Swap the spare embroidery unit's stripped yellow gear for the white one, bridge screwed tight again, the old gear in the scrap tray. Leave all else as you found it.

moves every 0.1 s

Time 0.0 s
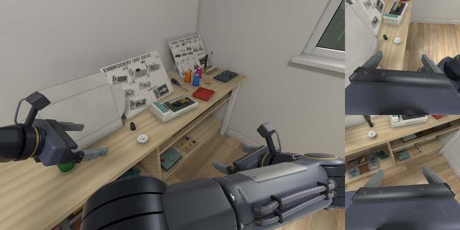C539 R549599321470568567589495545110e493546260 L447579322540566563577514437110e422539206 E471539

hold
R500497500 L500497500
R500492500e500492500 L500492500e500492500
R501485499e501483500 L501485499e500483500
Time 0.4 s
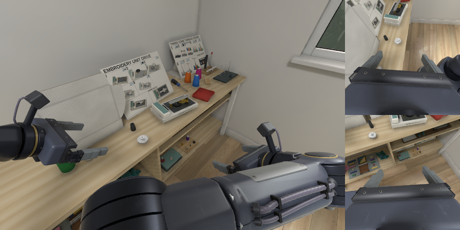C539 R549599321470568567589495545110e493547260 L447579322540566563577514437110e422540206 E471539

R501479499e500479500 L501478499e500479500
R500473500e499480499 L501473500e500479500
R500474500e499480500 L501474500e500480500
R501479500e500480500 L500478499e500480500
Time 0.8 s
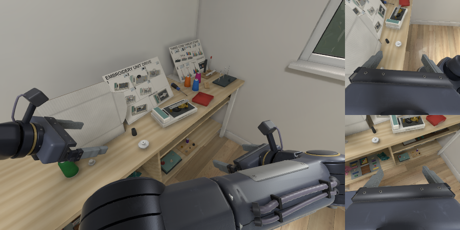C539 R548597321470568567589495545110e492546260 L447577322540566563577514437110e422539206 E471539

R501481500e501480500 L500480499e500480500
R501480499e500480500 L501480500e500480500
R501480499e500480500 L501481500e500480500
R501481500e500480500 L500481500e500480500
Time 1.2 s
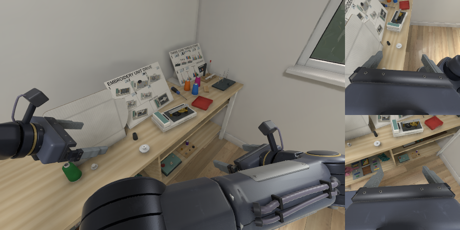C539 R549597321470568567589495545110e492547260 L447577322540566563577514437110e422540206 E471539

R500482500e500480500 L500481499e500480500
R500485500e501479500 L501484499e500480500
R500491499e501485501 L501491500e500485500
hold
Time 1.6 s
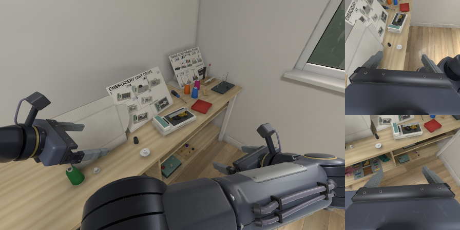C539 R548600321470568567589495545110e493546260 L447579322540566563577514437110e422539206 E471539

R501499500
hold
hold
hold
B500498501
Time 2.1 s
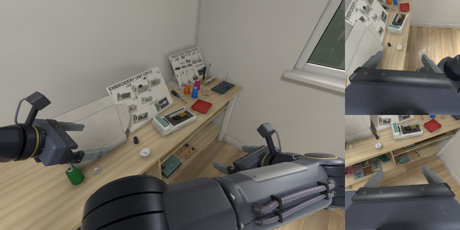C539 R549599321470568567589495545110e493546260 L447579322540566563577514437110e422539206 E471539

B502493502
R501500500 B503485504
B505477507
B506470509
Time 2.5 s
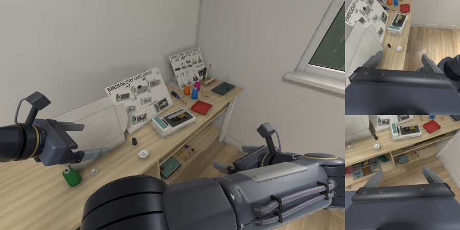C539 R549599321470568567589495545110e493546261 L447579322540566563577514437110e422539207 E471539

B508464511
B509459513
B511452515
B512447516
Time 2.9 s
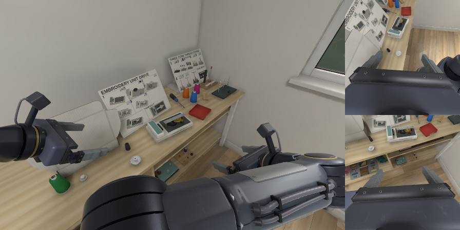C539 R549599321470568567589495545110e493546260 L447579322540566563577514437110e422539207 E471539

B513442518
B514438519
B515434520
B515434520
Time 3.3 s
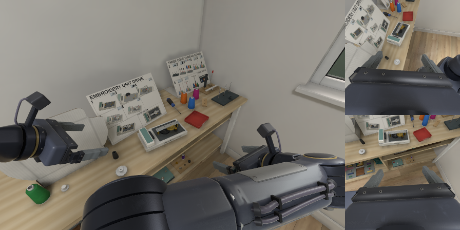C539 R549599321470568567589495545110e493546260 L447579322540566563577514437110e422539206 E471539

B515433521
B515432521
B516431521
B516432521
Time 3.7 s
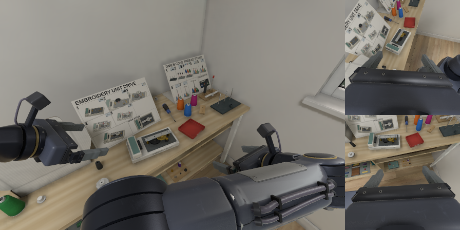C539 R549599321470568567589495545110e495546263 L447579322540566563577514437110e425539209 E471539

B515434520
B514438519
B513441518
B513444517
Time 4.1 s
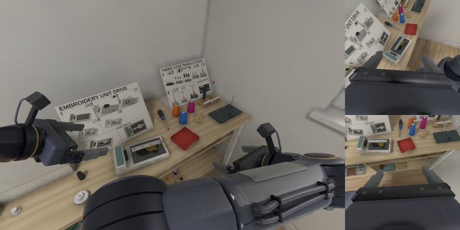C539 R549599321470568567589495545110e493546260 L447579322540566563577514437110e422539206 E471539

B512448516
B510454514
B508461512
B507466511
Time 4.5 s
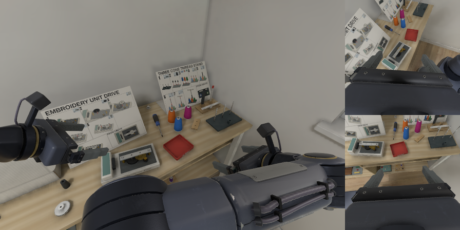C539 R548599321470568567589495545110e492546260 L447579322540566563577514437110e422539206 E471539

B506473508
B505479506
B503488504
B501495502
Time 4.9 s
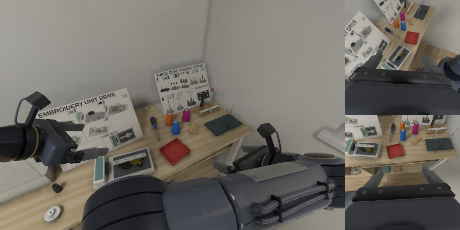C539 R548599321470568567589495545110e492546260 L447579322540566563577514437110e421539206 E471539

hold
hold
hold
hold
E507500
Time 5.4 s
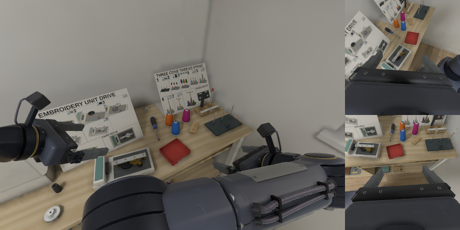C539 R549599321470568567589495545110e493546260 L447579322540566563577514437110e422539207 E471539

E530502
E560503
E586505
E593505
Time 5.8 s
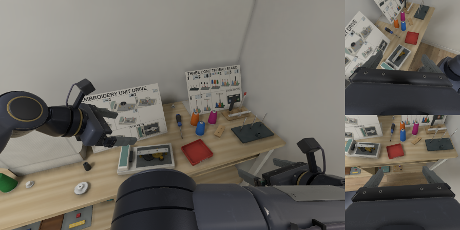C540 R566599310484568572596495526110e499546261 L467579331552566554562514423110e419539223 E483540

E579504
hold
hold
hold
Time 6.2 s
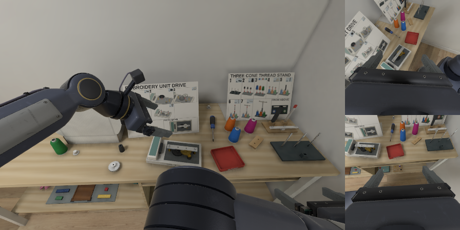C540 R585599290504568573600495500110e508546261 L496578337565566538540514409110e421538246 E499541

hold
hold
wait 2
R501492500497493498460
R501483500495485495460
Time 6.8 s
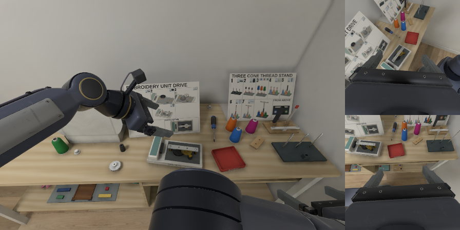C540 R586597289502569572600494503110e509545260 L496578337565566538539514409110e421538246 E499541

R502475500493478493460
R503470501492473491500
R506470504492470490460e528486482
R510474507493470490460e532486487
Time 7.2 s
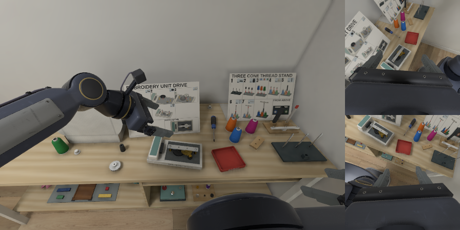C540 R588584291483579559587483547066e518540252 L496578337565566538539514409110e421538246 E499541

R517478512493471488469
R523482516494471487500
R526489522494472486500
R528494528494472485500
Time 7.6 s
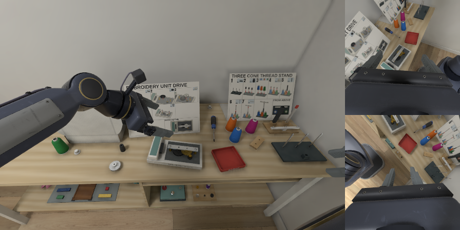C540 R598577299478589541553476581042e536534248 L496578337565566538539514409110e421538246 E499541

R528499536495472484500
R526504542497473484500
R523510548498473484500
R519514551498474484500
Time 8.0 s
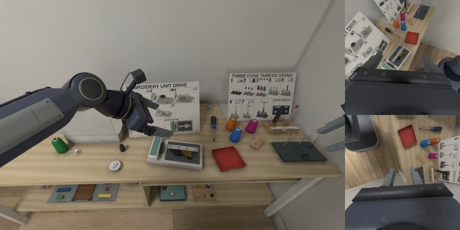C540 R609580318486595527509474596042e558533248 L496578337565566538539514409110e421538246 E499541

R513517553499475485500
R507521555500476486500
R502523553500478486500
R498525555501478486500
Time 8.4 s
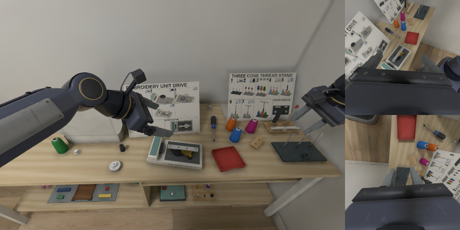C540 R612590342497597523468478592042e585539254 L496578337565566538539514409110e420538246 E499541

R493526554502480488500e549529534
R489527552502481489500e537529539
R485529551502481489500e524526542
R481531549502481488500e515524543
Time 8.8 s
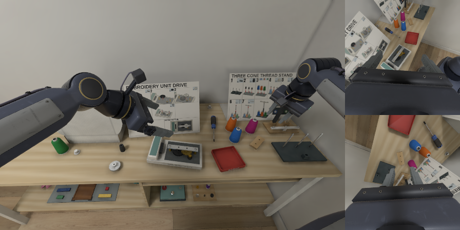C540 R607602366506597525439484578042e603552271 L496578337565566538539514409110e420538246 E499541

R479532546502483489500
R477533543502483490500
R474533541502483490500
R472533538502484491500
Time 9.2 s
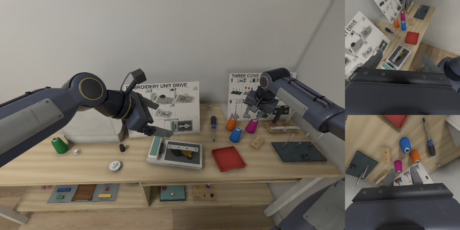C540 R597616385513595530419493559042e604562289 L496578337565566538539514409110e420538246 E499541

R469535537502484491500
R468535536503485491500e491523536
R467536536503485491500
R468535534503485492500
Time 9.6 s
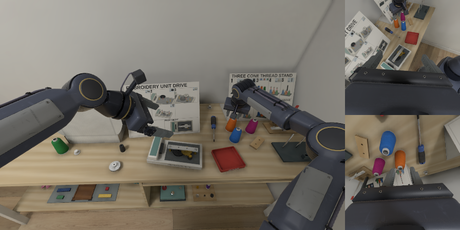C540 R583632402517592536408502539042e600572305 L496579337565566538539514409110e420538246 E499541

R467535533502485491500
R469533531502486491500
R475527525502489493500
R482519518502492495500
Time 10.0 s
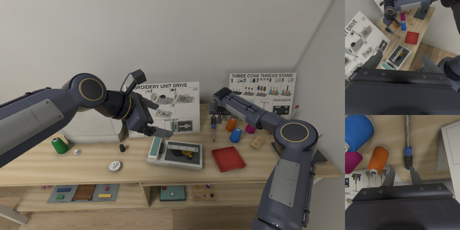C540 R571646415520589542403512521042e591582318 L496579337565566538539514409110e420538246 E499541

R491509509501496497500
hold
hold
hold
hold
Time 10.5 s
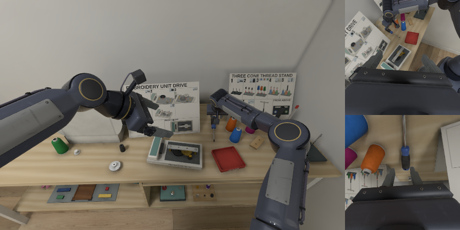C540 R570647416521588543403514519042e588583320 L496579337565566538539514409110e420538246 E499541

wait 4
R500499498
R500498498
hold
hold
hold
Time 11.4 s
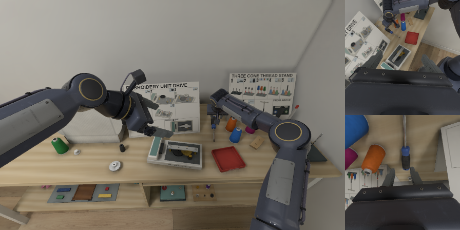C540 R570647416521588543403514519042e589583320 L496579337565566538539514409110e420538246 E499541

R499508507
R499517514
R500521516e492524513
R500519514
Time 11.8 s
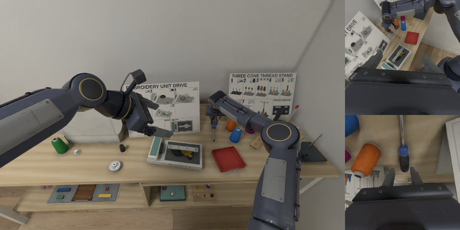C540 R570652420521588542403514519042e586589324 L496579337565566538539514409110e421539246 E499541

R501518510
R501516506
R502517504
R502514503
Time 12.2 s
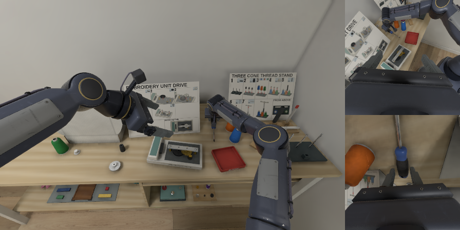C540 R571661425521588542403514519042e584595327 L496578337565566538539514409110e420538246 E499541

R501508501
hold
hold
hold
R499499499500500500460
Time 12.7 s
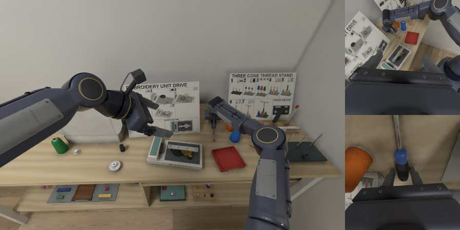C540 R571663425521588543403514519042e584597327 L496578337565566538539514409110e420538246 E499541

R499499499500500500460
R500499499500500500460
hold
R500499499500500500490
R500499499500500500490
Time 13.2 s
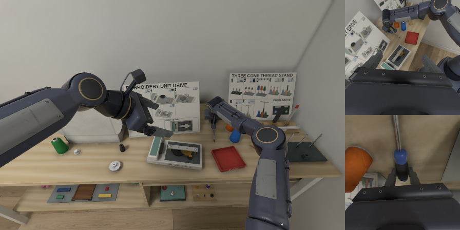C540 R571663425521588542403514519033e583597327 L496578337565566538539514409110e420538246 E499541

R500499499501499500490
hold
R500499499500500500500
hold
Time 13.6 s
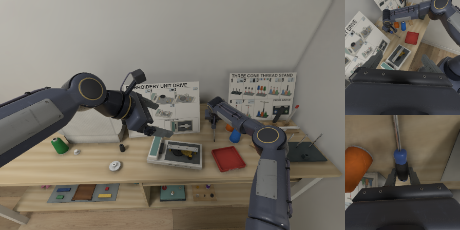C540 R571663425521588543403514518033e584596327 L496578337565566538539514409110e420538246 E499541

hold
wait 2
R499485498 L499504507505507502460
R499470497 L497510516510515504460
R500460492500498500500 L496515524514521505460
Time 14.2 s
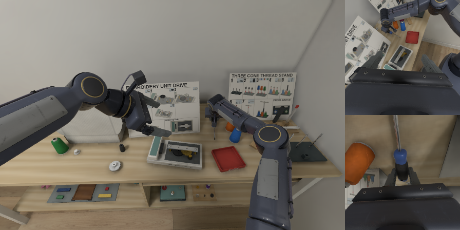C540 R571657425521588543403514518033e584593326 L496580340567566535529521407110e422538249 E499541

R500458484500496499500e512476486 L496516527518525505500
R502459473500492498500 L496517528519525505460
R504459464499489498500 L495517529520525504470
R504459458499487497500 L495517528521525503500
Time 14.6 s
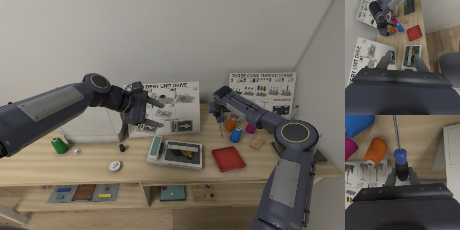C540 R571642416518587545402516510033e592580316 L494587351573563527496544410064e428537264 E499541

R504457453500485496500 L494518529522526503500
R503461451499485496500e522468455 L495517528522524502500
R502461449499485496500e518470452 L495517529523524502500
R501465448500486495500e511470449 L496516528522523501500
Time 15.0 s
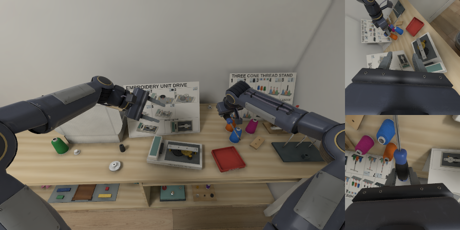C540 R572624396513586549403522488033e601564296 L492595365580558518464569437056e430542282 E499541

R499466445500485495500e505468444 L495516528522522500500
R498470445499485495500e497468442 L496512521518517499500
R497472445500486494500e488468440 L497509514513512499500
R496479456500490495500 L498504507507506500500
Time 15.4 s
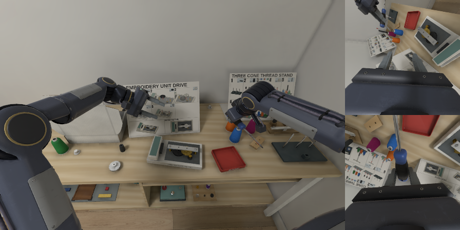C540 R572609370509585552411531465033e600549268 L490602376584553509450583475056e430549296 E499541

R497487469499493496500 L499501502502502500500
R498490475499494497500e465477466
R497491475499494497500e438470463
R496490473500494497500e422472464
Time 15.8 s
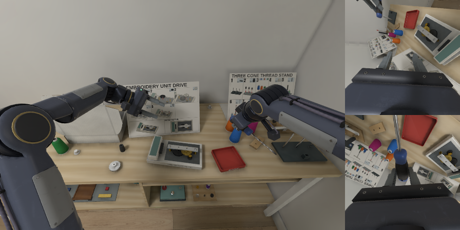C540 R570604358508585552417535456033e581538252 L490602377584553508450583477056e430550297 E499541

R495489470500493497500
R493486466500492497500
R493487464499492496500
R488488458497489496500
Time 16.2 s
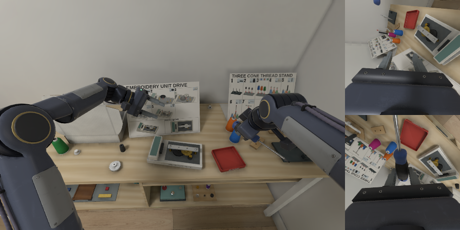C540 R568600346507584553423539449033e559534236 L490603377584553508450583477056e430550297 E499541

R480488448495485496500
R470491444493483496500
R462496445491482498500e492516461
R456502453488482500500e501512475
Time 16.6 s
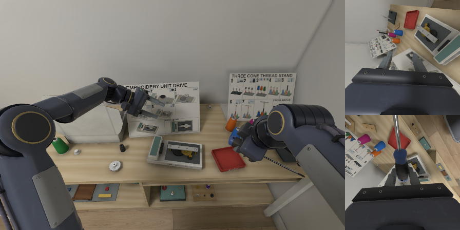C540 R555595322499588547441538428033e553540216 L490602377584553508450583477056e430550298 E499541

R448506458486481502500e510506489
R443510473485480506500e522495512
R440514489485478511500e534485538
R446514508487480514500
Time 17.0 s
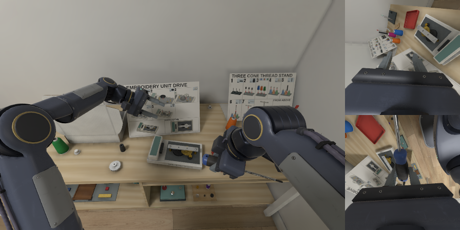C540 R531599311480595526464517408033e561539220 L490602377584553509450583477056e430550298 E499541

R456511525490482515500
R467509535494485515500
R473508542496488516500
R477507547497490516500e541522586
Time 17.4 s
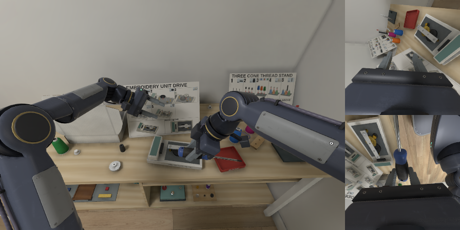C540 R515604325455589508484501401033e583538255 L490603377584553509450583477056e430550297 E499541

R480507553498491515500
R481507558499491516500
R484506558499492516500
R485506559499492516500
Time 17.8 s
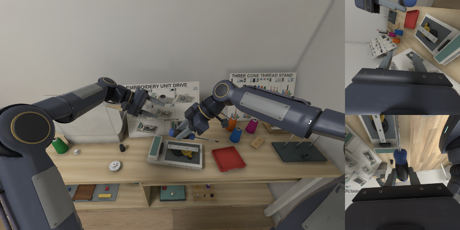C540 R508607349435576497499496400033e593553289 L490602377584553509450583477056e430550297 E499541

R485506559500493516500
R485506557500494516500
R488506547500495513500
R491505535500497510500
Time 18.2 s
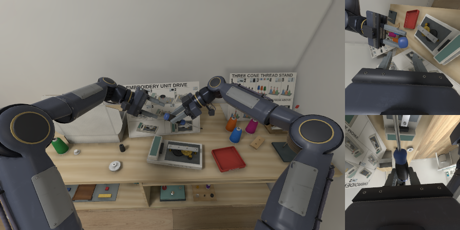C540 R502609373421560489511497401033e590572312 L490602377584553509450583477056e430550297 E499541

R495502518500499506500
hold
hold
hold
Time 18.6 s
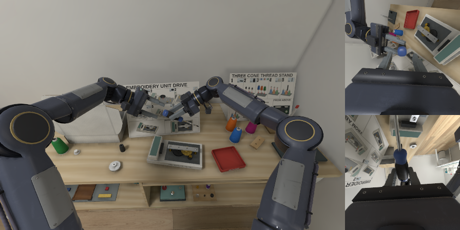C540 R500610378418556489512497401033e588577317 L490602377584553509450583477056e430550297 E499541

hold
hold
hold
L500498498
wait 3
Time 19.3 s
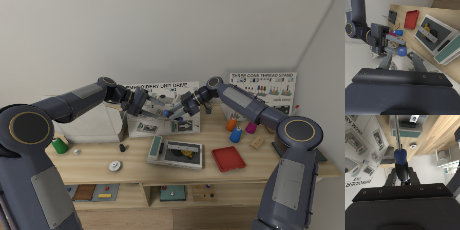C540 R501610378418556489512497401033e588577317 L490602377584553509450583477056e430550296 E499541

L510506500
L521513501
L526516502
L526516503
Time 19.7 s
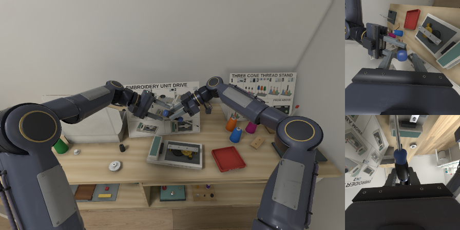C540 R500610378418556489512497401033e588577317 L498607377584553508450583477056e432551299 E499541

R500499499 L525515502501500500500
L521513501
L512507500
R500499499
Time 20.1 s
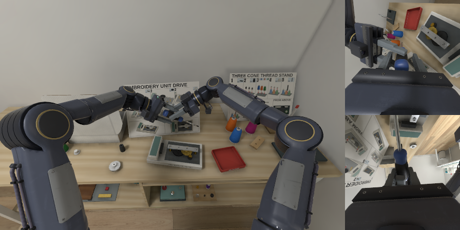C540 R500610378418556489512497401033e588577317 L506613378584553508450583478056e435553303 E499541

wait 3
L500499499500500500460
L500499499500500500460
L500499499500500500460
hold
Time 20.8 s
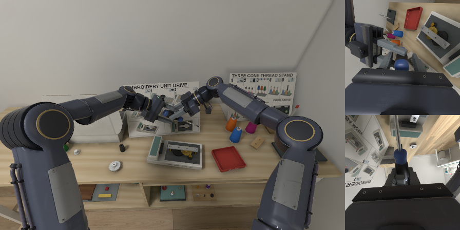C540 R501610378418556489512497401033e588577317 L506612378584553509450584478054e435553303 E499541

L500500499500500500460
L500500499500500500468
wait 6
R500498499500500500517
hold
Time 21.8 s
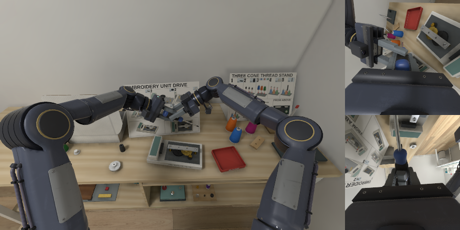C540 R500610378418556488512497401033e588577317 L507612378584553509450584478029e435553303 E499541

hold
hold
hold
hold
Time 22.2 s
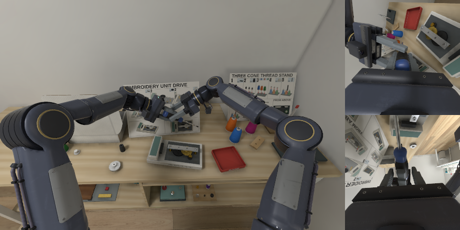C540 R500610378418556488512497401050e588577317 L506613378584553508450583478029e435553303 E499541

R507495500
R518487502
R531484502503501498500
R541486501507502495500
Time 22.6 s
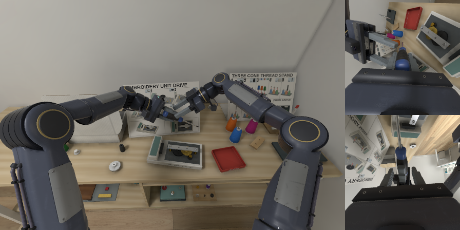C540 R508606379418557490511499401050e591575314 L506613378584553509450583478029e435553303 E499541

R548495499513504490500 L502498497506504503500
R553506496519506483500 L504497495517511507500
R555514493523507479500 L507496493525518511500
R556516492524507477500e514469449 L509496491530524513500
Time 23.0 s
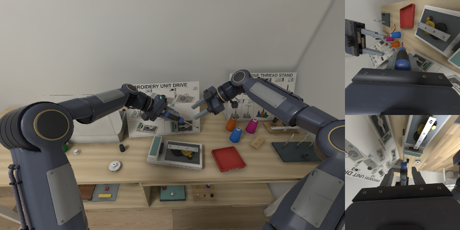C540 R530607378433573513506523403050e599563297 L508612377580559508440580504029e437552302 E499541

R558516493523506475500 L510496491532527514500
R556514493521506474500 L509495492530528514500
R558514492521506472500 L509495492530530514500
R557513492519506472500 L509496491528530514500
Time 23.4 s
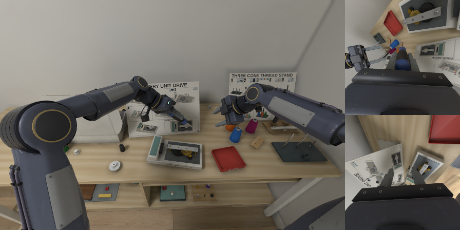C540 R556614375468583545512551415050e598550275 L512610374569572507442550564029e440550300 E499541

R557513491517506472500 L509495491527532514500
R557511491516506472500 L509495491526533513500
R551509491513506474500 L509496491524535513500
R538506492510505480500 L509495491523536513500
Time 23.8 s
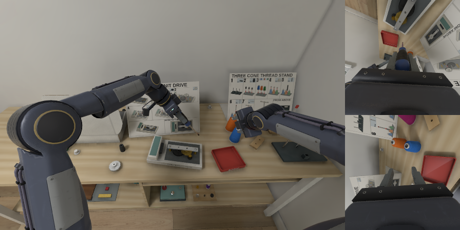C540 R580620371506576565529561426050e589542263 L517609370556582505478509597029e444549300 E499541

R524503495506503487500 L509495491522537514500
R509500498502502494500 L509495491519536513500
L508495492518538513500
L508495491517540513500
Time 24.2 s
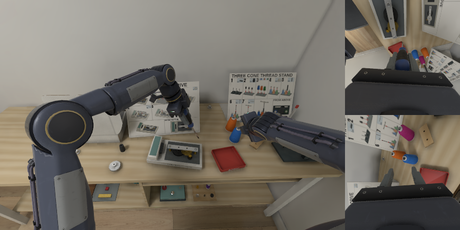C540 R586621370517571568534561428050e587541262 L521607367541591504535480591029e449550301 E499541

L509495490515540512500
L509494491513541512500
L508494491511541512500
L508494491509542512500
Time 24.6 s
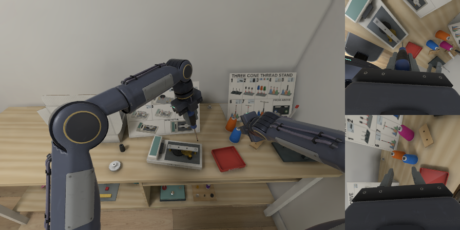C540 R586621370517571568534561428050e587541262 L525605363525597503585477547029e456552304 E499541

L508495491508542512500
L509495491506543511500
L509496492504542511500
L509499493502541511500
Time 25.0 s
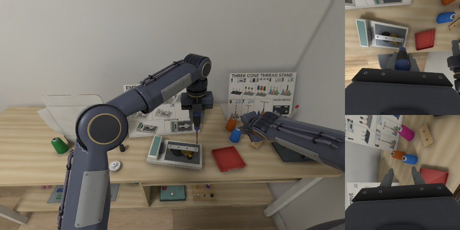C540 R586621370517571568534561428050e587541262 L528603360509600501598491485029e466556307 E499541

L509504496501533508500
L507511501500520505500
L504512504500509502500
hold
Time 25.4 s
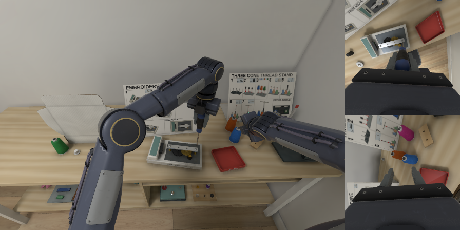C540 R586621370517571568534561428050e587541262 L532607360500600500588500452029e474561309 E499541

hold
L499499498501500500500
hold
L499499499
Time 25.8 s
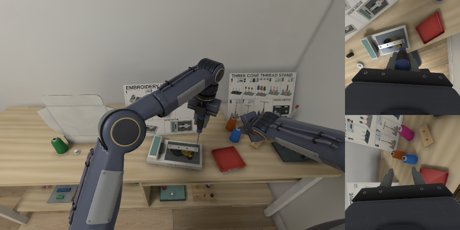C540 R586621370517571568534561428050e587541262 L532607360500600500588500452029e474560309 E499541

hold
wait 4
L498499499
R498499499
hold
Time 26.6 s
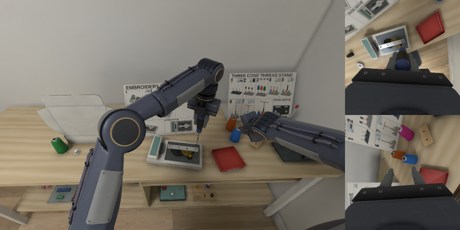C540 R586621370517571568534561428050e587541262 L532607360500600500588500452029e473560309 E499541

R499499499
hold
L498503498
L497510498499500500500
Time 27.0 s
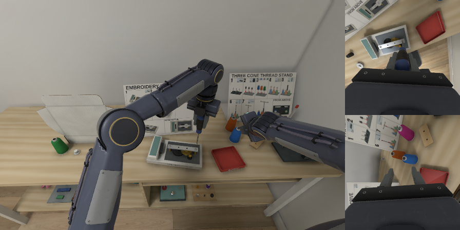C540 R586621370517571568534561428050e587541262 L532609360500600500588500452029e473560309 E499541

L498514499
L499515499
L499510499500488500500
L499505498500465500500
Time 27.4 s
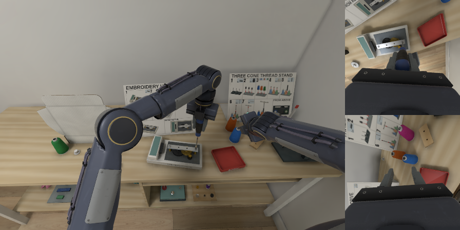C540 R586621370517571568534561428050e587541262 L531613360500600500594500465029e472560310 E499541

L499504498500449501500
L499504499499444501500
L499504499499443501500
L499504498500445501500e508496493
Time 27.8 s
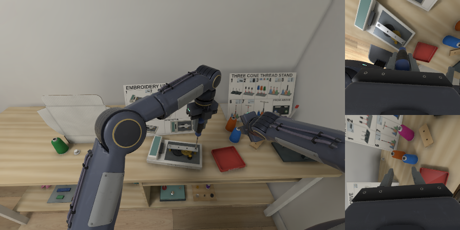C540 R586621370517571568534561428050e587541262 L532613360500600499589500546029e474559308 E499541

L499504498500444501500e508495492
L499504499499444500500
L499504499499443500500
L499504498500444501500
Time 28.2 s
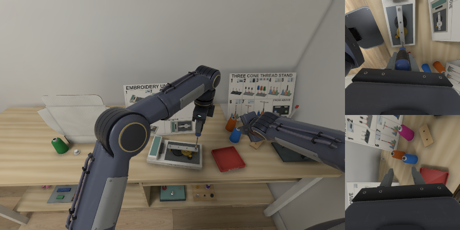C540 R586621370517571568534561428050e588541263 L531613360501600499525500597029e476557304 E499541

L499504498500444501500
L499504499499443501500
L499504499499443501500
L499504499500445501500
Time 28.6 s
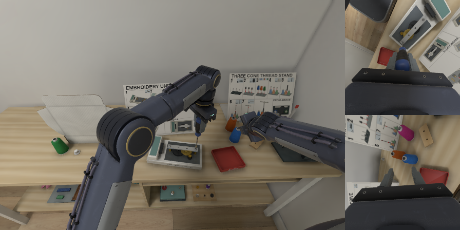C540 R586621370517571568534561428050e587541263 L532613360501600500444501583029e479556302 E499541

L499504499500444501500
L499504499500443500500
L499504499500444501500
L499504499500445501500
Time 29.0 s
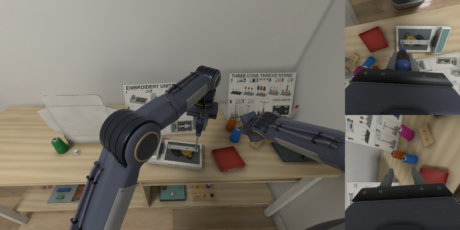C540 R586621370517571568534561428050e587541263 L532613360501600500401501512029e482555299 E499541

L499504499500444501500
L498504499500444500500
L498504499500444500500
L499504499500443501500
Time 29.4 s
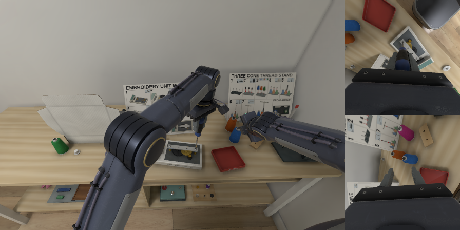C540 R586621370517571568534561428050e587541263 L531613360501600500425501434029e485554296 E499541

L499504499500444501500
L499504499500443501500
L498504499500443501500
L499504499500443501500e514504493
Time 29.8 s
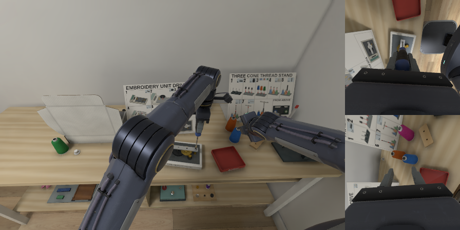C540 R586621370517571568534561428050e587541263 L531613360500600500500500400029e490555294 E499541

L498504498500444501500
L499504498500443501500
L499504499500456501500
L499504499499480501500
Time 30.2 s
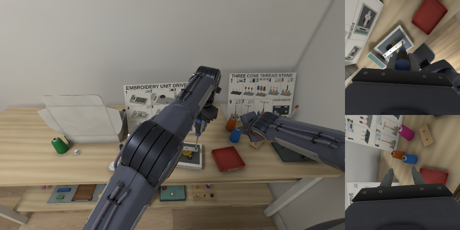C540 R586621370517571568534561428050e587541263 L531613360500600500565500424029e494556291 E499541

hold
hold
L499498498500505501500
L499494498500513501500
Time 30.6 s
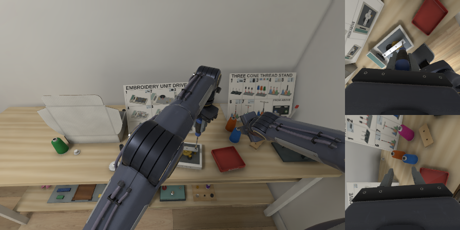C540 R586621370517571568534561428050e587541262 L531613360500600500562500421029e494556291 E499541

L499493498500531500500
L499495499500549499500
L499498499500558499500
L499499499500559500500
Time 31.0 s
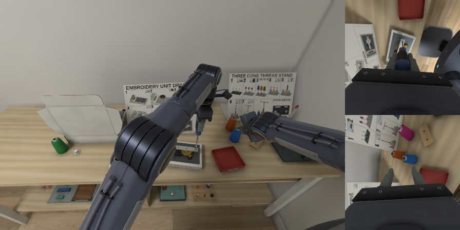C540 R586621370517571568534561428050e587541262 L531611360500600500493500400029e491555293 E499541

L499499499500560500500
L500499499500559499500
L499499499500559499500
L499499498500559500500
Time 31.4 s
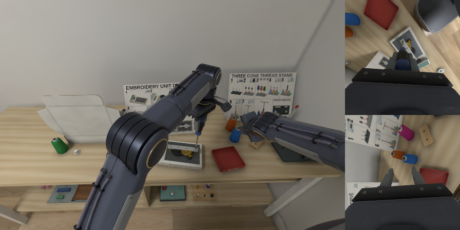C540 R586621370517571568534561428050e587541262 L531611360501600500418500443029e486555295 E499541

L499499499500560500500
L499499499500559500500
L499499499500559500500
L499499498500558500500
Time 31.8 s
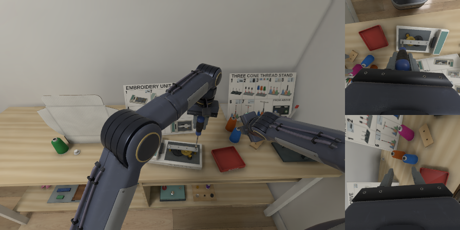C540 R586621370517571568534561428050e587541262 L532611360500600500404500528029e483555298 E499541

L499499499500559500500
L499499499500560499500
L499499499500559499500
L499499499500559500500e497503505
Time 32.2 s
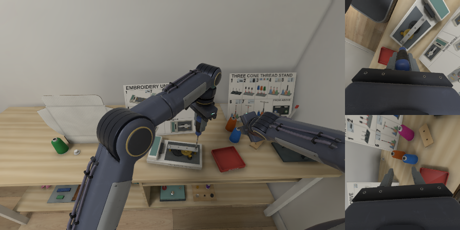C540 R586621370517571568534561428050e587541262 L532611360501600499462501593029e479556301 E499541

L499499499500559500500
L500499499500560500500
L499499499500558500500
L498500499500555499500
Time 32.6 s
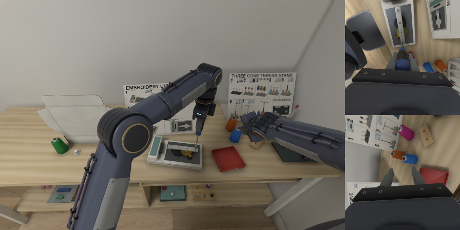C540 R586621370517571568534561428050e587541262 L532611360499600499549501587029e478557304 E499541

L499505499500542499500
L499508499501521500500
L499506498500488500500
L499504499500459500500
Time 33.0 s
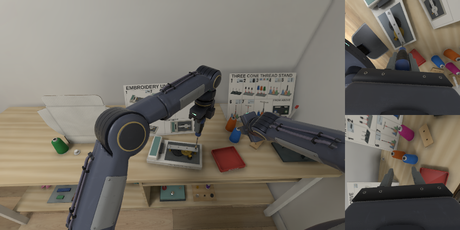C540 R586621370517571568534561428050e587541262 L531613360500600500557500582029e476557305 E499541

L499503499499446500500
L500503499499443500500
L500503499500442501500
L500503498500442501500
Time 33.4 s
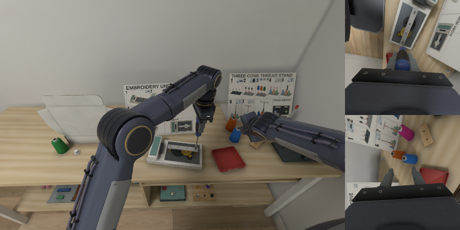C540 R586621370517571568534561428050e587541263 L532613360500600500476500597029e479556302 E499541

L499503499500443500500
L499503499500443500500
L499503499500442500500
L499503499500442500500
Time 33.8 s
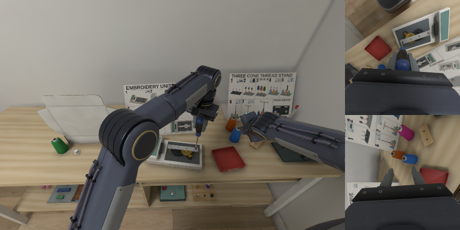C540 R586621370517571568534561428050e587541263 L532613360501600500411501545029e482555299 E499541

L499503499500443500500
L499503499500443500500
L499503499500443500500
L499503499500443500500
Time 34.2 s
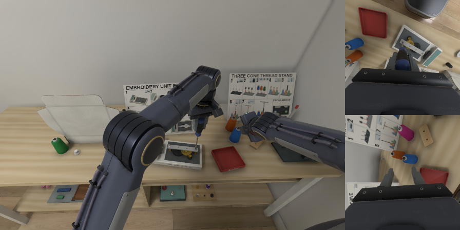C540 R586621370517571568534561428050e587541263 L532613360501600500407501463029e485554297 E499541

L499503499500443500500e513502493
L499503499500441501500
L499503499500443501500
L499503499500443500500
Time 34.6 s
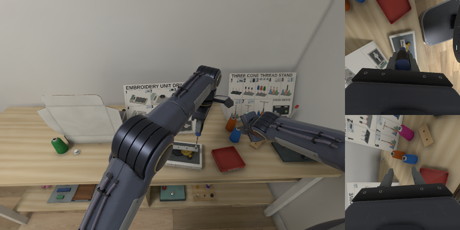C540 R586621370517571568534561428050e587541263 L531613360500600500468500405029e489555294 E499541

L499503499500442500500
L499503498500443501500
L499503498500442501500
L499503499500445500500
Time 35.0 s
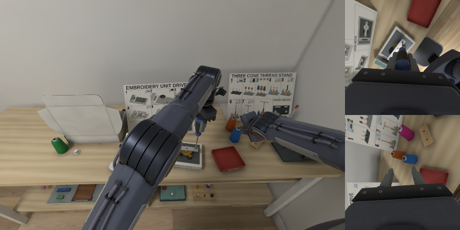C540 R586621370517571568534561428050e587541262 L532613360500600500550500413029e493556292 E499541

L499503499500466500500
hold
hold
hold
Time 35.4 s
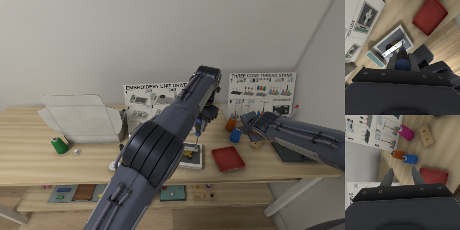C540 R586621370517571568534561428050e587541263 L532613360500600500565500424029e494556291 E499541

L499498499500504500500
L499494499500512500500
L499493499500530500500
L500496499500549500500
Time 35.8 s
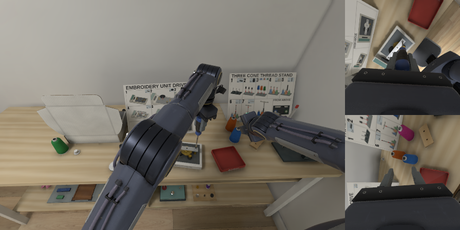C540 R586621370517571568534561428050e587541262 L532611360500600500545500411029e493556292 E499541

L499498499500556500500
L499498499500559500500
L499499499500560499500
L499500499500558499500
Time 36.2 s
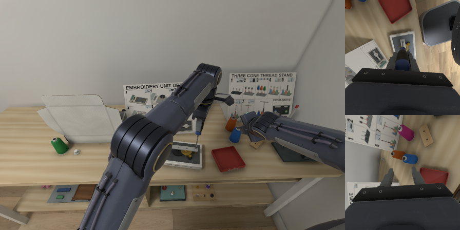C540 R586621370517571568534561428050e587541262 L532611360500600500451500413029e489555294 E499541

L499499498500558500500
L499499498500559500500
L499499499500559500500e495501506
L499499499500559500500
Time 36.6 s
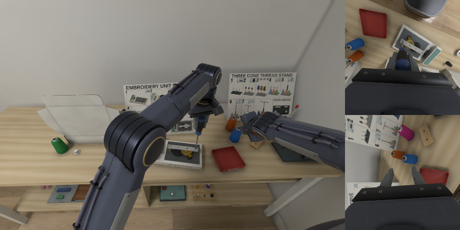C540 R586621370517571568534561428050e587541262 L532611360500600500401500485029e485555296 E499541

L499499499500559500500
L499499499500559500500
L499499499500558500500
L499499499500558500500
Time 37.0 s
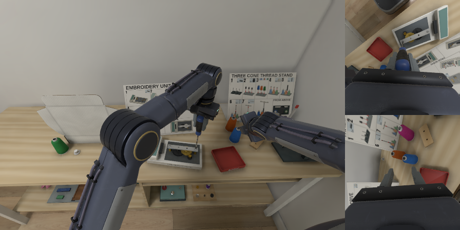C540 R586621370517571568534561428050e587541262 L532611360500600499427500568029e482555299 E499541

L499499499500559499500
L499499499500558499500
L499499499500558500500
L499499499500558500500
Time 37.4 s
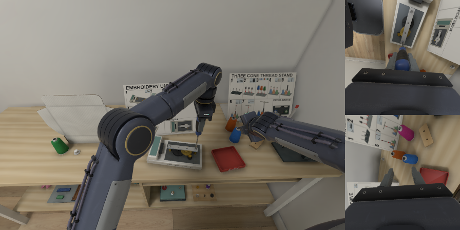C540 R586621370517571568534561428050e587541262 L532611360500600499506501600029e479556302 E499541

L499499499500559500500
L499500499500556499500
L499504499500542499500
L499508499501522500500
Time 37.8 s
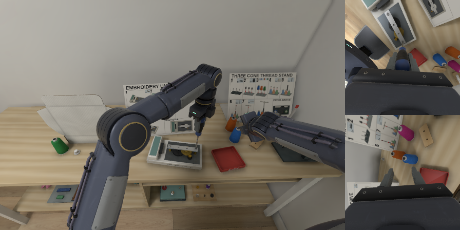C540 R586621370517571568534561428050e587541262 L532612360500600499570501571029e476558305 E499541

L499506498501488500500
L499503498500458500500
L499503499499446500500
L500503499499443500500
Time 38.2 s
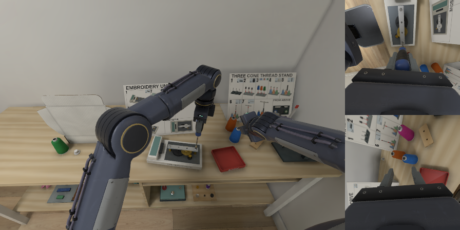C540 R586621370517571568534561428050e587541262 L532613360500600499519501598029e477556304 E499541

L500503499500442500500
L499503499500442500500
L499503499500442500500e510498492
L499503499500442500500
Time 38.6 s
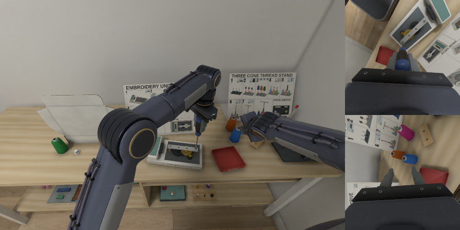C540 R586621370517571568534561428050e587541262 L532613360501600500447501585029e480555300 E499541

L500503499500442500500
L499503499499442500500
L499503499499443500500
L499503499500443500500
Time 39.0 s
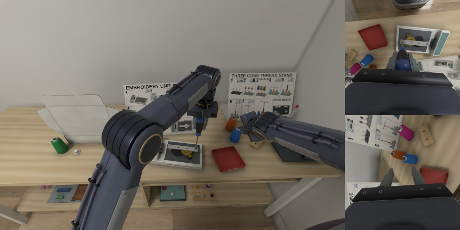C540 R586621370517571568534561428050e587541262 L532612360501600500400501505029e484555298 E499541

L500503498500442501500
L500503499500442501500
L499503499500442500500
L499503499500443500500
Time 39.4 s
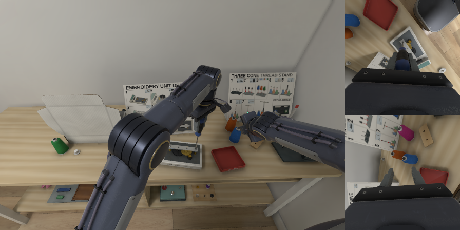C540 R586621370517571568534561428050e587541262 L532612360500600500424500435029e487555295 E499541

L499503499500442500500
L499503499500441500500
L499503499500443500500
L499503498500442501500
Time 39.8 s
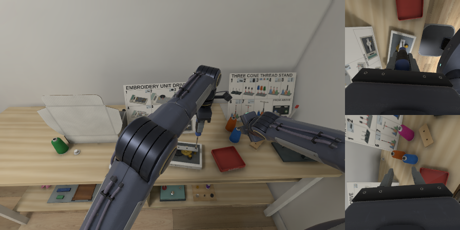C540 R586621370517571568534561428050e587541262 L532612360500600500510500400029e491555293 E499541

L499503498500442501500e514505494
L499503499500446500500
L499503499500467500500
L499503499500486500500
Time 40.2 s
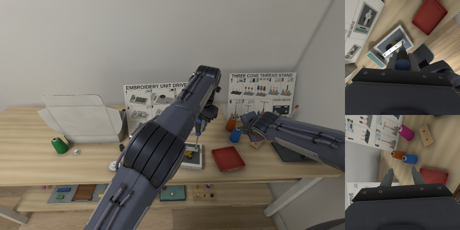C540 R586621370517571568534561428050e587541263 L531612360500600500565500424029e495557291 E499541

hold
hold
L500498499500505501500
L500494499500513500500
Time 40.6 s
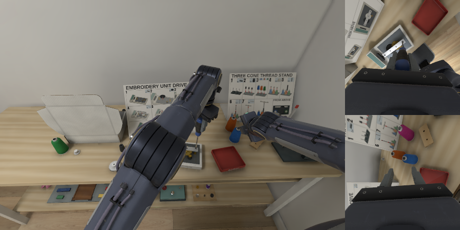C540 R586621370517571568534561428050e587541262 L532612360499600500561501421029e495557291 E499541

L499493499500531500500
L499495498500548500500
L499498499500556500500
L499499499500560499500
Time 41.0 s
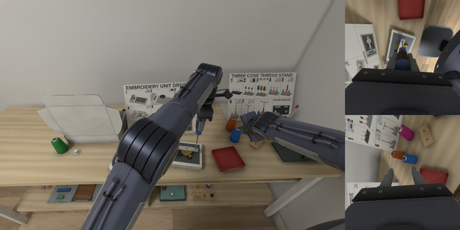C540 R586621370517571568534561428050e587541262 L532611360499600500505500400029e492556292 E499541

L499499499499559499500
L499499499500558500500
L499499499500558500500
L499499498500560500500
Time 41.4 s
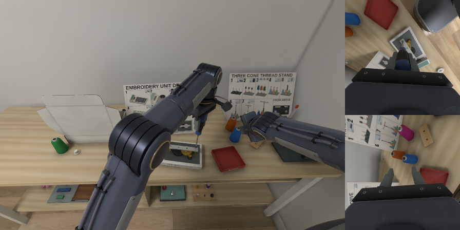C540 R586621370517571568534561428050e587541262 L532611360500600500425500434029e488555295 E499541

L499499499500560499500
L499499499500559499500
L499499499500559500500
L499499499500558500500e497502505
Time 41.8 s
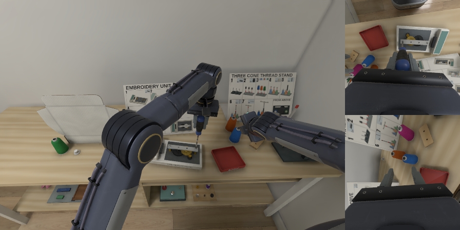C540 R586621370517571568534561428050e587541262 L532611360501600500402501519029e484555298 E499541

L499499499500558500500
L499499499500559500500
L499499499500558500500
L499499499500559500500
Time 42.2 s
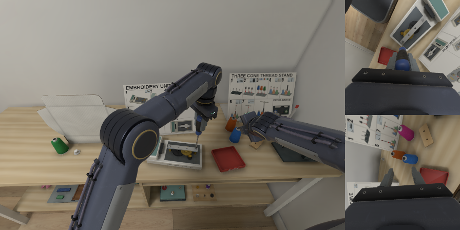C540 R586621370517571568534561428050e587541262 L532611360500600499452501588029e481556300 E499541

L499499499500560499500
L499499498500558499500
L498499499500559500500
L499500499500555500500
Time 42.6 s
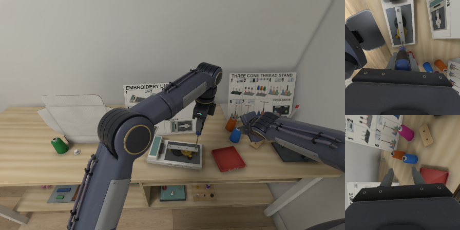C540 R586621370517571568534561428050e587541262 L532611360499600499549501587029e478557303 E499541

L499505499500542499500
L499509498501522499500
L499505499501488500500
L499503499500458500500
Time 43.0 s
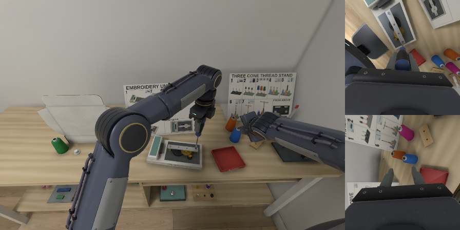C540 R586621370517571568534561428050e587541262 L532612360500600500557500582029e477557304 E499541

L499503499499445500500
L499503499499443500500
L500503499499443501500
L500503499500443501500
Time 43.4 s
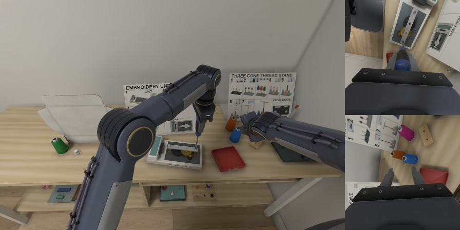C540 R586621370517571568534561428050e587541262 L532612360500600499476501597029e479556302 E499541

L499503498500442501500
L499503499500442500500
L499503499500442500500
L499503499499443500500
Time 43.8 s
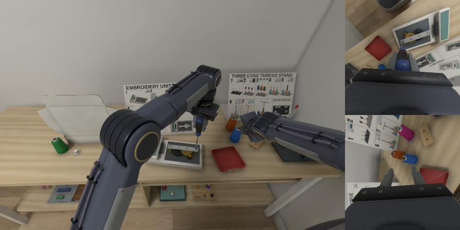C540 R586621370517571568534561428050e587541263 L532612360501600500416500554029e482555299 E499541

L499503499500443500500
L499503498500443500500
L499503498500441500500e513501492
L499503499499442500500
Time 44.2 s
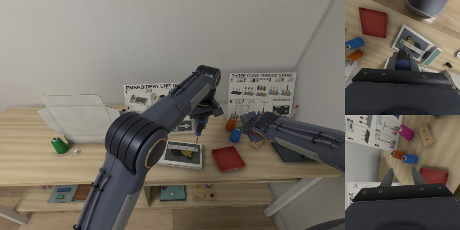C540 R586621370517571568534561428050e587541262 L532612360501600501408501462029e486554295 E499541

L500503499499443501500
L500503498500443501500
L499503498500442500500
L499503499500443500500
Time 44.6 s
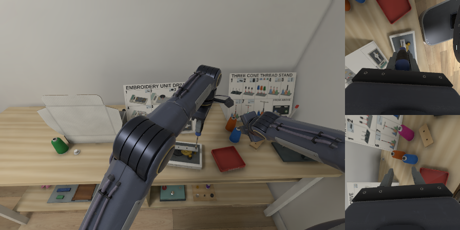C540 R586621370517571568534561428050e587541262 L532612360500600501457501410029e490555293 E499541

L499503499499441500500
L499503499500443500500
L499503498500443500500
L500503498500446501500
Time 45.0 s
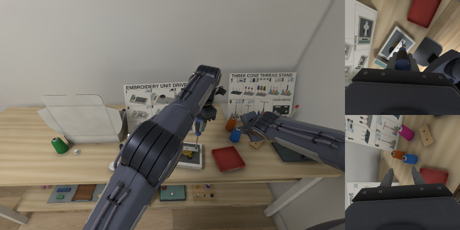C540 R586621370517571568534561428050e587541262 L531612360500600500542500409029e494556291 E499541

L500503499500467500500
L499503499500488500500
hold
hold
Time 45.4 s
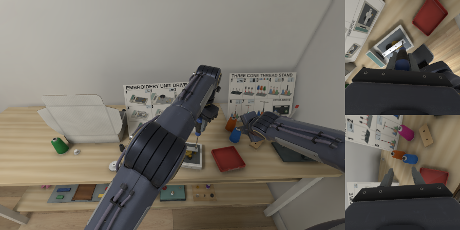C540 R586621370517571568534561428050e587541262 L531612360500600500566500425029e495557291 E499541

L500498499500504500500
L500493499500512500500
L499493499500531500500
L499496498500549500500
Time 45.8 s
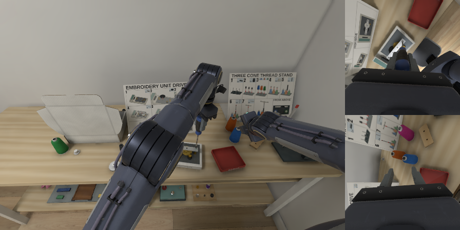C540 R586621370517571568534561428050e587541262 L532610360499600500536500407029e494556291 E499541

L499498499500556500500
L499499499500557500500e494498505
L499499499500559499500
L499499499500559499500
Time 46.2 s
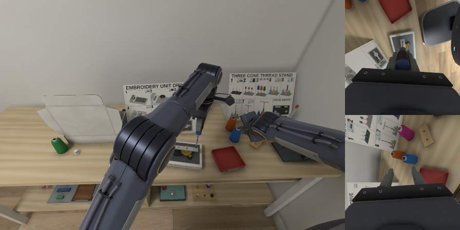C540 R586621370517571568534561428050e587541262 L532610360500600500460500408029e490555293 E499541

L499499499500558500500
L499499499500559500500
L499499499500559500500
L499499499500559500500
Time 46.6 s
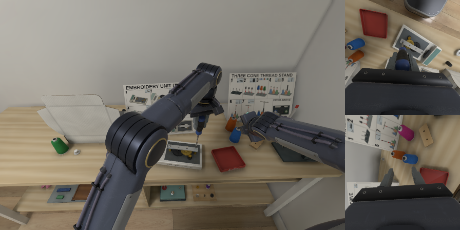C540 R586621370517571568534561428050e587541262 L532610360500600500401500485029e486555296 E499541

L499499499500558500500
L499499499500558500500
L499499499500559500500
L499499498500559500500e495501505
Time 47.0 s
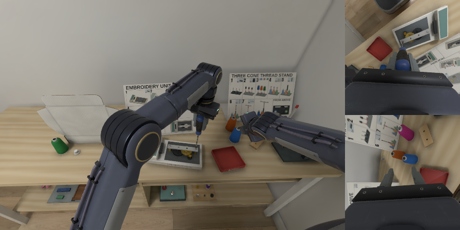C540 R586621370517571568534561428050e587541262 L532610360500600500426500567029e483555299 E499541

L499499499500559499500
L499499499500559499500
R499499499 L499499499500560500500
L499499499500559500500
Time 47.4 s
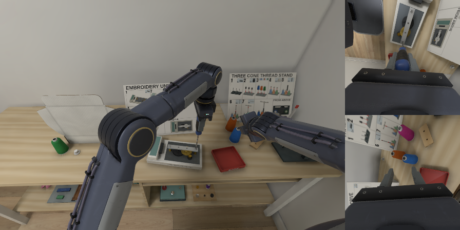C540 R586621370517571568534561428050e587541262 L532611360500600499507501600029e480556301 E499541

L499499499500559500500
L499500499500555499500
L499504498500541499500
L499508499501521500500
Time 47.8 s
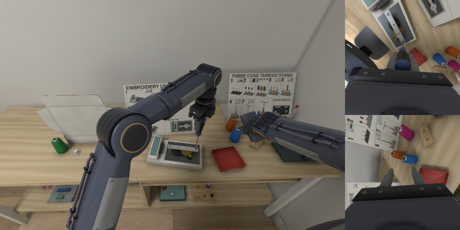C540 R586621370517571568534561428050e587541262 L532612360500600499568501574029e477557304 E499541

L499506499501488500500
L499503499500458500500
L499503499499446500500
L500503499499444500500
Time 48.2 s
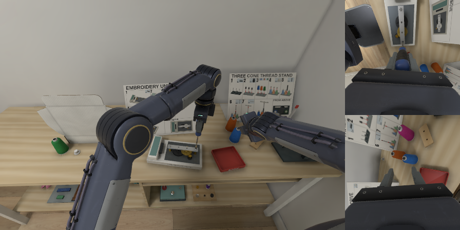C540 R586621370517571568534561428050e587541262 L532612360500600499529500596029e478556303 E499541

L500503498500442500500
L500503498500442500500e511498492
L499503499499442500500
L499503499499443500500
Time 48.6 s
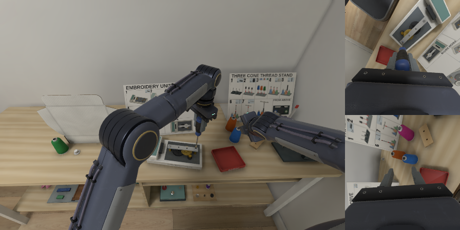C540 R586621370517571568534561428050e587541262 L532612360501600500447501585029e482555299 E499541

L499503499500442500500
L500503498500443501500
L499503499499443500500
L499503499499442500500
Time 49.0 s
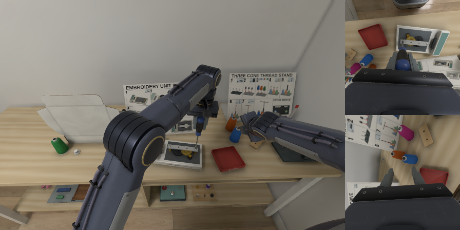C540 R586621370517571568534561428050e587541262 L532612360501600500400501504029e485555297 E499541

L499503499500443500500
L500503498500443501500
L499503498500442500500
L499503499500442500500
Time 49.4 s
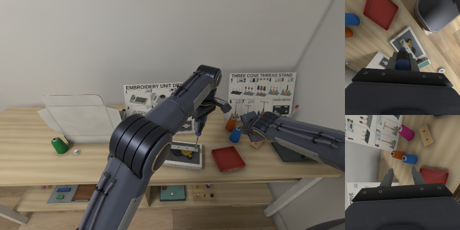C540 R586621370517571568534561428050e587541262 L532612360500600501424501434029e488555294 E499541

L499503499499443500500
L499503499499442500500
L500503498500443500500e513504494
L500503498500442500500
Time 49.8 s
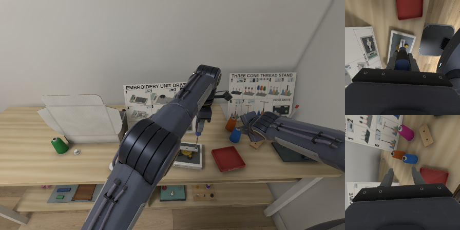C540 R586621370517571568534561428050e587541262 L532612360500600500511500401029e493556292 E499541

L500503498500442501500
L499503499500447500500
L499503499500467500500
L499503499500488500500
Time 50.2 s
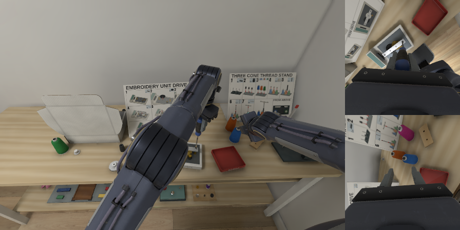C540 R586621370517571568534561428050e587541262 L532612360500600500565500424029e496557290 E499541

hold
hold
L499498499499504500500
L499493499499512500500
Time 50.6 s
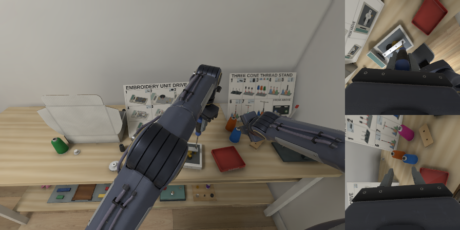C540 R586621370517571568534561428050e587541262 L532611360499600500562500421029e496557290 E499541

L499493499500531500500
L500495499500549499500
L499498499500557499500
L499499499500559500500
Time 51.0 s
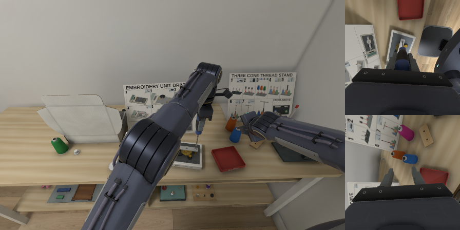C540 R586621370517571568534561428050e587541262 L531610360500600500493500400029e492556292 E499541

L499499498500558500500
L499499499500559499500
L499499499500559499500e494498504
L500499499500558500500
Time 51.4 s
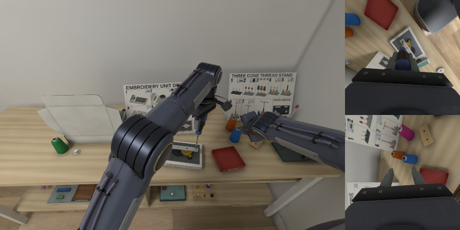C540 R586621370517571568534561428050e587541262 L532610360500600500425500434029e489555294 E499541

L500499499500559500500
L499499499500559499500
L498499499500559499500
L498499499500558500500
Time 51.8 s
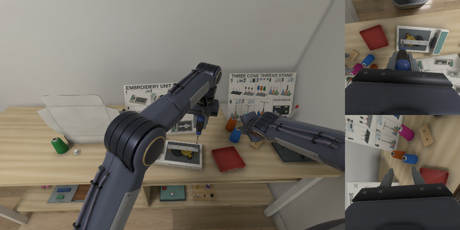C540 R586621370517571568534561428050e587541262 L532610360501600500401501517029e485555297 E499541

L499499499500559500500
L499499499500559500500
L499499498500559499500
L499499499500559499500
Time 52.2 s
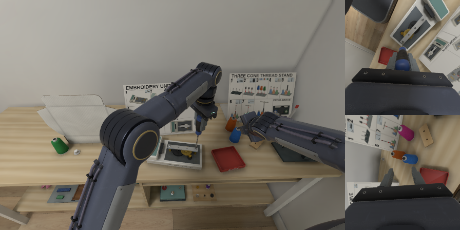C540 R586621370517571568534561428050e587541262 L532610360501600499462501593029e482555300 E499541

L499499499501558500500
L499499499501559500500
L499499498500560500500
L499500499500556499500
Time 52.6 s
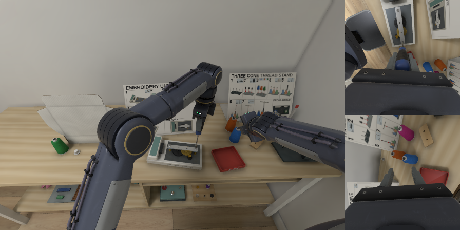C540 R586621370517571568534561428050e587541262 L532610360500600499549501587029e479556302 E499541

L500505499500542499500
L499508499500521500500
L499506499500488500500
L499503499500458500500
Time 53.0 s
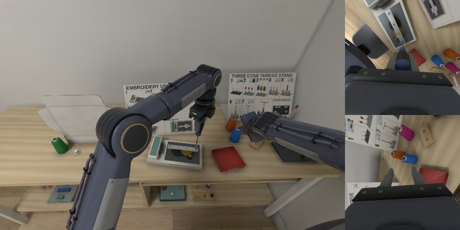C540 R586621370517571568534561428050e587541262 L532612360500600499556500583029e477557304 E499541

L500503499500445500500e509498492
L500503499500444500500
L500503498500442500500
L499503499500442500500
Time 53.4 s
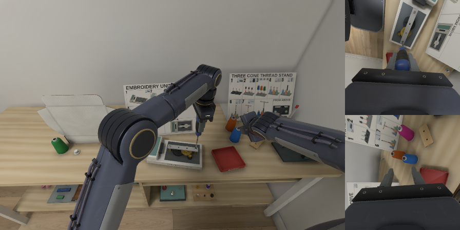C540 R586621370517571568534561428050e587541262 L532612360500600500486500599029e481555300 E499541

L499503499499443500500
L499503499499443500500
L500503498500442500500
L500503498500442500500
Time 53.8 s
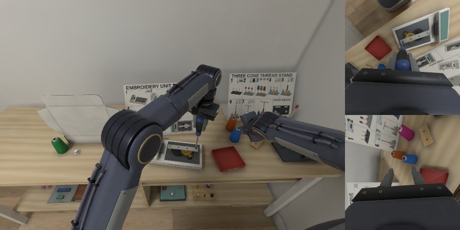C540 R586621370517571568534561428050e587541262 L532612360501600501411500546029e484555298 E499541

L499503499499443500500
L499503499499442500500
L499503499499442500500
L500503498500443500500
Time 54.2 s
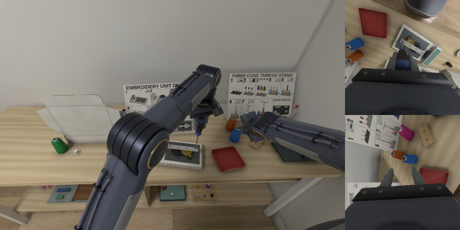C540 R586621370517571568534561428050e587541262 L532612360500600500407501462029e487555295 E499541

L500503498500442500500e513502493
L500503498500442500500
L499503499499442500500
L499503499499442500500
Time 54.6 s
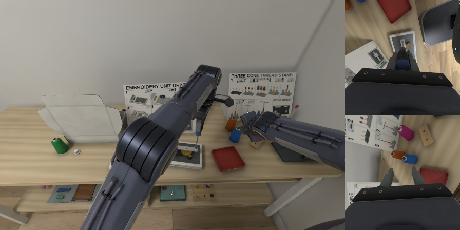C540 R586621370517571568534561428050e587541262 L531612360500600500468500405029e491555293 E499541

L500503499500442500500
L500503498500441500500
L500503498500442500500
L499503499500446500500
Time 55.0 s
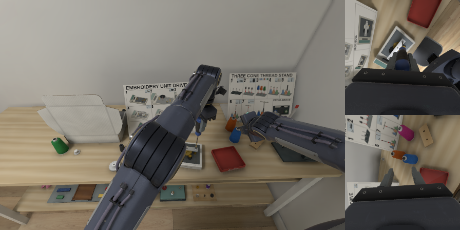C540 R586621370517571568534561428050e587541262 L532612360500600500550500414029e495557291 E499541

L500503499500467500500
L499503499500488500500
hold
L499503499
L499502499500500500500
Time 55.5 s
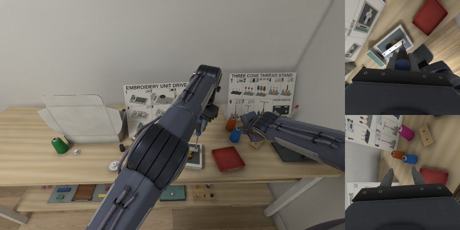C540 R586621370517571568534561428050e587541263 L532612360499600500566500425029e496557290 E499541

L499498499500504500500
L499493499500511500500
L499492499500530500500
L499496499500549499500
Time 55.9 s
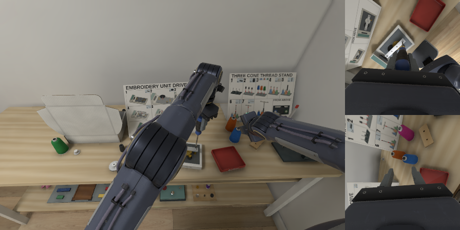C540 R586621370517571568534561428050e587541262 L532610360499600500546500411029e495557291 E499541

L499499499500557499500e494498504
L499499499500559500500
L499499498500559500500
L499499499500559500500
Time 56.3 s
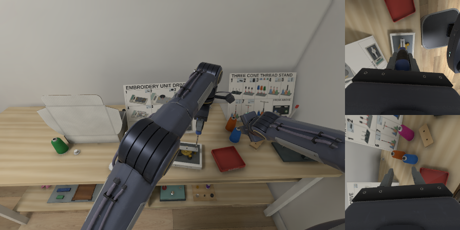C540 R586621370517571568534561428050e587541262 L532610360500600500472500404029e492556292 E499541

L499499499500560500500
L499499499500558499500
L499499499500558499500
L499499499500559500500
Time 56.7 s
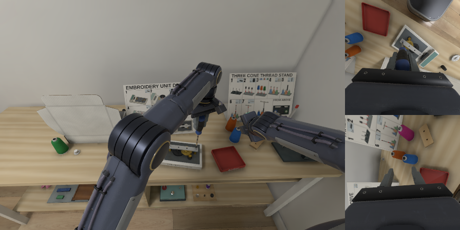C540 R586621370517571568534561428050e587541262 L532610360501600500404501473029e487555295 E499541

L500499499500559500500
L499499499500558500500
L499499498500558500500
L499499499500558500500
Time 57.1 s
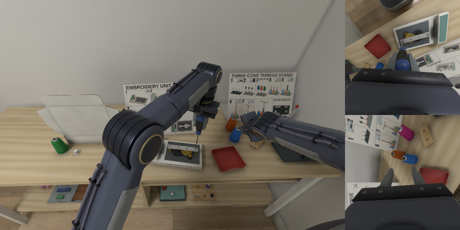C540 R586621370517571568534561428050e587541262 L532610360500600500419501558029e484555298 E499541

L499499499500559499500e495501505
L499499499500560499500
L499499498500559500500
L499499499501559500500
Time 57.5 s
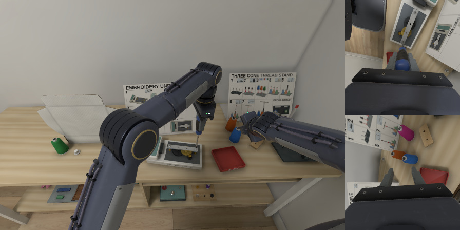C540 R586621370517571568534561428050e587541262 L532610360500600499495501600029e481556300 E499541

L499499499500559499500
L499499499500557499500
L499504499500542500500
L499509498500522500500
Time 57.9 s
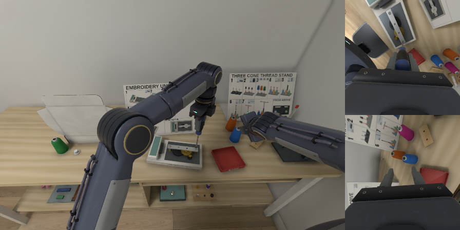C540 R586621370517571568534561428050e587541262 L532611360500600499567501574029e478557303 E499541

L499507499500488500500
L499503498500460500500
L499503499500448500500
L499503499499445500500
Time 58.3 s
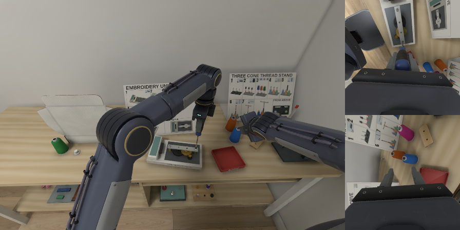C540 R586621370517571568534561428050e587541262 L532612360501600500530500595029e479556302 E499541

L499503499499444500500
L500503498500443501500
L500503498500444501500
L499503499499443500500
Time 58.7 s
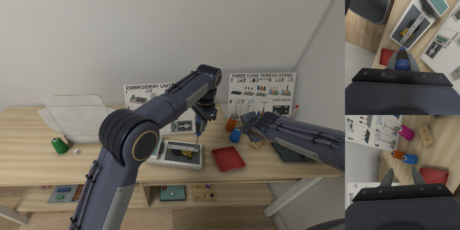C540 R586621370517571568534561428050e587541262 L532612360500600500450500586029e482555299 E499541

L499503499499443500500e511501493
L499503498499443500500
L500503498499444500500
L499503498499445500500
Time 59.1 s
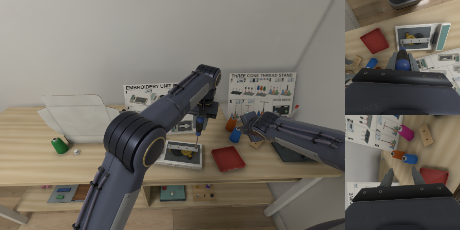C540 R586621370517571568534561428050e587541262 L532612360501600501405501530029e486554296 E499541

L500503498499443500500
L499503498499444500500
L500503498499445500500
L500503498499444500500
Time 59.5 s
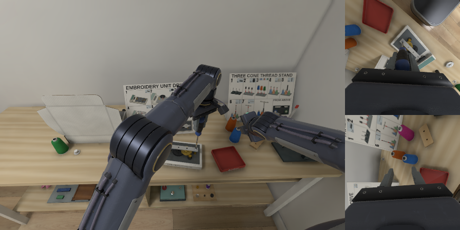C540 R586621370517571568534561428050e587541262 L532612360500600501419501441029e489555293 E499541

L500502498499443500500
L500502498499444500500
L499502499500444500500
L500502498500448500500e512505495
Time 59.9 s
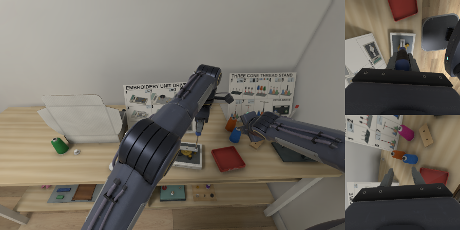C540 R586621370517571568534561428050e587541262 L532612360500600500480500402029e493556292 E499541

L499502498500466500500
L500502499500487500500
hold
hold
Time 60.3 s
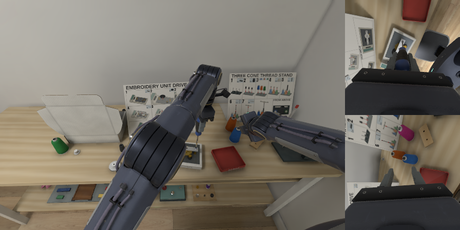C540 R586621370517571568534561428050e587541262 L532612360500600500520500402029e495557291 E499541

L499496499500503500500
L500490499500511500500
L500485499500529500500
L499486499500547500500
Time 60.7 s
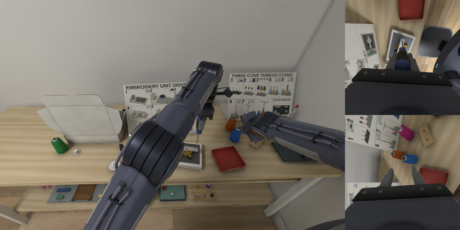C540 R586621370517571568534561428050e587541262 L532609360499600500506500400029e494557292 E499541

L497492499500554500500
L496497499500556499500
L493498500500558499500
L490499500500556500500
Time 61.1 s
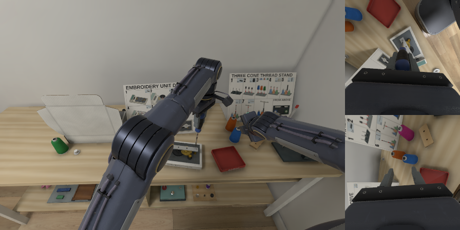C540 R586621370517571568534561428050e587541262 L530606360500600500423500436029e489555293 E499541

L489499500500556500500
L487499501500556500500
L484499501500557500500e486494503
L482499501500557500500
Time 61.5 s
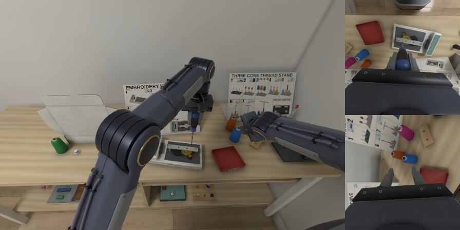C540 R586621370517571568534561428050e587541262 L526606361501600500400501506029e482552295 E499541

L481499501500557500500
L480499502500558500500
L480499502500556500500
L479499502500557500500
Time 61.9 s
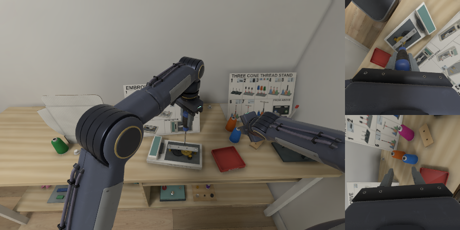C540 R586621370517571568534561428050e587541262 L517606362501600500448501586029e473550297 E499541

L480499501500558500500
L481499501500558500500
L481499501500557500500
L481499502500557499500
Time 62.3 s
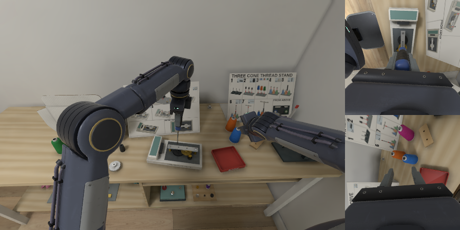C540 R586621370517571568534561428050e587541262 L509607363500600499531501595029e464549299 E499541

L483499501500558499500
L485499501500556500500e487501503
L488499500500556500500e489501503
L490499500500557500500e488502504
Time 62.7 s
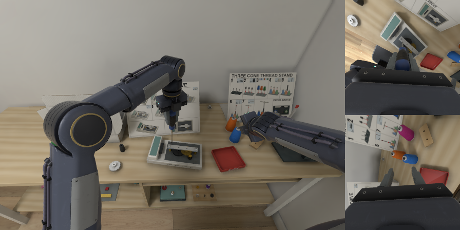C540 R586621370517571568534561428050e587541262 L502607364500600499593501537029e458549300 E499541

L492499500500557500500
L495499500500554499500
L497499500500533499500
hold
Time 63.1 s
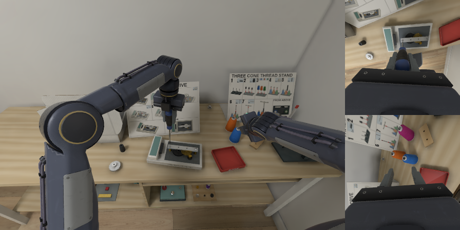C540 R586621370517571568534561428050e587541262 L500607365500600499594500467029e453550302 E499541

L499499499500502500500
hold
hold
hold
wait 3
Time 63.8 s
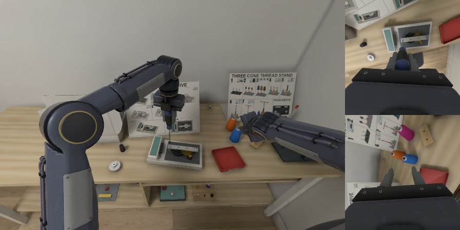C540 R586621370517571568534561428050e587541262 L500607365500600499594500465029e453550302 E499541

L500508499
L501516499501500500500
L500518498
L500514498500496500500
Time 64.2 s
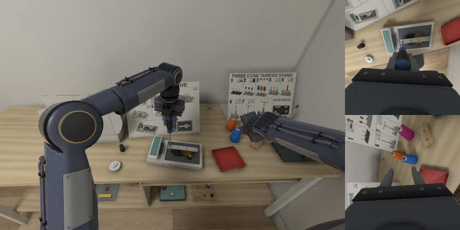C540 R586621370517571568534561428050e587541262 L500613365499600500594500466029e453551303 E499541

L500507499500476500500
L500504499500455500500
L499504499500445500500
L499504499500442500500
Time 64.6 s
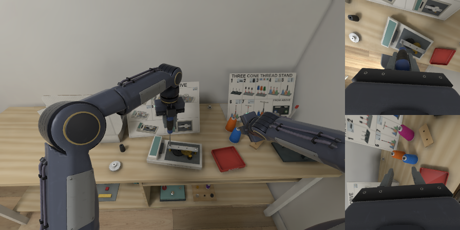C540 R586621370517571568534561428050e588541263 L500613365500600499595500532029e455550302 E499541

L500504499500441500500
L500504499500443500500
L500504499500442500500e513497493
L500504499500442500500e514497493
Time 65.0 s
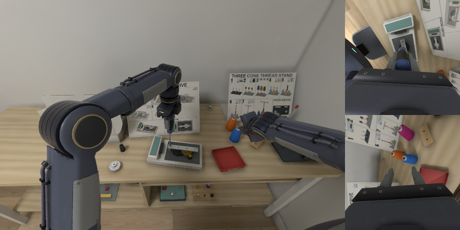C540 R586621370517571568534561428050e588541263 L500613365501600500547500588029e459548299 E499541

L500504499500441500500
L500504499500442500500
L499504499500442500500
L499504499500442500500
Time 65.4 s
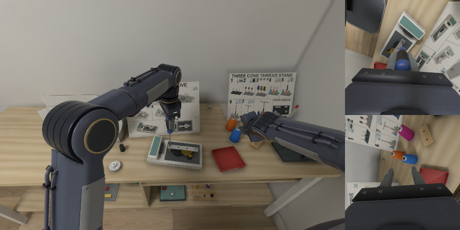C540 R586621370517571568534561428050e587541263 L500613365501600500453500588029e464547296 E499541

L499504499500441500500
L500504499500441500500
L500504499500441500500e517500494
L500504499500442500500
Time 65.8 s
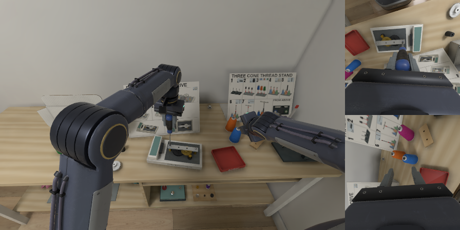C540 R586621370517571568534561428050e587541263 L500613365500600501402500519029e469546293 E499541

L500504499500442500500
L499504499500443500500
L499504499500443500500
L499504499500443500500
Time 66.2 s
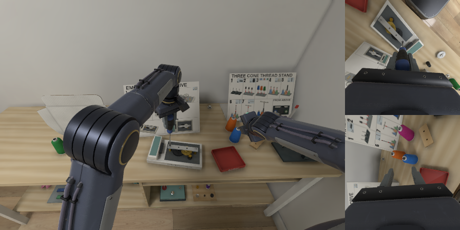C540 R586621370517571568534561428050e587541263 L500613365500600501415500447029e475546291 E499541

L500504499500441500500
L500504499500441500500e520505495
L500504499500443501500
L500504498500441501500
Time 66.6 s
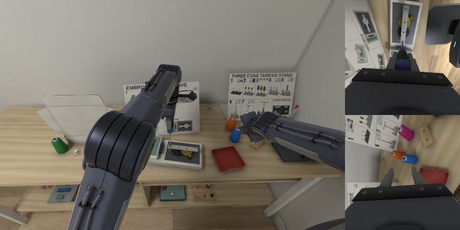C540 R586621370517571568534561428050e587541263 L500613365499600500497500400029e482548289 E499541

L499504498501442500500
L499504498501442500500
L500504499500442500500
L500504499500446500500
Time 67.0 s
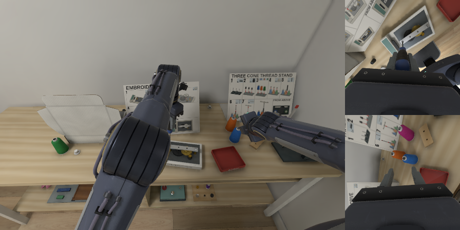C540 R586621370517571568534561428050e587541263 L500613365500600500575500433029e488550288 E499541

L500504499500466500500
hold
hold
hold
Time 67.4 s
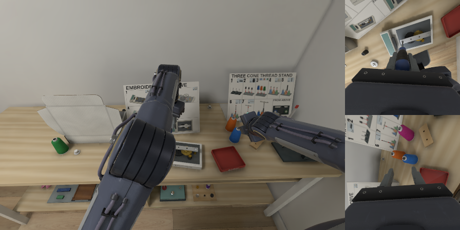C540 R586621370517571568534561428050e587541263 L500613365500600500586500449029e490552287 E499541

L500499499500505500500
L500494499500513500500
L499493499500531500500
L499496499500549500500e490495501
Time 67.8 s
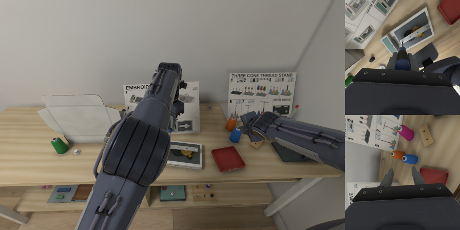C540 R586621370517571568534561428050e587541262 L500611365499600500563500423029e488550287 E499541

L499498499500557500500e489495502
L500499499500558500500
L499499499500558500500
L499499499500559500500
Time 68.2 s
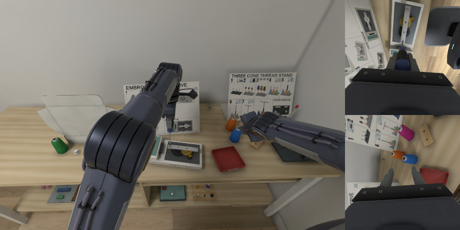C540 R586621370517571568534561428050e587541262 L500611365499600501491501400029e482548288 E499541

L499499499500558500500
L499499499499558500500
L499499499499558500500
L499499499500560500500
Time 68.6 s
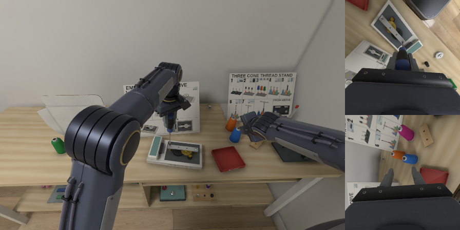C540 R586621370517571568534561428050e587541262 L500611365499600501411500454029e475546291 E499541

L499499498500559499500e488499504
L499500498500559500500
L500500499500560500500
L499499499500558500500
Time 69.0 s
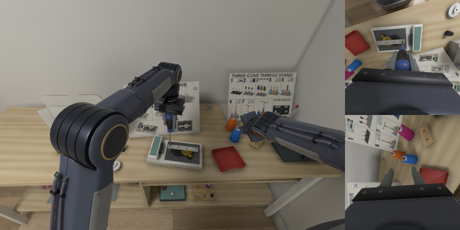C540 R586621370517571568534561428050e587541262 L501611365500600501409500541029e469546292 E499541

L499499499500558500500
L499499499500559500500
L499499499500559500500
L499499499500559500500
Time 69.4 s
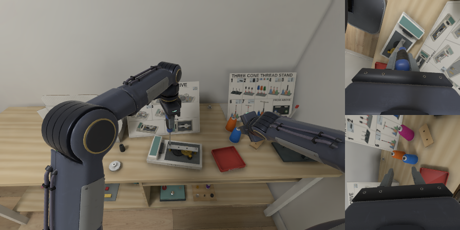C540 R586621370517571568534561428050e587541262 L500611365501600500475500597029e463546295 E499541

L500499499500559500500
L500500499500556500500e493502505
L499504499500541500500
L499508498500522500500
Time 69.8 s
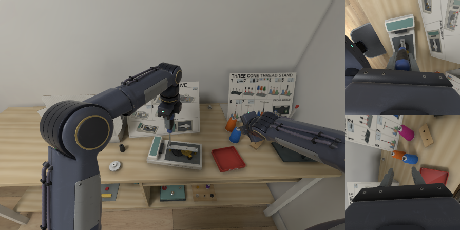C540 R586621370517571568534561428050e587541262 L501613365500600499544500590029e460548298 E499541

L499507499500488500500
L499504499500459500500
L499504499500446500500
L499504499500442500500
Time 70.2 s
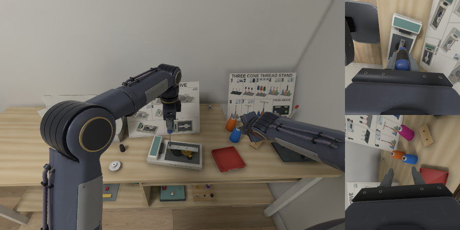C540 R586621370517571568534561428050e588541263 L500613365501600500487500599029e462547297 E499541

L499504499500443500500
L500504499500442500500
L500504499500442500500e516500494
L499504499500442500500e517501494
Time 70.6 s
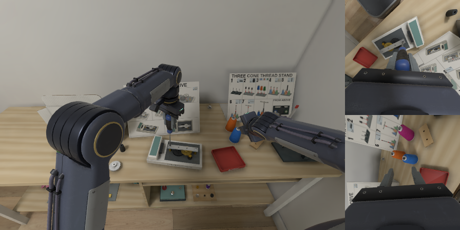C540 R586621370517571568534561428050e588541263 L500613365500600501417500555029e467546294 E499541

L499504499500442500500e515501495
L499504499500442500500e515501496
L499504499500443500500e515501496
L499504499500441500500e516502496
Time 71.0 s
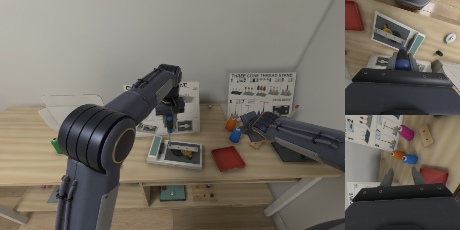C540 R586621370517571568534561428050e587541263 L500613365500600501401500484029e473546291 E499541

L499504499500441500500e516503496
L499504499500442500500e517504496
L499504499500443500500
L500504499500443500500
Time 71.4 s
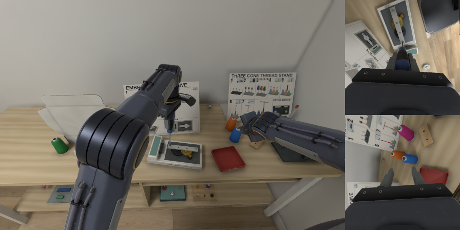C540 R586621370517571568534561428050e587541263 L500613365499600501458500409029e479547289 E499541

L500504499500443500500
L500504499500443500500
L499504499501443500500
L499504498501442500500
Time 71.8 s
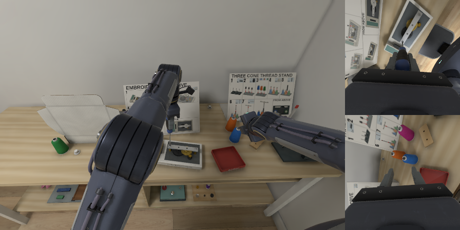C540 R586621370517571568534561428050e587541263 L500613365499600500530500405029e485549288 E499541

L499504499501441500500
L500504499500445500500e518510499
L500504499500466500500e514507499
hold
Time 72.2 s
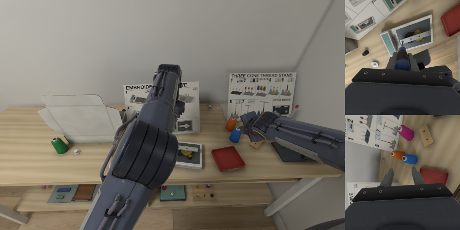C540 R586621370517571568534561428050e587541263 L500613365499600500586500449029e491552287 E499541

hold
L499504499500499500500
L499503499
L499498499500504500500
L500494499500512500500
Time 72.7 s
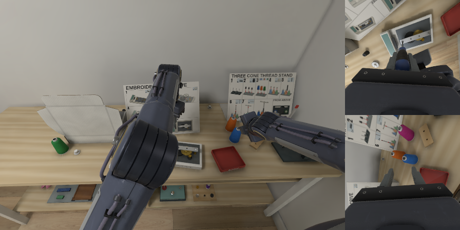C540 R586621370517571568534561428050e587541262 L500612365499600500583501444029e491552287 E499541

L500493499500531500500
L499496499500549500500
L499498499500556500500
L499498499500557500500
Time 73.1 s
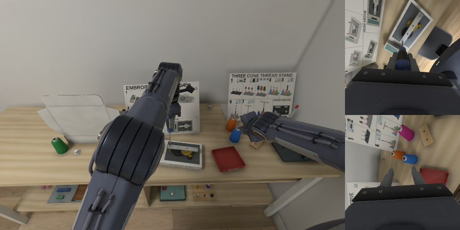C540 R586621370517571568534561428050e587541262 L501611365499600500525501403029e486549288 E499541

L499499499500558500500
L499499499500559499500
L499499499500558500500e487497504
L499499499500558500500
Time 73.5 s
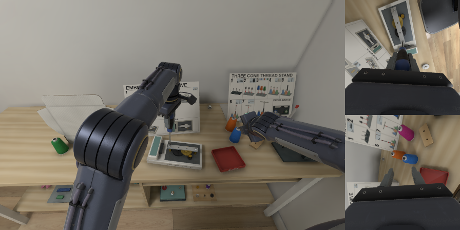C540 R586621370517571568534561428050e587541262 L500611365499600501450501413029e479547289 E499541

L500499499500560500500
L499499499500559500500
L499499499500559500500
L499499499500560500500
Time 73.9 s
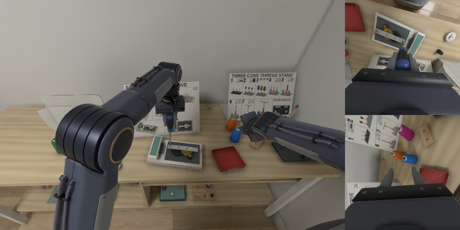C540 R586621370517571568534561428050e587541262 L501611365500600501400500498029e472546291 E499541

L499499499500558500500e490501506
L499499499500557501500
L499500499500559501500
L499499499500560500500
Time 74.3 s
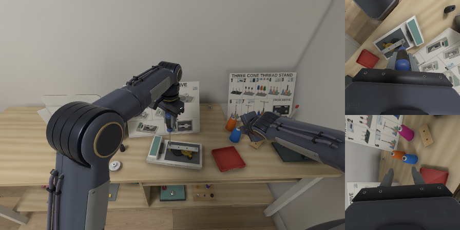C540 R586621370517571568534561428050e587541262 L501611365500600501427500568029e467546293 E499541

L499499499500559500500
L499499499500559500500
L500499499500559500500
L499500499500557500500
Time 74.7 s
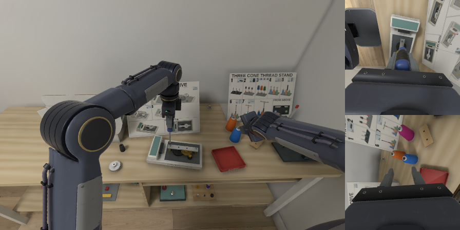C540 R586621370517571568534561428050e587541262 L501611365500600500507500600029e462547297 E499541

L499505498500543500500
L499509498500521500500
L499506499500488500500e506499499
L500503499500458500500
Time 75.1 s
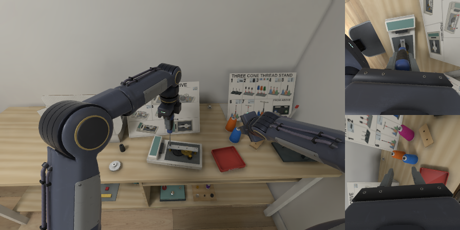C540 R586621370517571568534561428050e587541262 L500613365501600500529500596029e460547298 E499541

L500503499500445500500
L500503499500443500500
L499503499500443500500
L499503499500443500500
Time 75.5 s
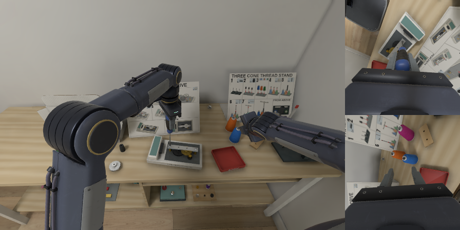C540 R586621370517571568534561428050e587541263 L501613365500600501447500585029e465546295 E499541

L499503499500442500500
L499503499500442500500
L499503499500442500500e517501494
L499503499500443500500
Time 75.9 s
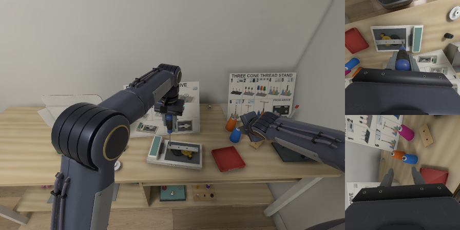C540 R586621370517571568534561428050e587541262 L500612365500600501401500516029e470546292 E499541

L500503499500441500500
L500503499500442500500
L499503499500443500500
L499503499500442500500
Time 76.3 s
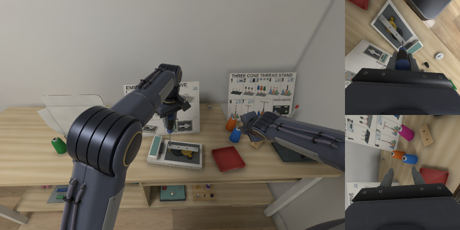C540 R586621370517571568534561428050e587541262 L500612365499600501418500443029e476547290 E499541

L499503499500443500500
L499503499500443500500e519505496
L500503499501442500500
L500503498501441500500
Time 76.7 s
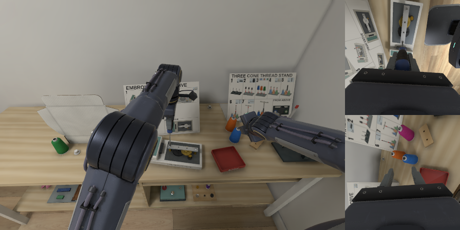C540 R586621370517571568534561428050e587541263 L500613365499600500499500400029e483548289 E499541

L499503499500442500500
L499503499500443500500
L500503499500441500500
L500503499501446500500
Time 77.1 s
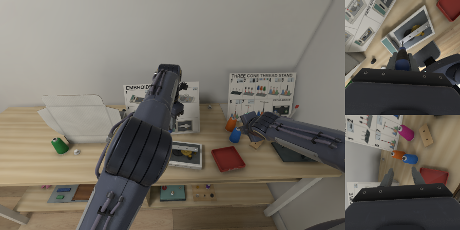C540 R586621370517571568534561428050e587541263 L500612365499600500567500426029e489551288 E499541

L500503499501466500500
L499503499500488500500
hold
hold
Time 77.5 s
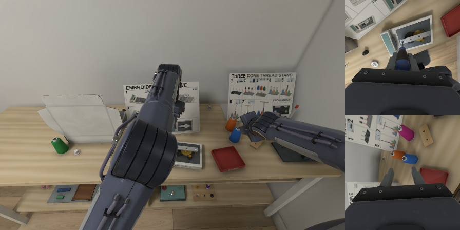C540 R586621370517571568534561428050e587541263 L500612365499600500586500449029e491552287 E499541

L500498499500504500500
L500493499500512500500e500500500
L499493499500531500500
L499496498500548500500
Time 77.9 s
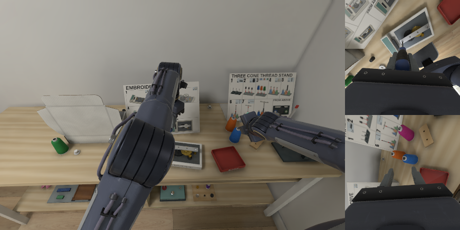C540 R586621370517571568534561428050e587541262 L500611365499600500564501423029e490551287 E499541

L499498499500557500500
L499499499500558499500
L499499499500558499500
L499499499500559500500
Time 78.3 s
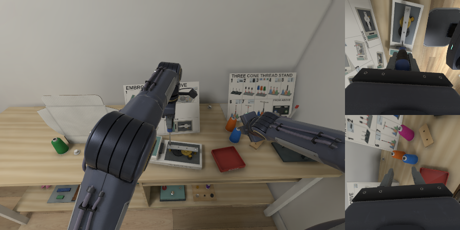C540 R586621370517571568534561428050e587541262 L500611365499600500480500402029e483548288 E499541

L500499499500560500500
L499499499500559500500e488498504
L499499499500558500500
L499499499500559500500
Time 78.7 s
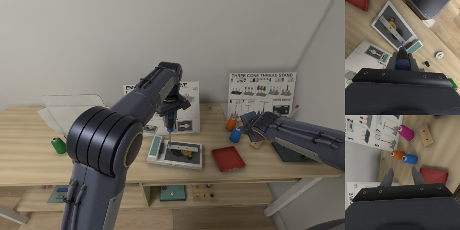C540 R586621370517571568534561428050e587541262 L501611365500600501411500455029e476546290 E499541

L499499499500558500500
L499499499500558500500
L499499499500559500500
L499499499500559500500
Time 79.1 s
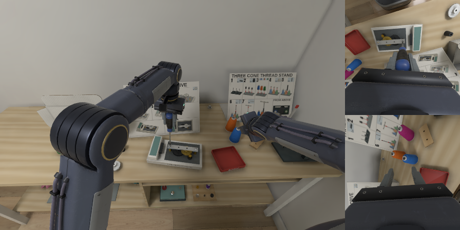C540 R586621370517571568534561428050e587541262 L501610365500600501409500540029e470546292 E499541

L499499499500559500500
L500499499500559500500e491502506
L500499499500559500500
L499499499500560500500
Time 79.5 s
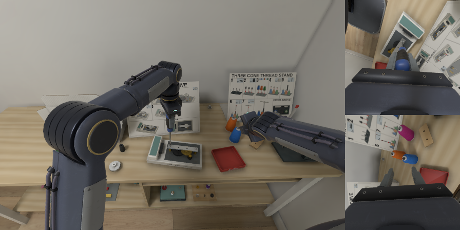C540 R586621370517571568534561428050e587541262 L501611365501600500475500597029e465546295 E499541

L498499499500559500500
L499500499500556500500
L500505499500541500500
L499509499500521500500
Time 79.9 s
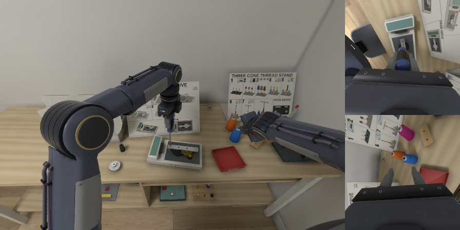C540 R586621370517571568534561428050e587541262 L501612365500600499544500590029e460548298 E499541

L499506498500488500500
L499503499501459500500
L500503499500446500500e513497493
L500503499500443500500
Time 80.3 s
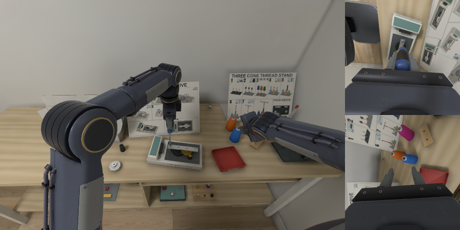C540 R586621370517571568534561428050e588541262 L501612365501600500487500599029e463547296 E499541

L500503499500442500500
L499503499500442500500
L499503499500443500500
L499503499500442500500
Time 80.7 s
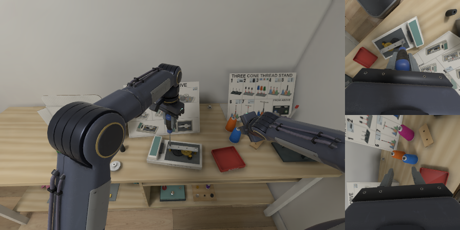C540 R586621370517571568534561428050e587541263 L501612365500600501416500555029e468546294 E499541

L499503499500442500500
L499503499500443500500e517502494
L499503499500442500500
L500503499500443500500
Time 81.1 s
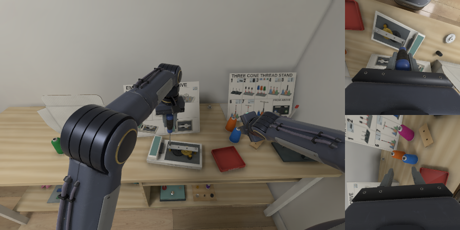C540 R586621370517571568534561428050e587541262 L500612365500600501404500473029e474546291 E499541

L500503499500443500500
L499503498500443499500
L499503498501441499500
L500503499500442500500e519505496
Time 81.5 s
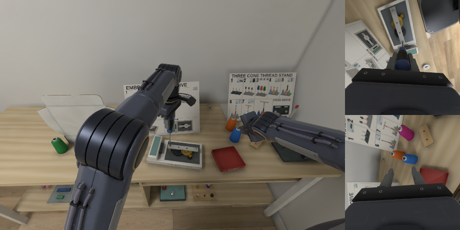C540 R586621370517571568534561428050e587541263 L500612365499600501457501410029e479547289 E499541

L500503499500443500500
L500503499500441500500
L500503499501442500500
L500503499501443500500
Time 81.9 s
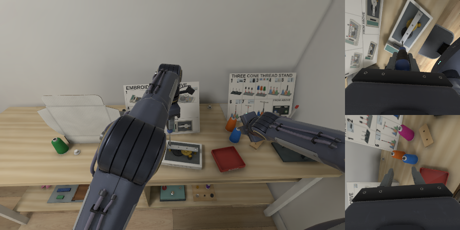C540 R586621370517571568534561428050e587541263 L500612365499600500541501409029e487550288 E499541

L499503499501443499500
L499503499501446499500e517509498
L500503499500466500500
L500503499500488501500
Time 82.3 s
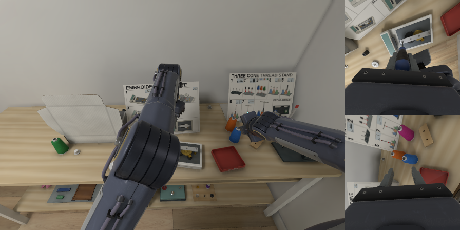C540 R586621370517571568534561428050e587541263 L500612365499600499585501448029e492553287 E499541

hold
L499503499
L499502499500500500500
L499498499500504500500
L499493499500512500500
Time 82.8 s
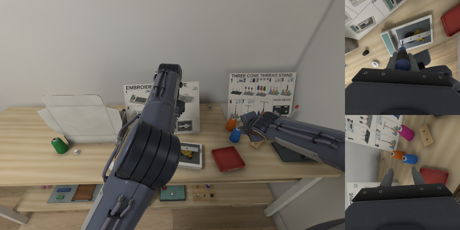C540 R586621370517571568534561428050e587541262 L500612365499600499584501446029e492553287 E499541

L499492499500531500500
L499496499500549499500
L499499499500557499500
L499499499500558500500
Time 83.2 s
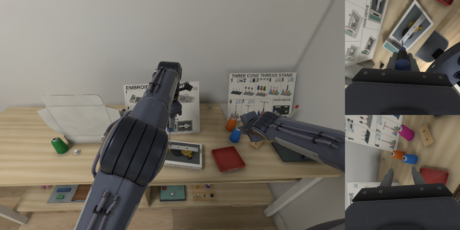C540 R586621370517571568534561428050e587541262 L500610365499600500545500411029e486550288 E499541

L500498499500559500500
L499499499500558500500
L499499499500559500500e487496503
L499499499500559500500
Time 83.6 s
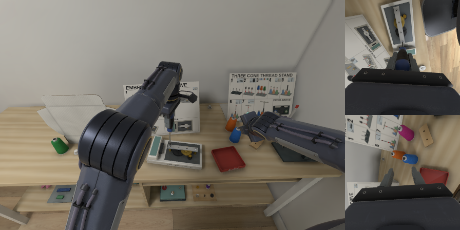C540 R586621370517571568534561428050e587541262 L500610365499600501448500414029e480547289 E499541

L500499499500558500500
L499499499500558500500
L499499499500559500500
L499499499500558500500
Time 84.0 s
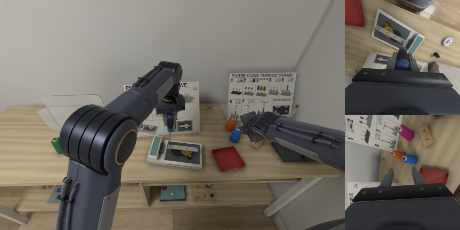C540 R586621370517571568534561428050e587541262 L501610365500600501403500476029e473546291 E499541

L499500499499558500500e490501506
L499499499499560500500
L499499499500558500500
L499499499500559500500
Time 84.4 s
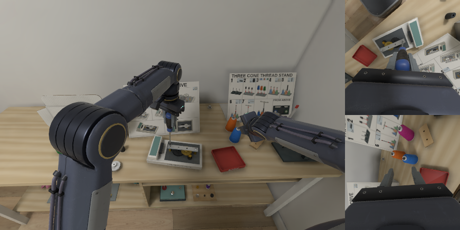C540 R586621370517571568534561428050e587541262 L501610365500600500420500560029e468546293 E499541

L499499499500559500500
L500499499500559500500
L499499498500559500500
L499500498500556500500
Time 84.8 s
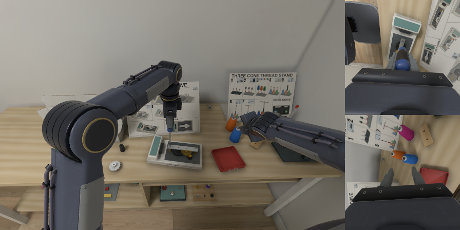C540 R586621370517571568534561428050e587541262 L501610365500600500508500600029e462547296 E499541

L499504499500542499500
L499508499500520499500
L499507499500488500500e506499498
L500503499500459500500
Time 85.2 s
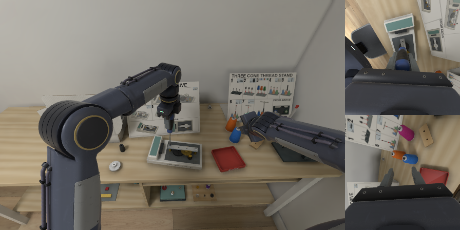C540 R586621370517571568534561428050e588541262 L501612365501600500537500593029e461547297 E499541

L500503499500445500500
L500503499500443500500
L500503499500443500500
L499503499500443500500
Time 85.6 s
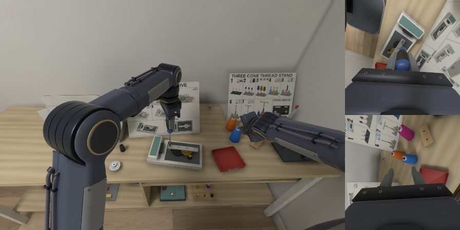C540 R586621370517571568534561428050e588541263 L501612365501600501456500590029e465546295 E499541

L499503499500443500500
L499503499500443500500
L499503499500442500500e517502495
L499503499500443500500
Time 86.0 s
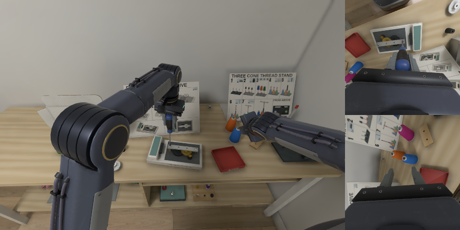C540 R586621370517571568534561428050e587541263 L500612365500600501403500526029e471546292 E499541

L500503499500442500500
L499503499500443500500
L499503499500443500500
L499503499500442499500
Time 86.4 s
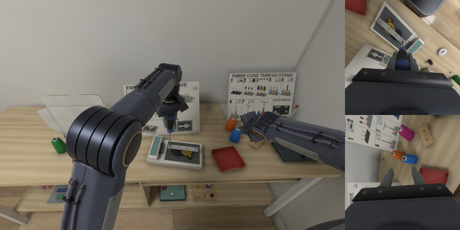C540 R586621370517571568534561428050e587541262 L500612365499600501417500444029e477547290 E499541

L500503498500442500500e519504496
L500503498500443500500
L500503498500442500500
L500503499500442500500
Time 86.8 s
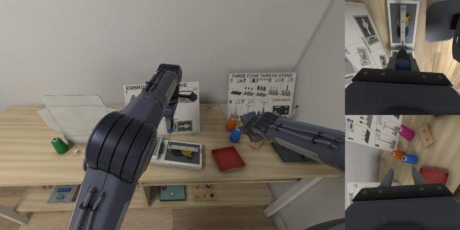C540 R586621370517571568534561428050e587541263 L500612365499600501478500402029e484548288 E499541

L500503499500443500500
L500503499500442500500e518509497
L499503499501442499500
L500503498501446500500
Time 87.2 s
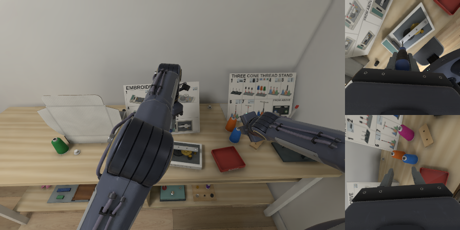C540 R586621370517571568534561428050e587541263 L500612365499600499559500419029e490551287 E499541

L500503499500466500500
L500503499500487500500
hold
hold
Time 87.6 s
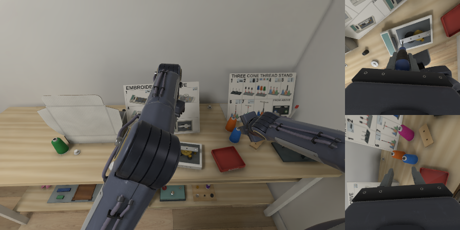C540 R586621370517571568534561428050e587541263 L500612365499600500586501449029e492553287 E499541

L499497499500504500500
L499493499500512500500
L499493499500530500500
L499496499500549500500
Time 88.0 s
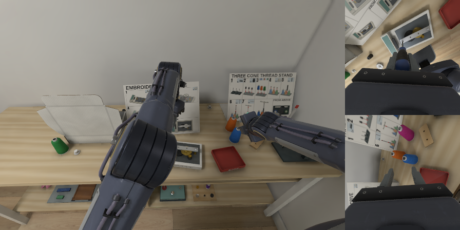C540 R586621370517571568534561428050e587541262 L500611365499600499571501430029e490551287 E499541

L499498499500557500500e487494502
L499499499500559499500
L500499499500558499500
L499498499500559500500
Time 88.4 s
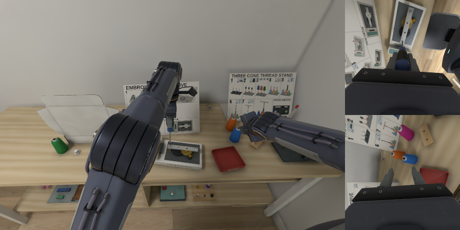C540 R586621370517571568534561428050e587541262 L500610365499600500491500400029e483548288 E499541

L499499499500558500500
L499499499500559500500e488497504
L499499499500559500500
L499499499500559500500
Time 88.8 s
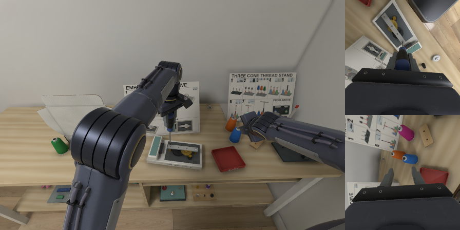C540 R586621370517571568534561428050e587541262 L500610365500600501416500445029e477546289 E499541

L499500499500558500500
L499499499500558500500
L499499499500559500500
L499499499500560500500
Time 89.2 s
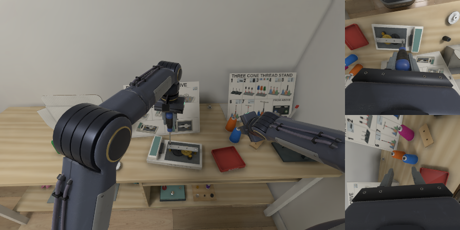C540 R586621370517571568534561428050e587541262 L501610365500600501402500520029e470546292 E499541

L500499499500559500500e491501506
L500499499500559500500
L499499499500559500500
L499499499500558500500
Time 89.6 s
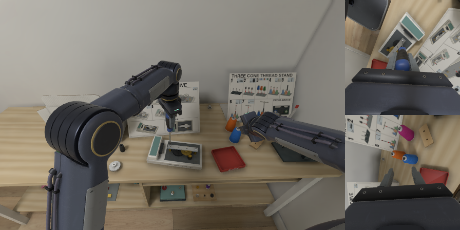C540 R586621370517571568534561428050e587541262 L501610365501600500454500589029e465546294 E499541

L499499499500559500500
L499500499500556500500
L499504499500542500500
L499508498501522500500
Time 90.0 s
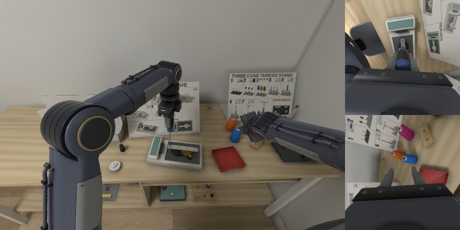C540 R586621370517571568534561428050e587541262 L500611365500600499541500591029e461547297 E499541

L500507498501488500500
L499503499500459500500
L499503500499445500500e514499495
L499503499500443500500
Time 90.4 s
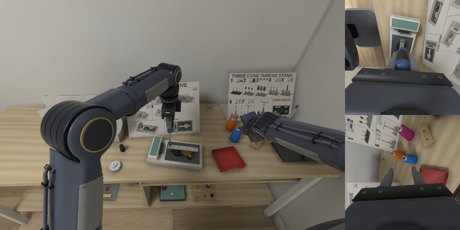C540 R586621370517571568534561428050e588541263 L500612365501600500509500600029e463546296 E499541

L500503499500442500500
L500503499500442500500
L499503499500443500500
L499503499500442499500
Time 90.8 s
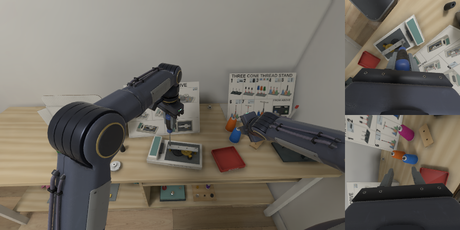C540 R586621370517571568534561428050e588541263 L501612365500600501430500572029e468546293 E499541

L499503499500442499500e516502494
L500503499500442500500
L500503499500442500500
L500503499500443500500
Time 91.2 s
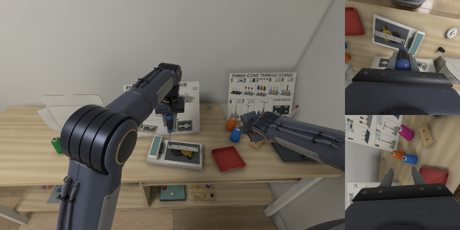C540 R586621370517571568533561428050e587541262 L500612365500600501400500493029e474546291 E499541

L500503499500443500500
L499503499500443500500
L499503499500443500500
L499503499501442500500e518505496
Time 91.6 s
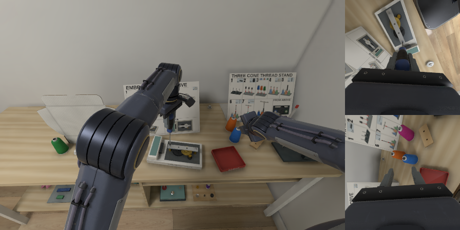C540 R586621370517571568534561428050e587541262 L500612365499600500438500421029e480548289 E499541

L500503498501441500500
L500503499501443500500
L499503499500443500500
L499503499500443500500
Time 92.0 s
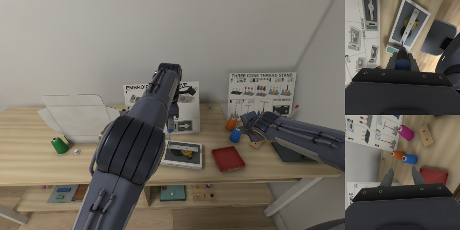C540 R586621370517571568534561428050e587541262 L500612365499600500530500405029e487550288 E499541

L499503499501442500500e519509498
L500502499501446500500
L500502499500466500500
hold
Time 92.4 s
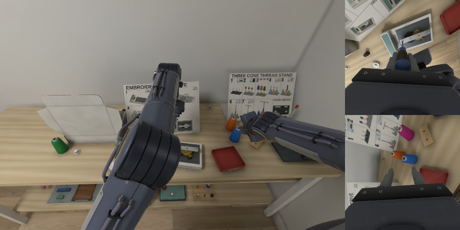C540 R586621370517571568534561428050e587541262 L500612365500600499585500447029e492553287 E499541

hold
hold
L499497499500504500500
L499493499500512500500
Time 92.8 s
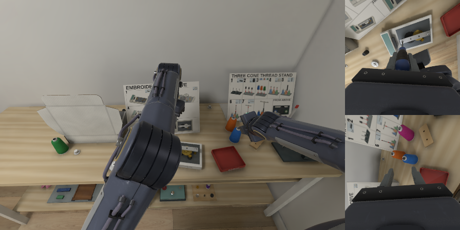C540 R586621370517571568534561428050e587541262 L500612365499600499585500448029e492553287 E499541

L499493499500531500500
L500496499500549500500
L499498499500556500500
L499499499500558500500
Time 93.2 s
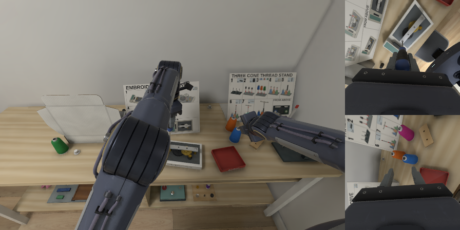C540 R586621370517571568534561428050e587541262 L500610365499600500545500411029e487550288 E499541

L499499499500559499500e487494502
L499499499500560499500
L499499499500559500500
L499499499500559500500
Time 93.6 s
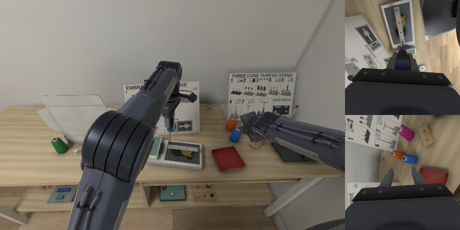C540 R586621370517571568534561428050e587541262 L500610365499600501449500414029e481547289 E499541

L500499499500559500500
L499499499500559500500
L499499499500559500500
L499499499500558500500e489499505
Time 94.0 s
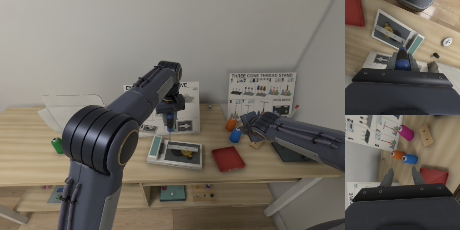C540 R586621370517571568534561428050e587541262 L500610365500600501403500475029e474546291 E499541

L500499499500559500500
L500499499500559500500
L499499499500558500500
L499499499500558500500
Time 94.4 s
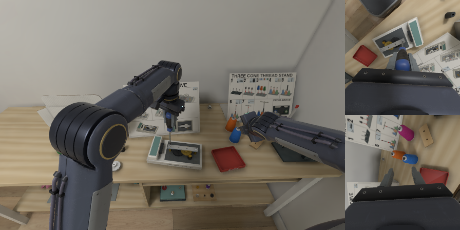C540 R586621370517571568534561428050e587541262 L501610365500600501428500569029e468546293 E499541

L499499499500559500500
L499499499500560500500
L499499498500559500500e491502505
L499500498500556500500
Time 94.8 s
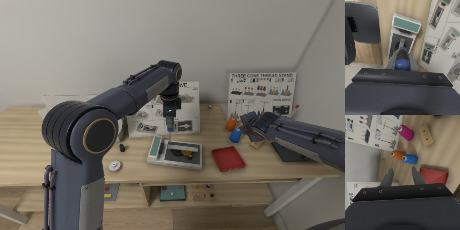C540 R586621370517571568534561428050e587541262 L501610365501600500509500600029e463546296 E499541

L499505499500542500500
L499509499500521500500
L500506499500487500500
L500503499500457500500
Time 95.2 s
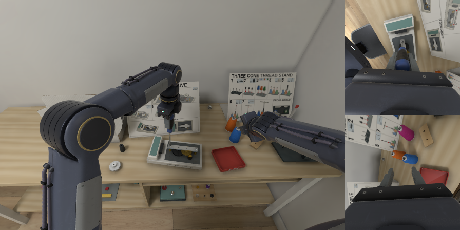C540 R586621370517571568534561428050e587541262 L501612365500600500536500593029e462547297 E499541

L499503499500443500500
L499503499500441500500
L499503499500441500500e515499493
L500503499500440500500
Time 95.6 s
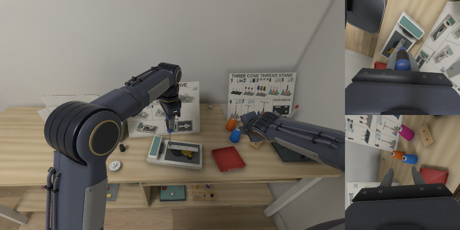C540 R586621370517571568534561428050e588541262 L500612365501600501453500588029e466546294 E499541

L500503499500440500500
L500503499500440500500
L499503499500440500500
L499503499500440500500
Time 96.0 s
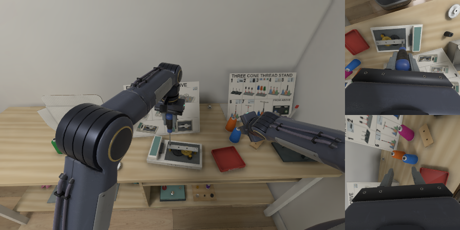C540 R586621370517571568534561428050e587541263 L500612365500600501402500519029e472546292 E499541

L499503499501440500500e518502494
L499503499501441500500
L499503499500439500500
L499503499500440500500
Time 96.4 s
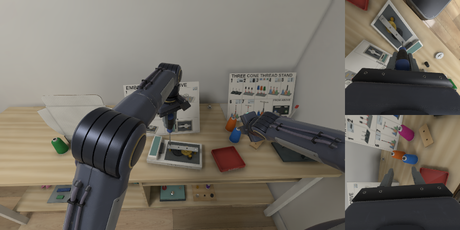C540 R586621370517571568534561428050e587541263 L500612365499600501424500435029e479547290 E499541

L499503499501441500500
L499503498501441500500e519506496
L499503499500440500500
L500502499500443500500
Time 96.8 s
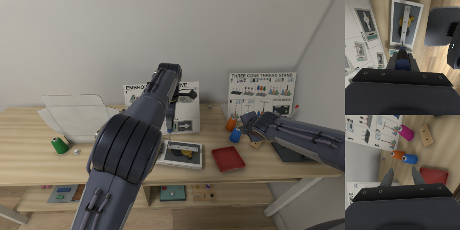C540 R586621370517571568534561428050e587541263 L500612365499600500502500400029e486549288 E499541

L500502499500464500500
hold
hold
hold
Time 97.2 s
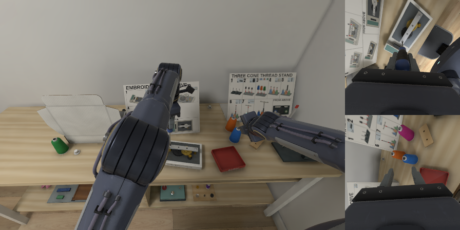C540 R586621370517571568534561428050e587541262 L500612365499600500532500405029e488550288 E499541

R494501498501505509484 L499498499500502500500
R488503498501512519500 L499492499500504500500
R484503497500516523500 L499485499501504500500
R482503497499517525500 L498481499501503499500
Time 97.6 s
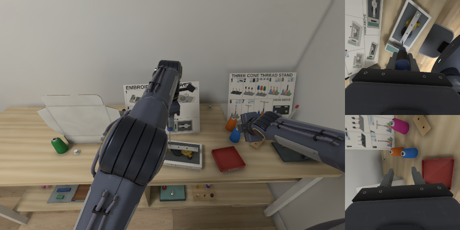C540 R582622369511574567507566425043e587541262 L500609365499600500528500404029e487550287 E499541

R483504497498518526500 L495476500501502498500
R483505497497519526500 L490471503503502495500
R482505497496519526500 L474475510507504488500
R482504497495519526500 L458482517512507481500
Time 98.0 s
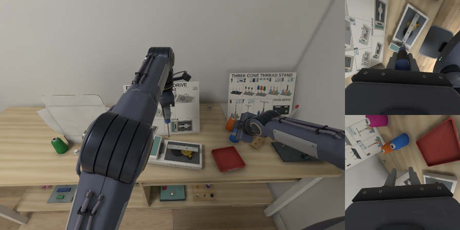C540 R576624369501578563466559427034e588542264 L497599366505600503524502403029e479546287 E499541

R482504497494520525500 L448486521516509477500
R482504497493520524500 L448486521518509477500e447486493
R483504497492520524500 L447485521519508477500
R483504496492520524500 L449485520518507479500
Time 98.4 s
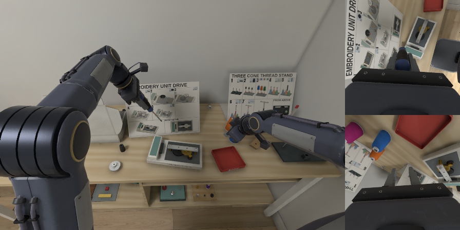C540 R569626368488581557427532440034e590543266 L476593376539589523515519403029e455539284 E499541

R483504496491520523500 L458487516515506483500
R483504497490521523500 L470490511512504488500
R484504497489521522500 L484494505507502494500
R484504496488520521500
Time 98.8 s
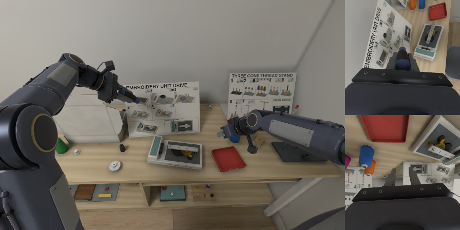C540 R560629367475583550406491468034e591544269 L459588383560571536514536408029e444540285 E499541

R484504496486521521500
R484504496486521520500
R483504496486521520500
R483504496485521519500 L500499499
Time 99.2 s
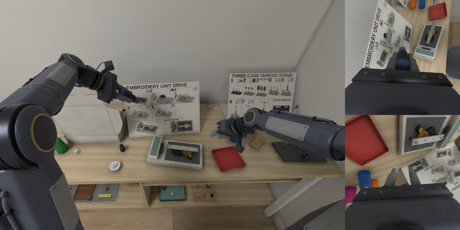C540 R553631365464583543409458505034e592545273 L459588383560571536514536408029e444540285 E499541

R483504496484520518500
R483504496482521518500
R484503497482521518500
R484503497482520517500
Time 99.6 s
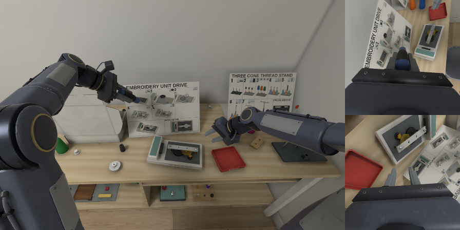C540 R546633364453581534432442545034e592547278 L459588383560571536514536408029e444540285 E499541

R484503496480520515500
R484503496480520515500
R484503496479520515500
R484504496478519514500
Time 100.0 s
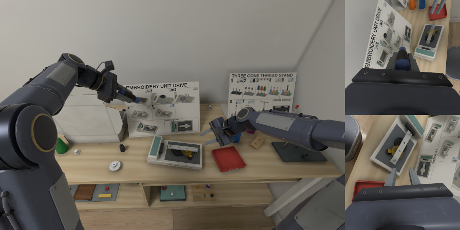C540 R540634363445579527460447575034e591549283 L459588383560571536514536408029e444540285 E499541

R483503496477519513500
R484503496477519512500
R484503496477519511500
R485503496477517510500
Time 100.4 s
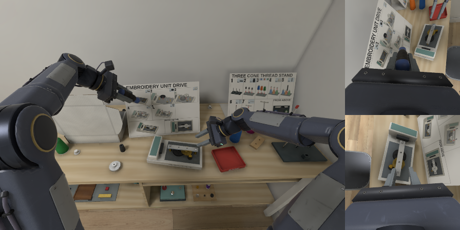C540 R532636362435574516498477597034e589551289 L459588383560571536514536408029e444540285 E499541

R487501496481514508500
R491501497485510506500
R495500498492506503500
R498500499498502501500
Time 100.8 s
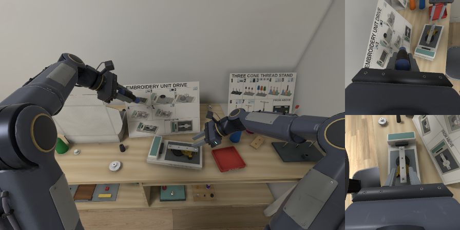C540 R528637361430571510515500599034e588552292 L459588382560571536514536408029e444540285 E499541

hold
hold
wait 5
R501500500 L501500499
hold
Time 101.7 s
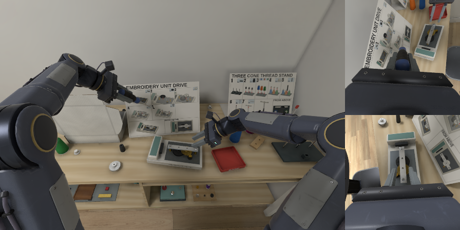C540 R528637361430571510515500599034e588552292 L460588383560571536514536408029e444540285 E499541

hold
hold
R498509499
R496520499
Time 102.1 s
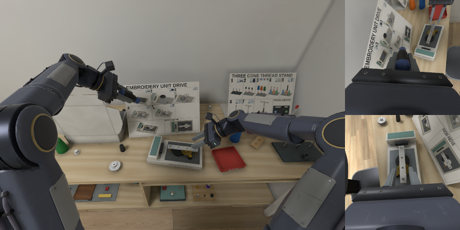C540 R527640361430571510515500599034e589553293 L460588383560571536514536408029e444540285 E499541

R496522499
R497517499500501500500
R497515500
R497514500
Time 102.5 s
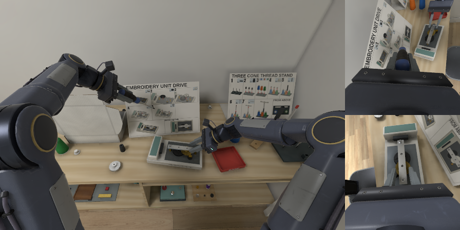C540 R526647361430571511515500599034e589557298 L460588383560571536514536408029e444540285 E499541

R498508500
hold
hold
R500498499500500500466
R500499499
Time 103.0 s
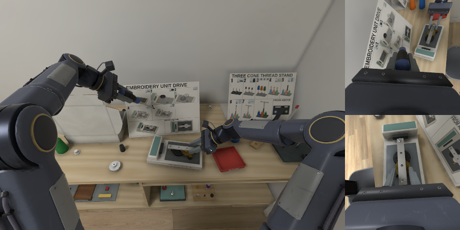C540 R525650361430571511516500599034e589558299 L460588383560571536514536408029e444540285 E499541

hold
hold
hold
hold
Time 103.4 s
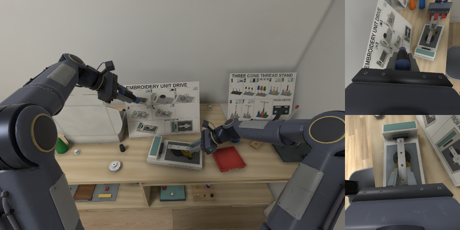C540 R525650361430571511516500599021e589558299 L460588383560571536514536408029e444540285 E499541

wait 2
R500498499
R500496499
R500494499
R500494499
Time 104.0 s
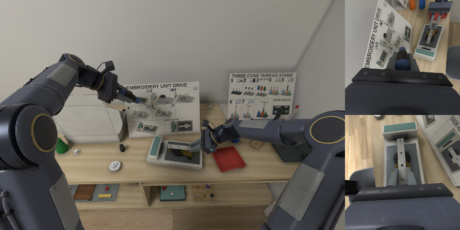C540 R525648361430571511516500599021e589557298 L460588383560571536514536408029e444540285 E499541

R500495499
hold
hold
hold
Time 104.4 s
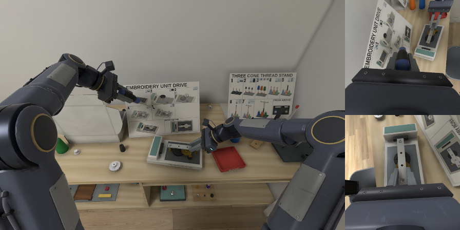C540 R525647361430571511516500599021e589557298 L460588383560571536514536408029e444540285 E499541

R497489499
R492480498
R479483497
R465493495
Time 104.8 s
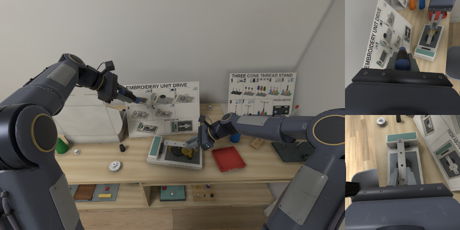C540 R519642361430571511516500599021e586554296 L460588383560571536514536408029e444540285 E499541

R453498494e485501511
R446499493e481502514
R448499493
R457501494
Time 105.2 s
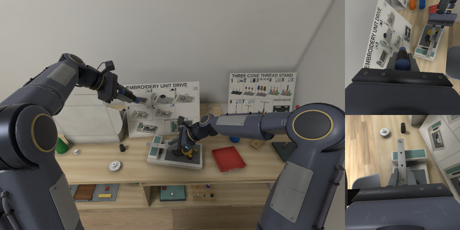C540 R497642358430571510515501599021e578554301 L460588383560571536514536408029e444540285 E499541

R469509495
R484516498
R494515499
R499510499
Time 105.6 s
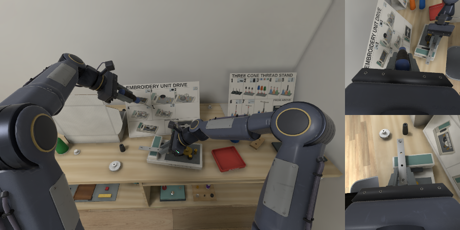C540 R490647357430571511516501599021e574557307 L460588383560571536514536408029e444540285 E499541

R500507499
R500505499
hold
R501500499
hold
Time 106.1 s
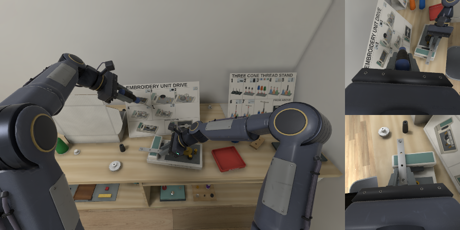C540 R490650357430571511516500599021e574558308 L460588383560571536514536408029e444540285 E499541

hold
R500500499500500500511
hold
hold
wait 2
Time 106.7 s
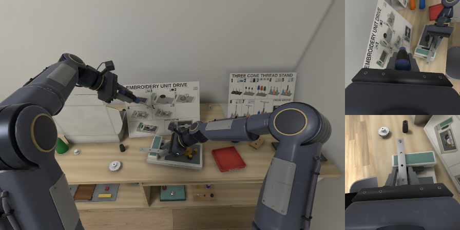C540 R490650357430571511516500599032e574558309 L460588383560571536514536408029e444540285 E499541

hold
R501497499
R503485499
R509475499500501500500
R525477502501506499500
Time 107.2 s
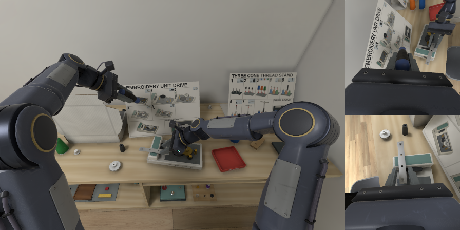C540 R492644357430571511516501599032e575555304 L460588382560571536514536408029e444540285 E499541

R542485504500511499500
R555490506500515500500
R558494507500516500500
R548497505500513500500
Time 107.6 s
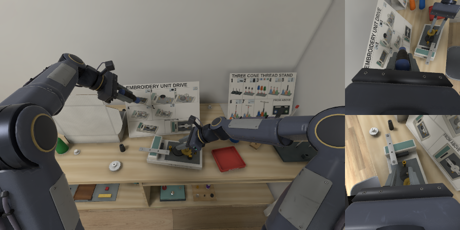C540 R514639360435571526537500593032e583549292 L460588383560571536514536408029e444540285 E499541

R533498503500509500500
R518498502500505500500
hold
hold
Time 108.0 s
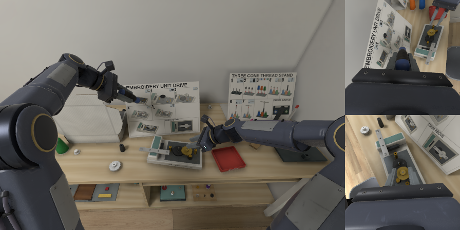C540 R523639361437571531544500590032e586548287 L460588383560571536514536408029e444540285 E499541

hold
hold
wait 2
R497510500
R495519501500501499500
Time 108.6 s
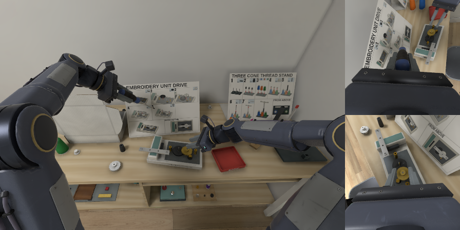C540 R523641361437571531544500590032e586549289 L460588383560571536514536408029e444540286 E499541

R494521501
R495517500
R497515500
R498513501
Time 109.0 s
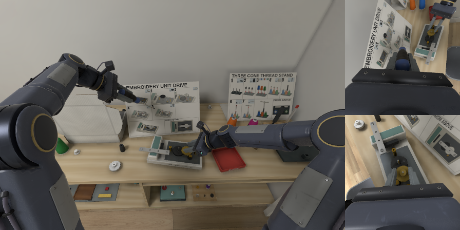C540 R521649362438572531545500589032e587553295 L460588383560571536514536408029e444540285 E499541

R498508500
R499502500
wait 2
R500499499500500500468
hold
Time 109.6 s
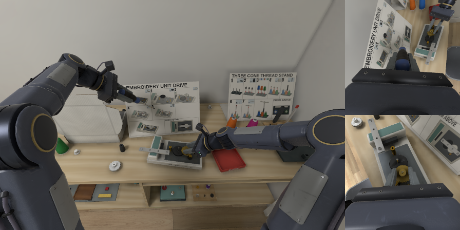C540 R520651362438572531545500589032e587554297 L460588383560571536514536408029e444540285 E499541

hold
hold
hold
hold
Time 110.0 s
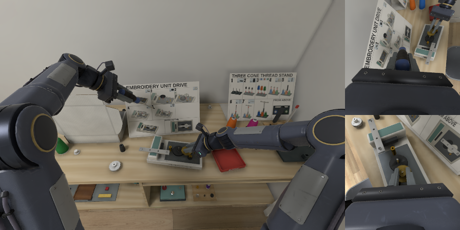C540 R520651362438572531545500589018e587554297 L460588383560571536514536408029e444540285 E499541

hold
hold
R500489499
R500478499e498490488
R500473499e496488484
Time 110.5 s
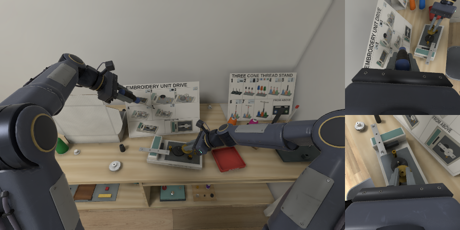C540 R520647362438572531545500589018e586552294 L460588383560571536514536408029e444540285 E499541

R504474499e495488484
R516480499501502500500
R532490499501505500500
R547501499500508501500
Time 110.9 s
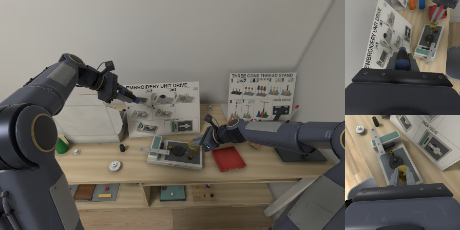C540 R528639362439572534548499588018e587547285 L460588383560571536514536408029e444540285 E499541

R555508499500510501500
R559511498500511500500
R558512495499511500500
R556512492499512500500
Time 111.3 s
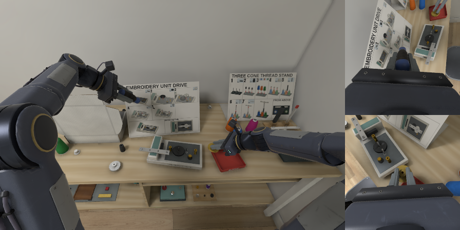C540 R552643361444571543561500579018e593548279 L460588383560571536514536408029e444540286 E499541

R554511490500512500500
R540508490500509499500
R528505492500506499500
R515503495
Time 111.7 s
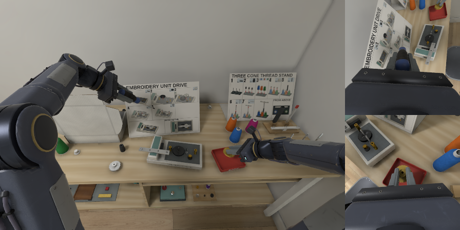C540 R571647357452572550572500569018e596548274 L460588383560571536514536408029e444540286 E499541

R504501498500501500500
hold
hold
hold
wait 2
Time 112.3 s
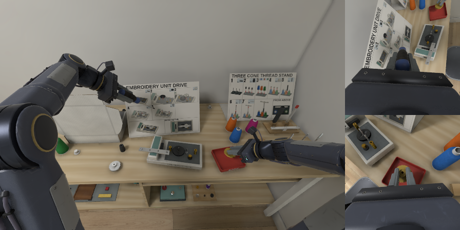C540 R572648357452572551573500569018e596548274 L460588383560571536514536408029e444540286 E499541

R500510500
R500521500
R500522499
R500517499
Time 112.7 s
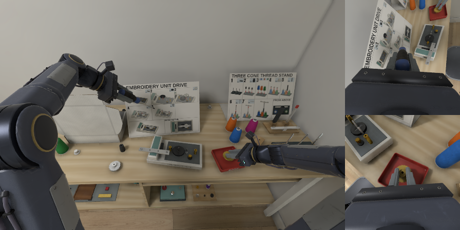C540 R572655357452572551573500569018e600552277 L460588383560571536514536408029e444540285 E499541

R500512499501500500500
R500508499
R500503499
hold
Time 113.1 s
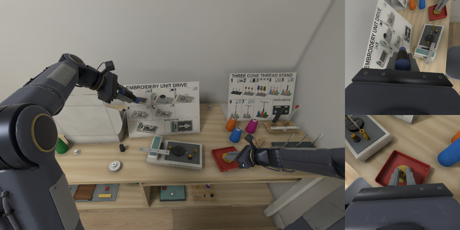C540 R572659357452571551573500569018e602555279 L460588383560571536514536408029e444540285 E499541

hold
R499499499500500500514
hold
hold
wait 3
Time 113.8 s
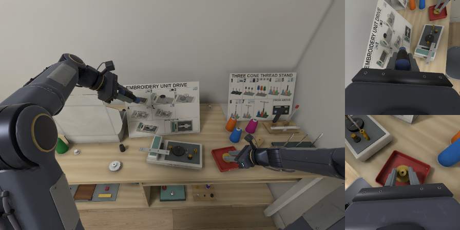C540 R572659357452571551573500569032e602555279 L460588383560571536514536408029e444540286 E499541

R500497499
R501486497
R499475495500499500500
R484473494499496500500
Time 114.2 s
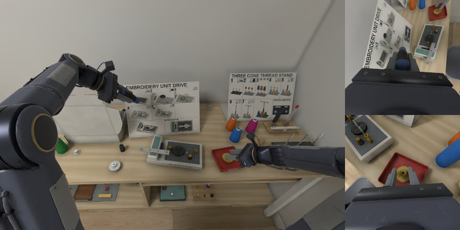C540 R572653356451571551572500569032e599551276 L460588383560571536514536408029e444540285 E499541

R466478494499493499500
R450484495499491499500
R441487495499489499500
R439489496500489499500
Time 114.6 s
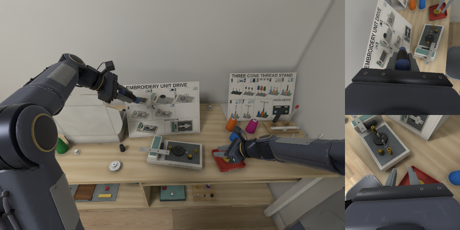C540 R552645354446573543563500578032e592546276 L460588383560571536514536408029e444540286 E499541

R438490495500489500500
R439491495499489500500
R438491495500488500500
R438492496500489500500e486503522
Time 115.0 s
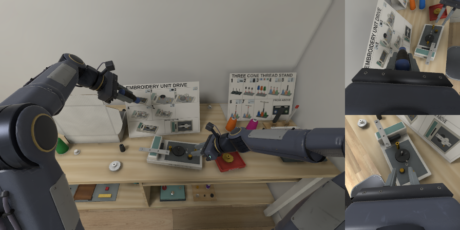C540 R525642353440573533548500588032e586545282 L460588383560571536514536408029e444540286 E499541

R438494495500489501500e483505525
R437496495500488501500
R438498495500488501500
R438500495500489502500
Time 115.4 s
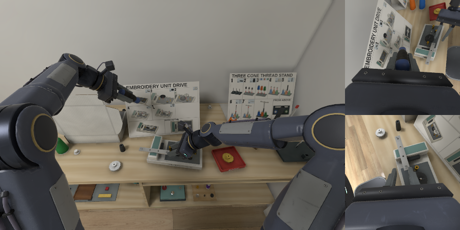C540 R501640352436573523534501594032e576547294 L460588383560571536514536408029e444540285 E499541

R439501495501489502500
R438503495501489502500
R440505495501489502500
R440506495501489502500
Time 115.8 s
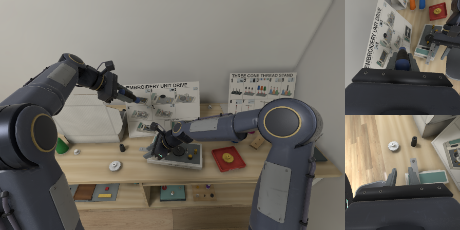C540 R471642350431571510516501599032e561552306 L460588383560571536514536408029e444540285 E499541

R439506496501489503500
R441506496501490503500
R445505496501490503500e463524519
R455504496501492503500e471522515
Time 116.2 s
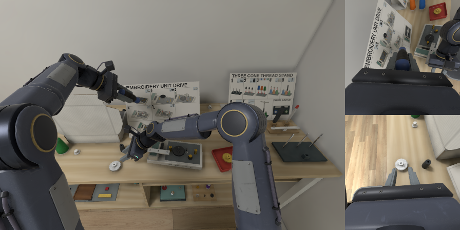C540 R444645348427569499499500600032e543562315 L460588383560571536514536408029e444540285 E499541

R469503498501495502500
R485501499
R496499500500499501500
hold
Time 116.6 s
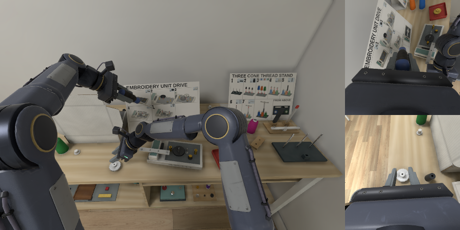C540 R435646348426568495494500600032e536566317 L460588382560571536514536408029e444540285 E499541

hold
hold
R501499499
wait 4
R502499499
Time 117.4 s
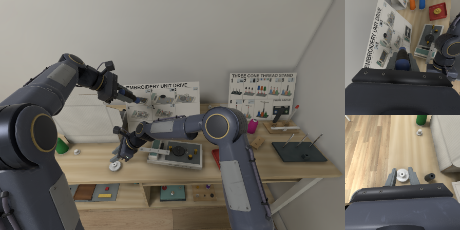C540 R435646348426567495494500600032e537566317 L460588383560571536514536408029e444540285 E499541

hold
hold
hold
R499510497
R497521496
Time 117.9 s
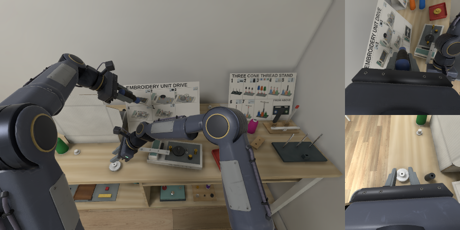C540 R435648347426567495494500600032e537567318 L460588383560571536514536408029e444540285 E499541

R497523496
R497519497
R497517498
R497515499
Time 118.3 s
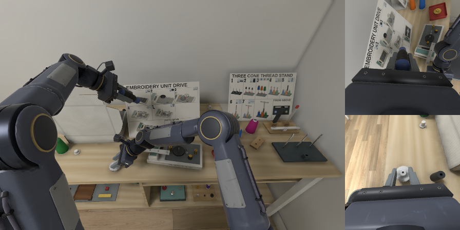C540 R434656346426567495494500600032e535573321 L460588383560571536514536408029e444540285 E499541

R499508500
R500502499
hold
hold
R501499499500500500468
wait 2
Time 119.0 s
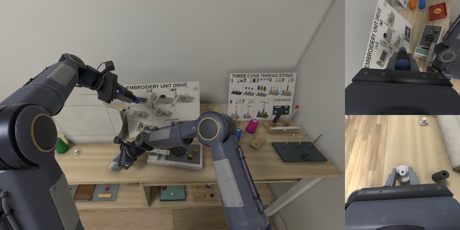C540 R433660346426567495494500600032e534574322 L460588382560571536514536408029e444540285 E499541

hold
hold
hold
hold
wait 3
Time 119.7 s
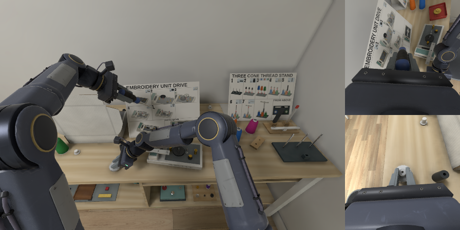C540 R433660346426567495494500600018e534574322 L460588382560571536514536408029e444540285 E499541

R501486500
R502473500500501500500
R510466501500502500500
R521467502500503500500
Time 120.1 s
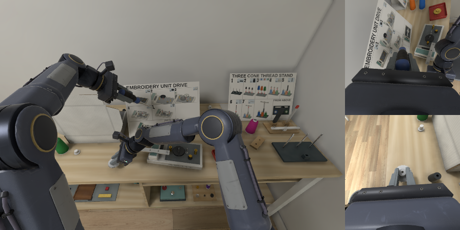C540 R435651347426567496495500600018e536568318 L460588382561571536514536408029e444540285 E499541

R537471506500506499500
R549477508500508499500
R553480509500509499500
R556481510500510499500
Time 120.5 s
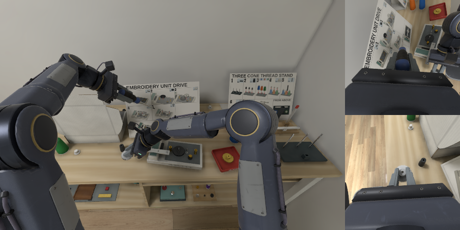C540 R454640350427568505507500600018e551556310 L460588383560571536514535408029e444540285 E499541

R556484510500510500500
R557487510500510500500e540488480
R559490510500510500500
R558494510500509500500
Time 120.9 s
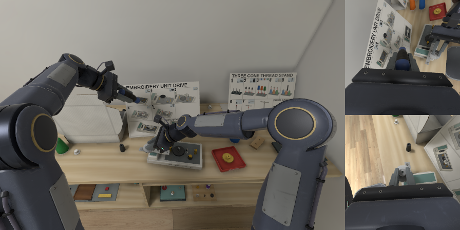C540 R479634355429568517523500597018e568550300 L460588383560571536514536408029e444540285 E499541

R557498510500509500500
R557501510500509500500
R559503510500510500500
R554504509500509501500
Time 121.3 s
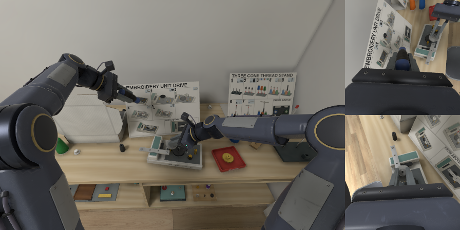C540 R504634359432568527536500593018e581548291 L460588383560571536514536408029e444540285 E499541

R545505507500507500500
R533507506500506500500
R520512503
R508515500500501500500
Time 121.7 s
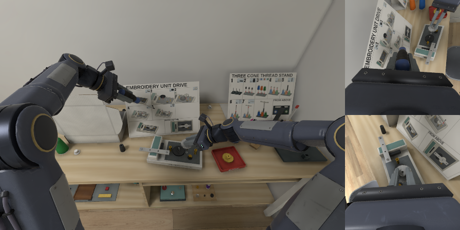C540 R520637362434567533544500590018e587549288 L460588383560571536514536408029e444540285 E499541

R503511500
hold
hold
hold
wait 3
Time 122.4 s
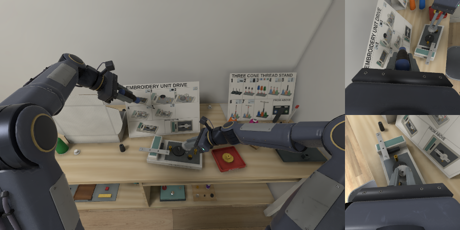C540 R520640362434567533544500590018e588550290 L460588383560571536514536408029e444540285 E499541

hold
hold
R499500499
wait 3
R499503499
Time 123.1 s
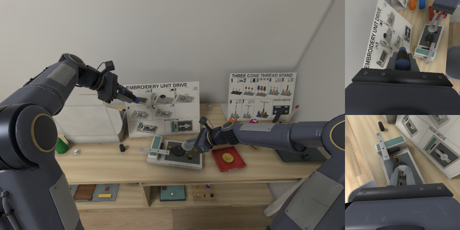C540 R520641362434567533544500590018e588550290 L460588383560571536514536408029e444540285 E499541

R499506500
R500505500
hold
hold
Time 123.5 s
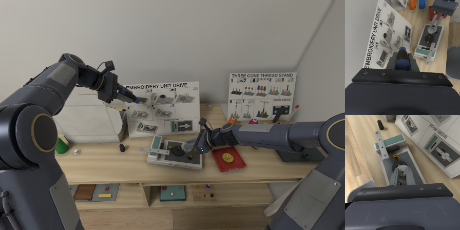C540 R520643362434567533545500590018e588552292 L460588383560571536514536408029e444540285 E499541

hold
R500500499
R500502499
R500504499
R500505499
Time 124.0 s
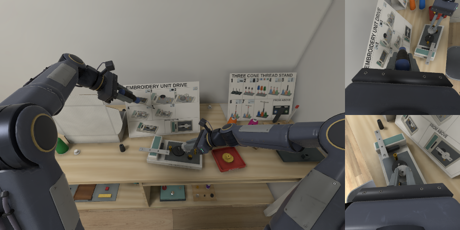C540 R520644362434567533545500590018e588552292 L460588383560571536514536408029e444540285 E499541

R499506499
R499505499
R499504499
R499504499
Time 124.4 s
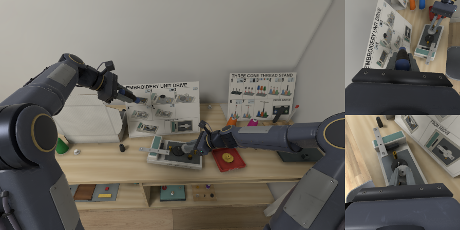C540 R520646362434568533545500590018e589553294 L460588383560571536514536408029e444540285 E499541

R499504499
R499505499
R498505499
R498504499
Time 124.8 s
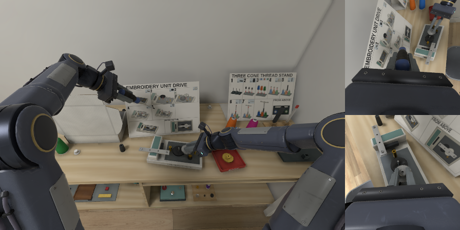C540 R520648362434568533545500589018e590555295 L460588383560571536514536408029e444540285 E499541

R498504499
R499505499
R499505499
R498505499
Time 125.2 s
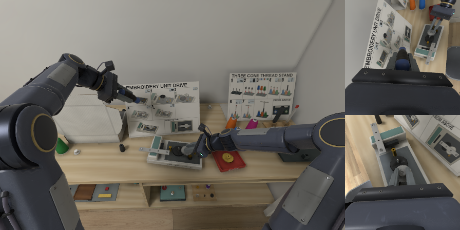C540 R520650362434568533545500590018e591557296 L460588383560571536514536408029e444540285 E499541

R498504499
hold
R499499499
hold
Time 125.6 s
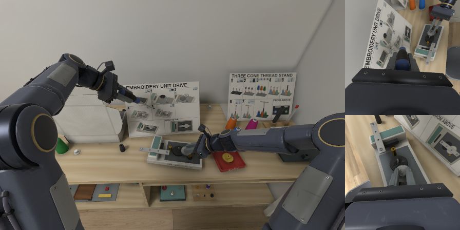C540 R520651362434567533545500590018e591557297 L460588383560571536514536408029e444540286 E499541

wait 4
R498499499500500500516
hold
hold
hold
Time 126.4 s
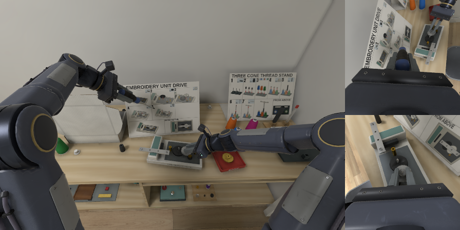C540 R520651362434568533545500589018e591557297 L460588383560571536514536408029e444540285 E499541

hold
hold
R501494499
R501481498501500500500
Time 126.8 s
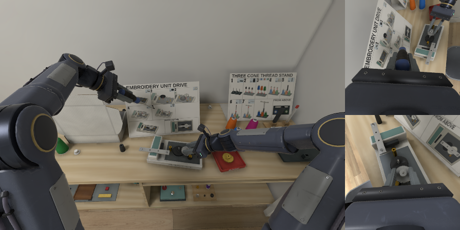C540 R520650362434568533545500589034e591556296 L460588383560571536514536408029e444540285 E499541

R492475496501497500500
R474478494500492499500
R458484492499487498500
R447487491499484497500
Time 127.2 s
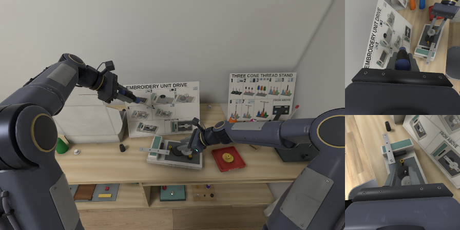C540 R510641360432568525534500594034e583551295 L460588383560571536514536408029e444540285 E499541

R449490491499485497500
R461493492500488498500
R476495494500492500500
R489497497
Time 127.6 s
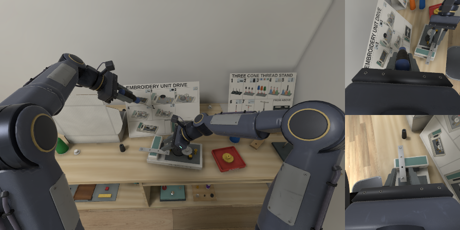C540 R492638357430571512516500599034e573551300 L460588383560571536514536408029e444540285 E499541

hold
hold
hold
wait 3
R499509500500499500500
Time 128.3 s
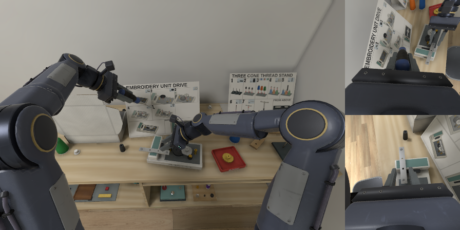C540 R492638357430570511516500599034e573551300 L460588383560571536514536408029e444540285 E499541

R498519501
R498520501
R498516500
R497514499
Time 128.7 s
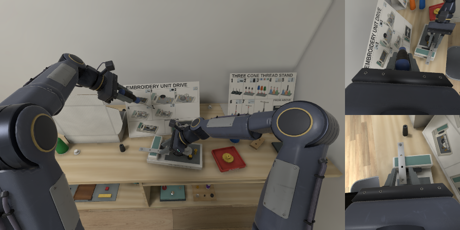C540 R491646358430570511515500599034e573555306 L460588383560571536514536408029e444540285 E499541

R497513499
R498508499
hold
R501499499500500499500
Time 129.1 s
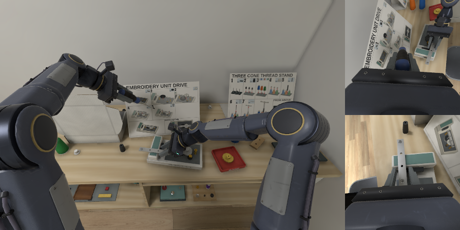C540 R490650358430570511515500599034e572558308 L460588382560571536514536408029e444540285 E499541

R501499499
hold
R500499499501500500466
hold
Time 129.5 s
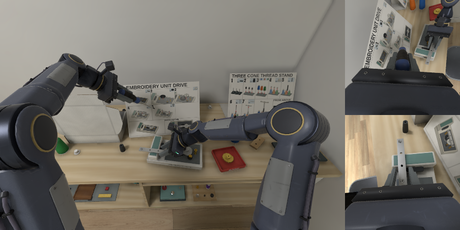C540 R490650358430571511515500599034e572557308 L460588383560571536514536408029e444540285 E499541

hold
hold
hold
hold
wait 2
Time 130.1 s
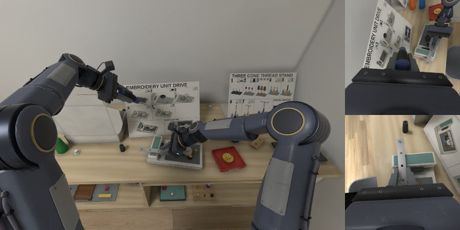C540 R490650358430571511515499599021e572557308 L460588383560571536514536408029e444540285 E499541

R500489499
R502479500
R512478501
R524484502
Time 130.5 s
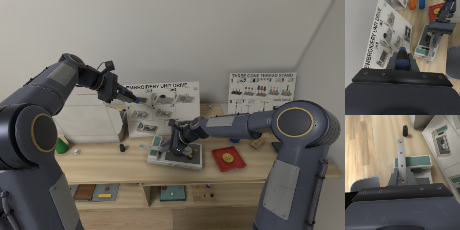C540 R492643358431571511515499599021e573553304 L460588383560571536514536408029e444540285 E499541

R539491504
R549496505e526501489
R552498505
R549499504
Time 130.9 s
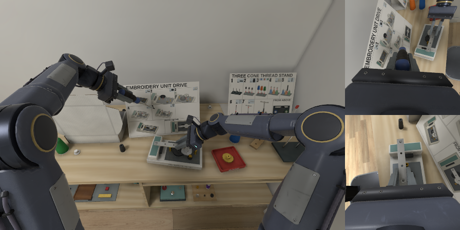C540 R511641360430571511515499599021e582553298 L460588383560571536514536408029e444540285 E499541

R539500503
R527503502
R514509501
R507513500
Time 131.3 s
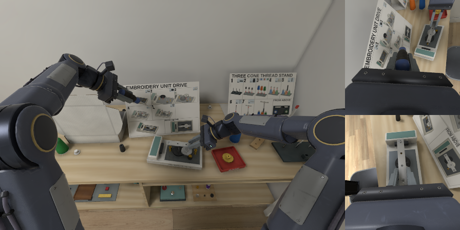C540 R524643361430571511515499599021e587554296 L460588383560571536514536408029e444540285 E499541

R502508500
R500502499
hold
hold
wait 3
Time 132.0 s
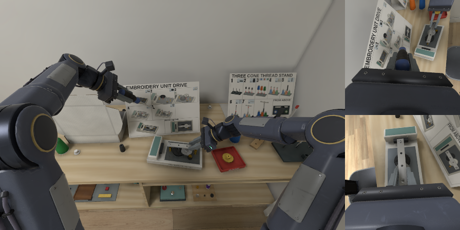C540 R525645361430571511515499599021e587555297 L460588383560571536514536408029e444540285 E499541

R500503499499501501500
R500507499
R501505499
hold
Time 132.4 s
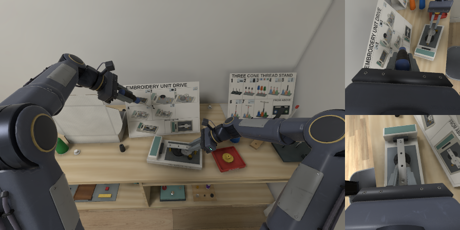C540 R525647361430570511516501599021e588556298 L460588383560571536514536408029e444540285 E499541

R500499499
hold
hold
R500501499
R500503499
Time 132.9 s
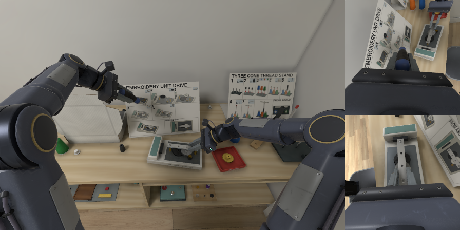C540 R525648361430571511516500599021e588556298 L460588383560571536514536408029e444540285 E499541

R500504499
R500503499
R500503499
R500503499
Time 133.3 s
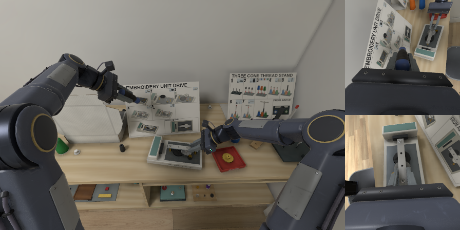C540 R525649361430570511516501599021e588557299 L460588383560571536514536408029e444540285 E499541

hold
hold
R500499499
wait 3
R500499499500500500515
hold
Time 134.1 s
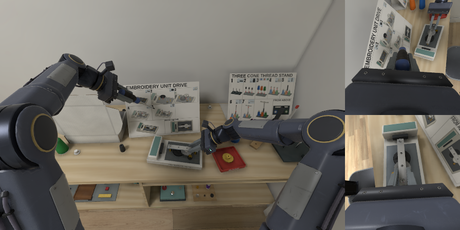C540 R525650361430570511516501599021e588557299 L460588383560571536514536408029e444540285 E499541

hold
hold
hold
hold
R501495499 L500499493498498500500
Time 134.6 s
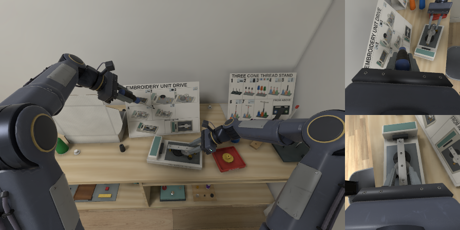C540 R525649361430570511516501599036e588557299 L460588383560571536514536408029e444540285 E499541

R504483499500501500500 L502500480493494502500
R511473499498504500500 L506501466487489504500
R521470501495510501500 L513501454481484507500
R532470504491518502500 L523502450477479508500
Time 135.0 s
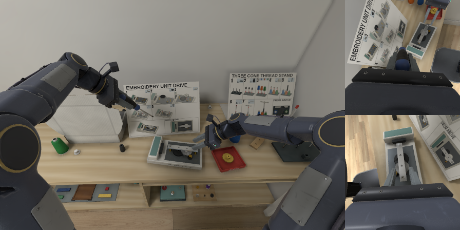C540 R530640361430570513523504597036e588552292 L463589369551581531527519406029e445536274 E499541

R542471507488525502500 L536502456477477510500
R547472508486529504500 L545502465478475511500e537496486
R549472508485530505500 L551504475480474512500
R546474508486528506500 L552507486482473513500
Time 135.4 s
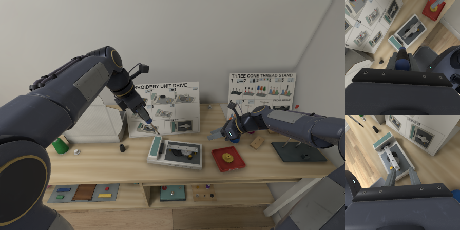C540 R550628365435571527559525577036e587546281 L481591354527595517559497419029e459534266 E499541

R535480506490522505500 L547514503483471515500
R522487503494514503500 L539520517486473514500
R509493502497506501500 L526523524490479511500
R501497500 L515522522494486507500
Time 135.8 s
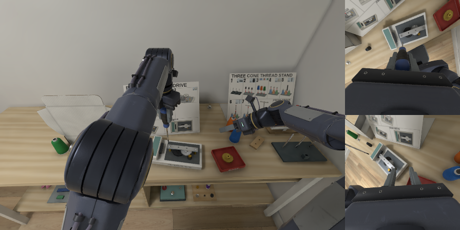C540 R561622367438571534573536558036e587544277 L497599359502600502586499449029e484545281 E499541

L509521517497493503500
L505517510500497501500
L501508504
L499501500
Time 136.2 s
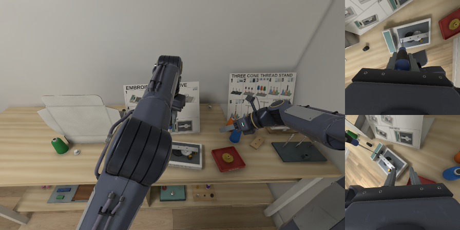C540 R561621367438571534573536558036e587544277 L500606365499600499589501455029e489551288 E499541

hold
hold
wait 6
R498499499
hold
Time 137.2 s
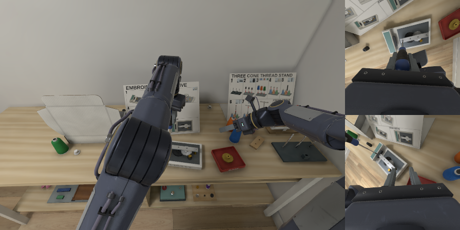C540 R560622367438571534573536558036e587544277 L500606365499600500589501455029e489551288 E499541

R499499499
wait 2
L498505498
L498513498499500500500
L498516498
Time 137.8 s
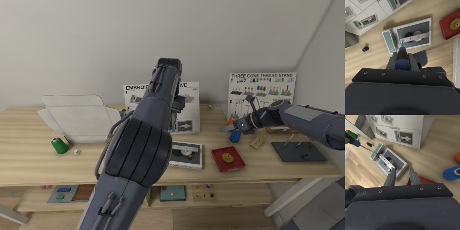C540 R560621367438571534573536558036e587544277 L500608365499600500589501455029e489551288 E499541

L498514499500502500500
L499508499500520500500
L499505499500542500500
L498505499499554500500
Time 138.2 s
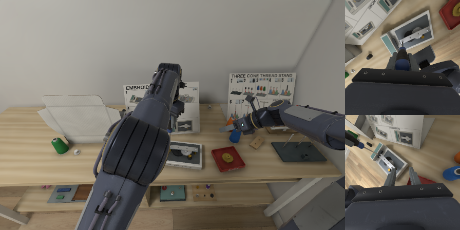C540 R560622367438571534573536558036e587544278 L500612365499600500571500430029e487550288 E499541

L498505499499558500500
L498505499499557500500e488497503
L498505499499558500500e489497503
L499505499499559500500e487497504
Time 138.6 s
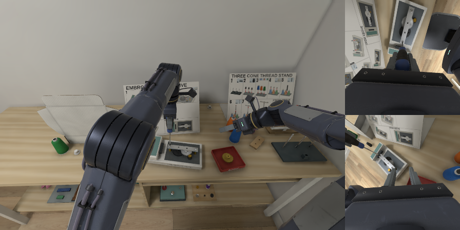C540 R560622367438571534573536558036e587544278 L500612365499600500503500400029e481548289 E499541

L498504499500558500500e485497505
L498504499499557500500e485498505
L498504499499559500500e485498506
L499504499499558500500e486499506
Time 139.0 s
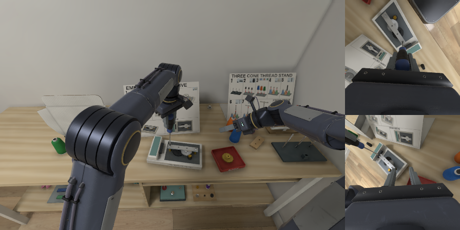C540 R560622367438571534573536558036e587544278 L500612365499600501418500442029e475546291 E499541

L499504499499558500500e487500506
L499504499499558500500
L498504498500558500500
L498504498500558500500
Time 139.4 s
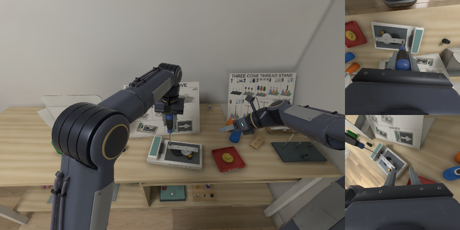C540 R560622367438571534573536558036e587544278 L500612365500600501403500525029e468546293 E499541

L498504499499558500500
L498504499499558500500
L498504499499557500500
L499504498500559500500
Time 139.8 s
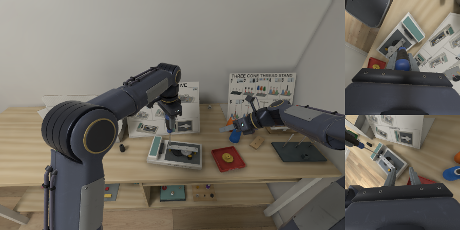C540 R560622367438571534573536558036e587544278 L500612365501600500457500590029e463547296 E499541

L499504499500559500500
L498504499500558500500
L498504499499557500500e493505507
L498504499500558500500e494505506
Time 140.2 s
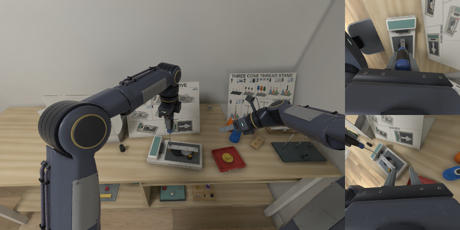C540 R560622367438571534573536558036e587544277 L500612365501600500531500595029e458548299 E499541

L499504499500558500500e492505507
L499504499500558500500
L498504499500559500500
L498504499500559500500
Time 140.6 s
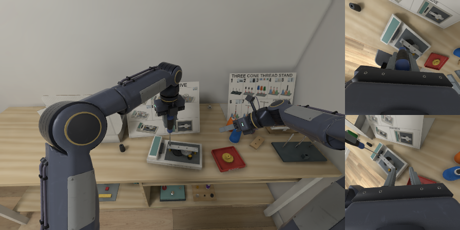C540 R560621367438571534573536558036e587544277 L500612365500600499596500527029e455550301 E499541

L498504499500558500500
L498504499500538500500
L499504499500516500500
L499504499
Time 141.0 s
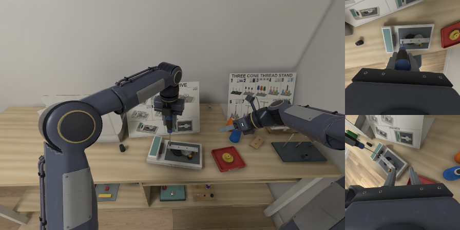C540 R560621367438571534573536558036e587544277 L500612365500600499596500472029e452551303 E499541

hold
hold
L499500499499496500500
L499495499499490500500
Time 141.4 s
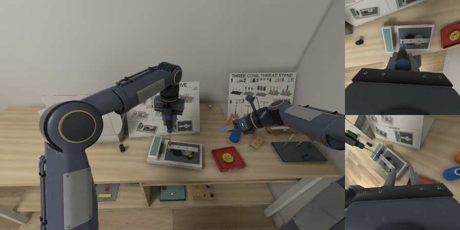C540 R560621367438571534573536558036e587544277 L500612365500600499596500473029e452551303 E499541

L499493499500473500500
L499495498500454500500
L499498499500443501500
L499499500500442501500
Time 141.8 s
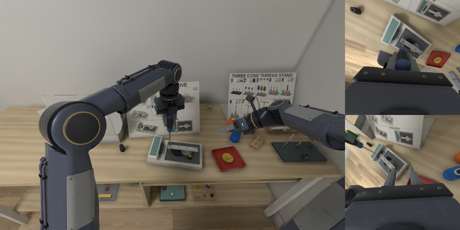C540 R560621367438571534573536558036e587544277 L500610365500600498595501532029e455550301 E499541

L500499499501440500500
L499499499501442500500
L499499499500441500500e513496493
L499499499500441500500
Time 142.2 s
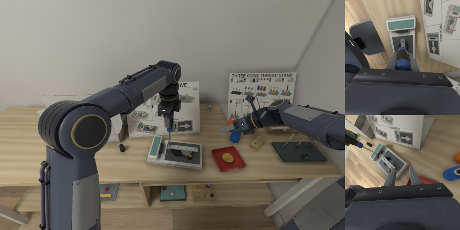C540 R560621367438571534573536558036e587544277 L500610365501600499534500594029e459548298 E499541

L500499499500440501500
L499499499500441500500
L499500499500441500500
L499499499500442500500
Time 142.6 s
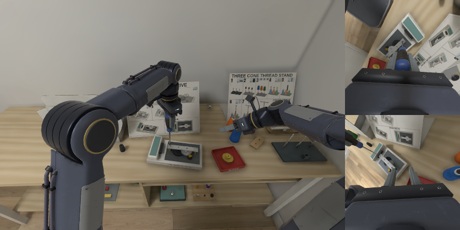C540 R560621367438571534573536558036e587544277 L500611365500600500438500579029e464546295 E499541

L499499499500442500500
L499499499500440500500
L499499499500440500500
L499499499500442501500
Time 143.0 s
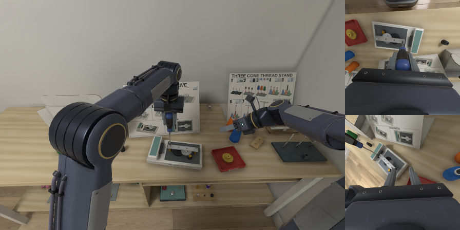C540 R560621367438571534573536558036e587544277 L500610365500600500401500512029e468546293 E499541

L499500499500441501500e518501494
L499500499501441500500
L499499499501442500500
L499499499500442500500
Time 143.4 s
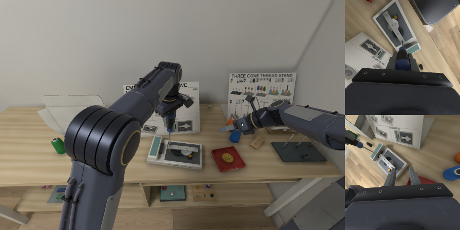C540 R560622367438571534573536558036e587544277 L500611365499600500428500430029e475546290 E499541

L499503499500454500500
L499508499501473500500
L498507499500505500500
L499504499500537500500
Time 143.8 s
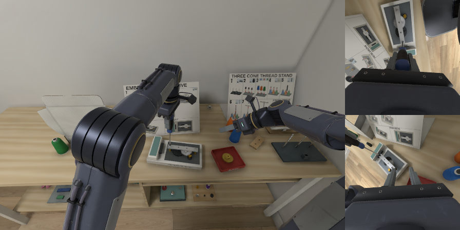C540 R560622367438571534573536558036e587544277 L500612365499600501451500413029e478547290 E499541

L499504499500553500500
L498504499500556500500
L498504499499557500500
L499504499499558500500e489502506
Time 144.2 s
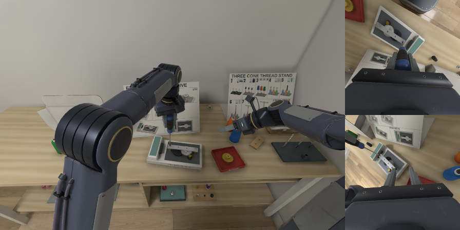C540 R560622367438571534573536558036e587544278 L500612365500600501403500478029e471546292 E499541

L499504499500559500500e490502506
L499504499500558500500e488501506
L498505499500558500500
L498505499500557500500
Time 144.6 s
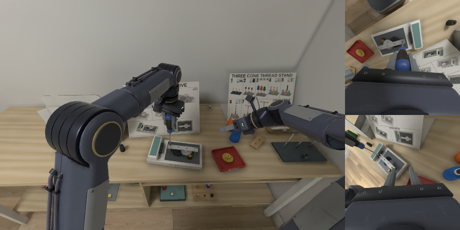C540 R560621367438571534573536558036e587544278 L500612365501600501419500559029e466546294 E499541

L499505499500558500500
L499505499499557500500
L499505499500558500500
L498505499500557500500
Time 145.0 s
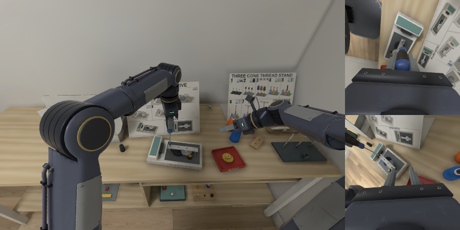C540 R560621367438571534573536558036e587544277 L500612365501600500481500598029e461547297 E499541

L498505499500557500500
L498505499500557500500
L499505499500558500500
L499505499500559500500
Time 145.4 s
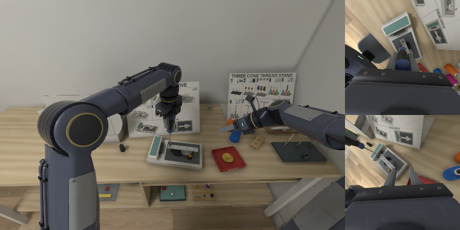C540 R560621367438571534573536558036e587544278 L500612365501600500562500578029e457549300 E499541

L499505499500558500500e494505507
L498505499499558500500e494505507
L498505499499557500500
L498505499500556500500
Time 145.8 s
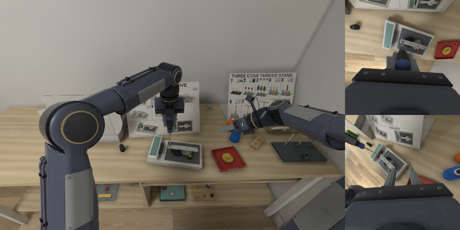C540 R560621367438571534573536558036e587544277 L500612365500600499600500504029e454550303 E499541

L498505499500538500500
L499505499500515500500
hold
hold
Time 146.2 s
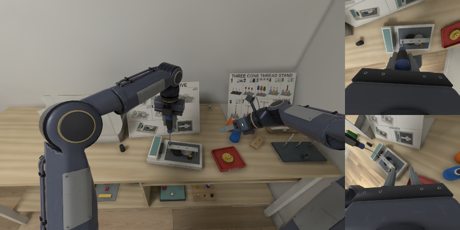C540 R560621367438571534573536558036e587544278 L500612365499600500596501472029e452551303 E499541

L498499500499496500500
L498495500499488500500
L499494499500469500500
L499495498501452501500
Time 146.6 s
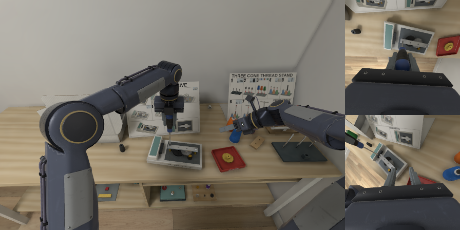C540 R560621367438571534573536558036e587544277 L500611365500600498600500496029e453551303 E499541

L499498498501444501500
L500499499500441500500
L500499500500440500500
L499499499500442500500
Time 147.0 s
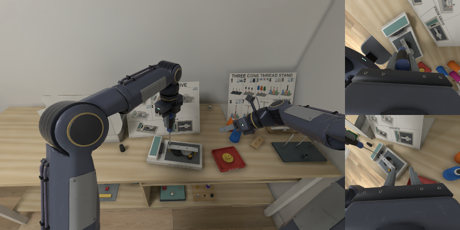C540 R560621367438571534573536558036e587544277 L500611365500600499559501580029e457549300 E499541

L499499499501441500500
L499499499501440501500e513496492
L499499499500442500500
L499499499500440500500
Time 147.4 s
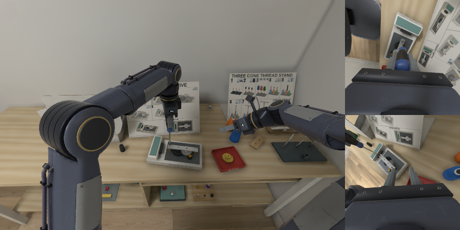C540 R560621367438571534573536558036e587544277 L500611365501600500473500596029e461547297 E499541

L499499499500441500500
L499500499500442500500
L499500499500442500500
L499499499500441500500
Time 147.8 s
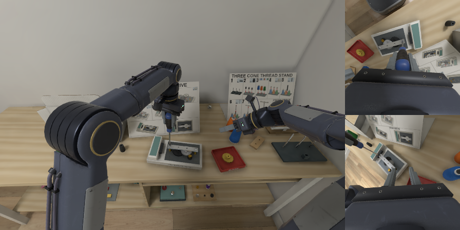C540 R560621367438571534573536558036e587544277 L500611365500600500408500539029e466546294 E499541

L499499499500442500500
L499499499500441500500e517500494
L499499499501441500500
L500499499501440501500
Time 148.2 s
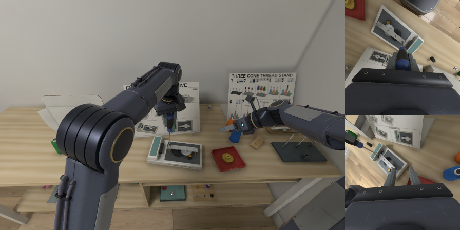C540 R560622367438571534573536558036e587544277 L500611365499600501412500453029e472546291 E499541

L499499499500442500500
L499500499500444500500
L498504499500457500500
L499508499500479500500
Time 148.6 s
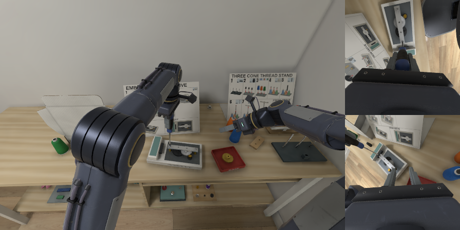C540 R560622367438571534573536558036e587544277 L500612365499600500464500407029e477547290 E499541

L499507499500512500500
L499505499500542500500
L498505499500555500500
L498505499500557500500
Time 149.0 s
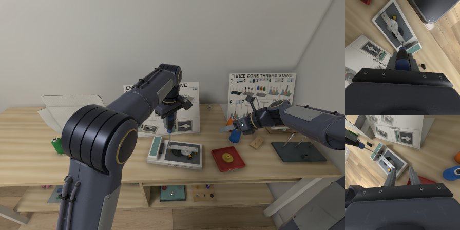C540 R560622367438571534573536558036e587544278 L500612365500600501418500443029e474546291 E499541

L499505499499557500500
L499505499499558500500
L499505499499558500500e489502506
L498505499500559500500e490502506
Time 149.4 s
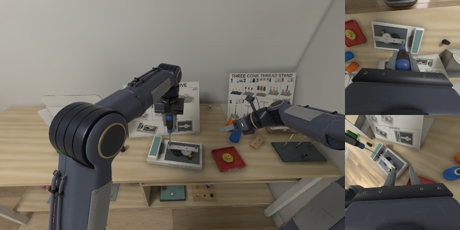C540 R560622367438571534573536558036e587544278 L500612365500600501403500524029e468546293 E499541

L499505499500559500500
L498505499499557500500
L498505499499557500500
L498505499500558500500
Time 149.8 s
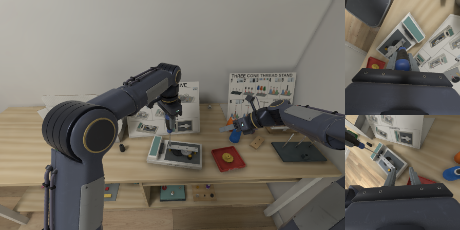C540 R560621367438571534573536558036e587544277 L500612365501600500445500584029e463547296 E499541

L499505498500558500500
L499505499500558500500
L498505499500558500500
L498505499499559500500
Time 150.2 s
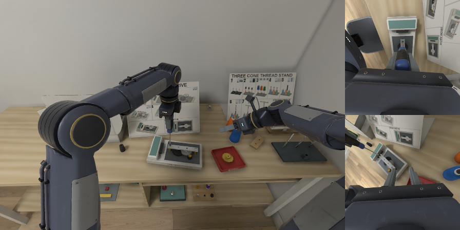C540 R560621367438571534573536558036e587544277 L500612365501600500527500596029e458548299 E499541

L498505499500559500500
L498505499500557500500
L498505499500557500500e494504506
L499505499500557500500
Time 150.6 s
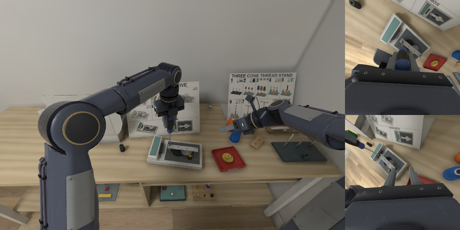C540 R560621367438571534573536558036e587544277 L500612365500600499591500542029e455550302 E499541

L499505499500557500500
L498505499500555500500
L498505499500534500500
hold
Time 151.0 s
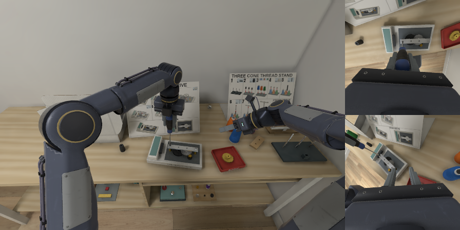C540 R560621367438571534573536558036e587544277 L500612365500600499596500472029e452551304 E499541

hold
hold
L499499500499497500500
L499495499499488500500
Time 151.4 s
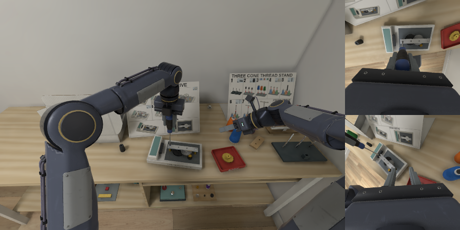C540 R560621367438571534573536558036e587544277 L500612365500600499597500474029e452551304 E499541

L499494499500469500500
L499495498501451500500
L499498499501443501500
L499499499500442501500
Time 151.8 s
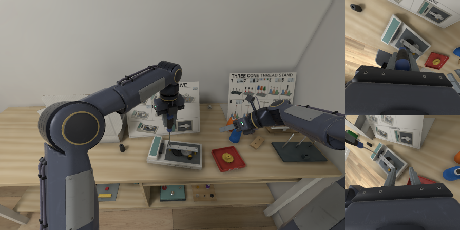C540 R560621367438571534573536558036e587544277 L500611365500600499588501547029e454550301 E499541

L500499499500441500500
L500499499501440500500
L499499499500440500500
L499499499500441500500
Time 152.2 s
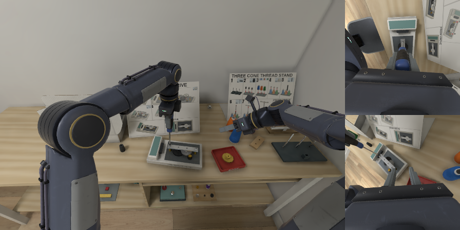C540 R560621367438571534573536558036e587544277 L500611365501600499518501598029e458548299 E499541

L499499500500442500500
L499499499500441500500e514497493
L499499499500442501500
L499499499500442501500
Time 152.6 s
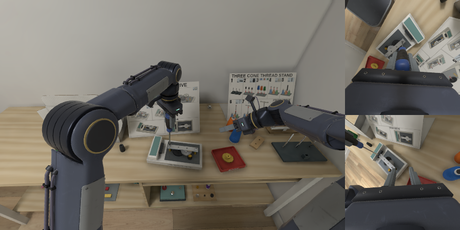C540 R560621367438571534573536558036e587544277 L500611365500600500434500575029e463546295 E499541

L499500499500442500500
L499500499501441500500
L499499499501441500500
L499499499500440500500
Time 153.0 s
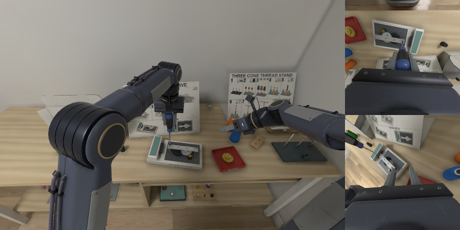C540 R560621367438571534573536558036e587544277 L500611365500600501400500496029e468546293 E499541

L499499499500441500500
L499499499500441500500
L499499499501441500500
L499500499501444500500e517502495
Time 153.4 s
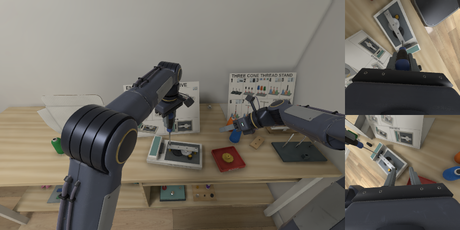C540 R560621367438571534573536558036e587544277 L500611365499600500432500427029e474546291 E499541

L499505498500457500500
L499508498500478500500
L499506499500512500500
L499505499499542500500
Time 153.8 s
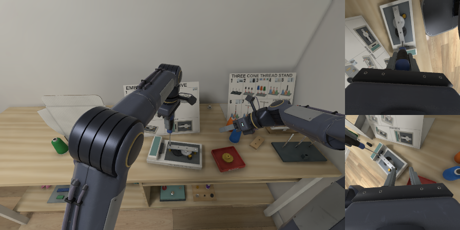C540 R560621367438571534573536558036e587544277 L500612365499600501449500414029e477547290 E499541

L498505499499555500500
L498505499499558500500
L498505499499557500500
L499505499499558500500
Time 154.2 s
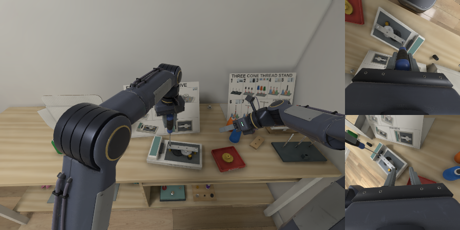C540 R560622367438571534573536558036e587544278 L500612365500600501402500481029e471546292 E499541

L499505499500558500500
L499505499500558500500
L498505499499558500500
L498505499499559500500
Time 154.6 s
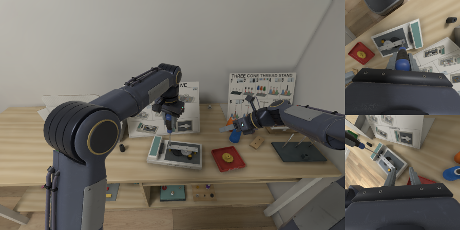C540 R560621367438571534573536558036e587544278 L500612365501600501422500563029e465546295 E499541

L498505499500558500500e491503506
L499505499500557500500e492503506
L499505499500558500500
L499505499500558500500
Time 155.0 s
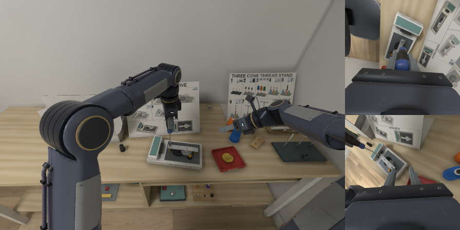C540 R560621367438571534573536558036e587544278 L500612365501600500496500600029e460547298 E499541

L498505499500558500500
L498505499499558500500
L498505499499558500500
L498505499500557500500
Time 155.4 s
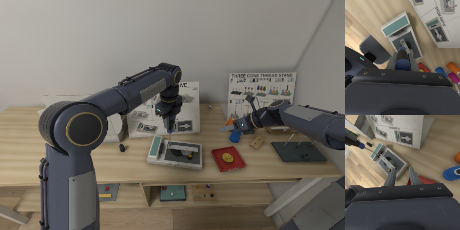C540 R560621367438571534573536558036e587544277 L500612365500600499573500568029e456549301 E499541

L498505498500557500500
L498505499500557500500
L498505499499557500500
L498505499499554500500
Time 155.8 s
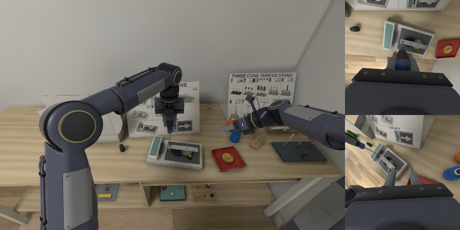C540 R560621367438571534573536558036e587544277 L500612365500600499600500491029e452551303 E499541

L499505499500534500500
L499505499500513500500
hold
hold
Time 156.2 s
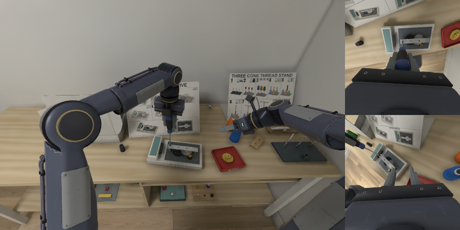C540 R560621367438571534573536558036e587544277 L500612365500600499596500471029e451552304 E499541

L499499499500496500500
L499495499500488500500
L499494499500469500500
L499495499500451500500e510494494
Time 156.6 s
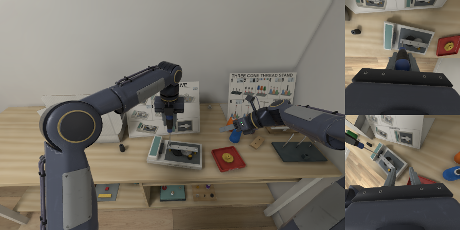C540 R560621367438571534573536558036e587544277 L500611365500600499600500495029e452551303 E499541

L499498499500443500500
L499499499500441500500
L499499499500441501500
L499499499500441501500
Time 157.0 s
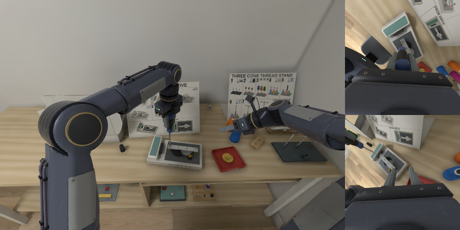C540 R560622367438571534573536558036e587544277 L500611365500600499558501581029e456549300 E499541

L500499499501440501500
L499499499501442500500
L499499499500440500500
L499499499500441500500
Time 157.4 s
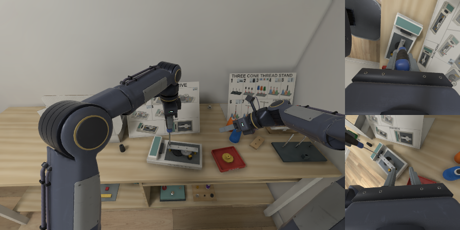C540 R560622367438571534573536558036e587544277 L500611365500600500473500596029e460547297 E499541

L499500499500440500500
L499499499500442500500
L499499499500441500500e515499494
L499499499500441500500
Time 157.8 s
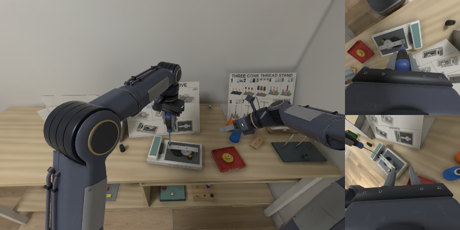C540 R560622367438571534573536558036e587544277 L500611365500600500408500539029e465546295 E499541

L499499499500440500500
L499499499500441501500
L499500499500440501500
L499500499501441500500
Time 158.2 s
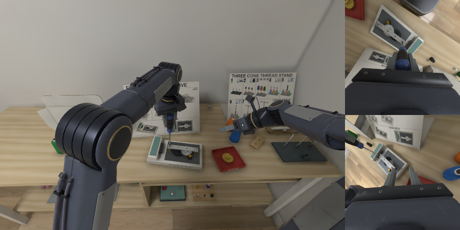C540 R560621367438571534573536558036e587544277 L500611365499600500412499452029e471546292 E499541

L499499499501442500500
L499500499500445500500
L499504499500460500500
L499508499500478500500
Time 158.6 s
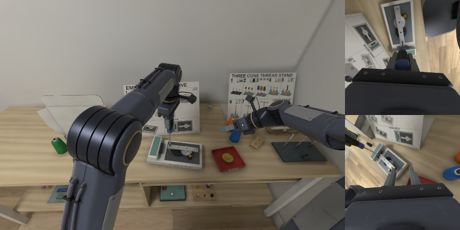C540 R560621367438571534573536558036e587544277 L500612365499600500464500407029e476547291 E499541

L499506499500512500500
L499505499500541500500e494500503
L498505499500555500500
L498505499500558500500
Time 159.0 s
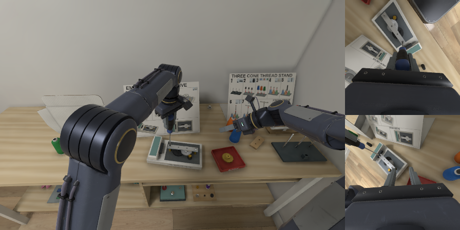C540 R560622367438571534573536558036e587544278 L500613365500600501418500443029e473546291 E499541

L498505499499557500500
L499505499499557500500
L499505499499558500500
L499505499500558500500
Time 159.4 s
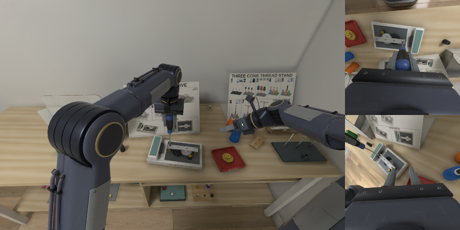C540 R560622367438571534573536558036e587544278 L500613365500600501401500513029e467546294 E499541

L498505499500558500500
L498505499499557500500
L498505499499558500500
L499505498500558500500
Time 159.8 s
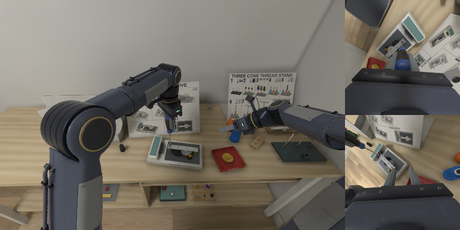C540 R560621367438571534573536558036e587544278 L500613365501600500455500589029e462547297 E499541

L499505498500557500500
L499505499499556500500e493504507
L498505499499558500500e493505507
L498505499500559500500
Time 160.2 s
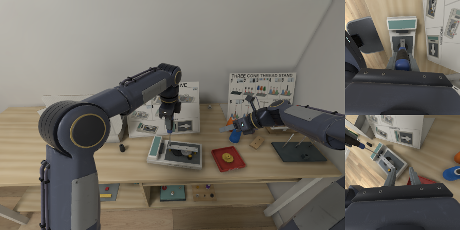C540 R560621367438571534573536558036e587544277 L500613365501600500537500593029e458548299 E499541

L498505499500558500500
L498505499499558500500
L499505499500557500500
L498505499500557500500
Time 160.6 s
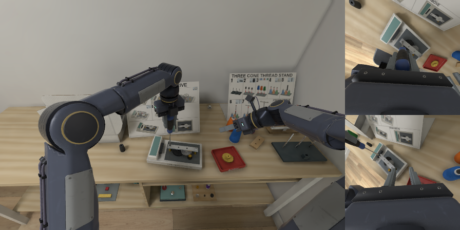C540 R560621367438571534573536558036e587544277 L500613365500600499595500532029e454550302 E499541

L498505499500557500500
L498505499499553500500
L499505499500534500500
L498505499500512500500
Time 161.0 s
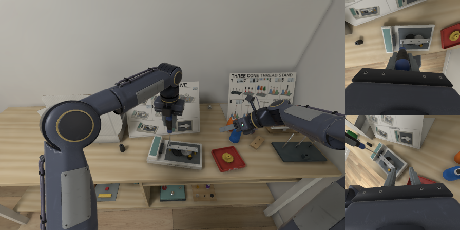C540 R560621367438571534573536558036e587544277 L500613365500600499596500472029e451552304 E499541

hold
hold
L499499499499496500500
L499495499500488500500
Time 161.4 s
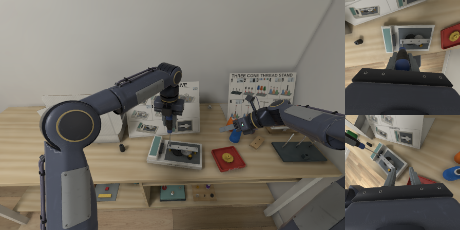C540 R560621367438571534573536558036e587544277 L500612365500600499597500477029e451552304 E499541

L499494499500470501500
L499495498500451501500
L500498499500443500500
L500499499501442500500
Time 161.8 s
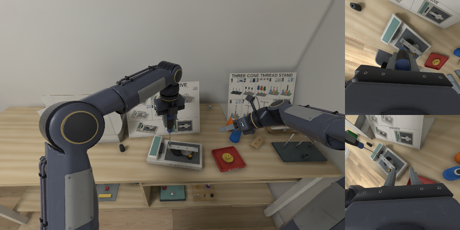C540 R560621367438571534573536558036e587544277 L500611365500600499588501548029e454550302 E499541

L499499499501442500500
L499499499500441500500
L499499499500440500500e513495493
L499500499500442501500
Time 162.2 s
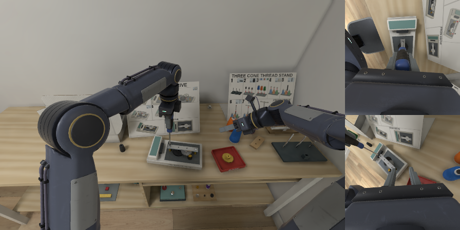C540 R560621367438571534573536558036e587544277 L500611365501600499517500599029e458548299 E499541

L499499499500441501500
L499499499500442500500
L499499499501441500500
L499499499501442500500
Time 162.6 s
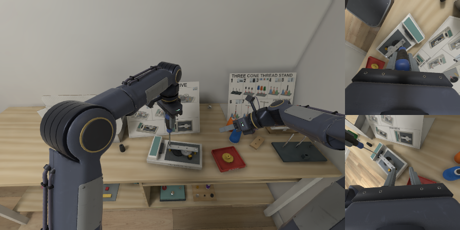C540 R560621367438571534573536558036e587544277 L500611365500600500434500575029e462547296 E499541

L499499499500440500500
L499500499500441500500
L499500499500441500500
L499499499500441500500
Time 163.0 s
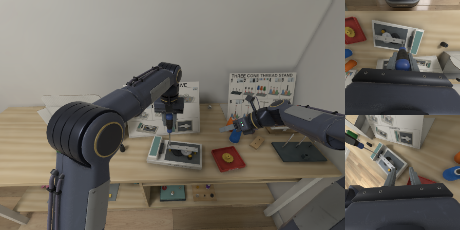C540 R560621367438571534573536558036e587544277 L500611365500600500400500495029e467546294 E499541

L499499499500440500500
L499499499501442500500e517501495
L499499499501442500500
L499500499500444500500
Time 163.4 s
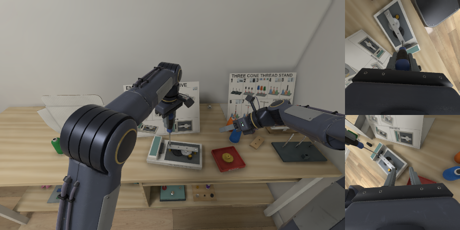C540 R560621367438571534573536558036e587544277 L500611365499600500441500419029e474546291 E499541

L499505499500459500500
L499508499500479500500
L499506498500512500500
L499505499500541501500
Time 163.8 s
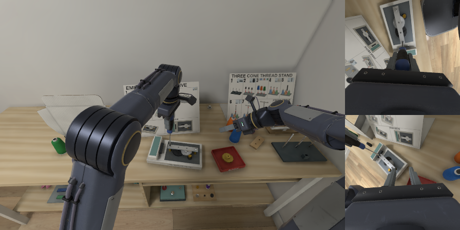C540 R560621367438571534573536558036e587544277 L500613365499600501449500414029e476547291 E499541

L499505499499555500500
L498505499499558500500
L498505499499558500500
L498505499499557500500
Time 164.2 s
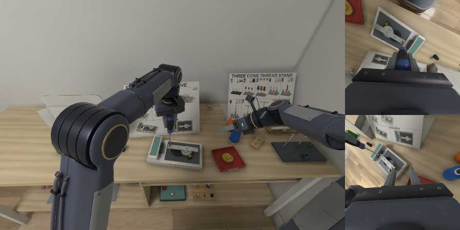C540 R560621367438571534573536558036e587544278 L500613365500600501404500471029e469546293 E499541

L498505499499557500500
L499505499499558500500
L499505499500557500500
L498505498500558500500e491502506
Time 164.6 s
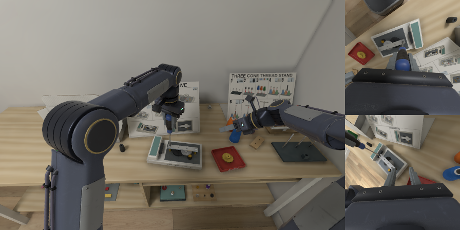C540 R560621367438571534573536558036e587544278 L500613365501600501421500562029e464546296 E499541

L498505499499557500500
L499505499499558500500
L499505499500558500500
L498505498500558500500
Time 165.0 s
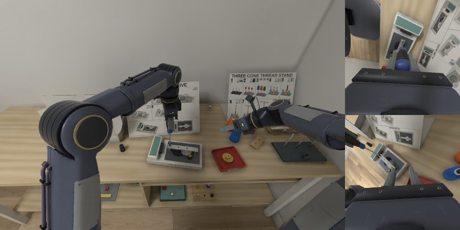C540 R560621367438571534573536558036e587544277 L500613365501600500496500600029e460547298 E499541

L498505499500558500500
L498505499499557500500
L499505499499557500500
L499505499500557500500
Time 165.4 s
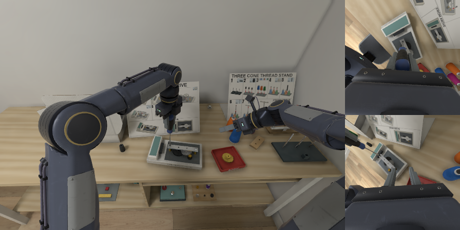C540 R560621367438571534573536558036e587544277 L500613365500600499573500569029e455549301 E499541

L498505499500558500500
L498505499499557500500
L498505499499557500500
L498505499500554500500
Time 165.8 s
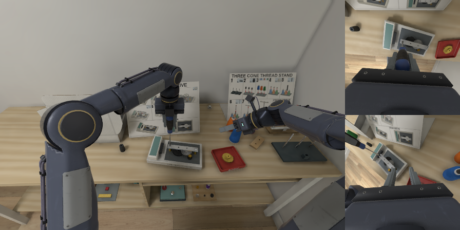C540 R560621367438571534573536558036e587544277 L500613365499600499600500491029e452552304 E499541

L498505499500534500500
L498505499500513500500
hold
hold
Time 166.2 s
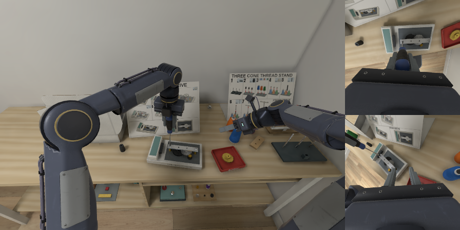C540 R560621367438571534573536558036e587544277 L500613365500600499596500472029e450552305 E499541

L499499499499496501500
L499495499499488501500
L499494499500470500500
L499496499501451500500
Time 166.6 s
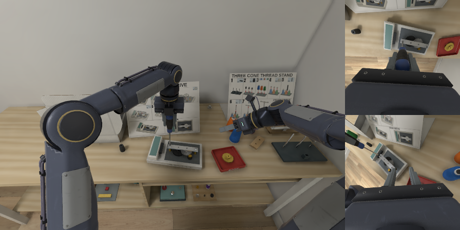C540 R560621367438571534573536558036e587544277 L500612365499600499600500496029e451552304 E499541

L499498499501443500500e511493492
L499498499500441500500
L499498499500441500500
L499499499500441501500
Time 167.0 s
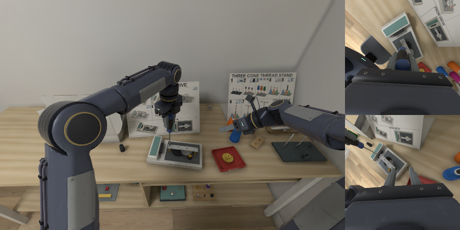C540 R560621367438571534573536558036e587544277 L500611365500600499559501581029e455549301 E499541

L500499499500441501500
L500499499501440500500
L499500499501440500500
L499499499500442500500
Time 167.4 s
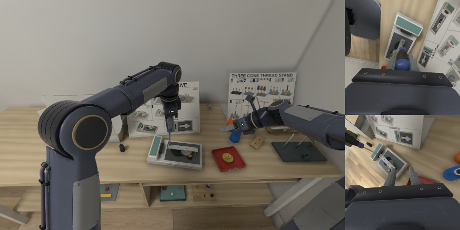C540 R560621367438571534573536558036e587544277 L500611365500600500472500596029e459547298 E499541

L499500499500441500500
L499500499500442500500
L499499499500442500500
L499499499500441500500
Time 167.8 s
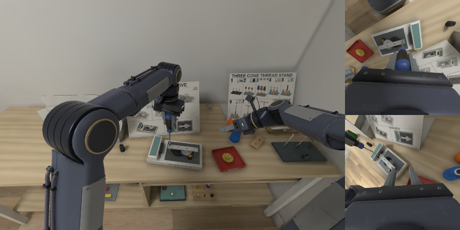C540 R560621367438571534573536558036e587544277 L500611365500600500408500539029e464546295 E499541

L499499499500442501500
L499499499500441501500e516500494
L499499499501442500500
L499499499501442500500
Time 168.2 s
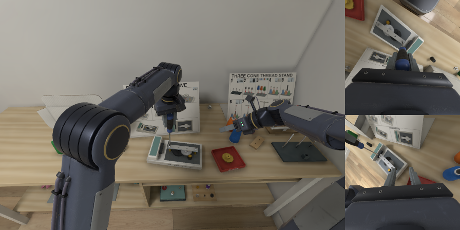C540 R560621367438571534573536558036e587544277 L500611365499600500412500452029e470546292 E499541

L499499499501441500500
L499500499500444500500
L499505499500459500500
L499509499500480500500
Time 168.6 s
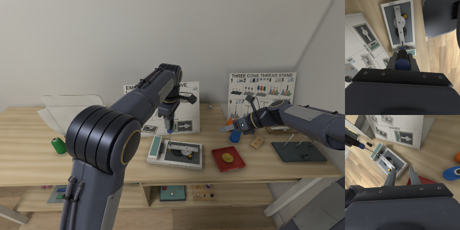C540 R560621367438571534573536558036e587544277 L500613365499600500464500407029e475547291 E499541

L498506499500513500500
L498505499500543500500
L498505499500556500500
L499505499500560500500
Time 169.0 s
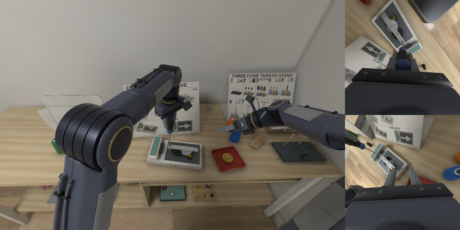C540 R560621367438571534573536558036e587544278 L500613365500600501417500444029e471546292 E499541

L499505499499560500500e490501506
L499505499499560500500
L499505499500560500500
L498505499500555500500
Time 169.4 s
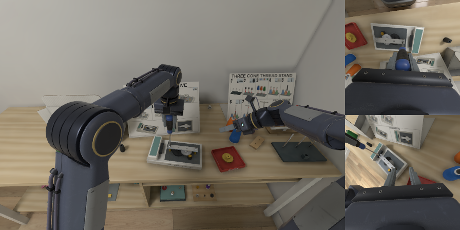C540 R560622367438571534573536558036e587544278 L500613365500600501404500528029e466546294 E499541

L498505499499536500500
hold
L499505499500503501500
hold
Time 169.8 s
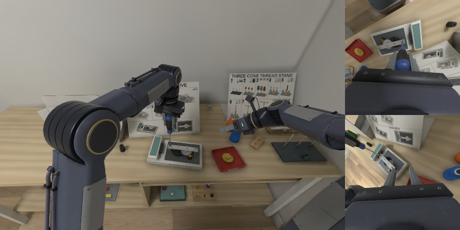C540 R560622367438571534573536558036e587544278 L500613365500600501412500547029e464546295 E499541

L498505499500504500500
L498505499500516500500
L499505499500528500500
L499505499500534501500
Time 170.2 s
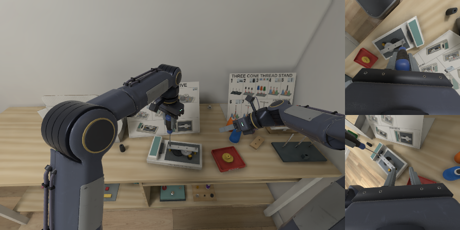C540 R560622367438571534573536558036e587544278 L500613365500600501428500570029e463547296 E499541

L498505499499536500500
L498505499499537500500
L498505499500536500500
L499505499500537500500
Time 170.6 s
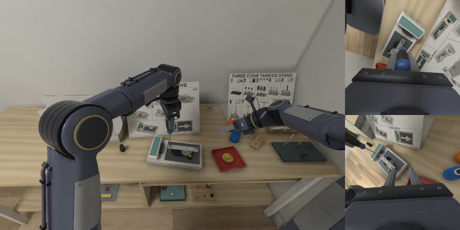C540 R560622367438571534573536558036e587544278 L500613365501600500473500596029e460547298 E499541

L498505499500537500500
L499505499500537501500
L499505499500537501500
L498505499499537500500
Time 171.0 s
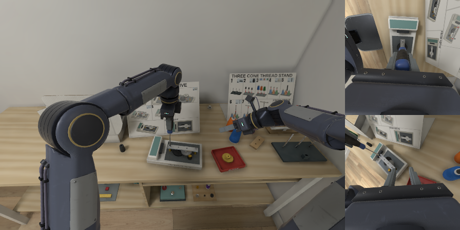C540 R560622367438571534573536558036e587544278 L500613365500600500526500597029e457548300 E499541

L498505499499536500500
L498505499500528500500
L499505499500519500500
L499499499500496500500
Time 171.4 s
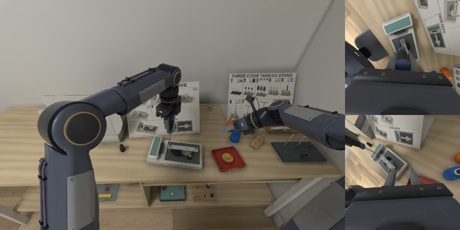C540 R560622367438571534573536558036e587544278 L500613365501600499553500585029e455549301 E499541

hold
hold
hold
hold
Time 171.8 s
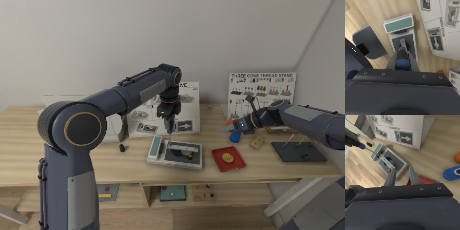C540 R560621367438571534573536558036e587544277 L500613365501600499547500588029e456549300 E499541

L499495499500504500500
L499489499
L499483499500483500500
L500480499500459500500
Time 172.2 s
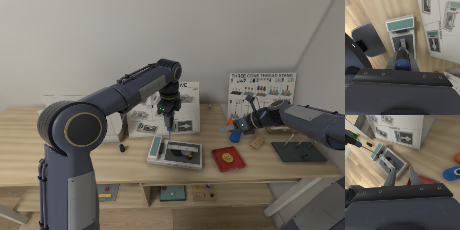C540 R560621367438571534573536558036e587544277 L500609365501600499540500592029e456549300 E499541

L501486499501448500500
L503495498500447500500
L506499498500447500500
L509499498500447500500
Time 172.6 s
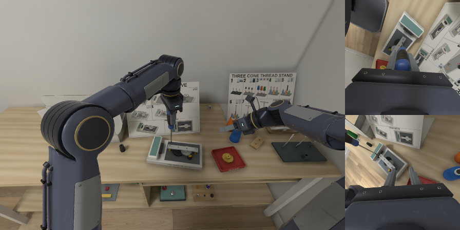C540 R560622367438571534573536558036e587544277 L503606364501600500454500589029e461547297 E499541

L513499497500447500500
L515499497500446500500
L516499497500446500500
L517500496500447499500
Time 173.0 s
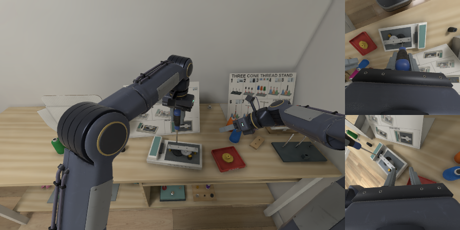C540 R560622367438571534573536558036e587544277 L509606364500600500407500536029e468548296 E499541

L519499496501447499500
L520499496500446500500
L520499496500447500500
L520500496500447500500
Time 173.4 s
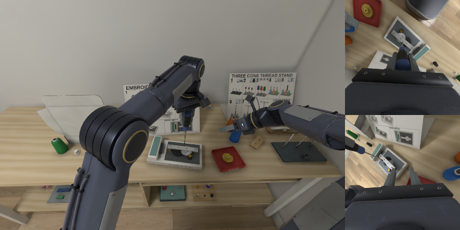C540 R560622367438571534573536558036e587544277 L519606362500600501414500448029e477550294 E499541

L519499496500447500500
L518499497500447500500
L517499497500447500500
L515499497501447500500
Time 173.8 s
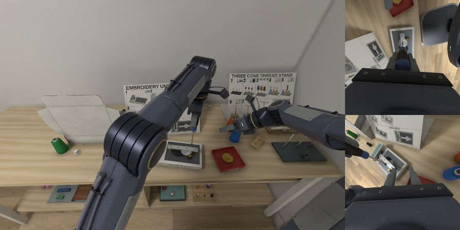C540 R560622367438571534573536558036e587544277 L526606361499600500468500405029e486554294 E499541

L513499496501446500500e518508497
L510499497500447500500e515509498
L507499498500447499500e512507499
L503500499500450500500
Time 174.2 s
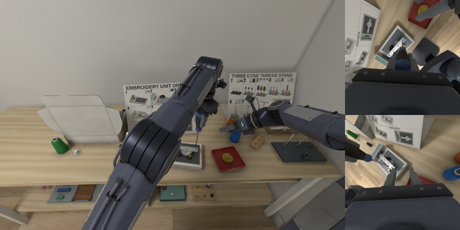C540 R560622367438571534573536558036e587544277 L531606360499600500546500411029e493557293 E499541

L501499498500468500500
hold
L499499499
hold
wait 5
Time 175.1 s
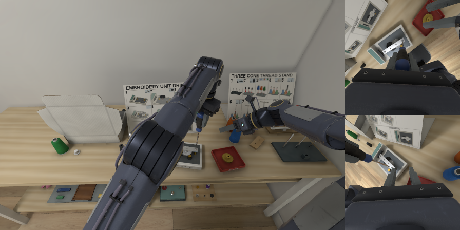C540 R560622367438571534573536558036e587544277 L532606360500600499569500428029e494557292 E499541

L498507498
L498515498500499500500
L499517498
L499514499500504500500
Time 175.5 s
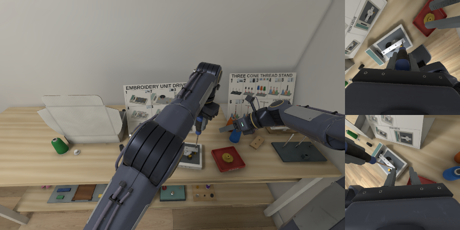C540 R560622367438571534573536558036e587544277 L531611360499600499570500428029e494557291 E499541

L499507499500524500500
L499505499500544500500
L499505500500554500500
L498505500500556500500
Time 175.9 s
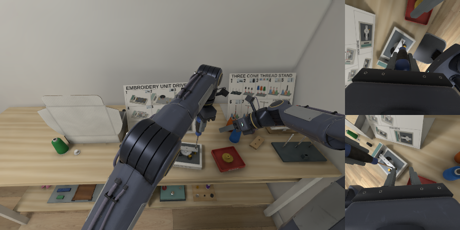C540 R560622367438571534573536558036e587544278 L532612360499600500521500402029e492556293 E499541

L498505500500556500500
L499504500500556500500
L499504500500557500500
L499504500500555500500
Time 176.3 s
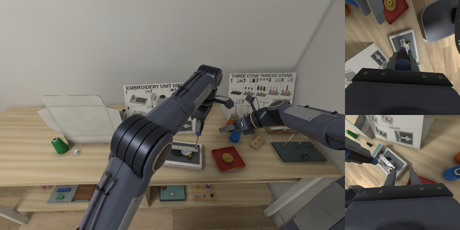C540 R560622367438571534573536558036e587544278 L532612360499600501450500414029e488555295 E499541

L499504500500556500500
L499504499500556500500
L499504499500557500500
L499504500500557500500
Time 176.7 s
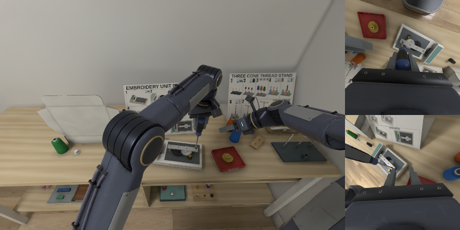C540 R560622367438571534573536558036e587544278 L532612360500600501402500480029e484554297 E499541

L499504500500556500500
L499504500500556500500
L499504499500556500500
L499504499500556500500
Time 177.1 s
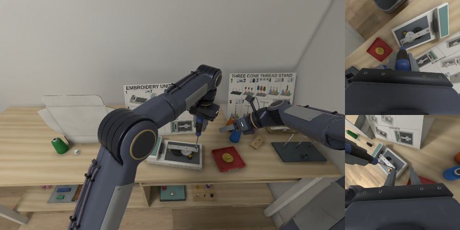C540 R560622367438571534573536558036e587544278 L532612360500600501421500561029e480555300 E499541

L499504500500556500500
L499504500500556500500
L498504500500557500500
L499504499500556500500e495503505
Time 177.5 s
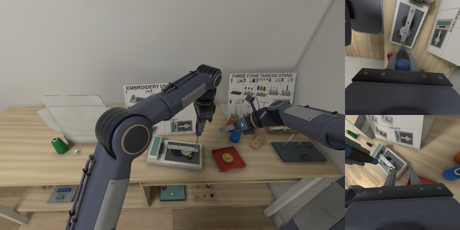C540 R560622367438571534573536558036e587544278 L532612360501600500504500600029e477556303 E499541

L499504499500555500500e496503505
L499504499500556500500
L498504500500557500500
L498504500500556500500
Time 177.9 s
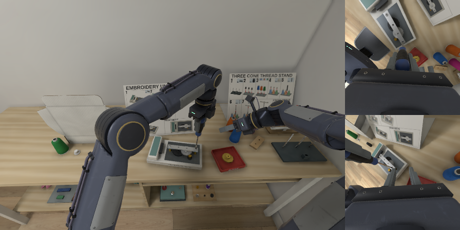C540 R560622367438571534573536558036e587544278 L532612360500600500578500563029e475557305 E499541

L499504500500556500500
L499504500500556500500
L499504500500557500500
L498504500500552500500
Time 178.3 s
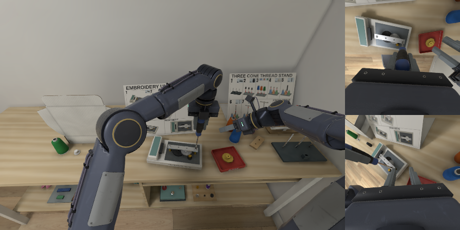C540 R560622367438571534573536558036e587544277 L532612360499600499600501494029e474559308 E499541

L498504500500532500500
L499504499500511500500
hold
hold
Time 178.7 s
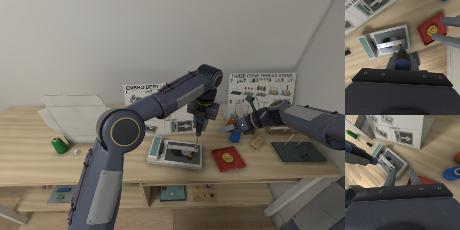C540 R560622367438571534573536558036e587544277 L532612360499600500590501456029e473560309 E499541

L498499500500495500500
L498495500500487499500
L498494499500468500500
L499495499501451500500
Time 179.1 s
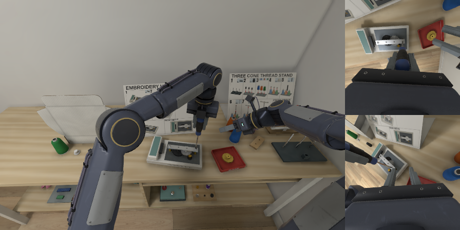C540 R560622367438571534573536558036e587544277 L531611360500600499596500471029e473559308 E499541

L500498499501444500500
L499499499500441500500
L499499499500440500500
L499498499500441500500
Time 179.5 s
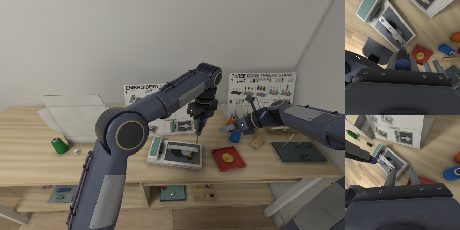C540 R560622367438571534573536558036e587544277 L532611360500600499578500563029e476558305 E499541

L499498499500442500500
L499499499501441500500
L499499499501441500500
L499499498500442500500
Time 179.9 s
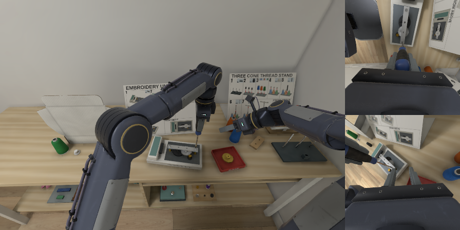C540 R560622367438571534573536558036e587544277 L532611360500600500500500600029e478556302 E499541

L499500499500441500500
L499500499500441500500
L499499499500441499500
L499499499500440499500
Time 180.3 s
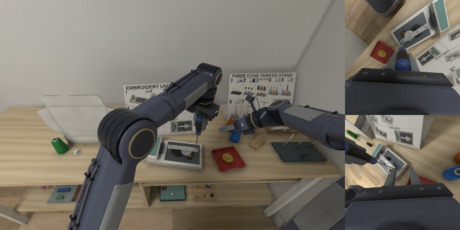C540 R560622367438571534573536558036e587544277 L532611360500600500422500563029e481555300 E499541

L499499499500440500500
L499499499500442500500
L499499499501441500500
L498499499500441500500
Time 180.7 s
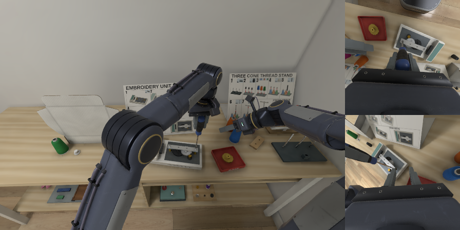C540 R560622367438571534573536558036e587544277 L532611360500600501403500477029e484554297 E499541

L498499499500442500500
L499500499500445500500
L499504498501458500500
L499508499501479500500e507501496
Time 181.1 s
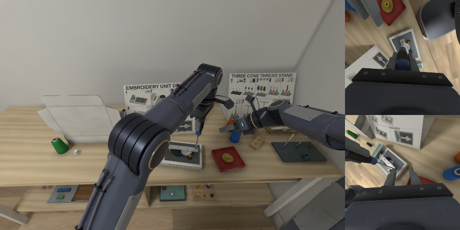C540 R560622367438571534573536558036e587544277 L531612360499600501447500415029e487555295 E499541

L499506499500512500500
L499505499500541500500
L499505500500555500500
L499505500500558500500
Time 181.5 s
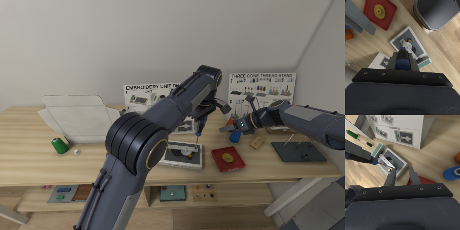C540 R560622367438571534573536558036e587544278 L532612360500600501422501438029e486554296 E499541

L499505500500558500500
L499505500500558500500
L499505500500558500500
L499505499500558500500
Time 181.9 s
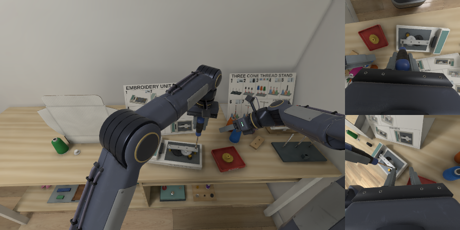C540 R560622367438571534573536558036e587544278 L532612360500600501404500529029e482554299 E499541

L499505499500557500500
L499505499500557500500
L499505500500559500500
L499505499500557500500
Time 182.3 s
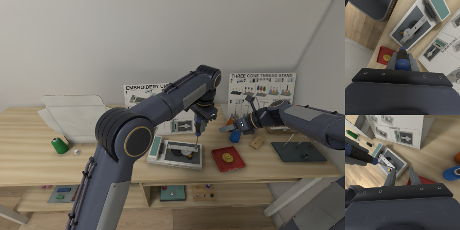C540 R560622367438571534573536558036e587544278 L532612360501600501459500591029e478555302 E499541

L499505499500558500500
L499505499500557500500
L499505500500558500500
L499505500500558500500
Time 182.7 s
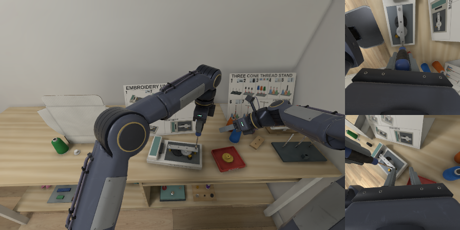C540 R560622367438571534573536558036e587544278 L532612360501600500543500590029e476557305 E499541

L499505500500557500500
L499505499500557500500
L498505500500557500500
L499505500500559500500
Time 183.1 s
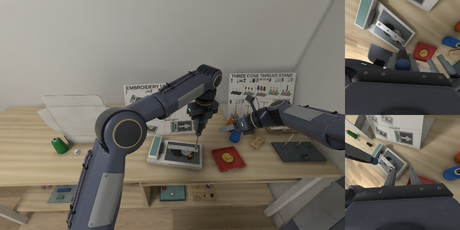C540 R560622367438571534573536558036e587544277 L532612360500600499593500538029e474559308 E499541

L499505500500558500500
L499505500500553500500
L498505500500533500500
L498505500500512500500
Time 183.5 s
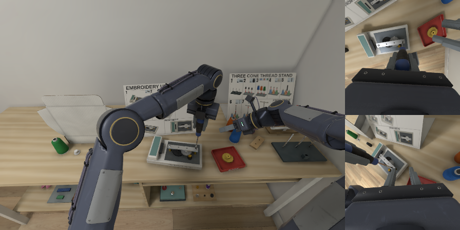C540 R560622367438571534573536558036e587544277 L532612360499600499591501459029e472561310 E499541

hold
L499505499500501500500
L499504499500500500500
L499499499500496500500
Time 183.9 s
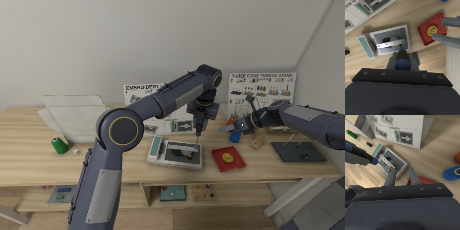C540 R560622367438571534573536558036e587544277 L532612360499600499591500458029e472560310 E499541

L499495499500488500500
L499494499500470500500
L499495499500451500500
L499498499500443500500
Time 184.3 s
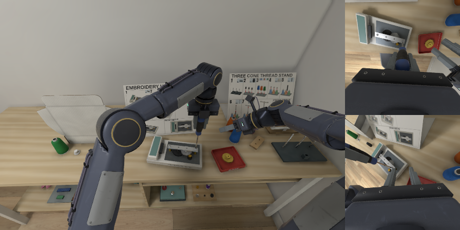C540 R560621367438571534573536558036e587544277 L531611360500600499599500512029e473560308 E499541

L499499499501441500500
L499499499501442500500
L499499499500441500500
L499499499500442500500
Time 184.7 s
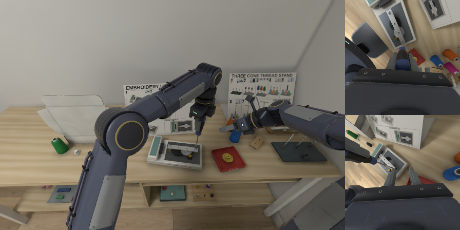C540 R560621367438571534573536558036e587544277 L532611360500600499562500578029e475557305 E499541

L499499499500441500500
L499499499500442500500
L499499499500441500500
L499499499500440500500
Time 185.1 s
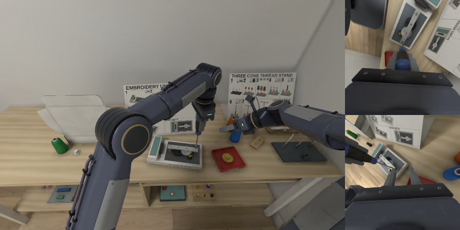C540 R560622367438571534573536558036e587544277 L532611360501600500467500594029e478556302 E499541

L499499499500442500500
L499499499500441500500
L499499499501442500500
L499499499501442500500e511498491
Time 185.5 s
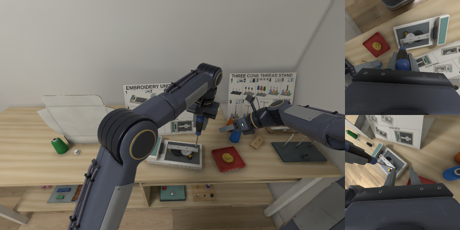C540 R560622367438571534573536558036e587544277 L532611360500600501406500533029e481555299 E499541

L499499499500441500500
L499499499500442499500
L498500499500441500500
L498499499500441500500
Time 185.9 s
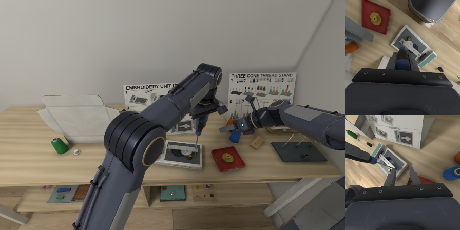C540 R560622367438571534573536558036e587544277 L531611360499600500415500447029e485555296 E499541

L499500499501444500500
L499504499501457500500
L499509499500478500500
L499506499500512500500
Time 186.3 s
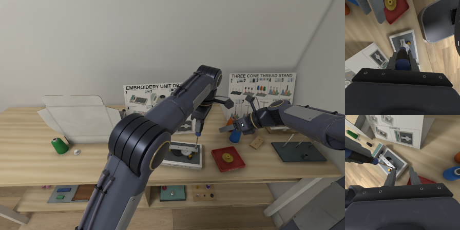C540 R560622367438571534573536558036e587544277 L532612360499600501449500414029e488555295 E499541

L499505499500541500500
L499505499500555500500
L499505500500557500500
L499505500499558500500
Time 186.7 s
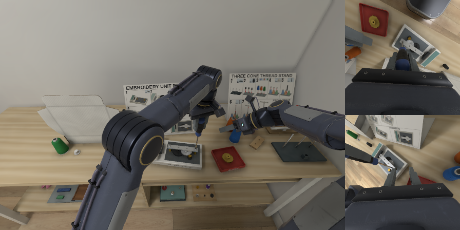C540 R560622367438571534573536558036e587544278 L532612360500600501403500476029e484554297 E499541

L499505500500557500500
L499505499500557500500
L499505499500558500500
L499505499500558500500
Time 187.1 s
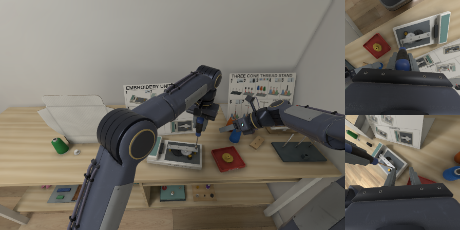C540 R560622367438571534573536558036e587544278 L532612360501600501412500548029e481555300 E499541

L499505499500559500500
L499505499500558500500
L499505499500557500500
L499505499500557500500
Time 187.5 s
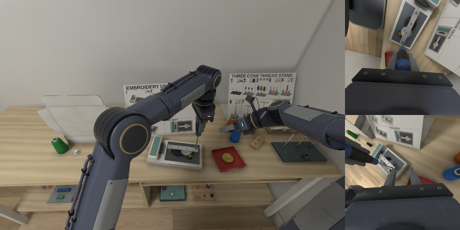C540 R560622367438571534573536558036e587544278 L532612360501600500490500600029e477556303 E499541

L499505500500558500500
L499505500500557500500
L498505500500557500500
L499505499500558500500
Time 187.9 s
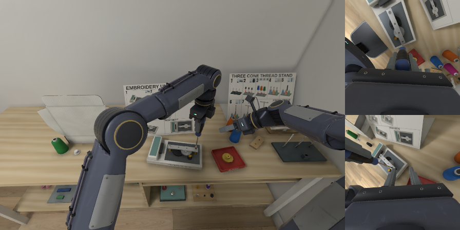C540 R560622367438571534573536558036e587544278 L532612360501600499568500573029e475558306 E499541

L499505500500557500500
L499505500500558500500
L498505500500558500500
L499505499500558500500
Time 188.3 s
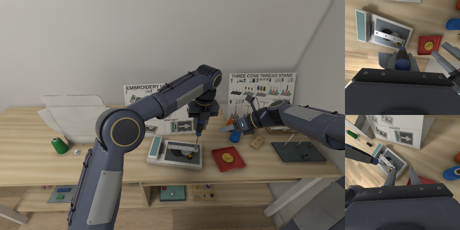C540 R560622367438571534573536558036e587544278 L532612360500600499600500496029e473560309 E499541

L499505499500554500500
L499505500500535500500
hold
hold
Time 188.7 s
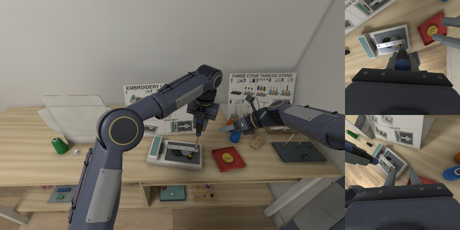C540 R560622367438571534573536558036e587544278 L532613360499600499590501457029e472561310 E499541

hold
L499499499500496500500
L499495499500488500500
L499494499500470500500
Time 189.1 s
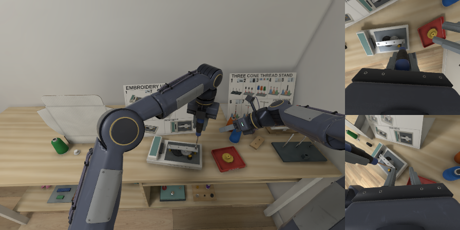C540 R560622367438571534573536558036e587544277 L532612360499600499596501471029e472561310 E499541

L499495499500451499500
L499498499501443500500
L499499499501440500500
L499499499500442500500
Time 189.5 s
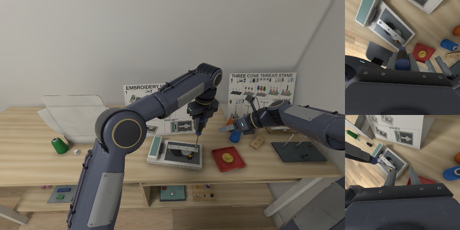C540 R560622367438571534573536558036e587544277 L532611360500600499590500544029e474559307 E499541

L499499499500441500500
L499499499500441500500
L499499499500442500500
L499499499500442500500
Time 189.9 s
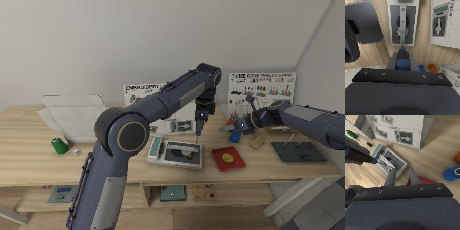C540 R560622367438571534573536558036e587544277 L532611360501600500510500599029e476557304 E499541

L499499499500441500500
L499499499501442500500
L499499499501442500500
L499499499500442500500
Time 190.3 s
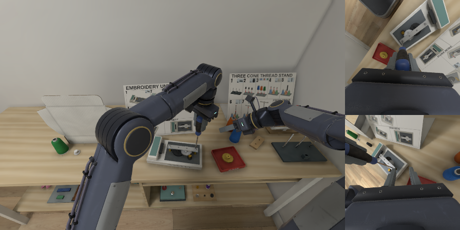C540 R560622367438571534573536558036e587544277 L532611360500600501429500571029e479555301 E499541

L499499499500442499500
L498499499500441500500
L498499499500441500500
L499500499500441500500
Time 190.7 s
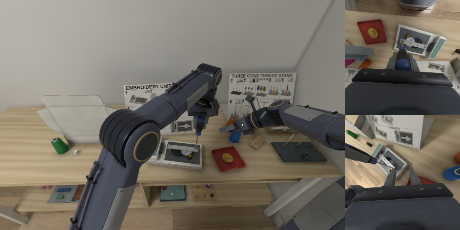C540 R560622367438571534573536558036e587544277 L531611360500600501401500488029e482555298 E499541

L499499499501442500500e512500492
L499499499501442500500
L499500498500443499500
L499504499500458499500
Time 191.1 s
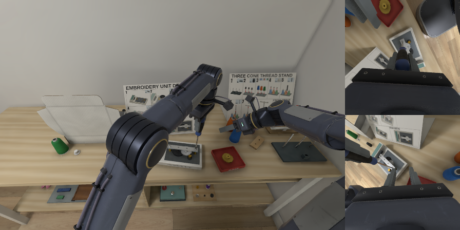C540 R560622367438571534573536558036e587544277 L531612360499600501443500418029e486555295 E499541

L499508499500479500500
L499506499500512500500
L499505499500541500500
L499505499500554500500
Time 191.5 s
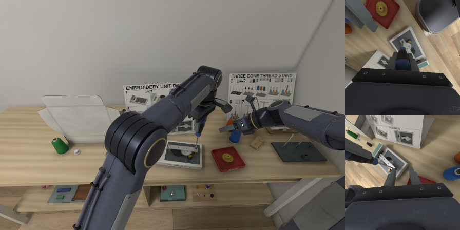C540 R560622367438571534573536558036e587544278 L532613360500600501422501438029e486554296 E499541

L499505500500557500500
L499505500500558500500
L499505500500557500500
L499505499500557500500
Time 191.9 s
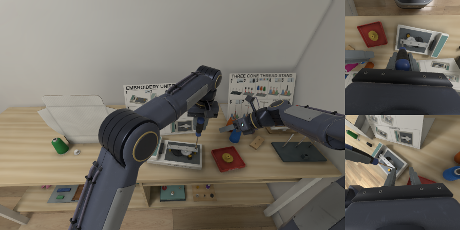C540 R560622367438571534573536558036e587544278 L532613360500600501402500518029e482554299 E499541

L499505499500558500500
L499505499500559500500
L499505499500558500500
L499505499500558500500
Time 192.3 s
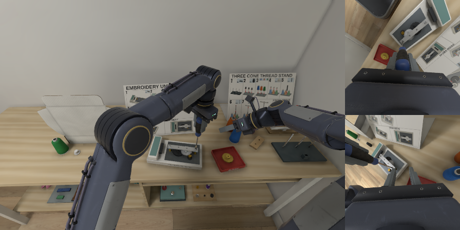C540 R560622367438571534573536558036e587544278 L532613360501600501449500586029e478555302 E499541

L499505499500557500500
L499505500500558500500
L499505500500559500500
L499505499500558500500
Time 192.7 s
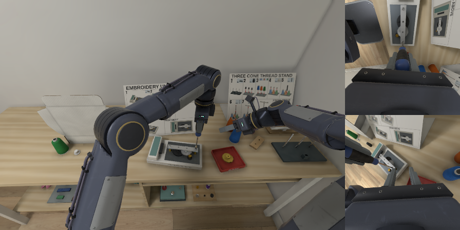C540 R560622367438571534573536558036e587544278 L532613360501600500522500598029e475557305 E499541

L499505499500558500500
L499505499500558500500
L498505500500558500500
L498505500500557500500
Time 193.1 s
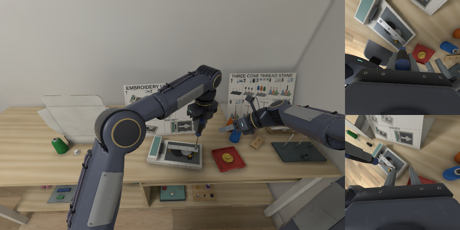C540 R560622367438571534573536558036e587544278 L532613360500600499592500538029e473559308 E499541

L499505500500558500500
L499505500500558500500
L499505500500553500500
L499505500500535500500
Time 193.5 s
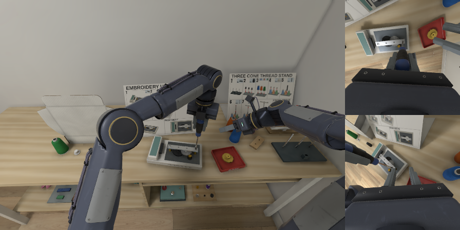C540 R560622367438571534573536558036e587544278 L532613360499600499592501461029e472561310 E499541

L499505499500512500500
hold
hold
L499500500500496500500
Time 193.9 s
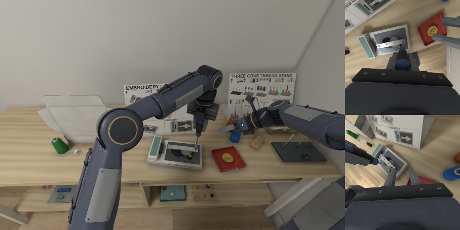C540 R560622367438571534573536558036e587544278 L532613360499600500591501458029e472561311 E499541

L499495500500488500500
L499494499500469499500
L499495499501452499500
L499498499500443500500
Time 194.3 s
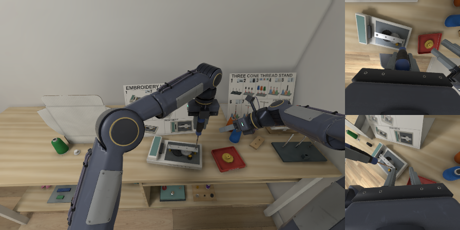C540 R560622367438571534573536558036e587544277 L532611360500600499599500511029e473560309 E499541

L499499499500441500500
L499499499500440500500
L499499498500441500500
L499499499500442500500
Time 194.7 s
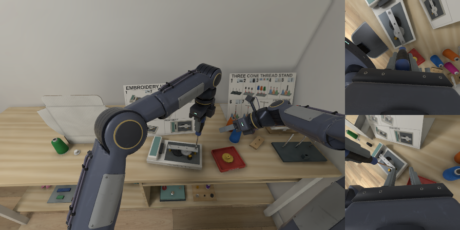C540 R560622367438571534573536558036e587544277 L532612360501600499553500585029e474558306 E499541

L499499499500440500500
L498499499500441500500
L499499499500442500500
L499499499500441500500
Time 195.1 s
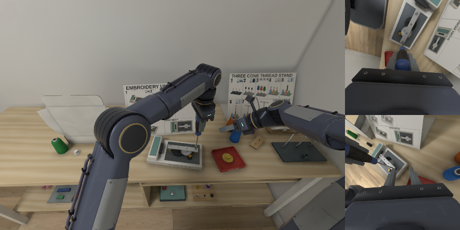C540 R560622367438571534573536558036e587544277 L532611360501600500466500594029e477556303 E499541

L499499499500442500500
L499499499500442500500
L499499499500441500500
L499499499500441500500
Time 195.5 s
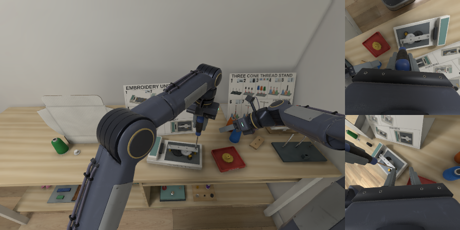C540 R560622367438571534573536558036e587544277 L532611360500600501406500533029e480555300 E499541

L499499499500442500500
L499499499501440500500
L499499499501442500500
L499499499500442500500
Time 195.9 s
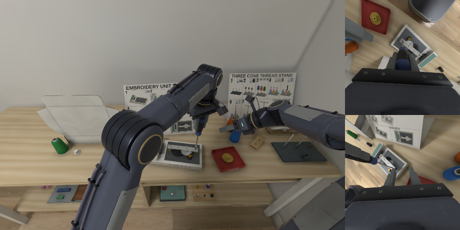C540 R560622367438571534573536558036e587544277 L532611360499600501415500447029e484554297 E499541

L499500499500444499500
L498505499500458500500
L498508499500478500500
L499506499500512500500
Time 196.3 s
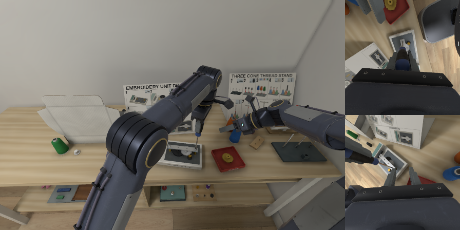C540 R560622367438571534573536558036e587544277 L531613360499600501452500413029e486555296 E499541

L499505499500541500500
L499505499500555500500
L499505500500557500500
L499505500500558500500
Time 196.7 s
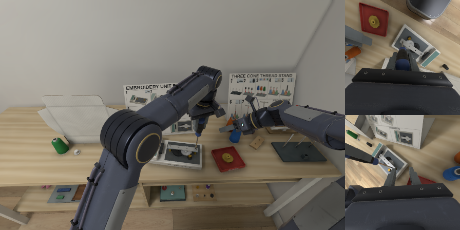C540 R560622367438571534573536558036e587544278 L532613360500600501403500476029e483554298 E499541

L499505500500558500500
L499505499500557500500
L499505499500558500500
L499505499500558500500
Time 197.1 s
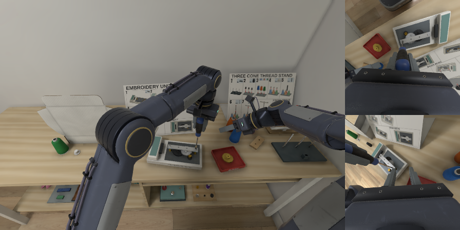C540 R560622367438571534573536558036e587544278 L532613360501600501413500549029e479555301 E499541

L499505499500557500500
L499505499500559500500
L499505499500558500500
L499505500500558500500
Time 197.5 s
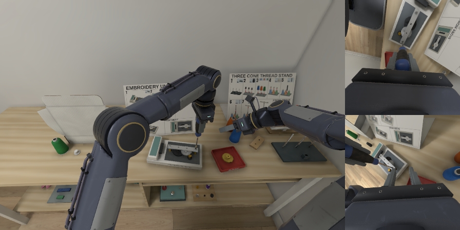C540 R560622367438571534573536558036e587544278 L532613360501600500489500599029e476556304 E499541

L499505500500557500500
L499505500500558500500
L499505499500558500500
L498505499500559500500
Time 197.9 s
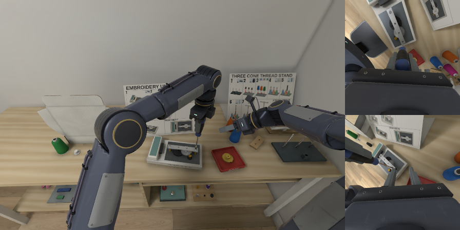C540 R560622367438571534573536558036e587544278 L532613360500600499560500580029e474558307 E499541

L498505499500558500500
L498505500500557500500
L499505500500558500500
L499505500500558500500
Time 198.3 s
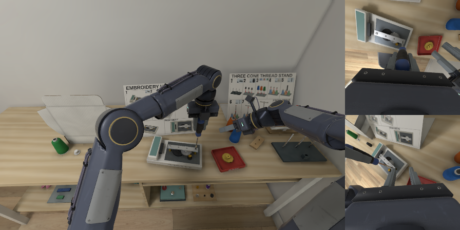C540 R560622367438571534573536558036e587544278 L532613360500600499600500496029e472560310 E499541

L499505500500554500500
L499505500500535500500
hold
L499505500500503500500
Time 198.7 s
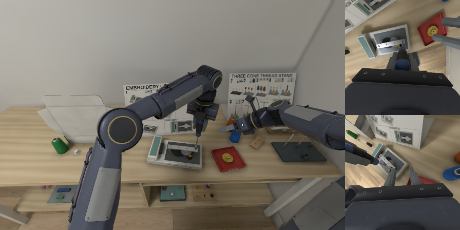C540 R560622367438571534573536558036e587544278 L532613360499600499590500457029e471562311 E499541

hold
hold
L499500499500496500500
L499495499500488500500
L499494499501469500500
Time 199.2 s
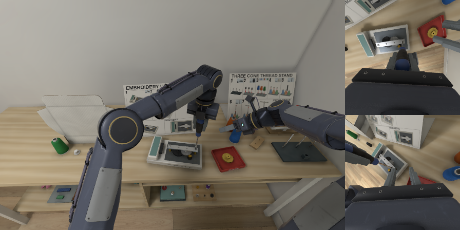C540 R560622367438571534573536558036e587544277 L532612360499600499594501465029e472562311 E499541

L499496499501451499500
L499498499500444499500
L499499499500443500500
L499499499500442500500
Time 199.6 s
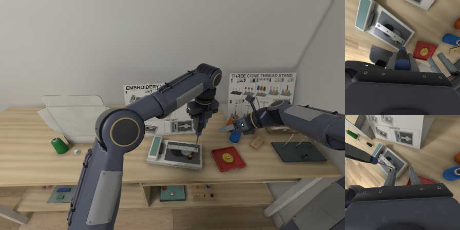C540 R560622367438571534573536558036e587544277 L532612360500600499590500543029e473559308 E499541

L499499498500441500500
L499499499500440500500
L499499499500442500500
L499498499500441500500
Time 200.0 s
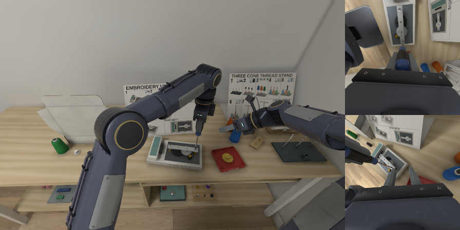C540 R560622367438571534573536558036e587544277 L532612360501600500522500598029e475557305 E499541

L499499499500442500500
L499499499500441500500
L499499499500440500500
L499499499501440500500
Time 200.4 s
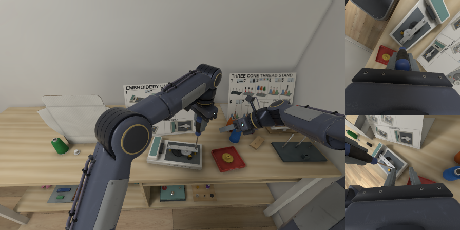C540 R560622367438571534573536558036e587544277 L532612360501600500446500584029e478556302 E499541

L498499499501442500500
L499499499500441500500
L499499499500441499500
L499500499500441499500
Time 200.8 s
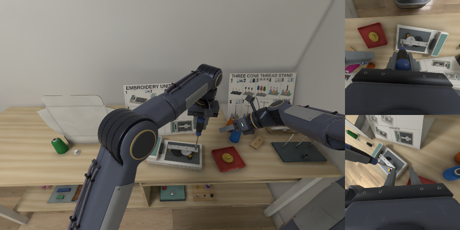C540 R560622367438571534573536558036e587544277 L532612360500600501400500499029e481555299 E499541

L498499499500442500500
L499499499500442500500
L499500499501444500500
L499504499500459500500
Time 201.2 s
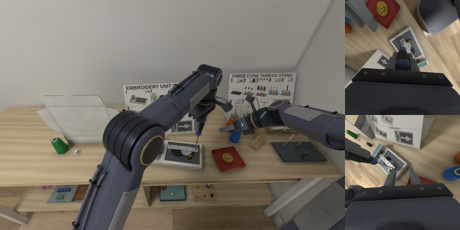C540 R560622367438571534573536558036e587544277 L531612360499600501436500423029e485555296 E499541

L499508499500478500500
L499507499500511500500
L499505499500541500500
L499505499500554500500
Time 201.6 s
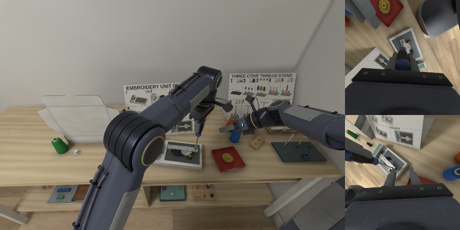C540 R560622367438571534573536558036e587544278 L532613360499600501429500430029e484555297 E499541

L499505499500557500500
L499505500500557500500
L499505500499558500500
L499505500500559500500
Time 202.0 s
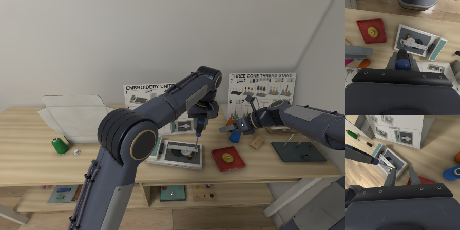C540 R560622367438571534573536558036e587544278 L532613360500600501400500497029e481555300 E499541

L499505499500558500500
L499505499500558500500
L499505499500558500500
L499505499500558500500
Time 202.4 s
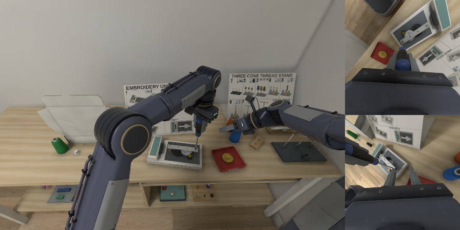C540 R560622367438571534573536558036e587544278 L532613360501600501441500581029e477556303 E499541

L499505499500557500500
L499505499500558500500
L499505499500557500500
L499505499500559500500
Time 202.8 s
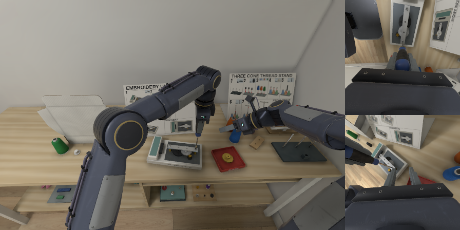C540 R560622367438571534573536558036e587544278 L532613360501600500511500599029e475557306 E499541

L499505500500558500500
L499505500500558500500
L498505500500557500500
L498505499500557500500
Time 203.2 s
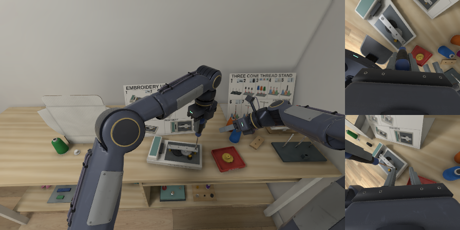C540 R560622367438571534573536558036e587544278 L532613360500600499582500557029e473560309 E499541

L499505499500558500500
L499505500500557500500
L499505500500555500500
L498505500500533500500
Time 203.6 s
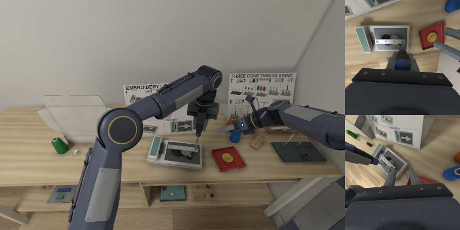C540 R560622367438571534573536558036e587544278 L532613360499600499594501467029e471562311 E499541

L499505500500513500500
hold
hold
L499500499500496500500
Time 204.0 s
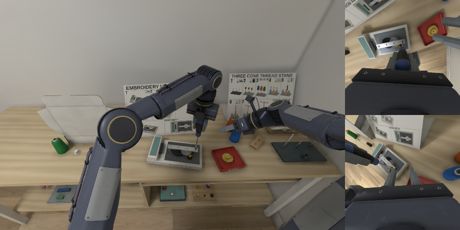C540 R560622367438571534573536558036e587544278 L532613360499600499590500457029e471562312 E499541

L499495499500488500500
L499494499501469500500
L499496499501451500500
L499498499500443499500
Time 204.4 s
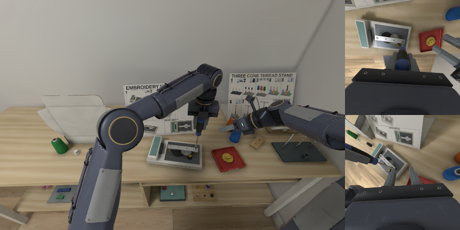C540 R560622367438571534573536558036e587544277 L532612360499600499599501489029e472561310 E499541

L499499499500440499500
L499499498500442500500
L499499499500441501500
L499499499500441500500
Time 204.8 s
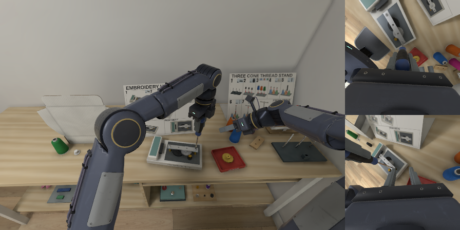C540 R560622367438571534573536558036e587544277 L532612360500600499562500579029e474558307 E499541

L499499499500441500500
L498499499500441500500
L499499499500441500500
L499499499500440500500
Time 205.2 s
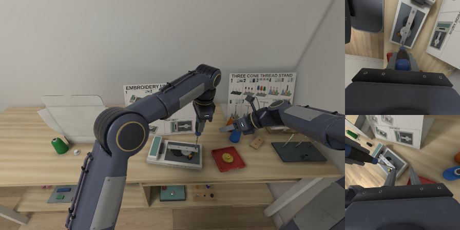C540 R560622367438571534573536558036e587544277 L532612360501600500478500598029e476556304 E499541

L499499499501440500500
L499499499501441500500
L499499499500441500500
L499499499500441500500
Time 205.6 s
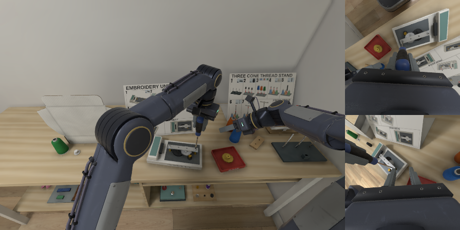C540 R560622367438571534573536558036e587544277 L532612360500600501410500543029e479555301 E499541

L499499499500442499500
L499499499500440499500
L498499499500441500500
L499499499500442500500
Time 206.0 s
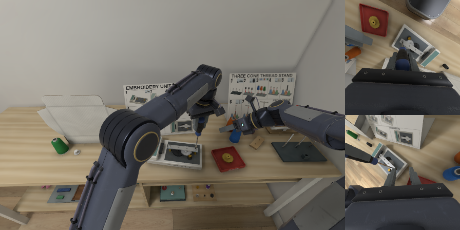C540 R560622367438571534573536558036e587544277 L531612360500600501410500456029e483555298 E499541

L499500499501444500500
L499504499501458500500
L499508499500478500500
L499506499500512500500
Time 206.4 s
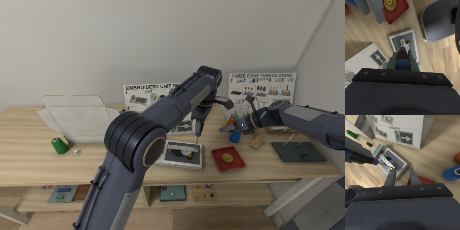C540 R560622367438571534573536558036e587544277 L531613360499600501452500412029e485555296 E499541

L499506499500544500500
L499505499500558500500
L499505500499559500500
L499505500499560500500
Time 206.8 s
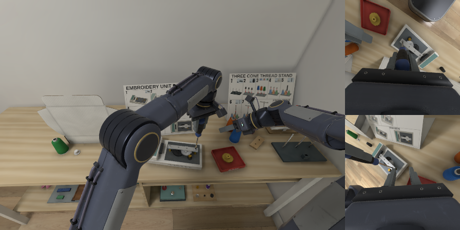C540 R560622367438571534573536558036e587544278 L532613360500600502409500459029e482555299 E499541

L499505499500560500500
L499505499500559500500
L499505499500555500500
L499505499500535500500
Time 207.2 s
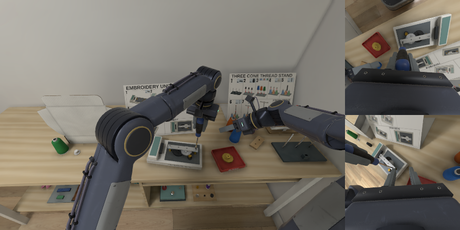C540 R560622367438571534573536558036e587544278 L532613360501600501410500544029e478555302 E499541

L498505499500513500500
hold
hold
L499506499500515501500
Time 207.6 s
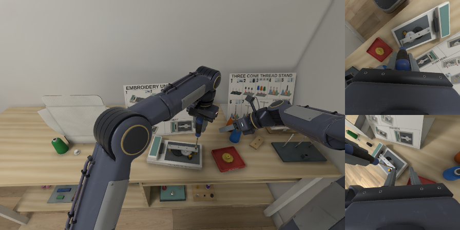C540 R560622367438571534573536558036e587544278 L532613360501600501421500561029e478555302 E499541

L499506499500530501500
L498506500500536500500
L498506500500536500500
L499506499500536500500
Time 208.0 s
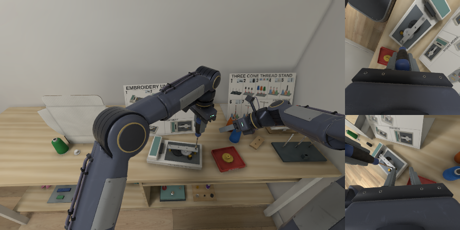C540 R560622367438571534573536558036e587544278 L532613360501600501459500591029e476556304 E499541

L499506499500535501500
L499506500500535500500
L498506500500536500500
L498506500500537500500
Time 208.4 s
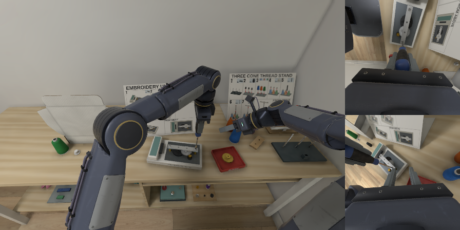C540 R560622367438571534573536558036e587544278 L532613360501600500510500600029e474557306 E499541

L499506499500536500500
L499506499500538501500
L499506499500536501500
L498506499500528500500
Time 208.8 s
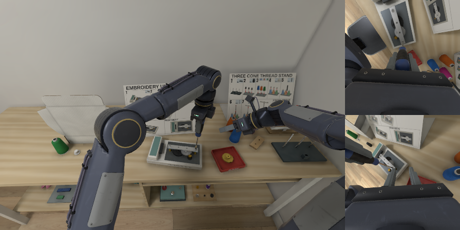C540 R560622367438571534573536558036e587544278 L532613360501600499557500582029e473559308 E499541

L498506499500520500500
L499499499500494500500
hold
hold
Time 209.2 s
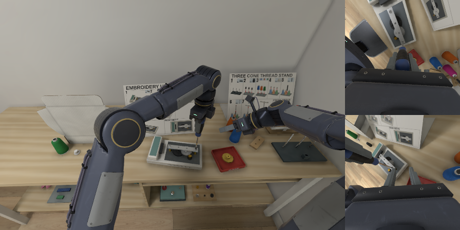C540 R560622367438571534573536558036e587544277 L532613360501600499559500581029e473559307 E499541

L499499499
L499499499500500500500
R499499499500500500516 L499497499500501500500
L499493499500505500500
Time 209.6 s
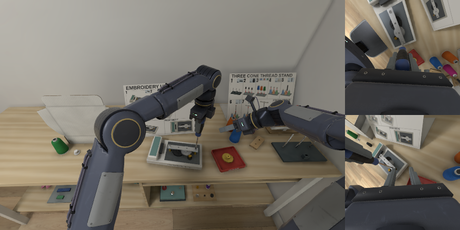C540 R560622367438571534573536558036e587544277 L532613360501600499560500580029e473559307 E499541

R497498498502497501500 L499487499500507500500
R492495497505491503500 L499481499
R486492496509485505500 L499479499500496498500
R482491495513480507500 L498482499500486494500
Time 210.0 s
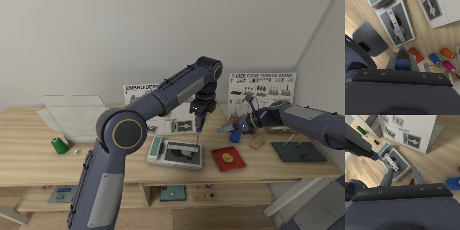C540 R557620366431566531564534569052e588545278 L532606360502600499562500579029e474558307 E499541

R479489494516477509500 L496488500500476489500
R478487494517478510500 L495497500499470486500
R478487494518479511500 L495503500496466484500
R479487494519480512500 L495505500494466483500
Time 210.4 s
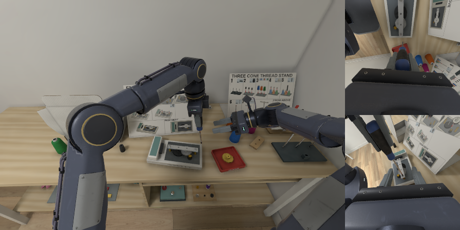C540 R547614363413545518528517595052e592550283 L530605360524597502515495599029e463552304 E499541

R480487493520481513500 L494506500492466483500
R481487493520483513500 L494506499490467483500
R483488494518486512500 L495506500488467482500
R487491496514490509500 L495505500486468482500
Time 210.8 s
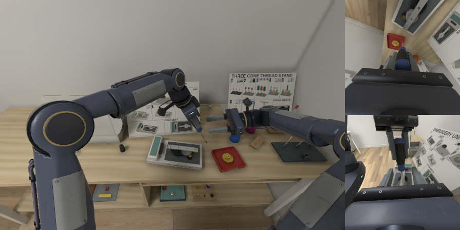C540 R540609361403525506504492600052e596555289 L529608361547588505466513593029e450548300 E499541

R491494497509494506500 L494505500484470482500
R496497498504497503500 L494505500482471482500
L494505500481472482500
L494505500479474482500
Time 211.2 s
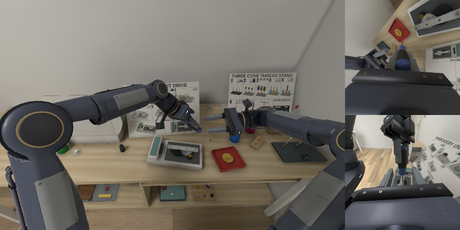C540 R538608361402521503500486599052e597557291 L526610361567574507439549563029e441547297 E499541

L494504499478476481500
L494504500476477481500
L494503500478481484500
L495503499482486487500
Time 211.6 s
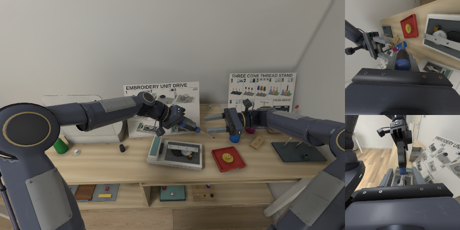C540 R538608361402521503500486599052e597557291 L524612361582557509442579521029e433550298 E499541

L497502499489491491500
L499500499495496496500
hold
hold
L499499499
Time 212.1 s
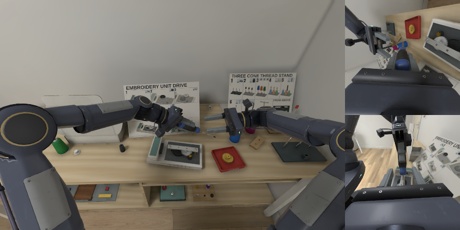C540 R538608361402521503500486599052e597557291 L524613361584553509446583511029e431551298 E499541

R494500499
R483502499
R474504499500499500500
R470505499
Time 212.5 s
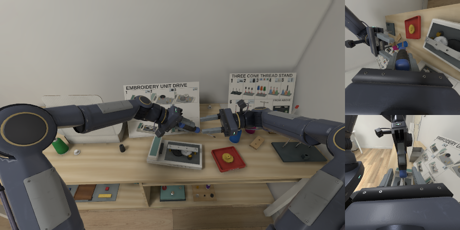C540 R532609361402521502499487599052e596557292 L524613362584554509446583512029e431551298 E499541

R472505499 L499499499500500499500
R473505498
R481503499
R491501499
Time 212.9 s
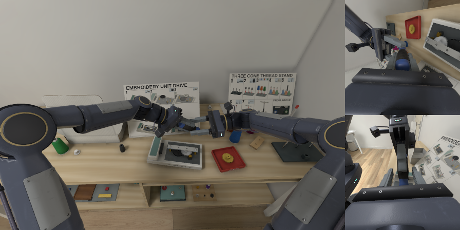C540 R522612361402521502499487599052e594558295 L524613361584553509446584511029e431551298 E499541

hold
hold
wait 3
R501499500
hold
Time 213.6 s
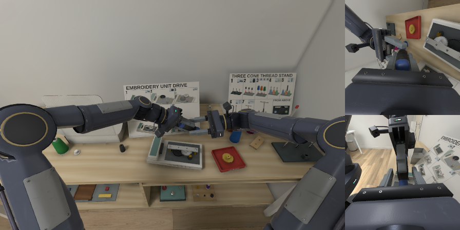C540 R521612361402521502499487599052e594558295 L524613361584553509446584511029e431551298 E499541

hold
hold
R499499498500500501460
R499499498500500501460
R500500499500500500460
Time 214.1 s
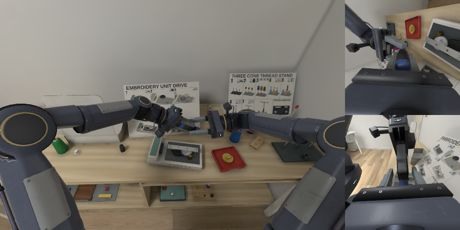C540 R521612361402520502500487599045e594558295 L524613361584553509446584511029e431551298 E499541

hold
R499499499501500500462
R499499499
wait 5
L500499499500500500527
hold
hold
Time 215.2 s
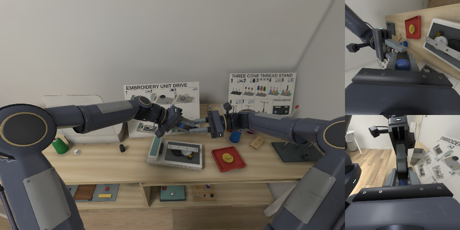C540 R521612361402520503500486599032e594558295 L524613361584553509446583512029e431551298 E499541

hold
hold
L500500499
hold
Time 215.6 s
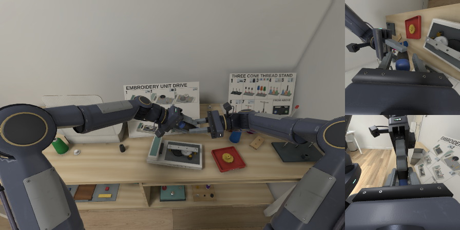C540 R521612361402520502499486599032e594558295 L524613361584553509446583512056e431551298 E499541

hold
L493496498
L482488497
L470481496
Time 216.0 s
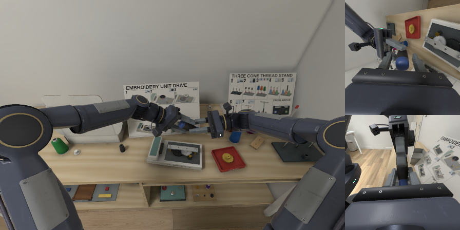C540 R521612361402520502500486599032e594558295 L520610361584553509446584512056e429550296 E499541

L462478495500499501500
R504501502498502498500 L454482497498495502500
R513506507495508494500 L447492500495490504500
R523511514492514491500 L441500503493485506500
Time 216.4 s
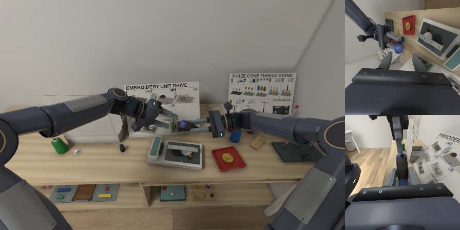C540 R524613363403525507504490599032e594557294 L501604361582556514443582504056e423545284 E499541

R531515520489520488500 L437503505492481507500
R535518526487524487500 L436504506492480507500
R533520530487526487500 L436505506492479507500
R529522532488526488500 L445505505494482505500
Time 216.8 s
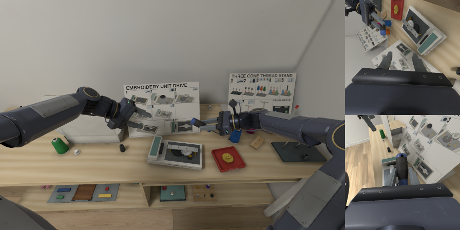C540 R536620372414542528532503595032e592553290 L476605363571565528438576480056e421541273 E499541

R527523535489528489500 L456503504496486504500
R525523537491529491500 L472501502497491503500
R523522537492530492500 L488500500499496501500
R523523538493531492500 L497500499
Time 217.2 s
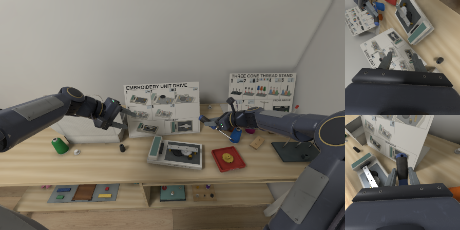C540 R550632390442561554573510568032e586552293 L460607365561570536440571464056e420541269 E499541

R521524539494531493500
R520523538496531494500
R521524539498532495500
R520523538500532495500
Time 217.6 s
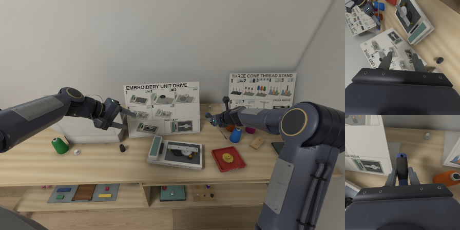C540 R560642407477569569596506526032e573554304 L459607365561570536440571464056e420541269 E499541

R519521535501530496500
R516519530503526496500
R512519523503520497500
R507522515503513498500
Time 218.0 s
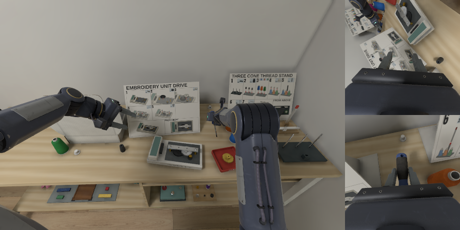C540 R567651419506568573600502491032e550563317 L460607365561570536440571464056e421541269 E499541

R503525507502506498500
R502524501500502499500
R501516499
R499510498
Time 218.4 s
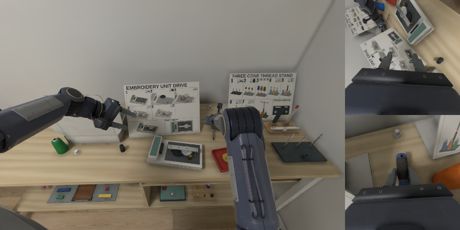C540 R568661423513567573598500482032e550570322 L460607365561570536440571464056e421541269 E499541

R499507499
R500505499
hold
hold
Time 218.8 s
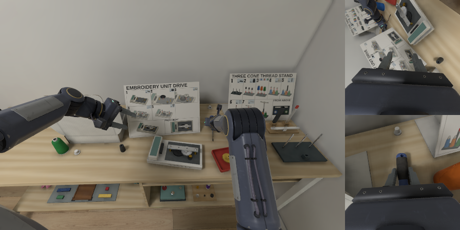C540 R568663423513566574598500482032e552571322 L460607365561570536440571464056e421541269 E499541

hold
hold
L501499500
L502499500
hold
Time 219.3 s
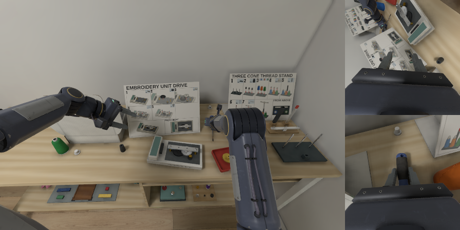C540 R568663423513566574598500482032e552571322 L460607365561570536440571464056e421541269 E499541

hold
hold
R501501498500500500510
hold
hold
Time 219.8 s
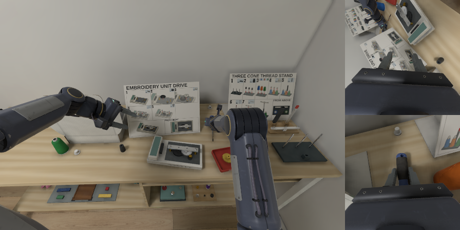C540 R568663423513566574598500482032e553571322 L460607365561570536440571464056e421541269 E499541

R500501499
R499494497
R499481491
R499469486499499501500
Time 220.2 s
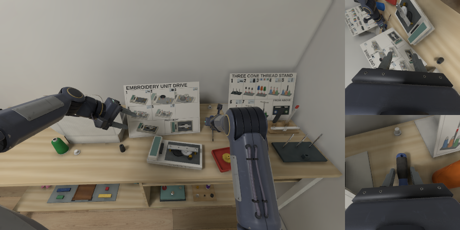C540 R568662422513566574598500482042e551568320 L460607365561570536440571464056e421541269 E499541

R502461482497495502500
R506456479495489504500
R511451476493483506500
R515449473493477506500
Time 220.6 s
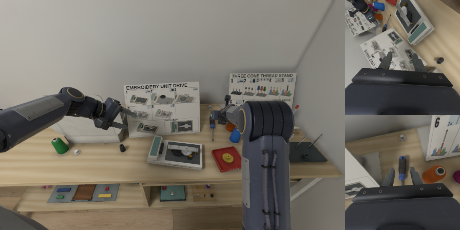C540 R569644414502570571600504494042e556555309 L460607365561570536440571464056e421541269 E499541

R518451468496473504500
R520458463500471502500
R521468457504469499500
R519480456505472496500
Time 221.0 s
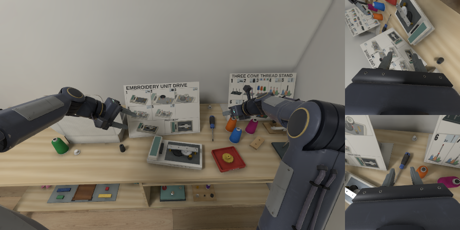C540 R578624397468572562592507539042e574547294 L460607365561570536440571464056e420541269 E499541

R514490463505478496500 L500500499
R507498475504485497500
R503500489
hold
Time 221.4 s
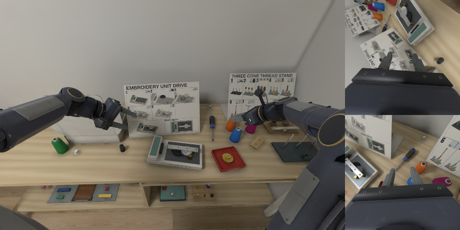C540 R581621386458570558581500559042e580545287 L460607365561570536439571464056e420541270 E499541

hold
hold
hold
hold
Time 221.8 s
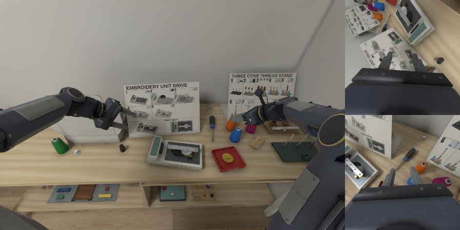C540 R582621386458570558581500558042e580545287 L460607365561570536439571464056e420541269 E499541

hold
hold
hold
hold
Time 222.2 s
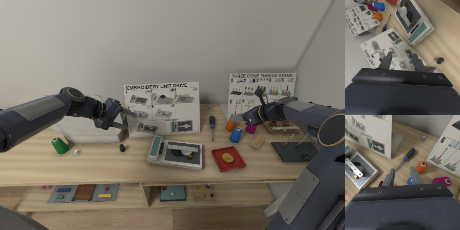C540 R582621386458570557581500558042e580545287 L460607365561570536439571464056e420541269 E499541

done
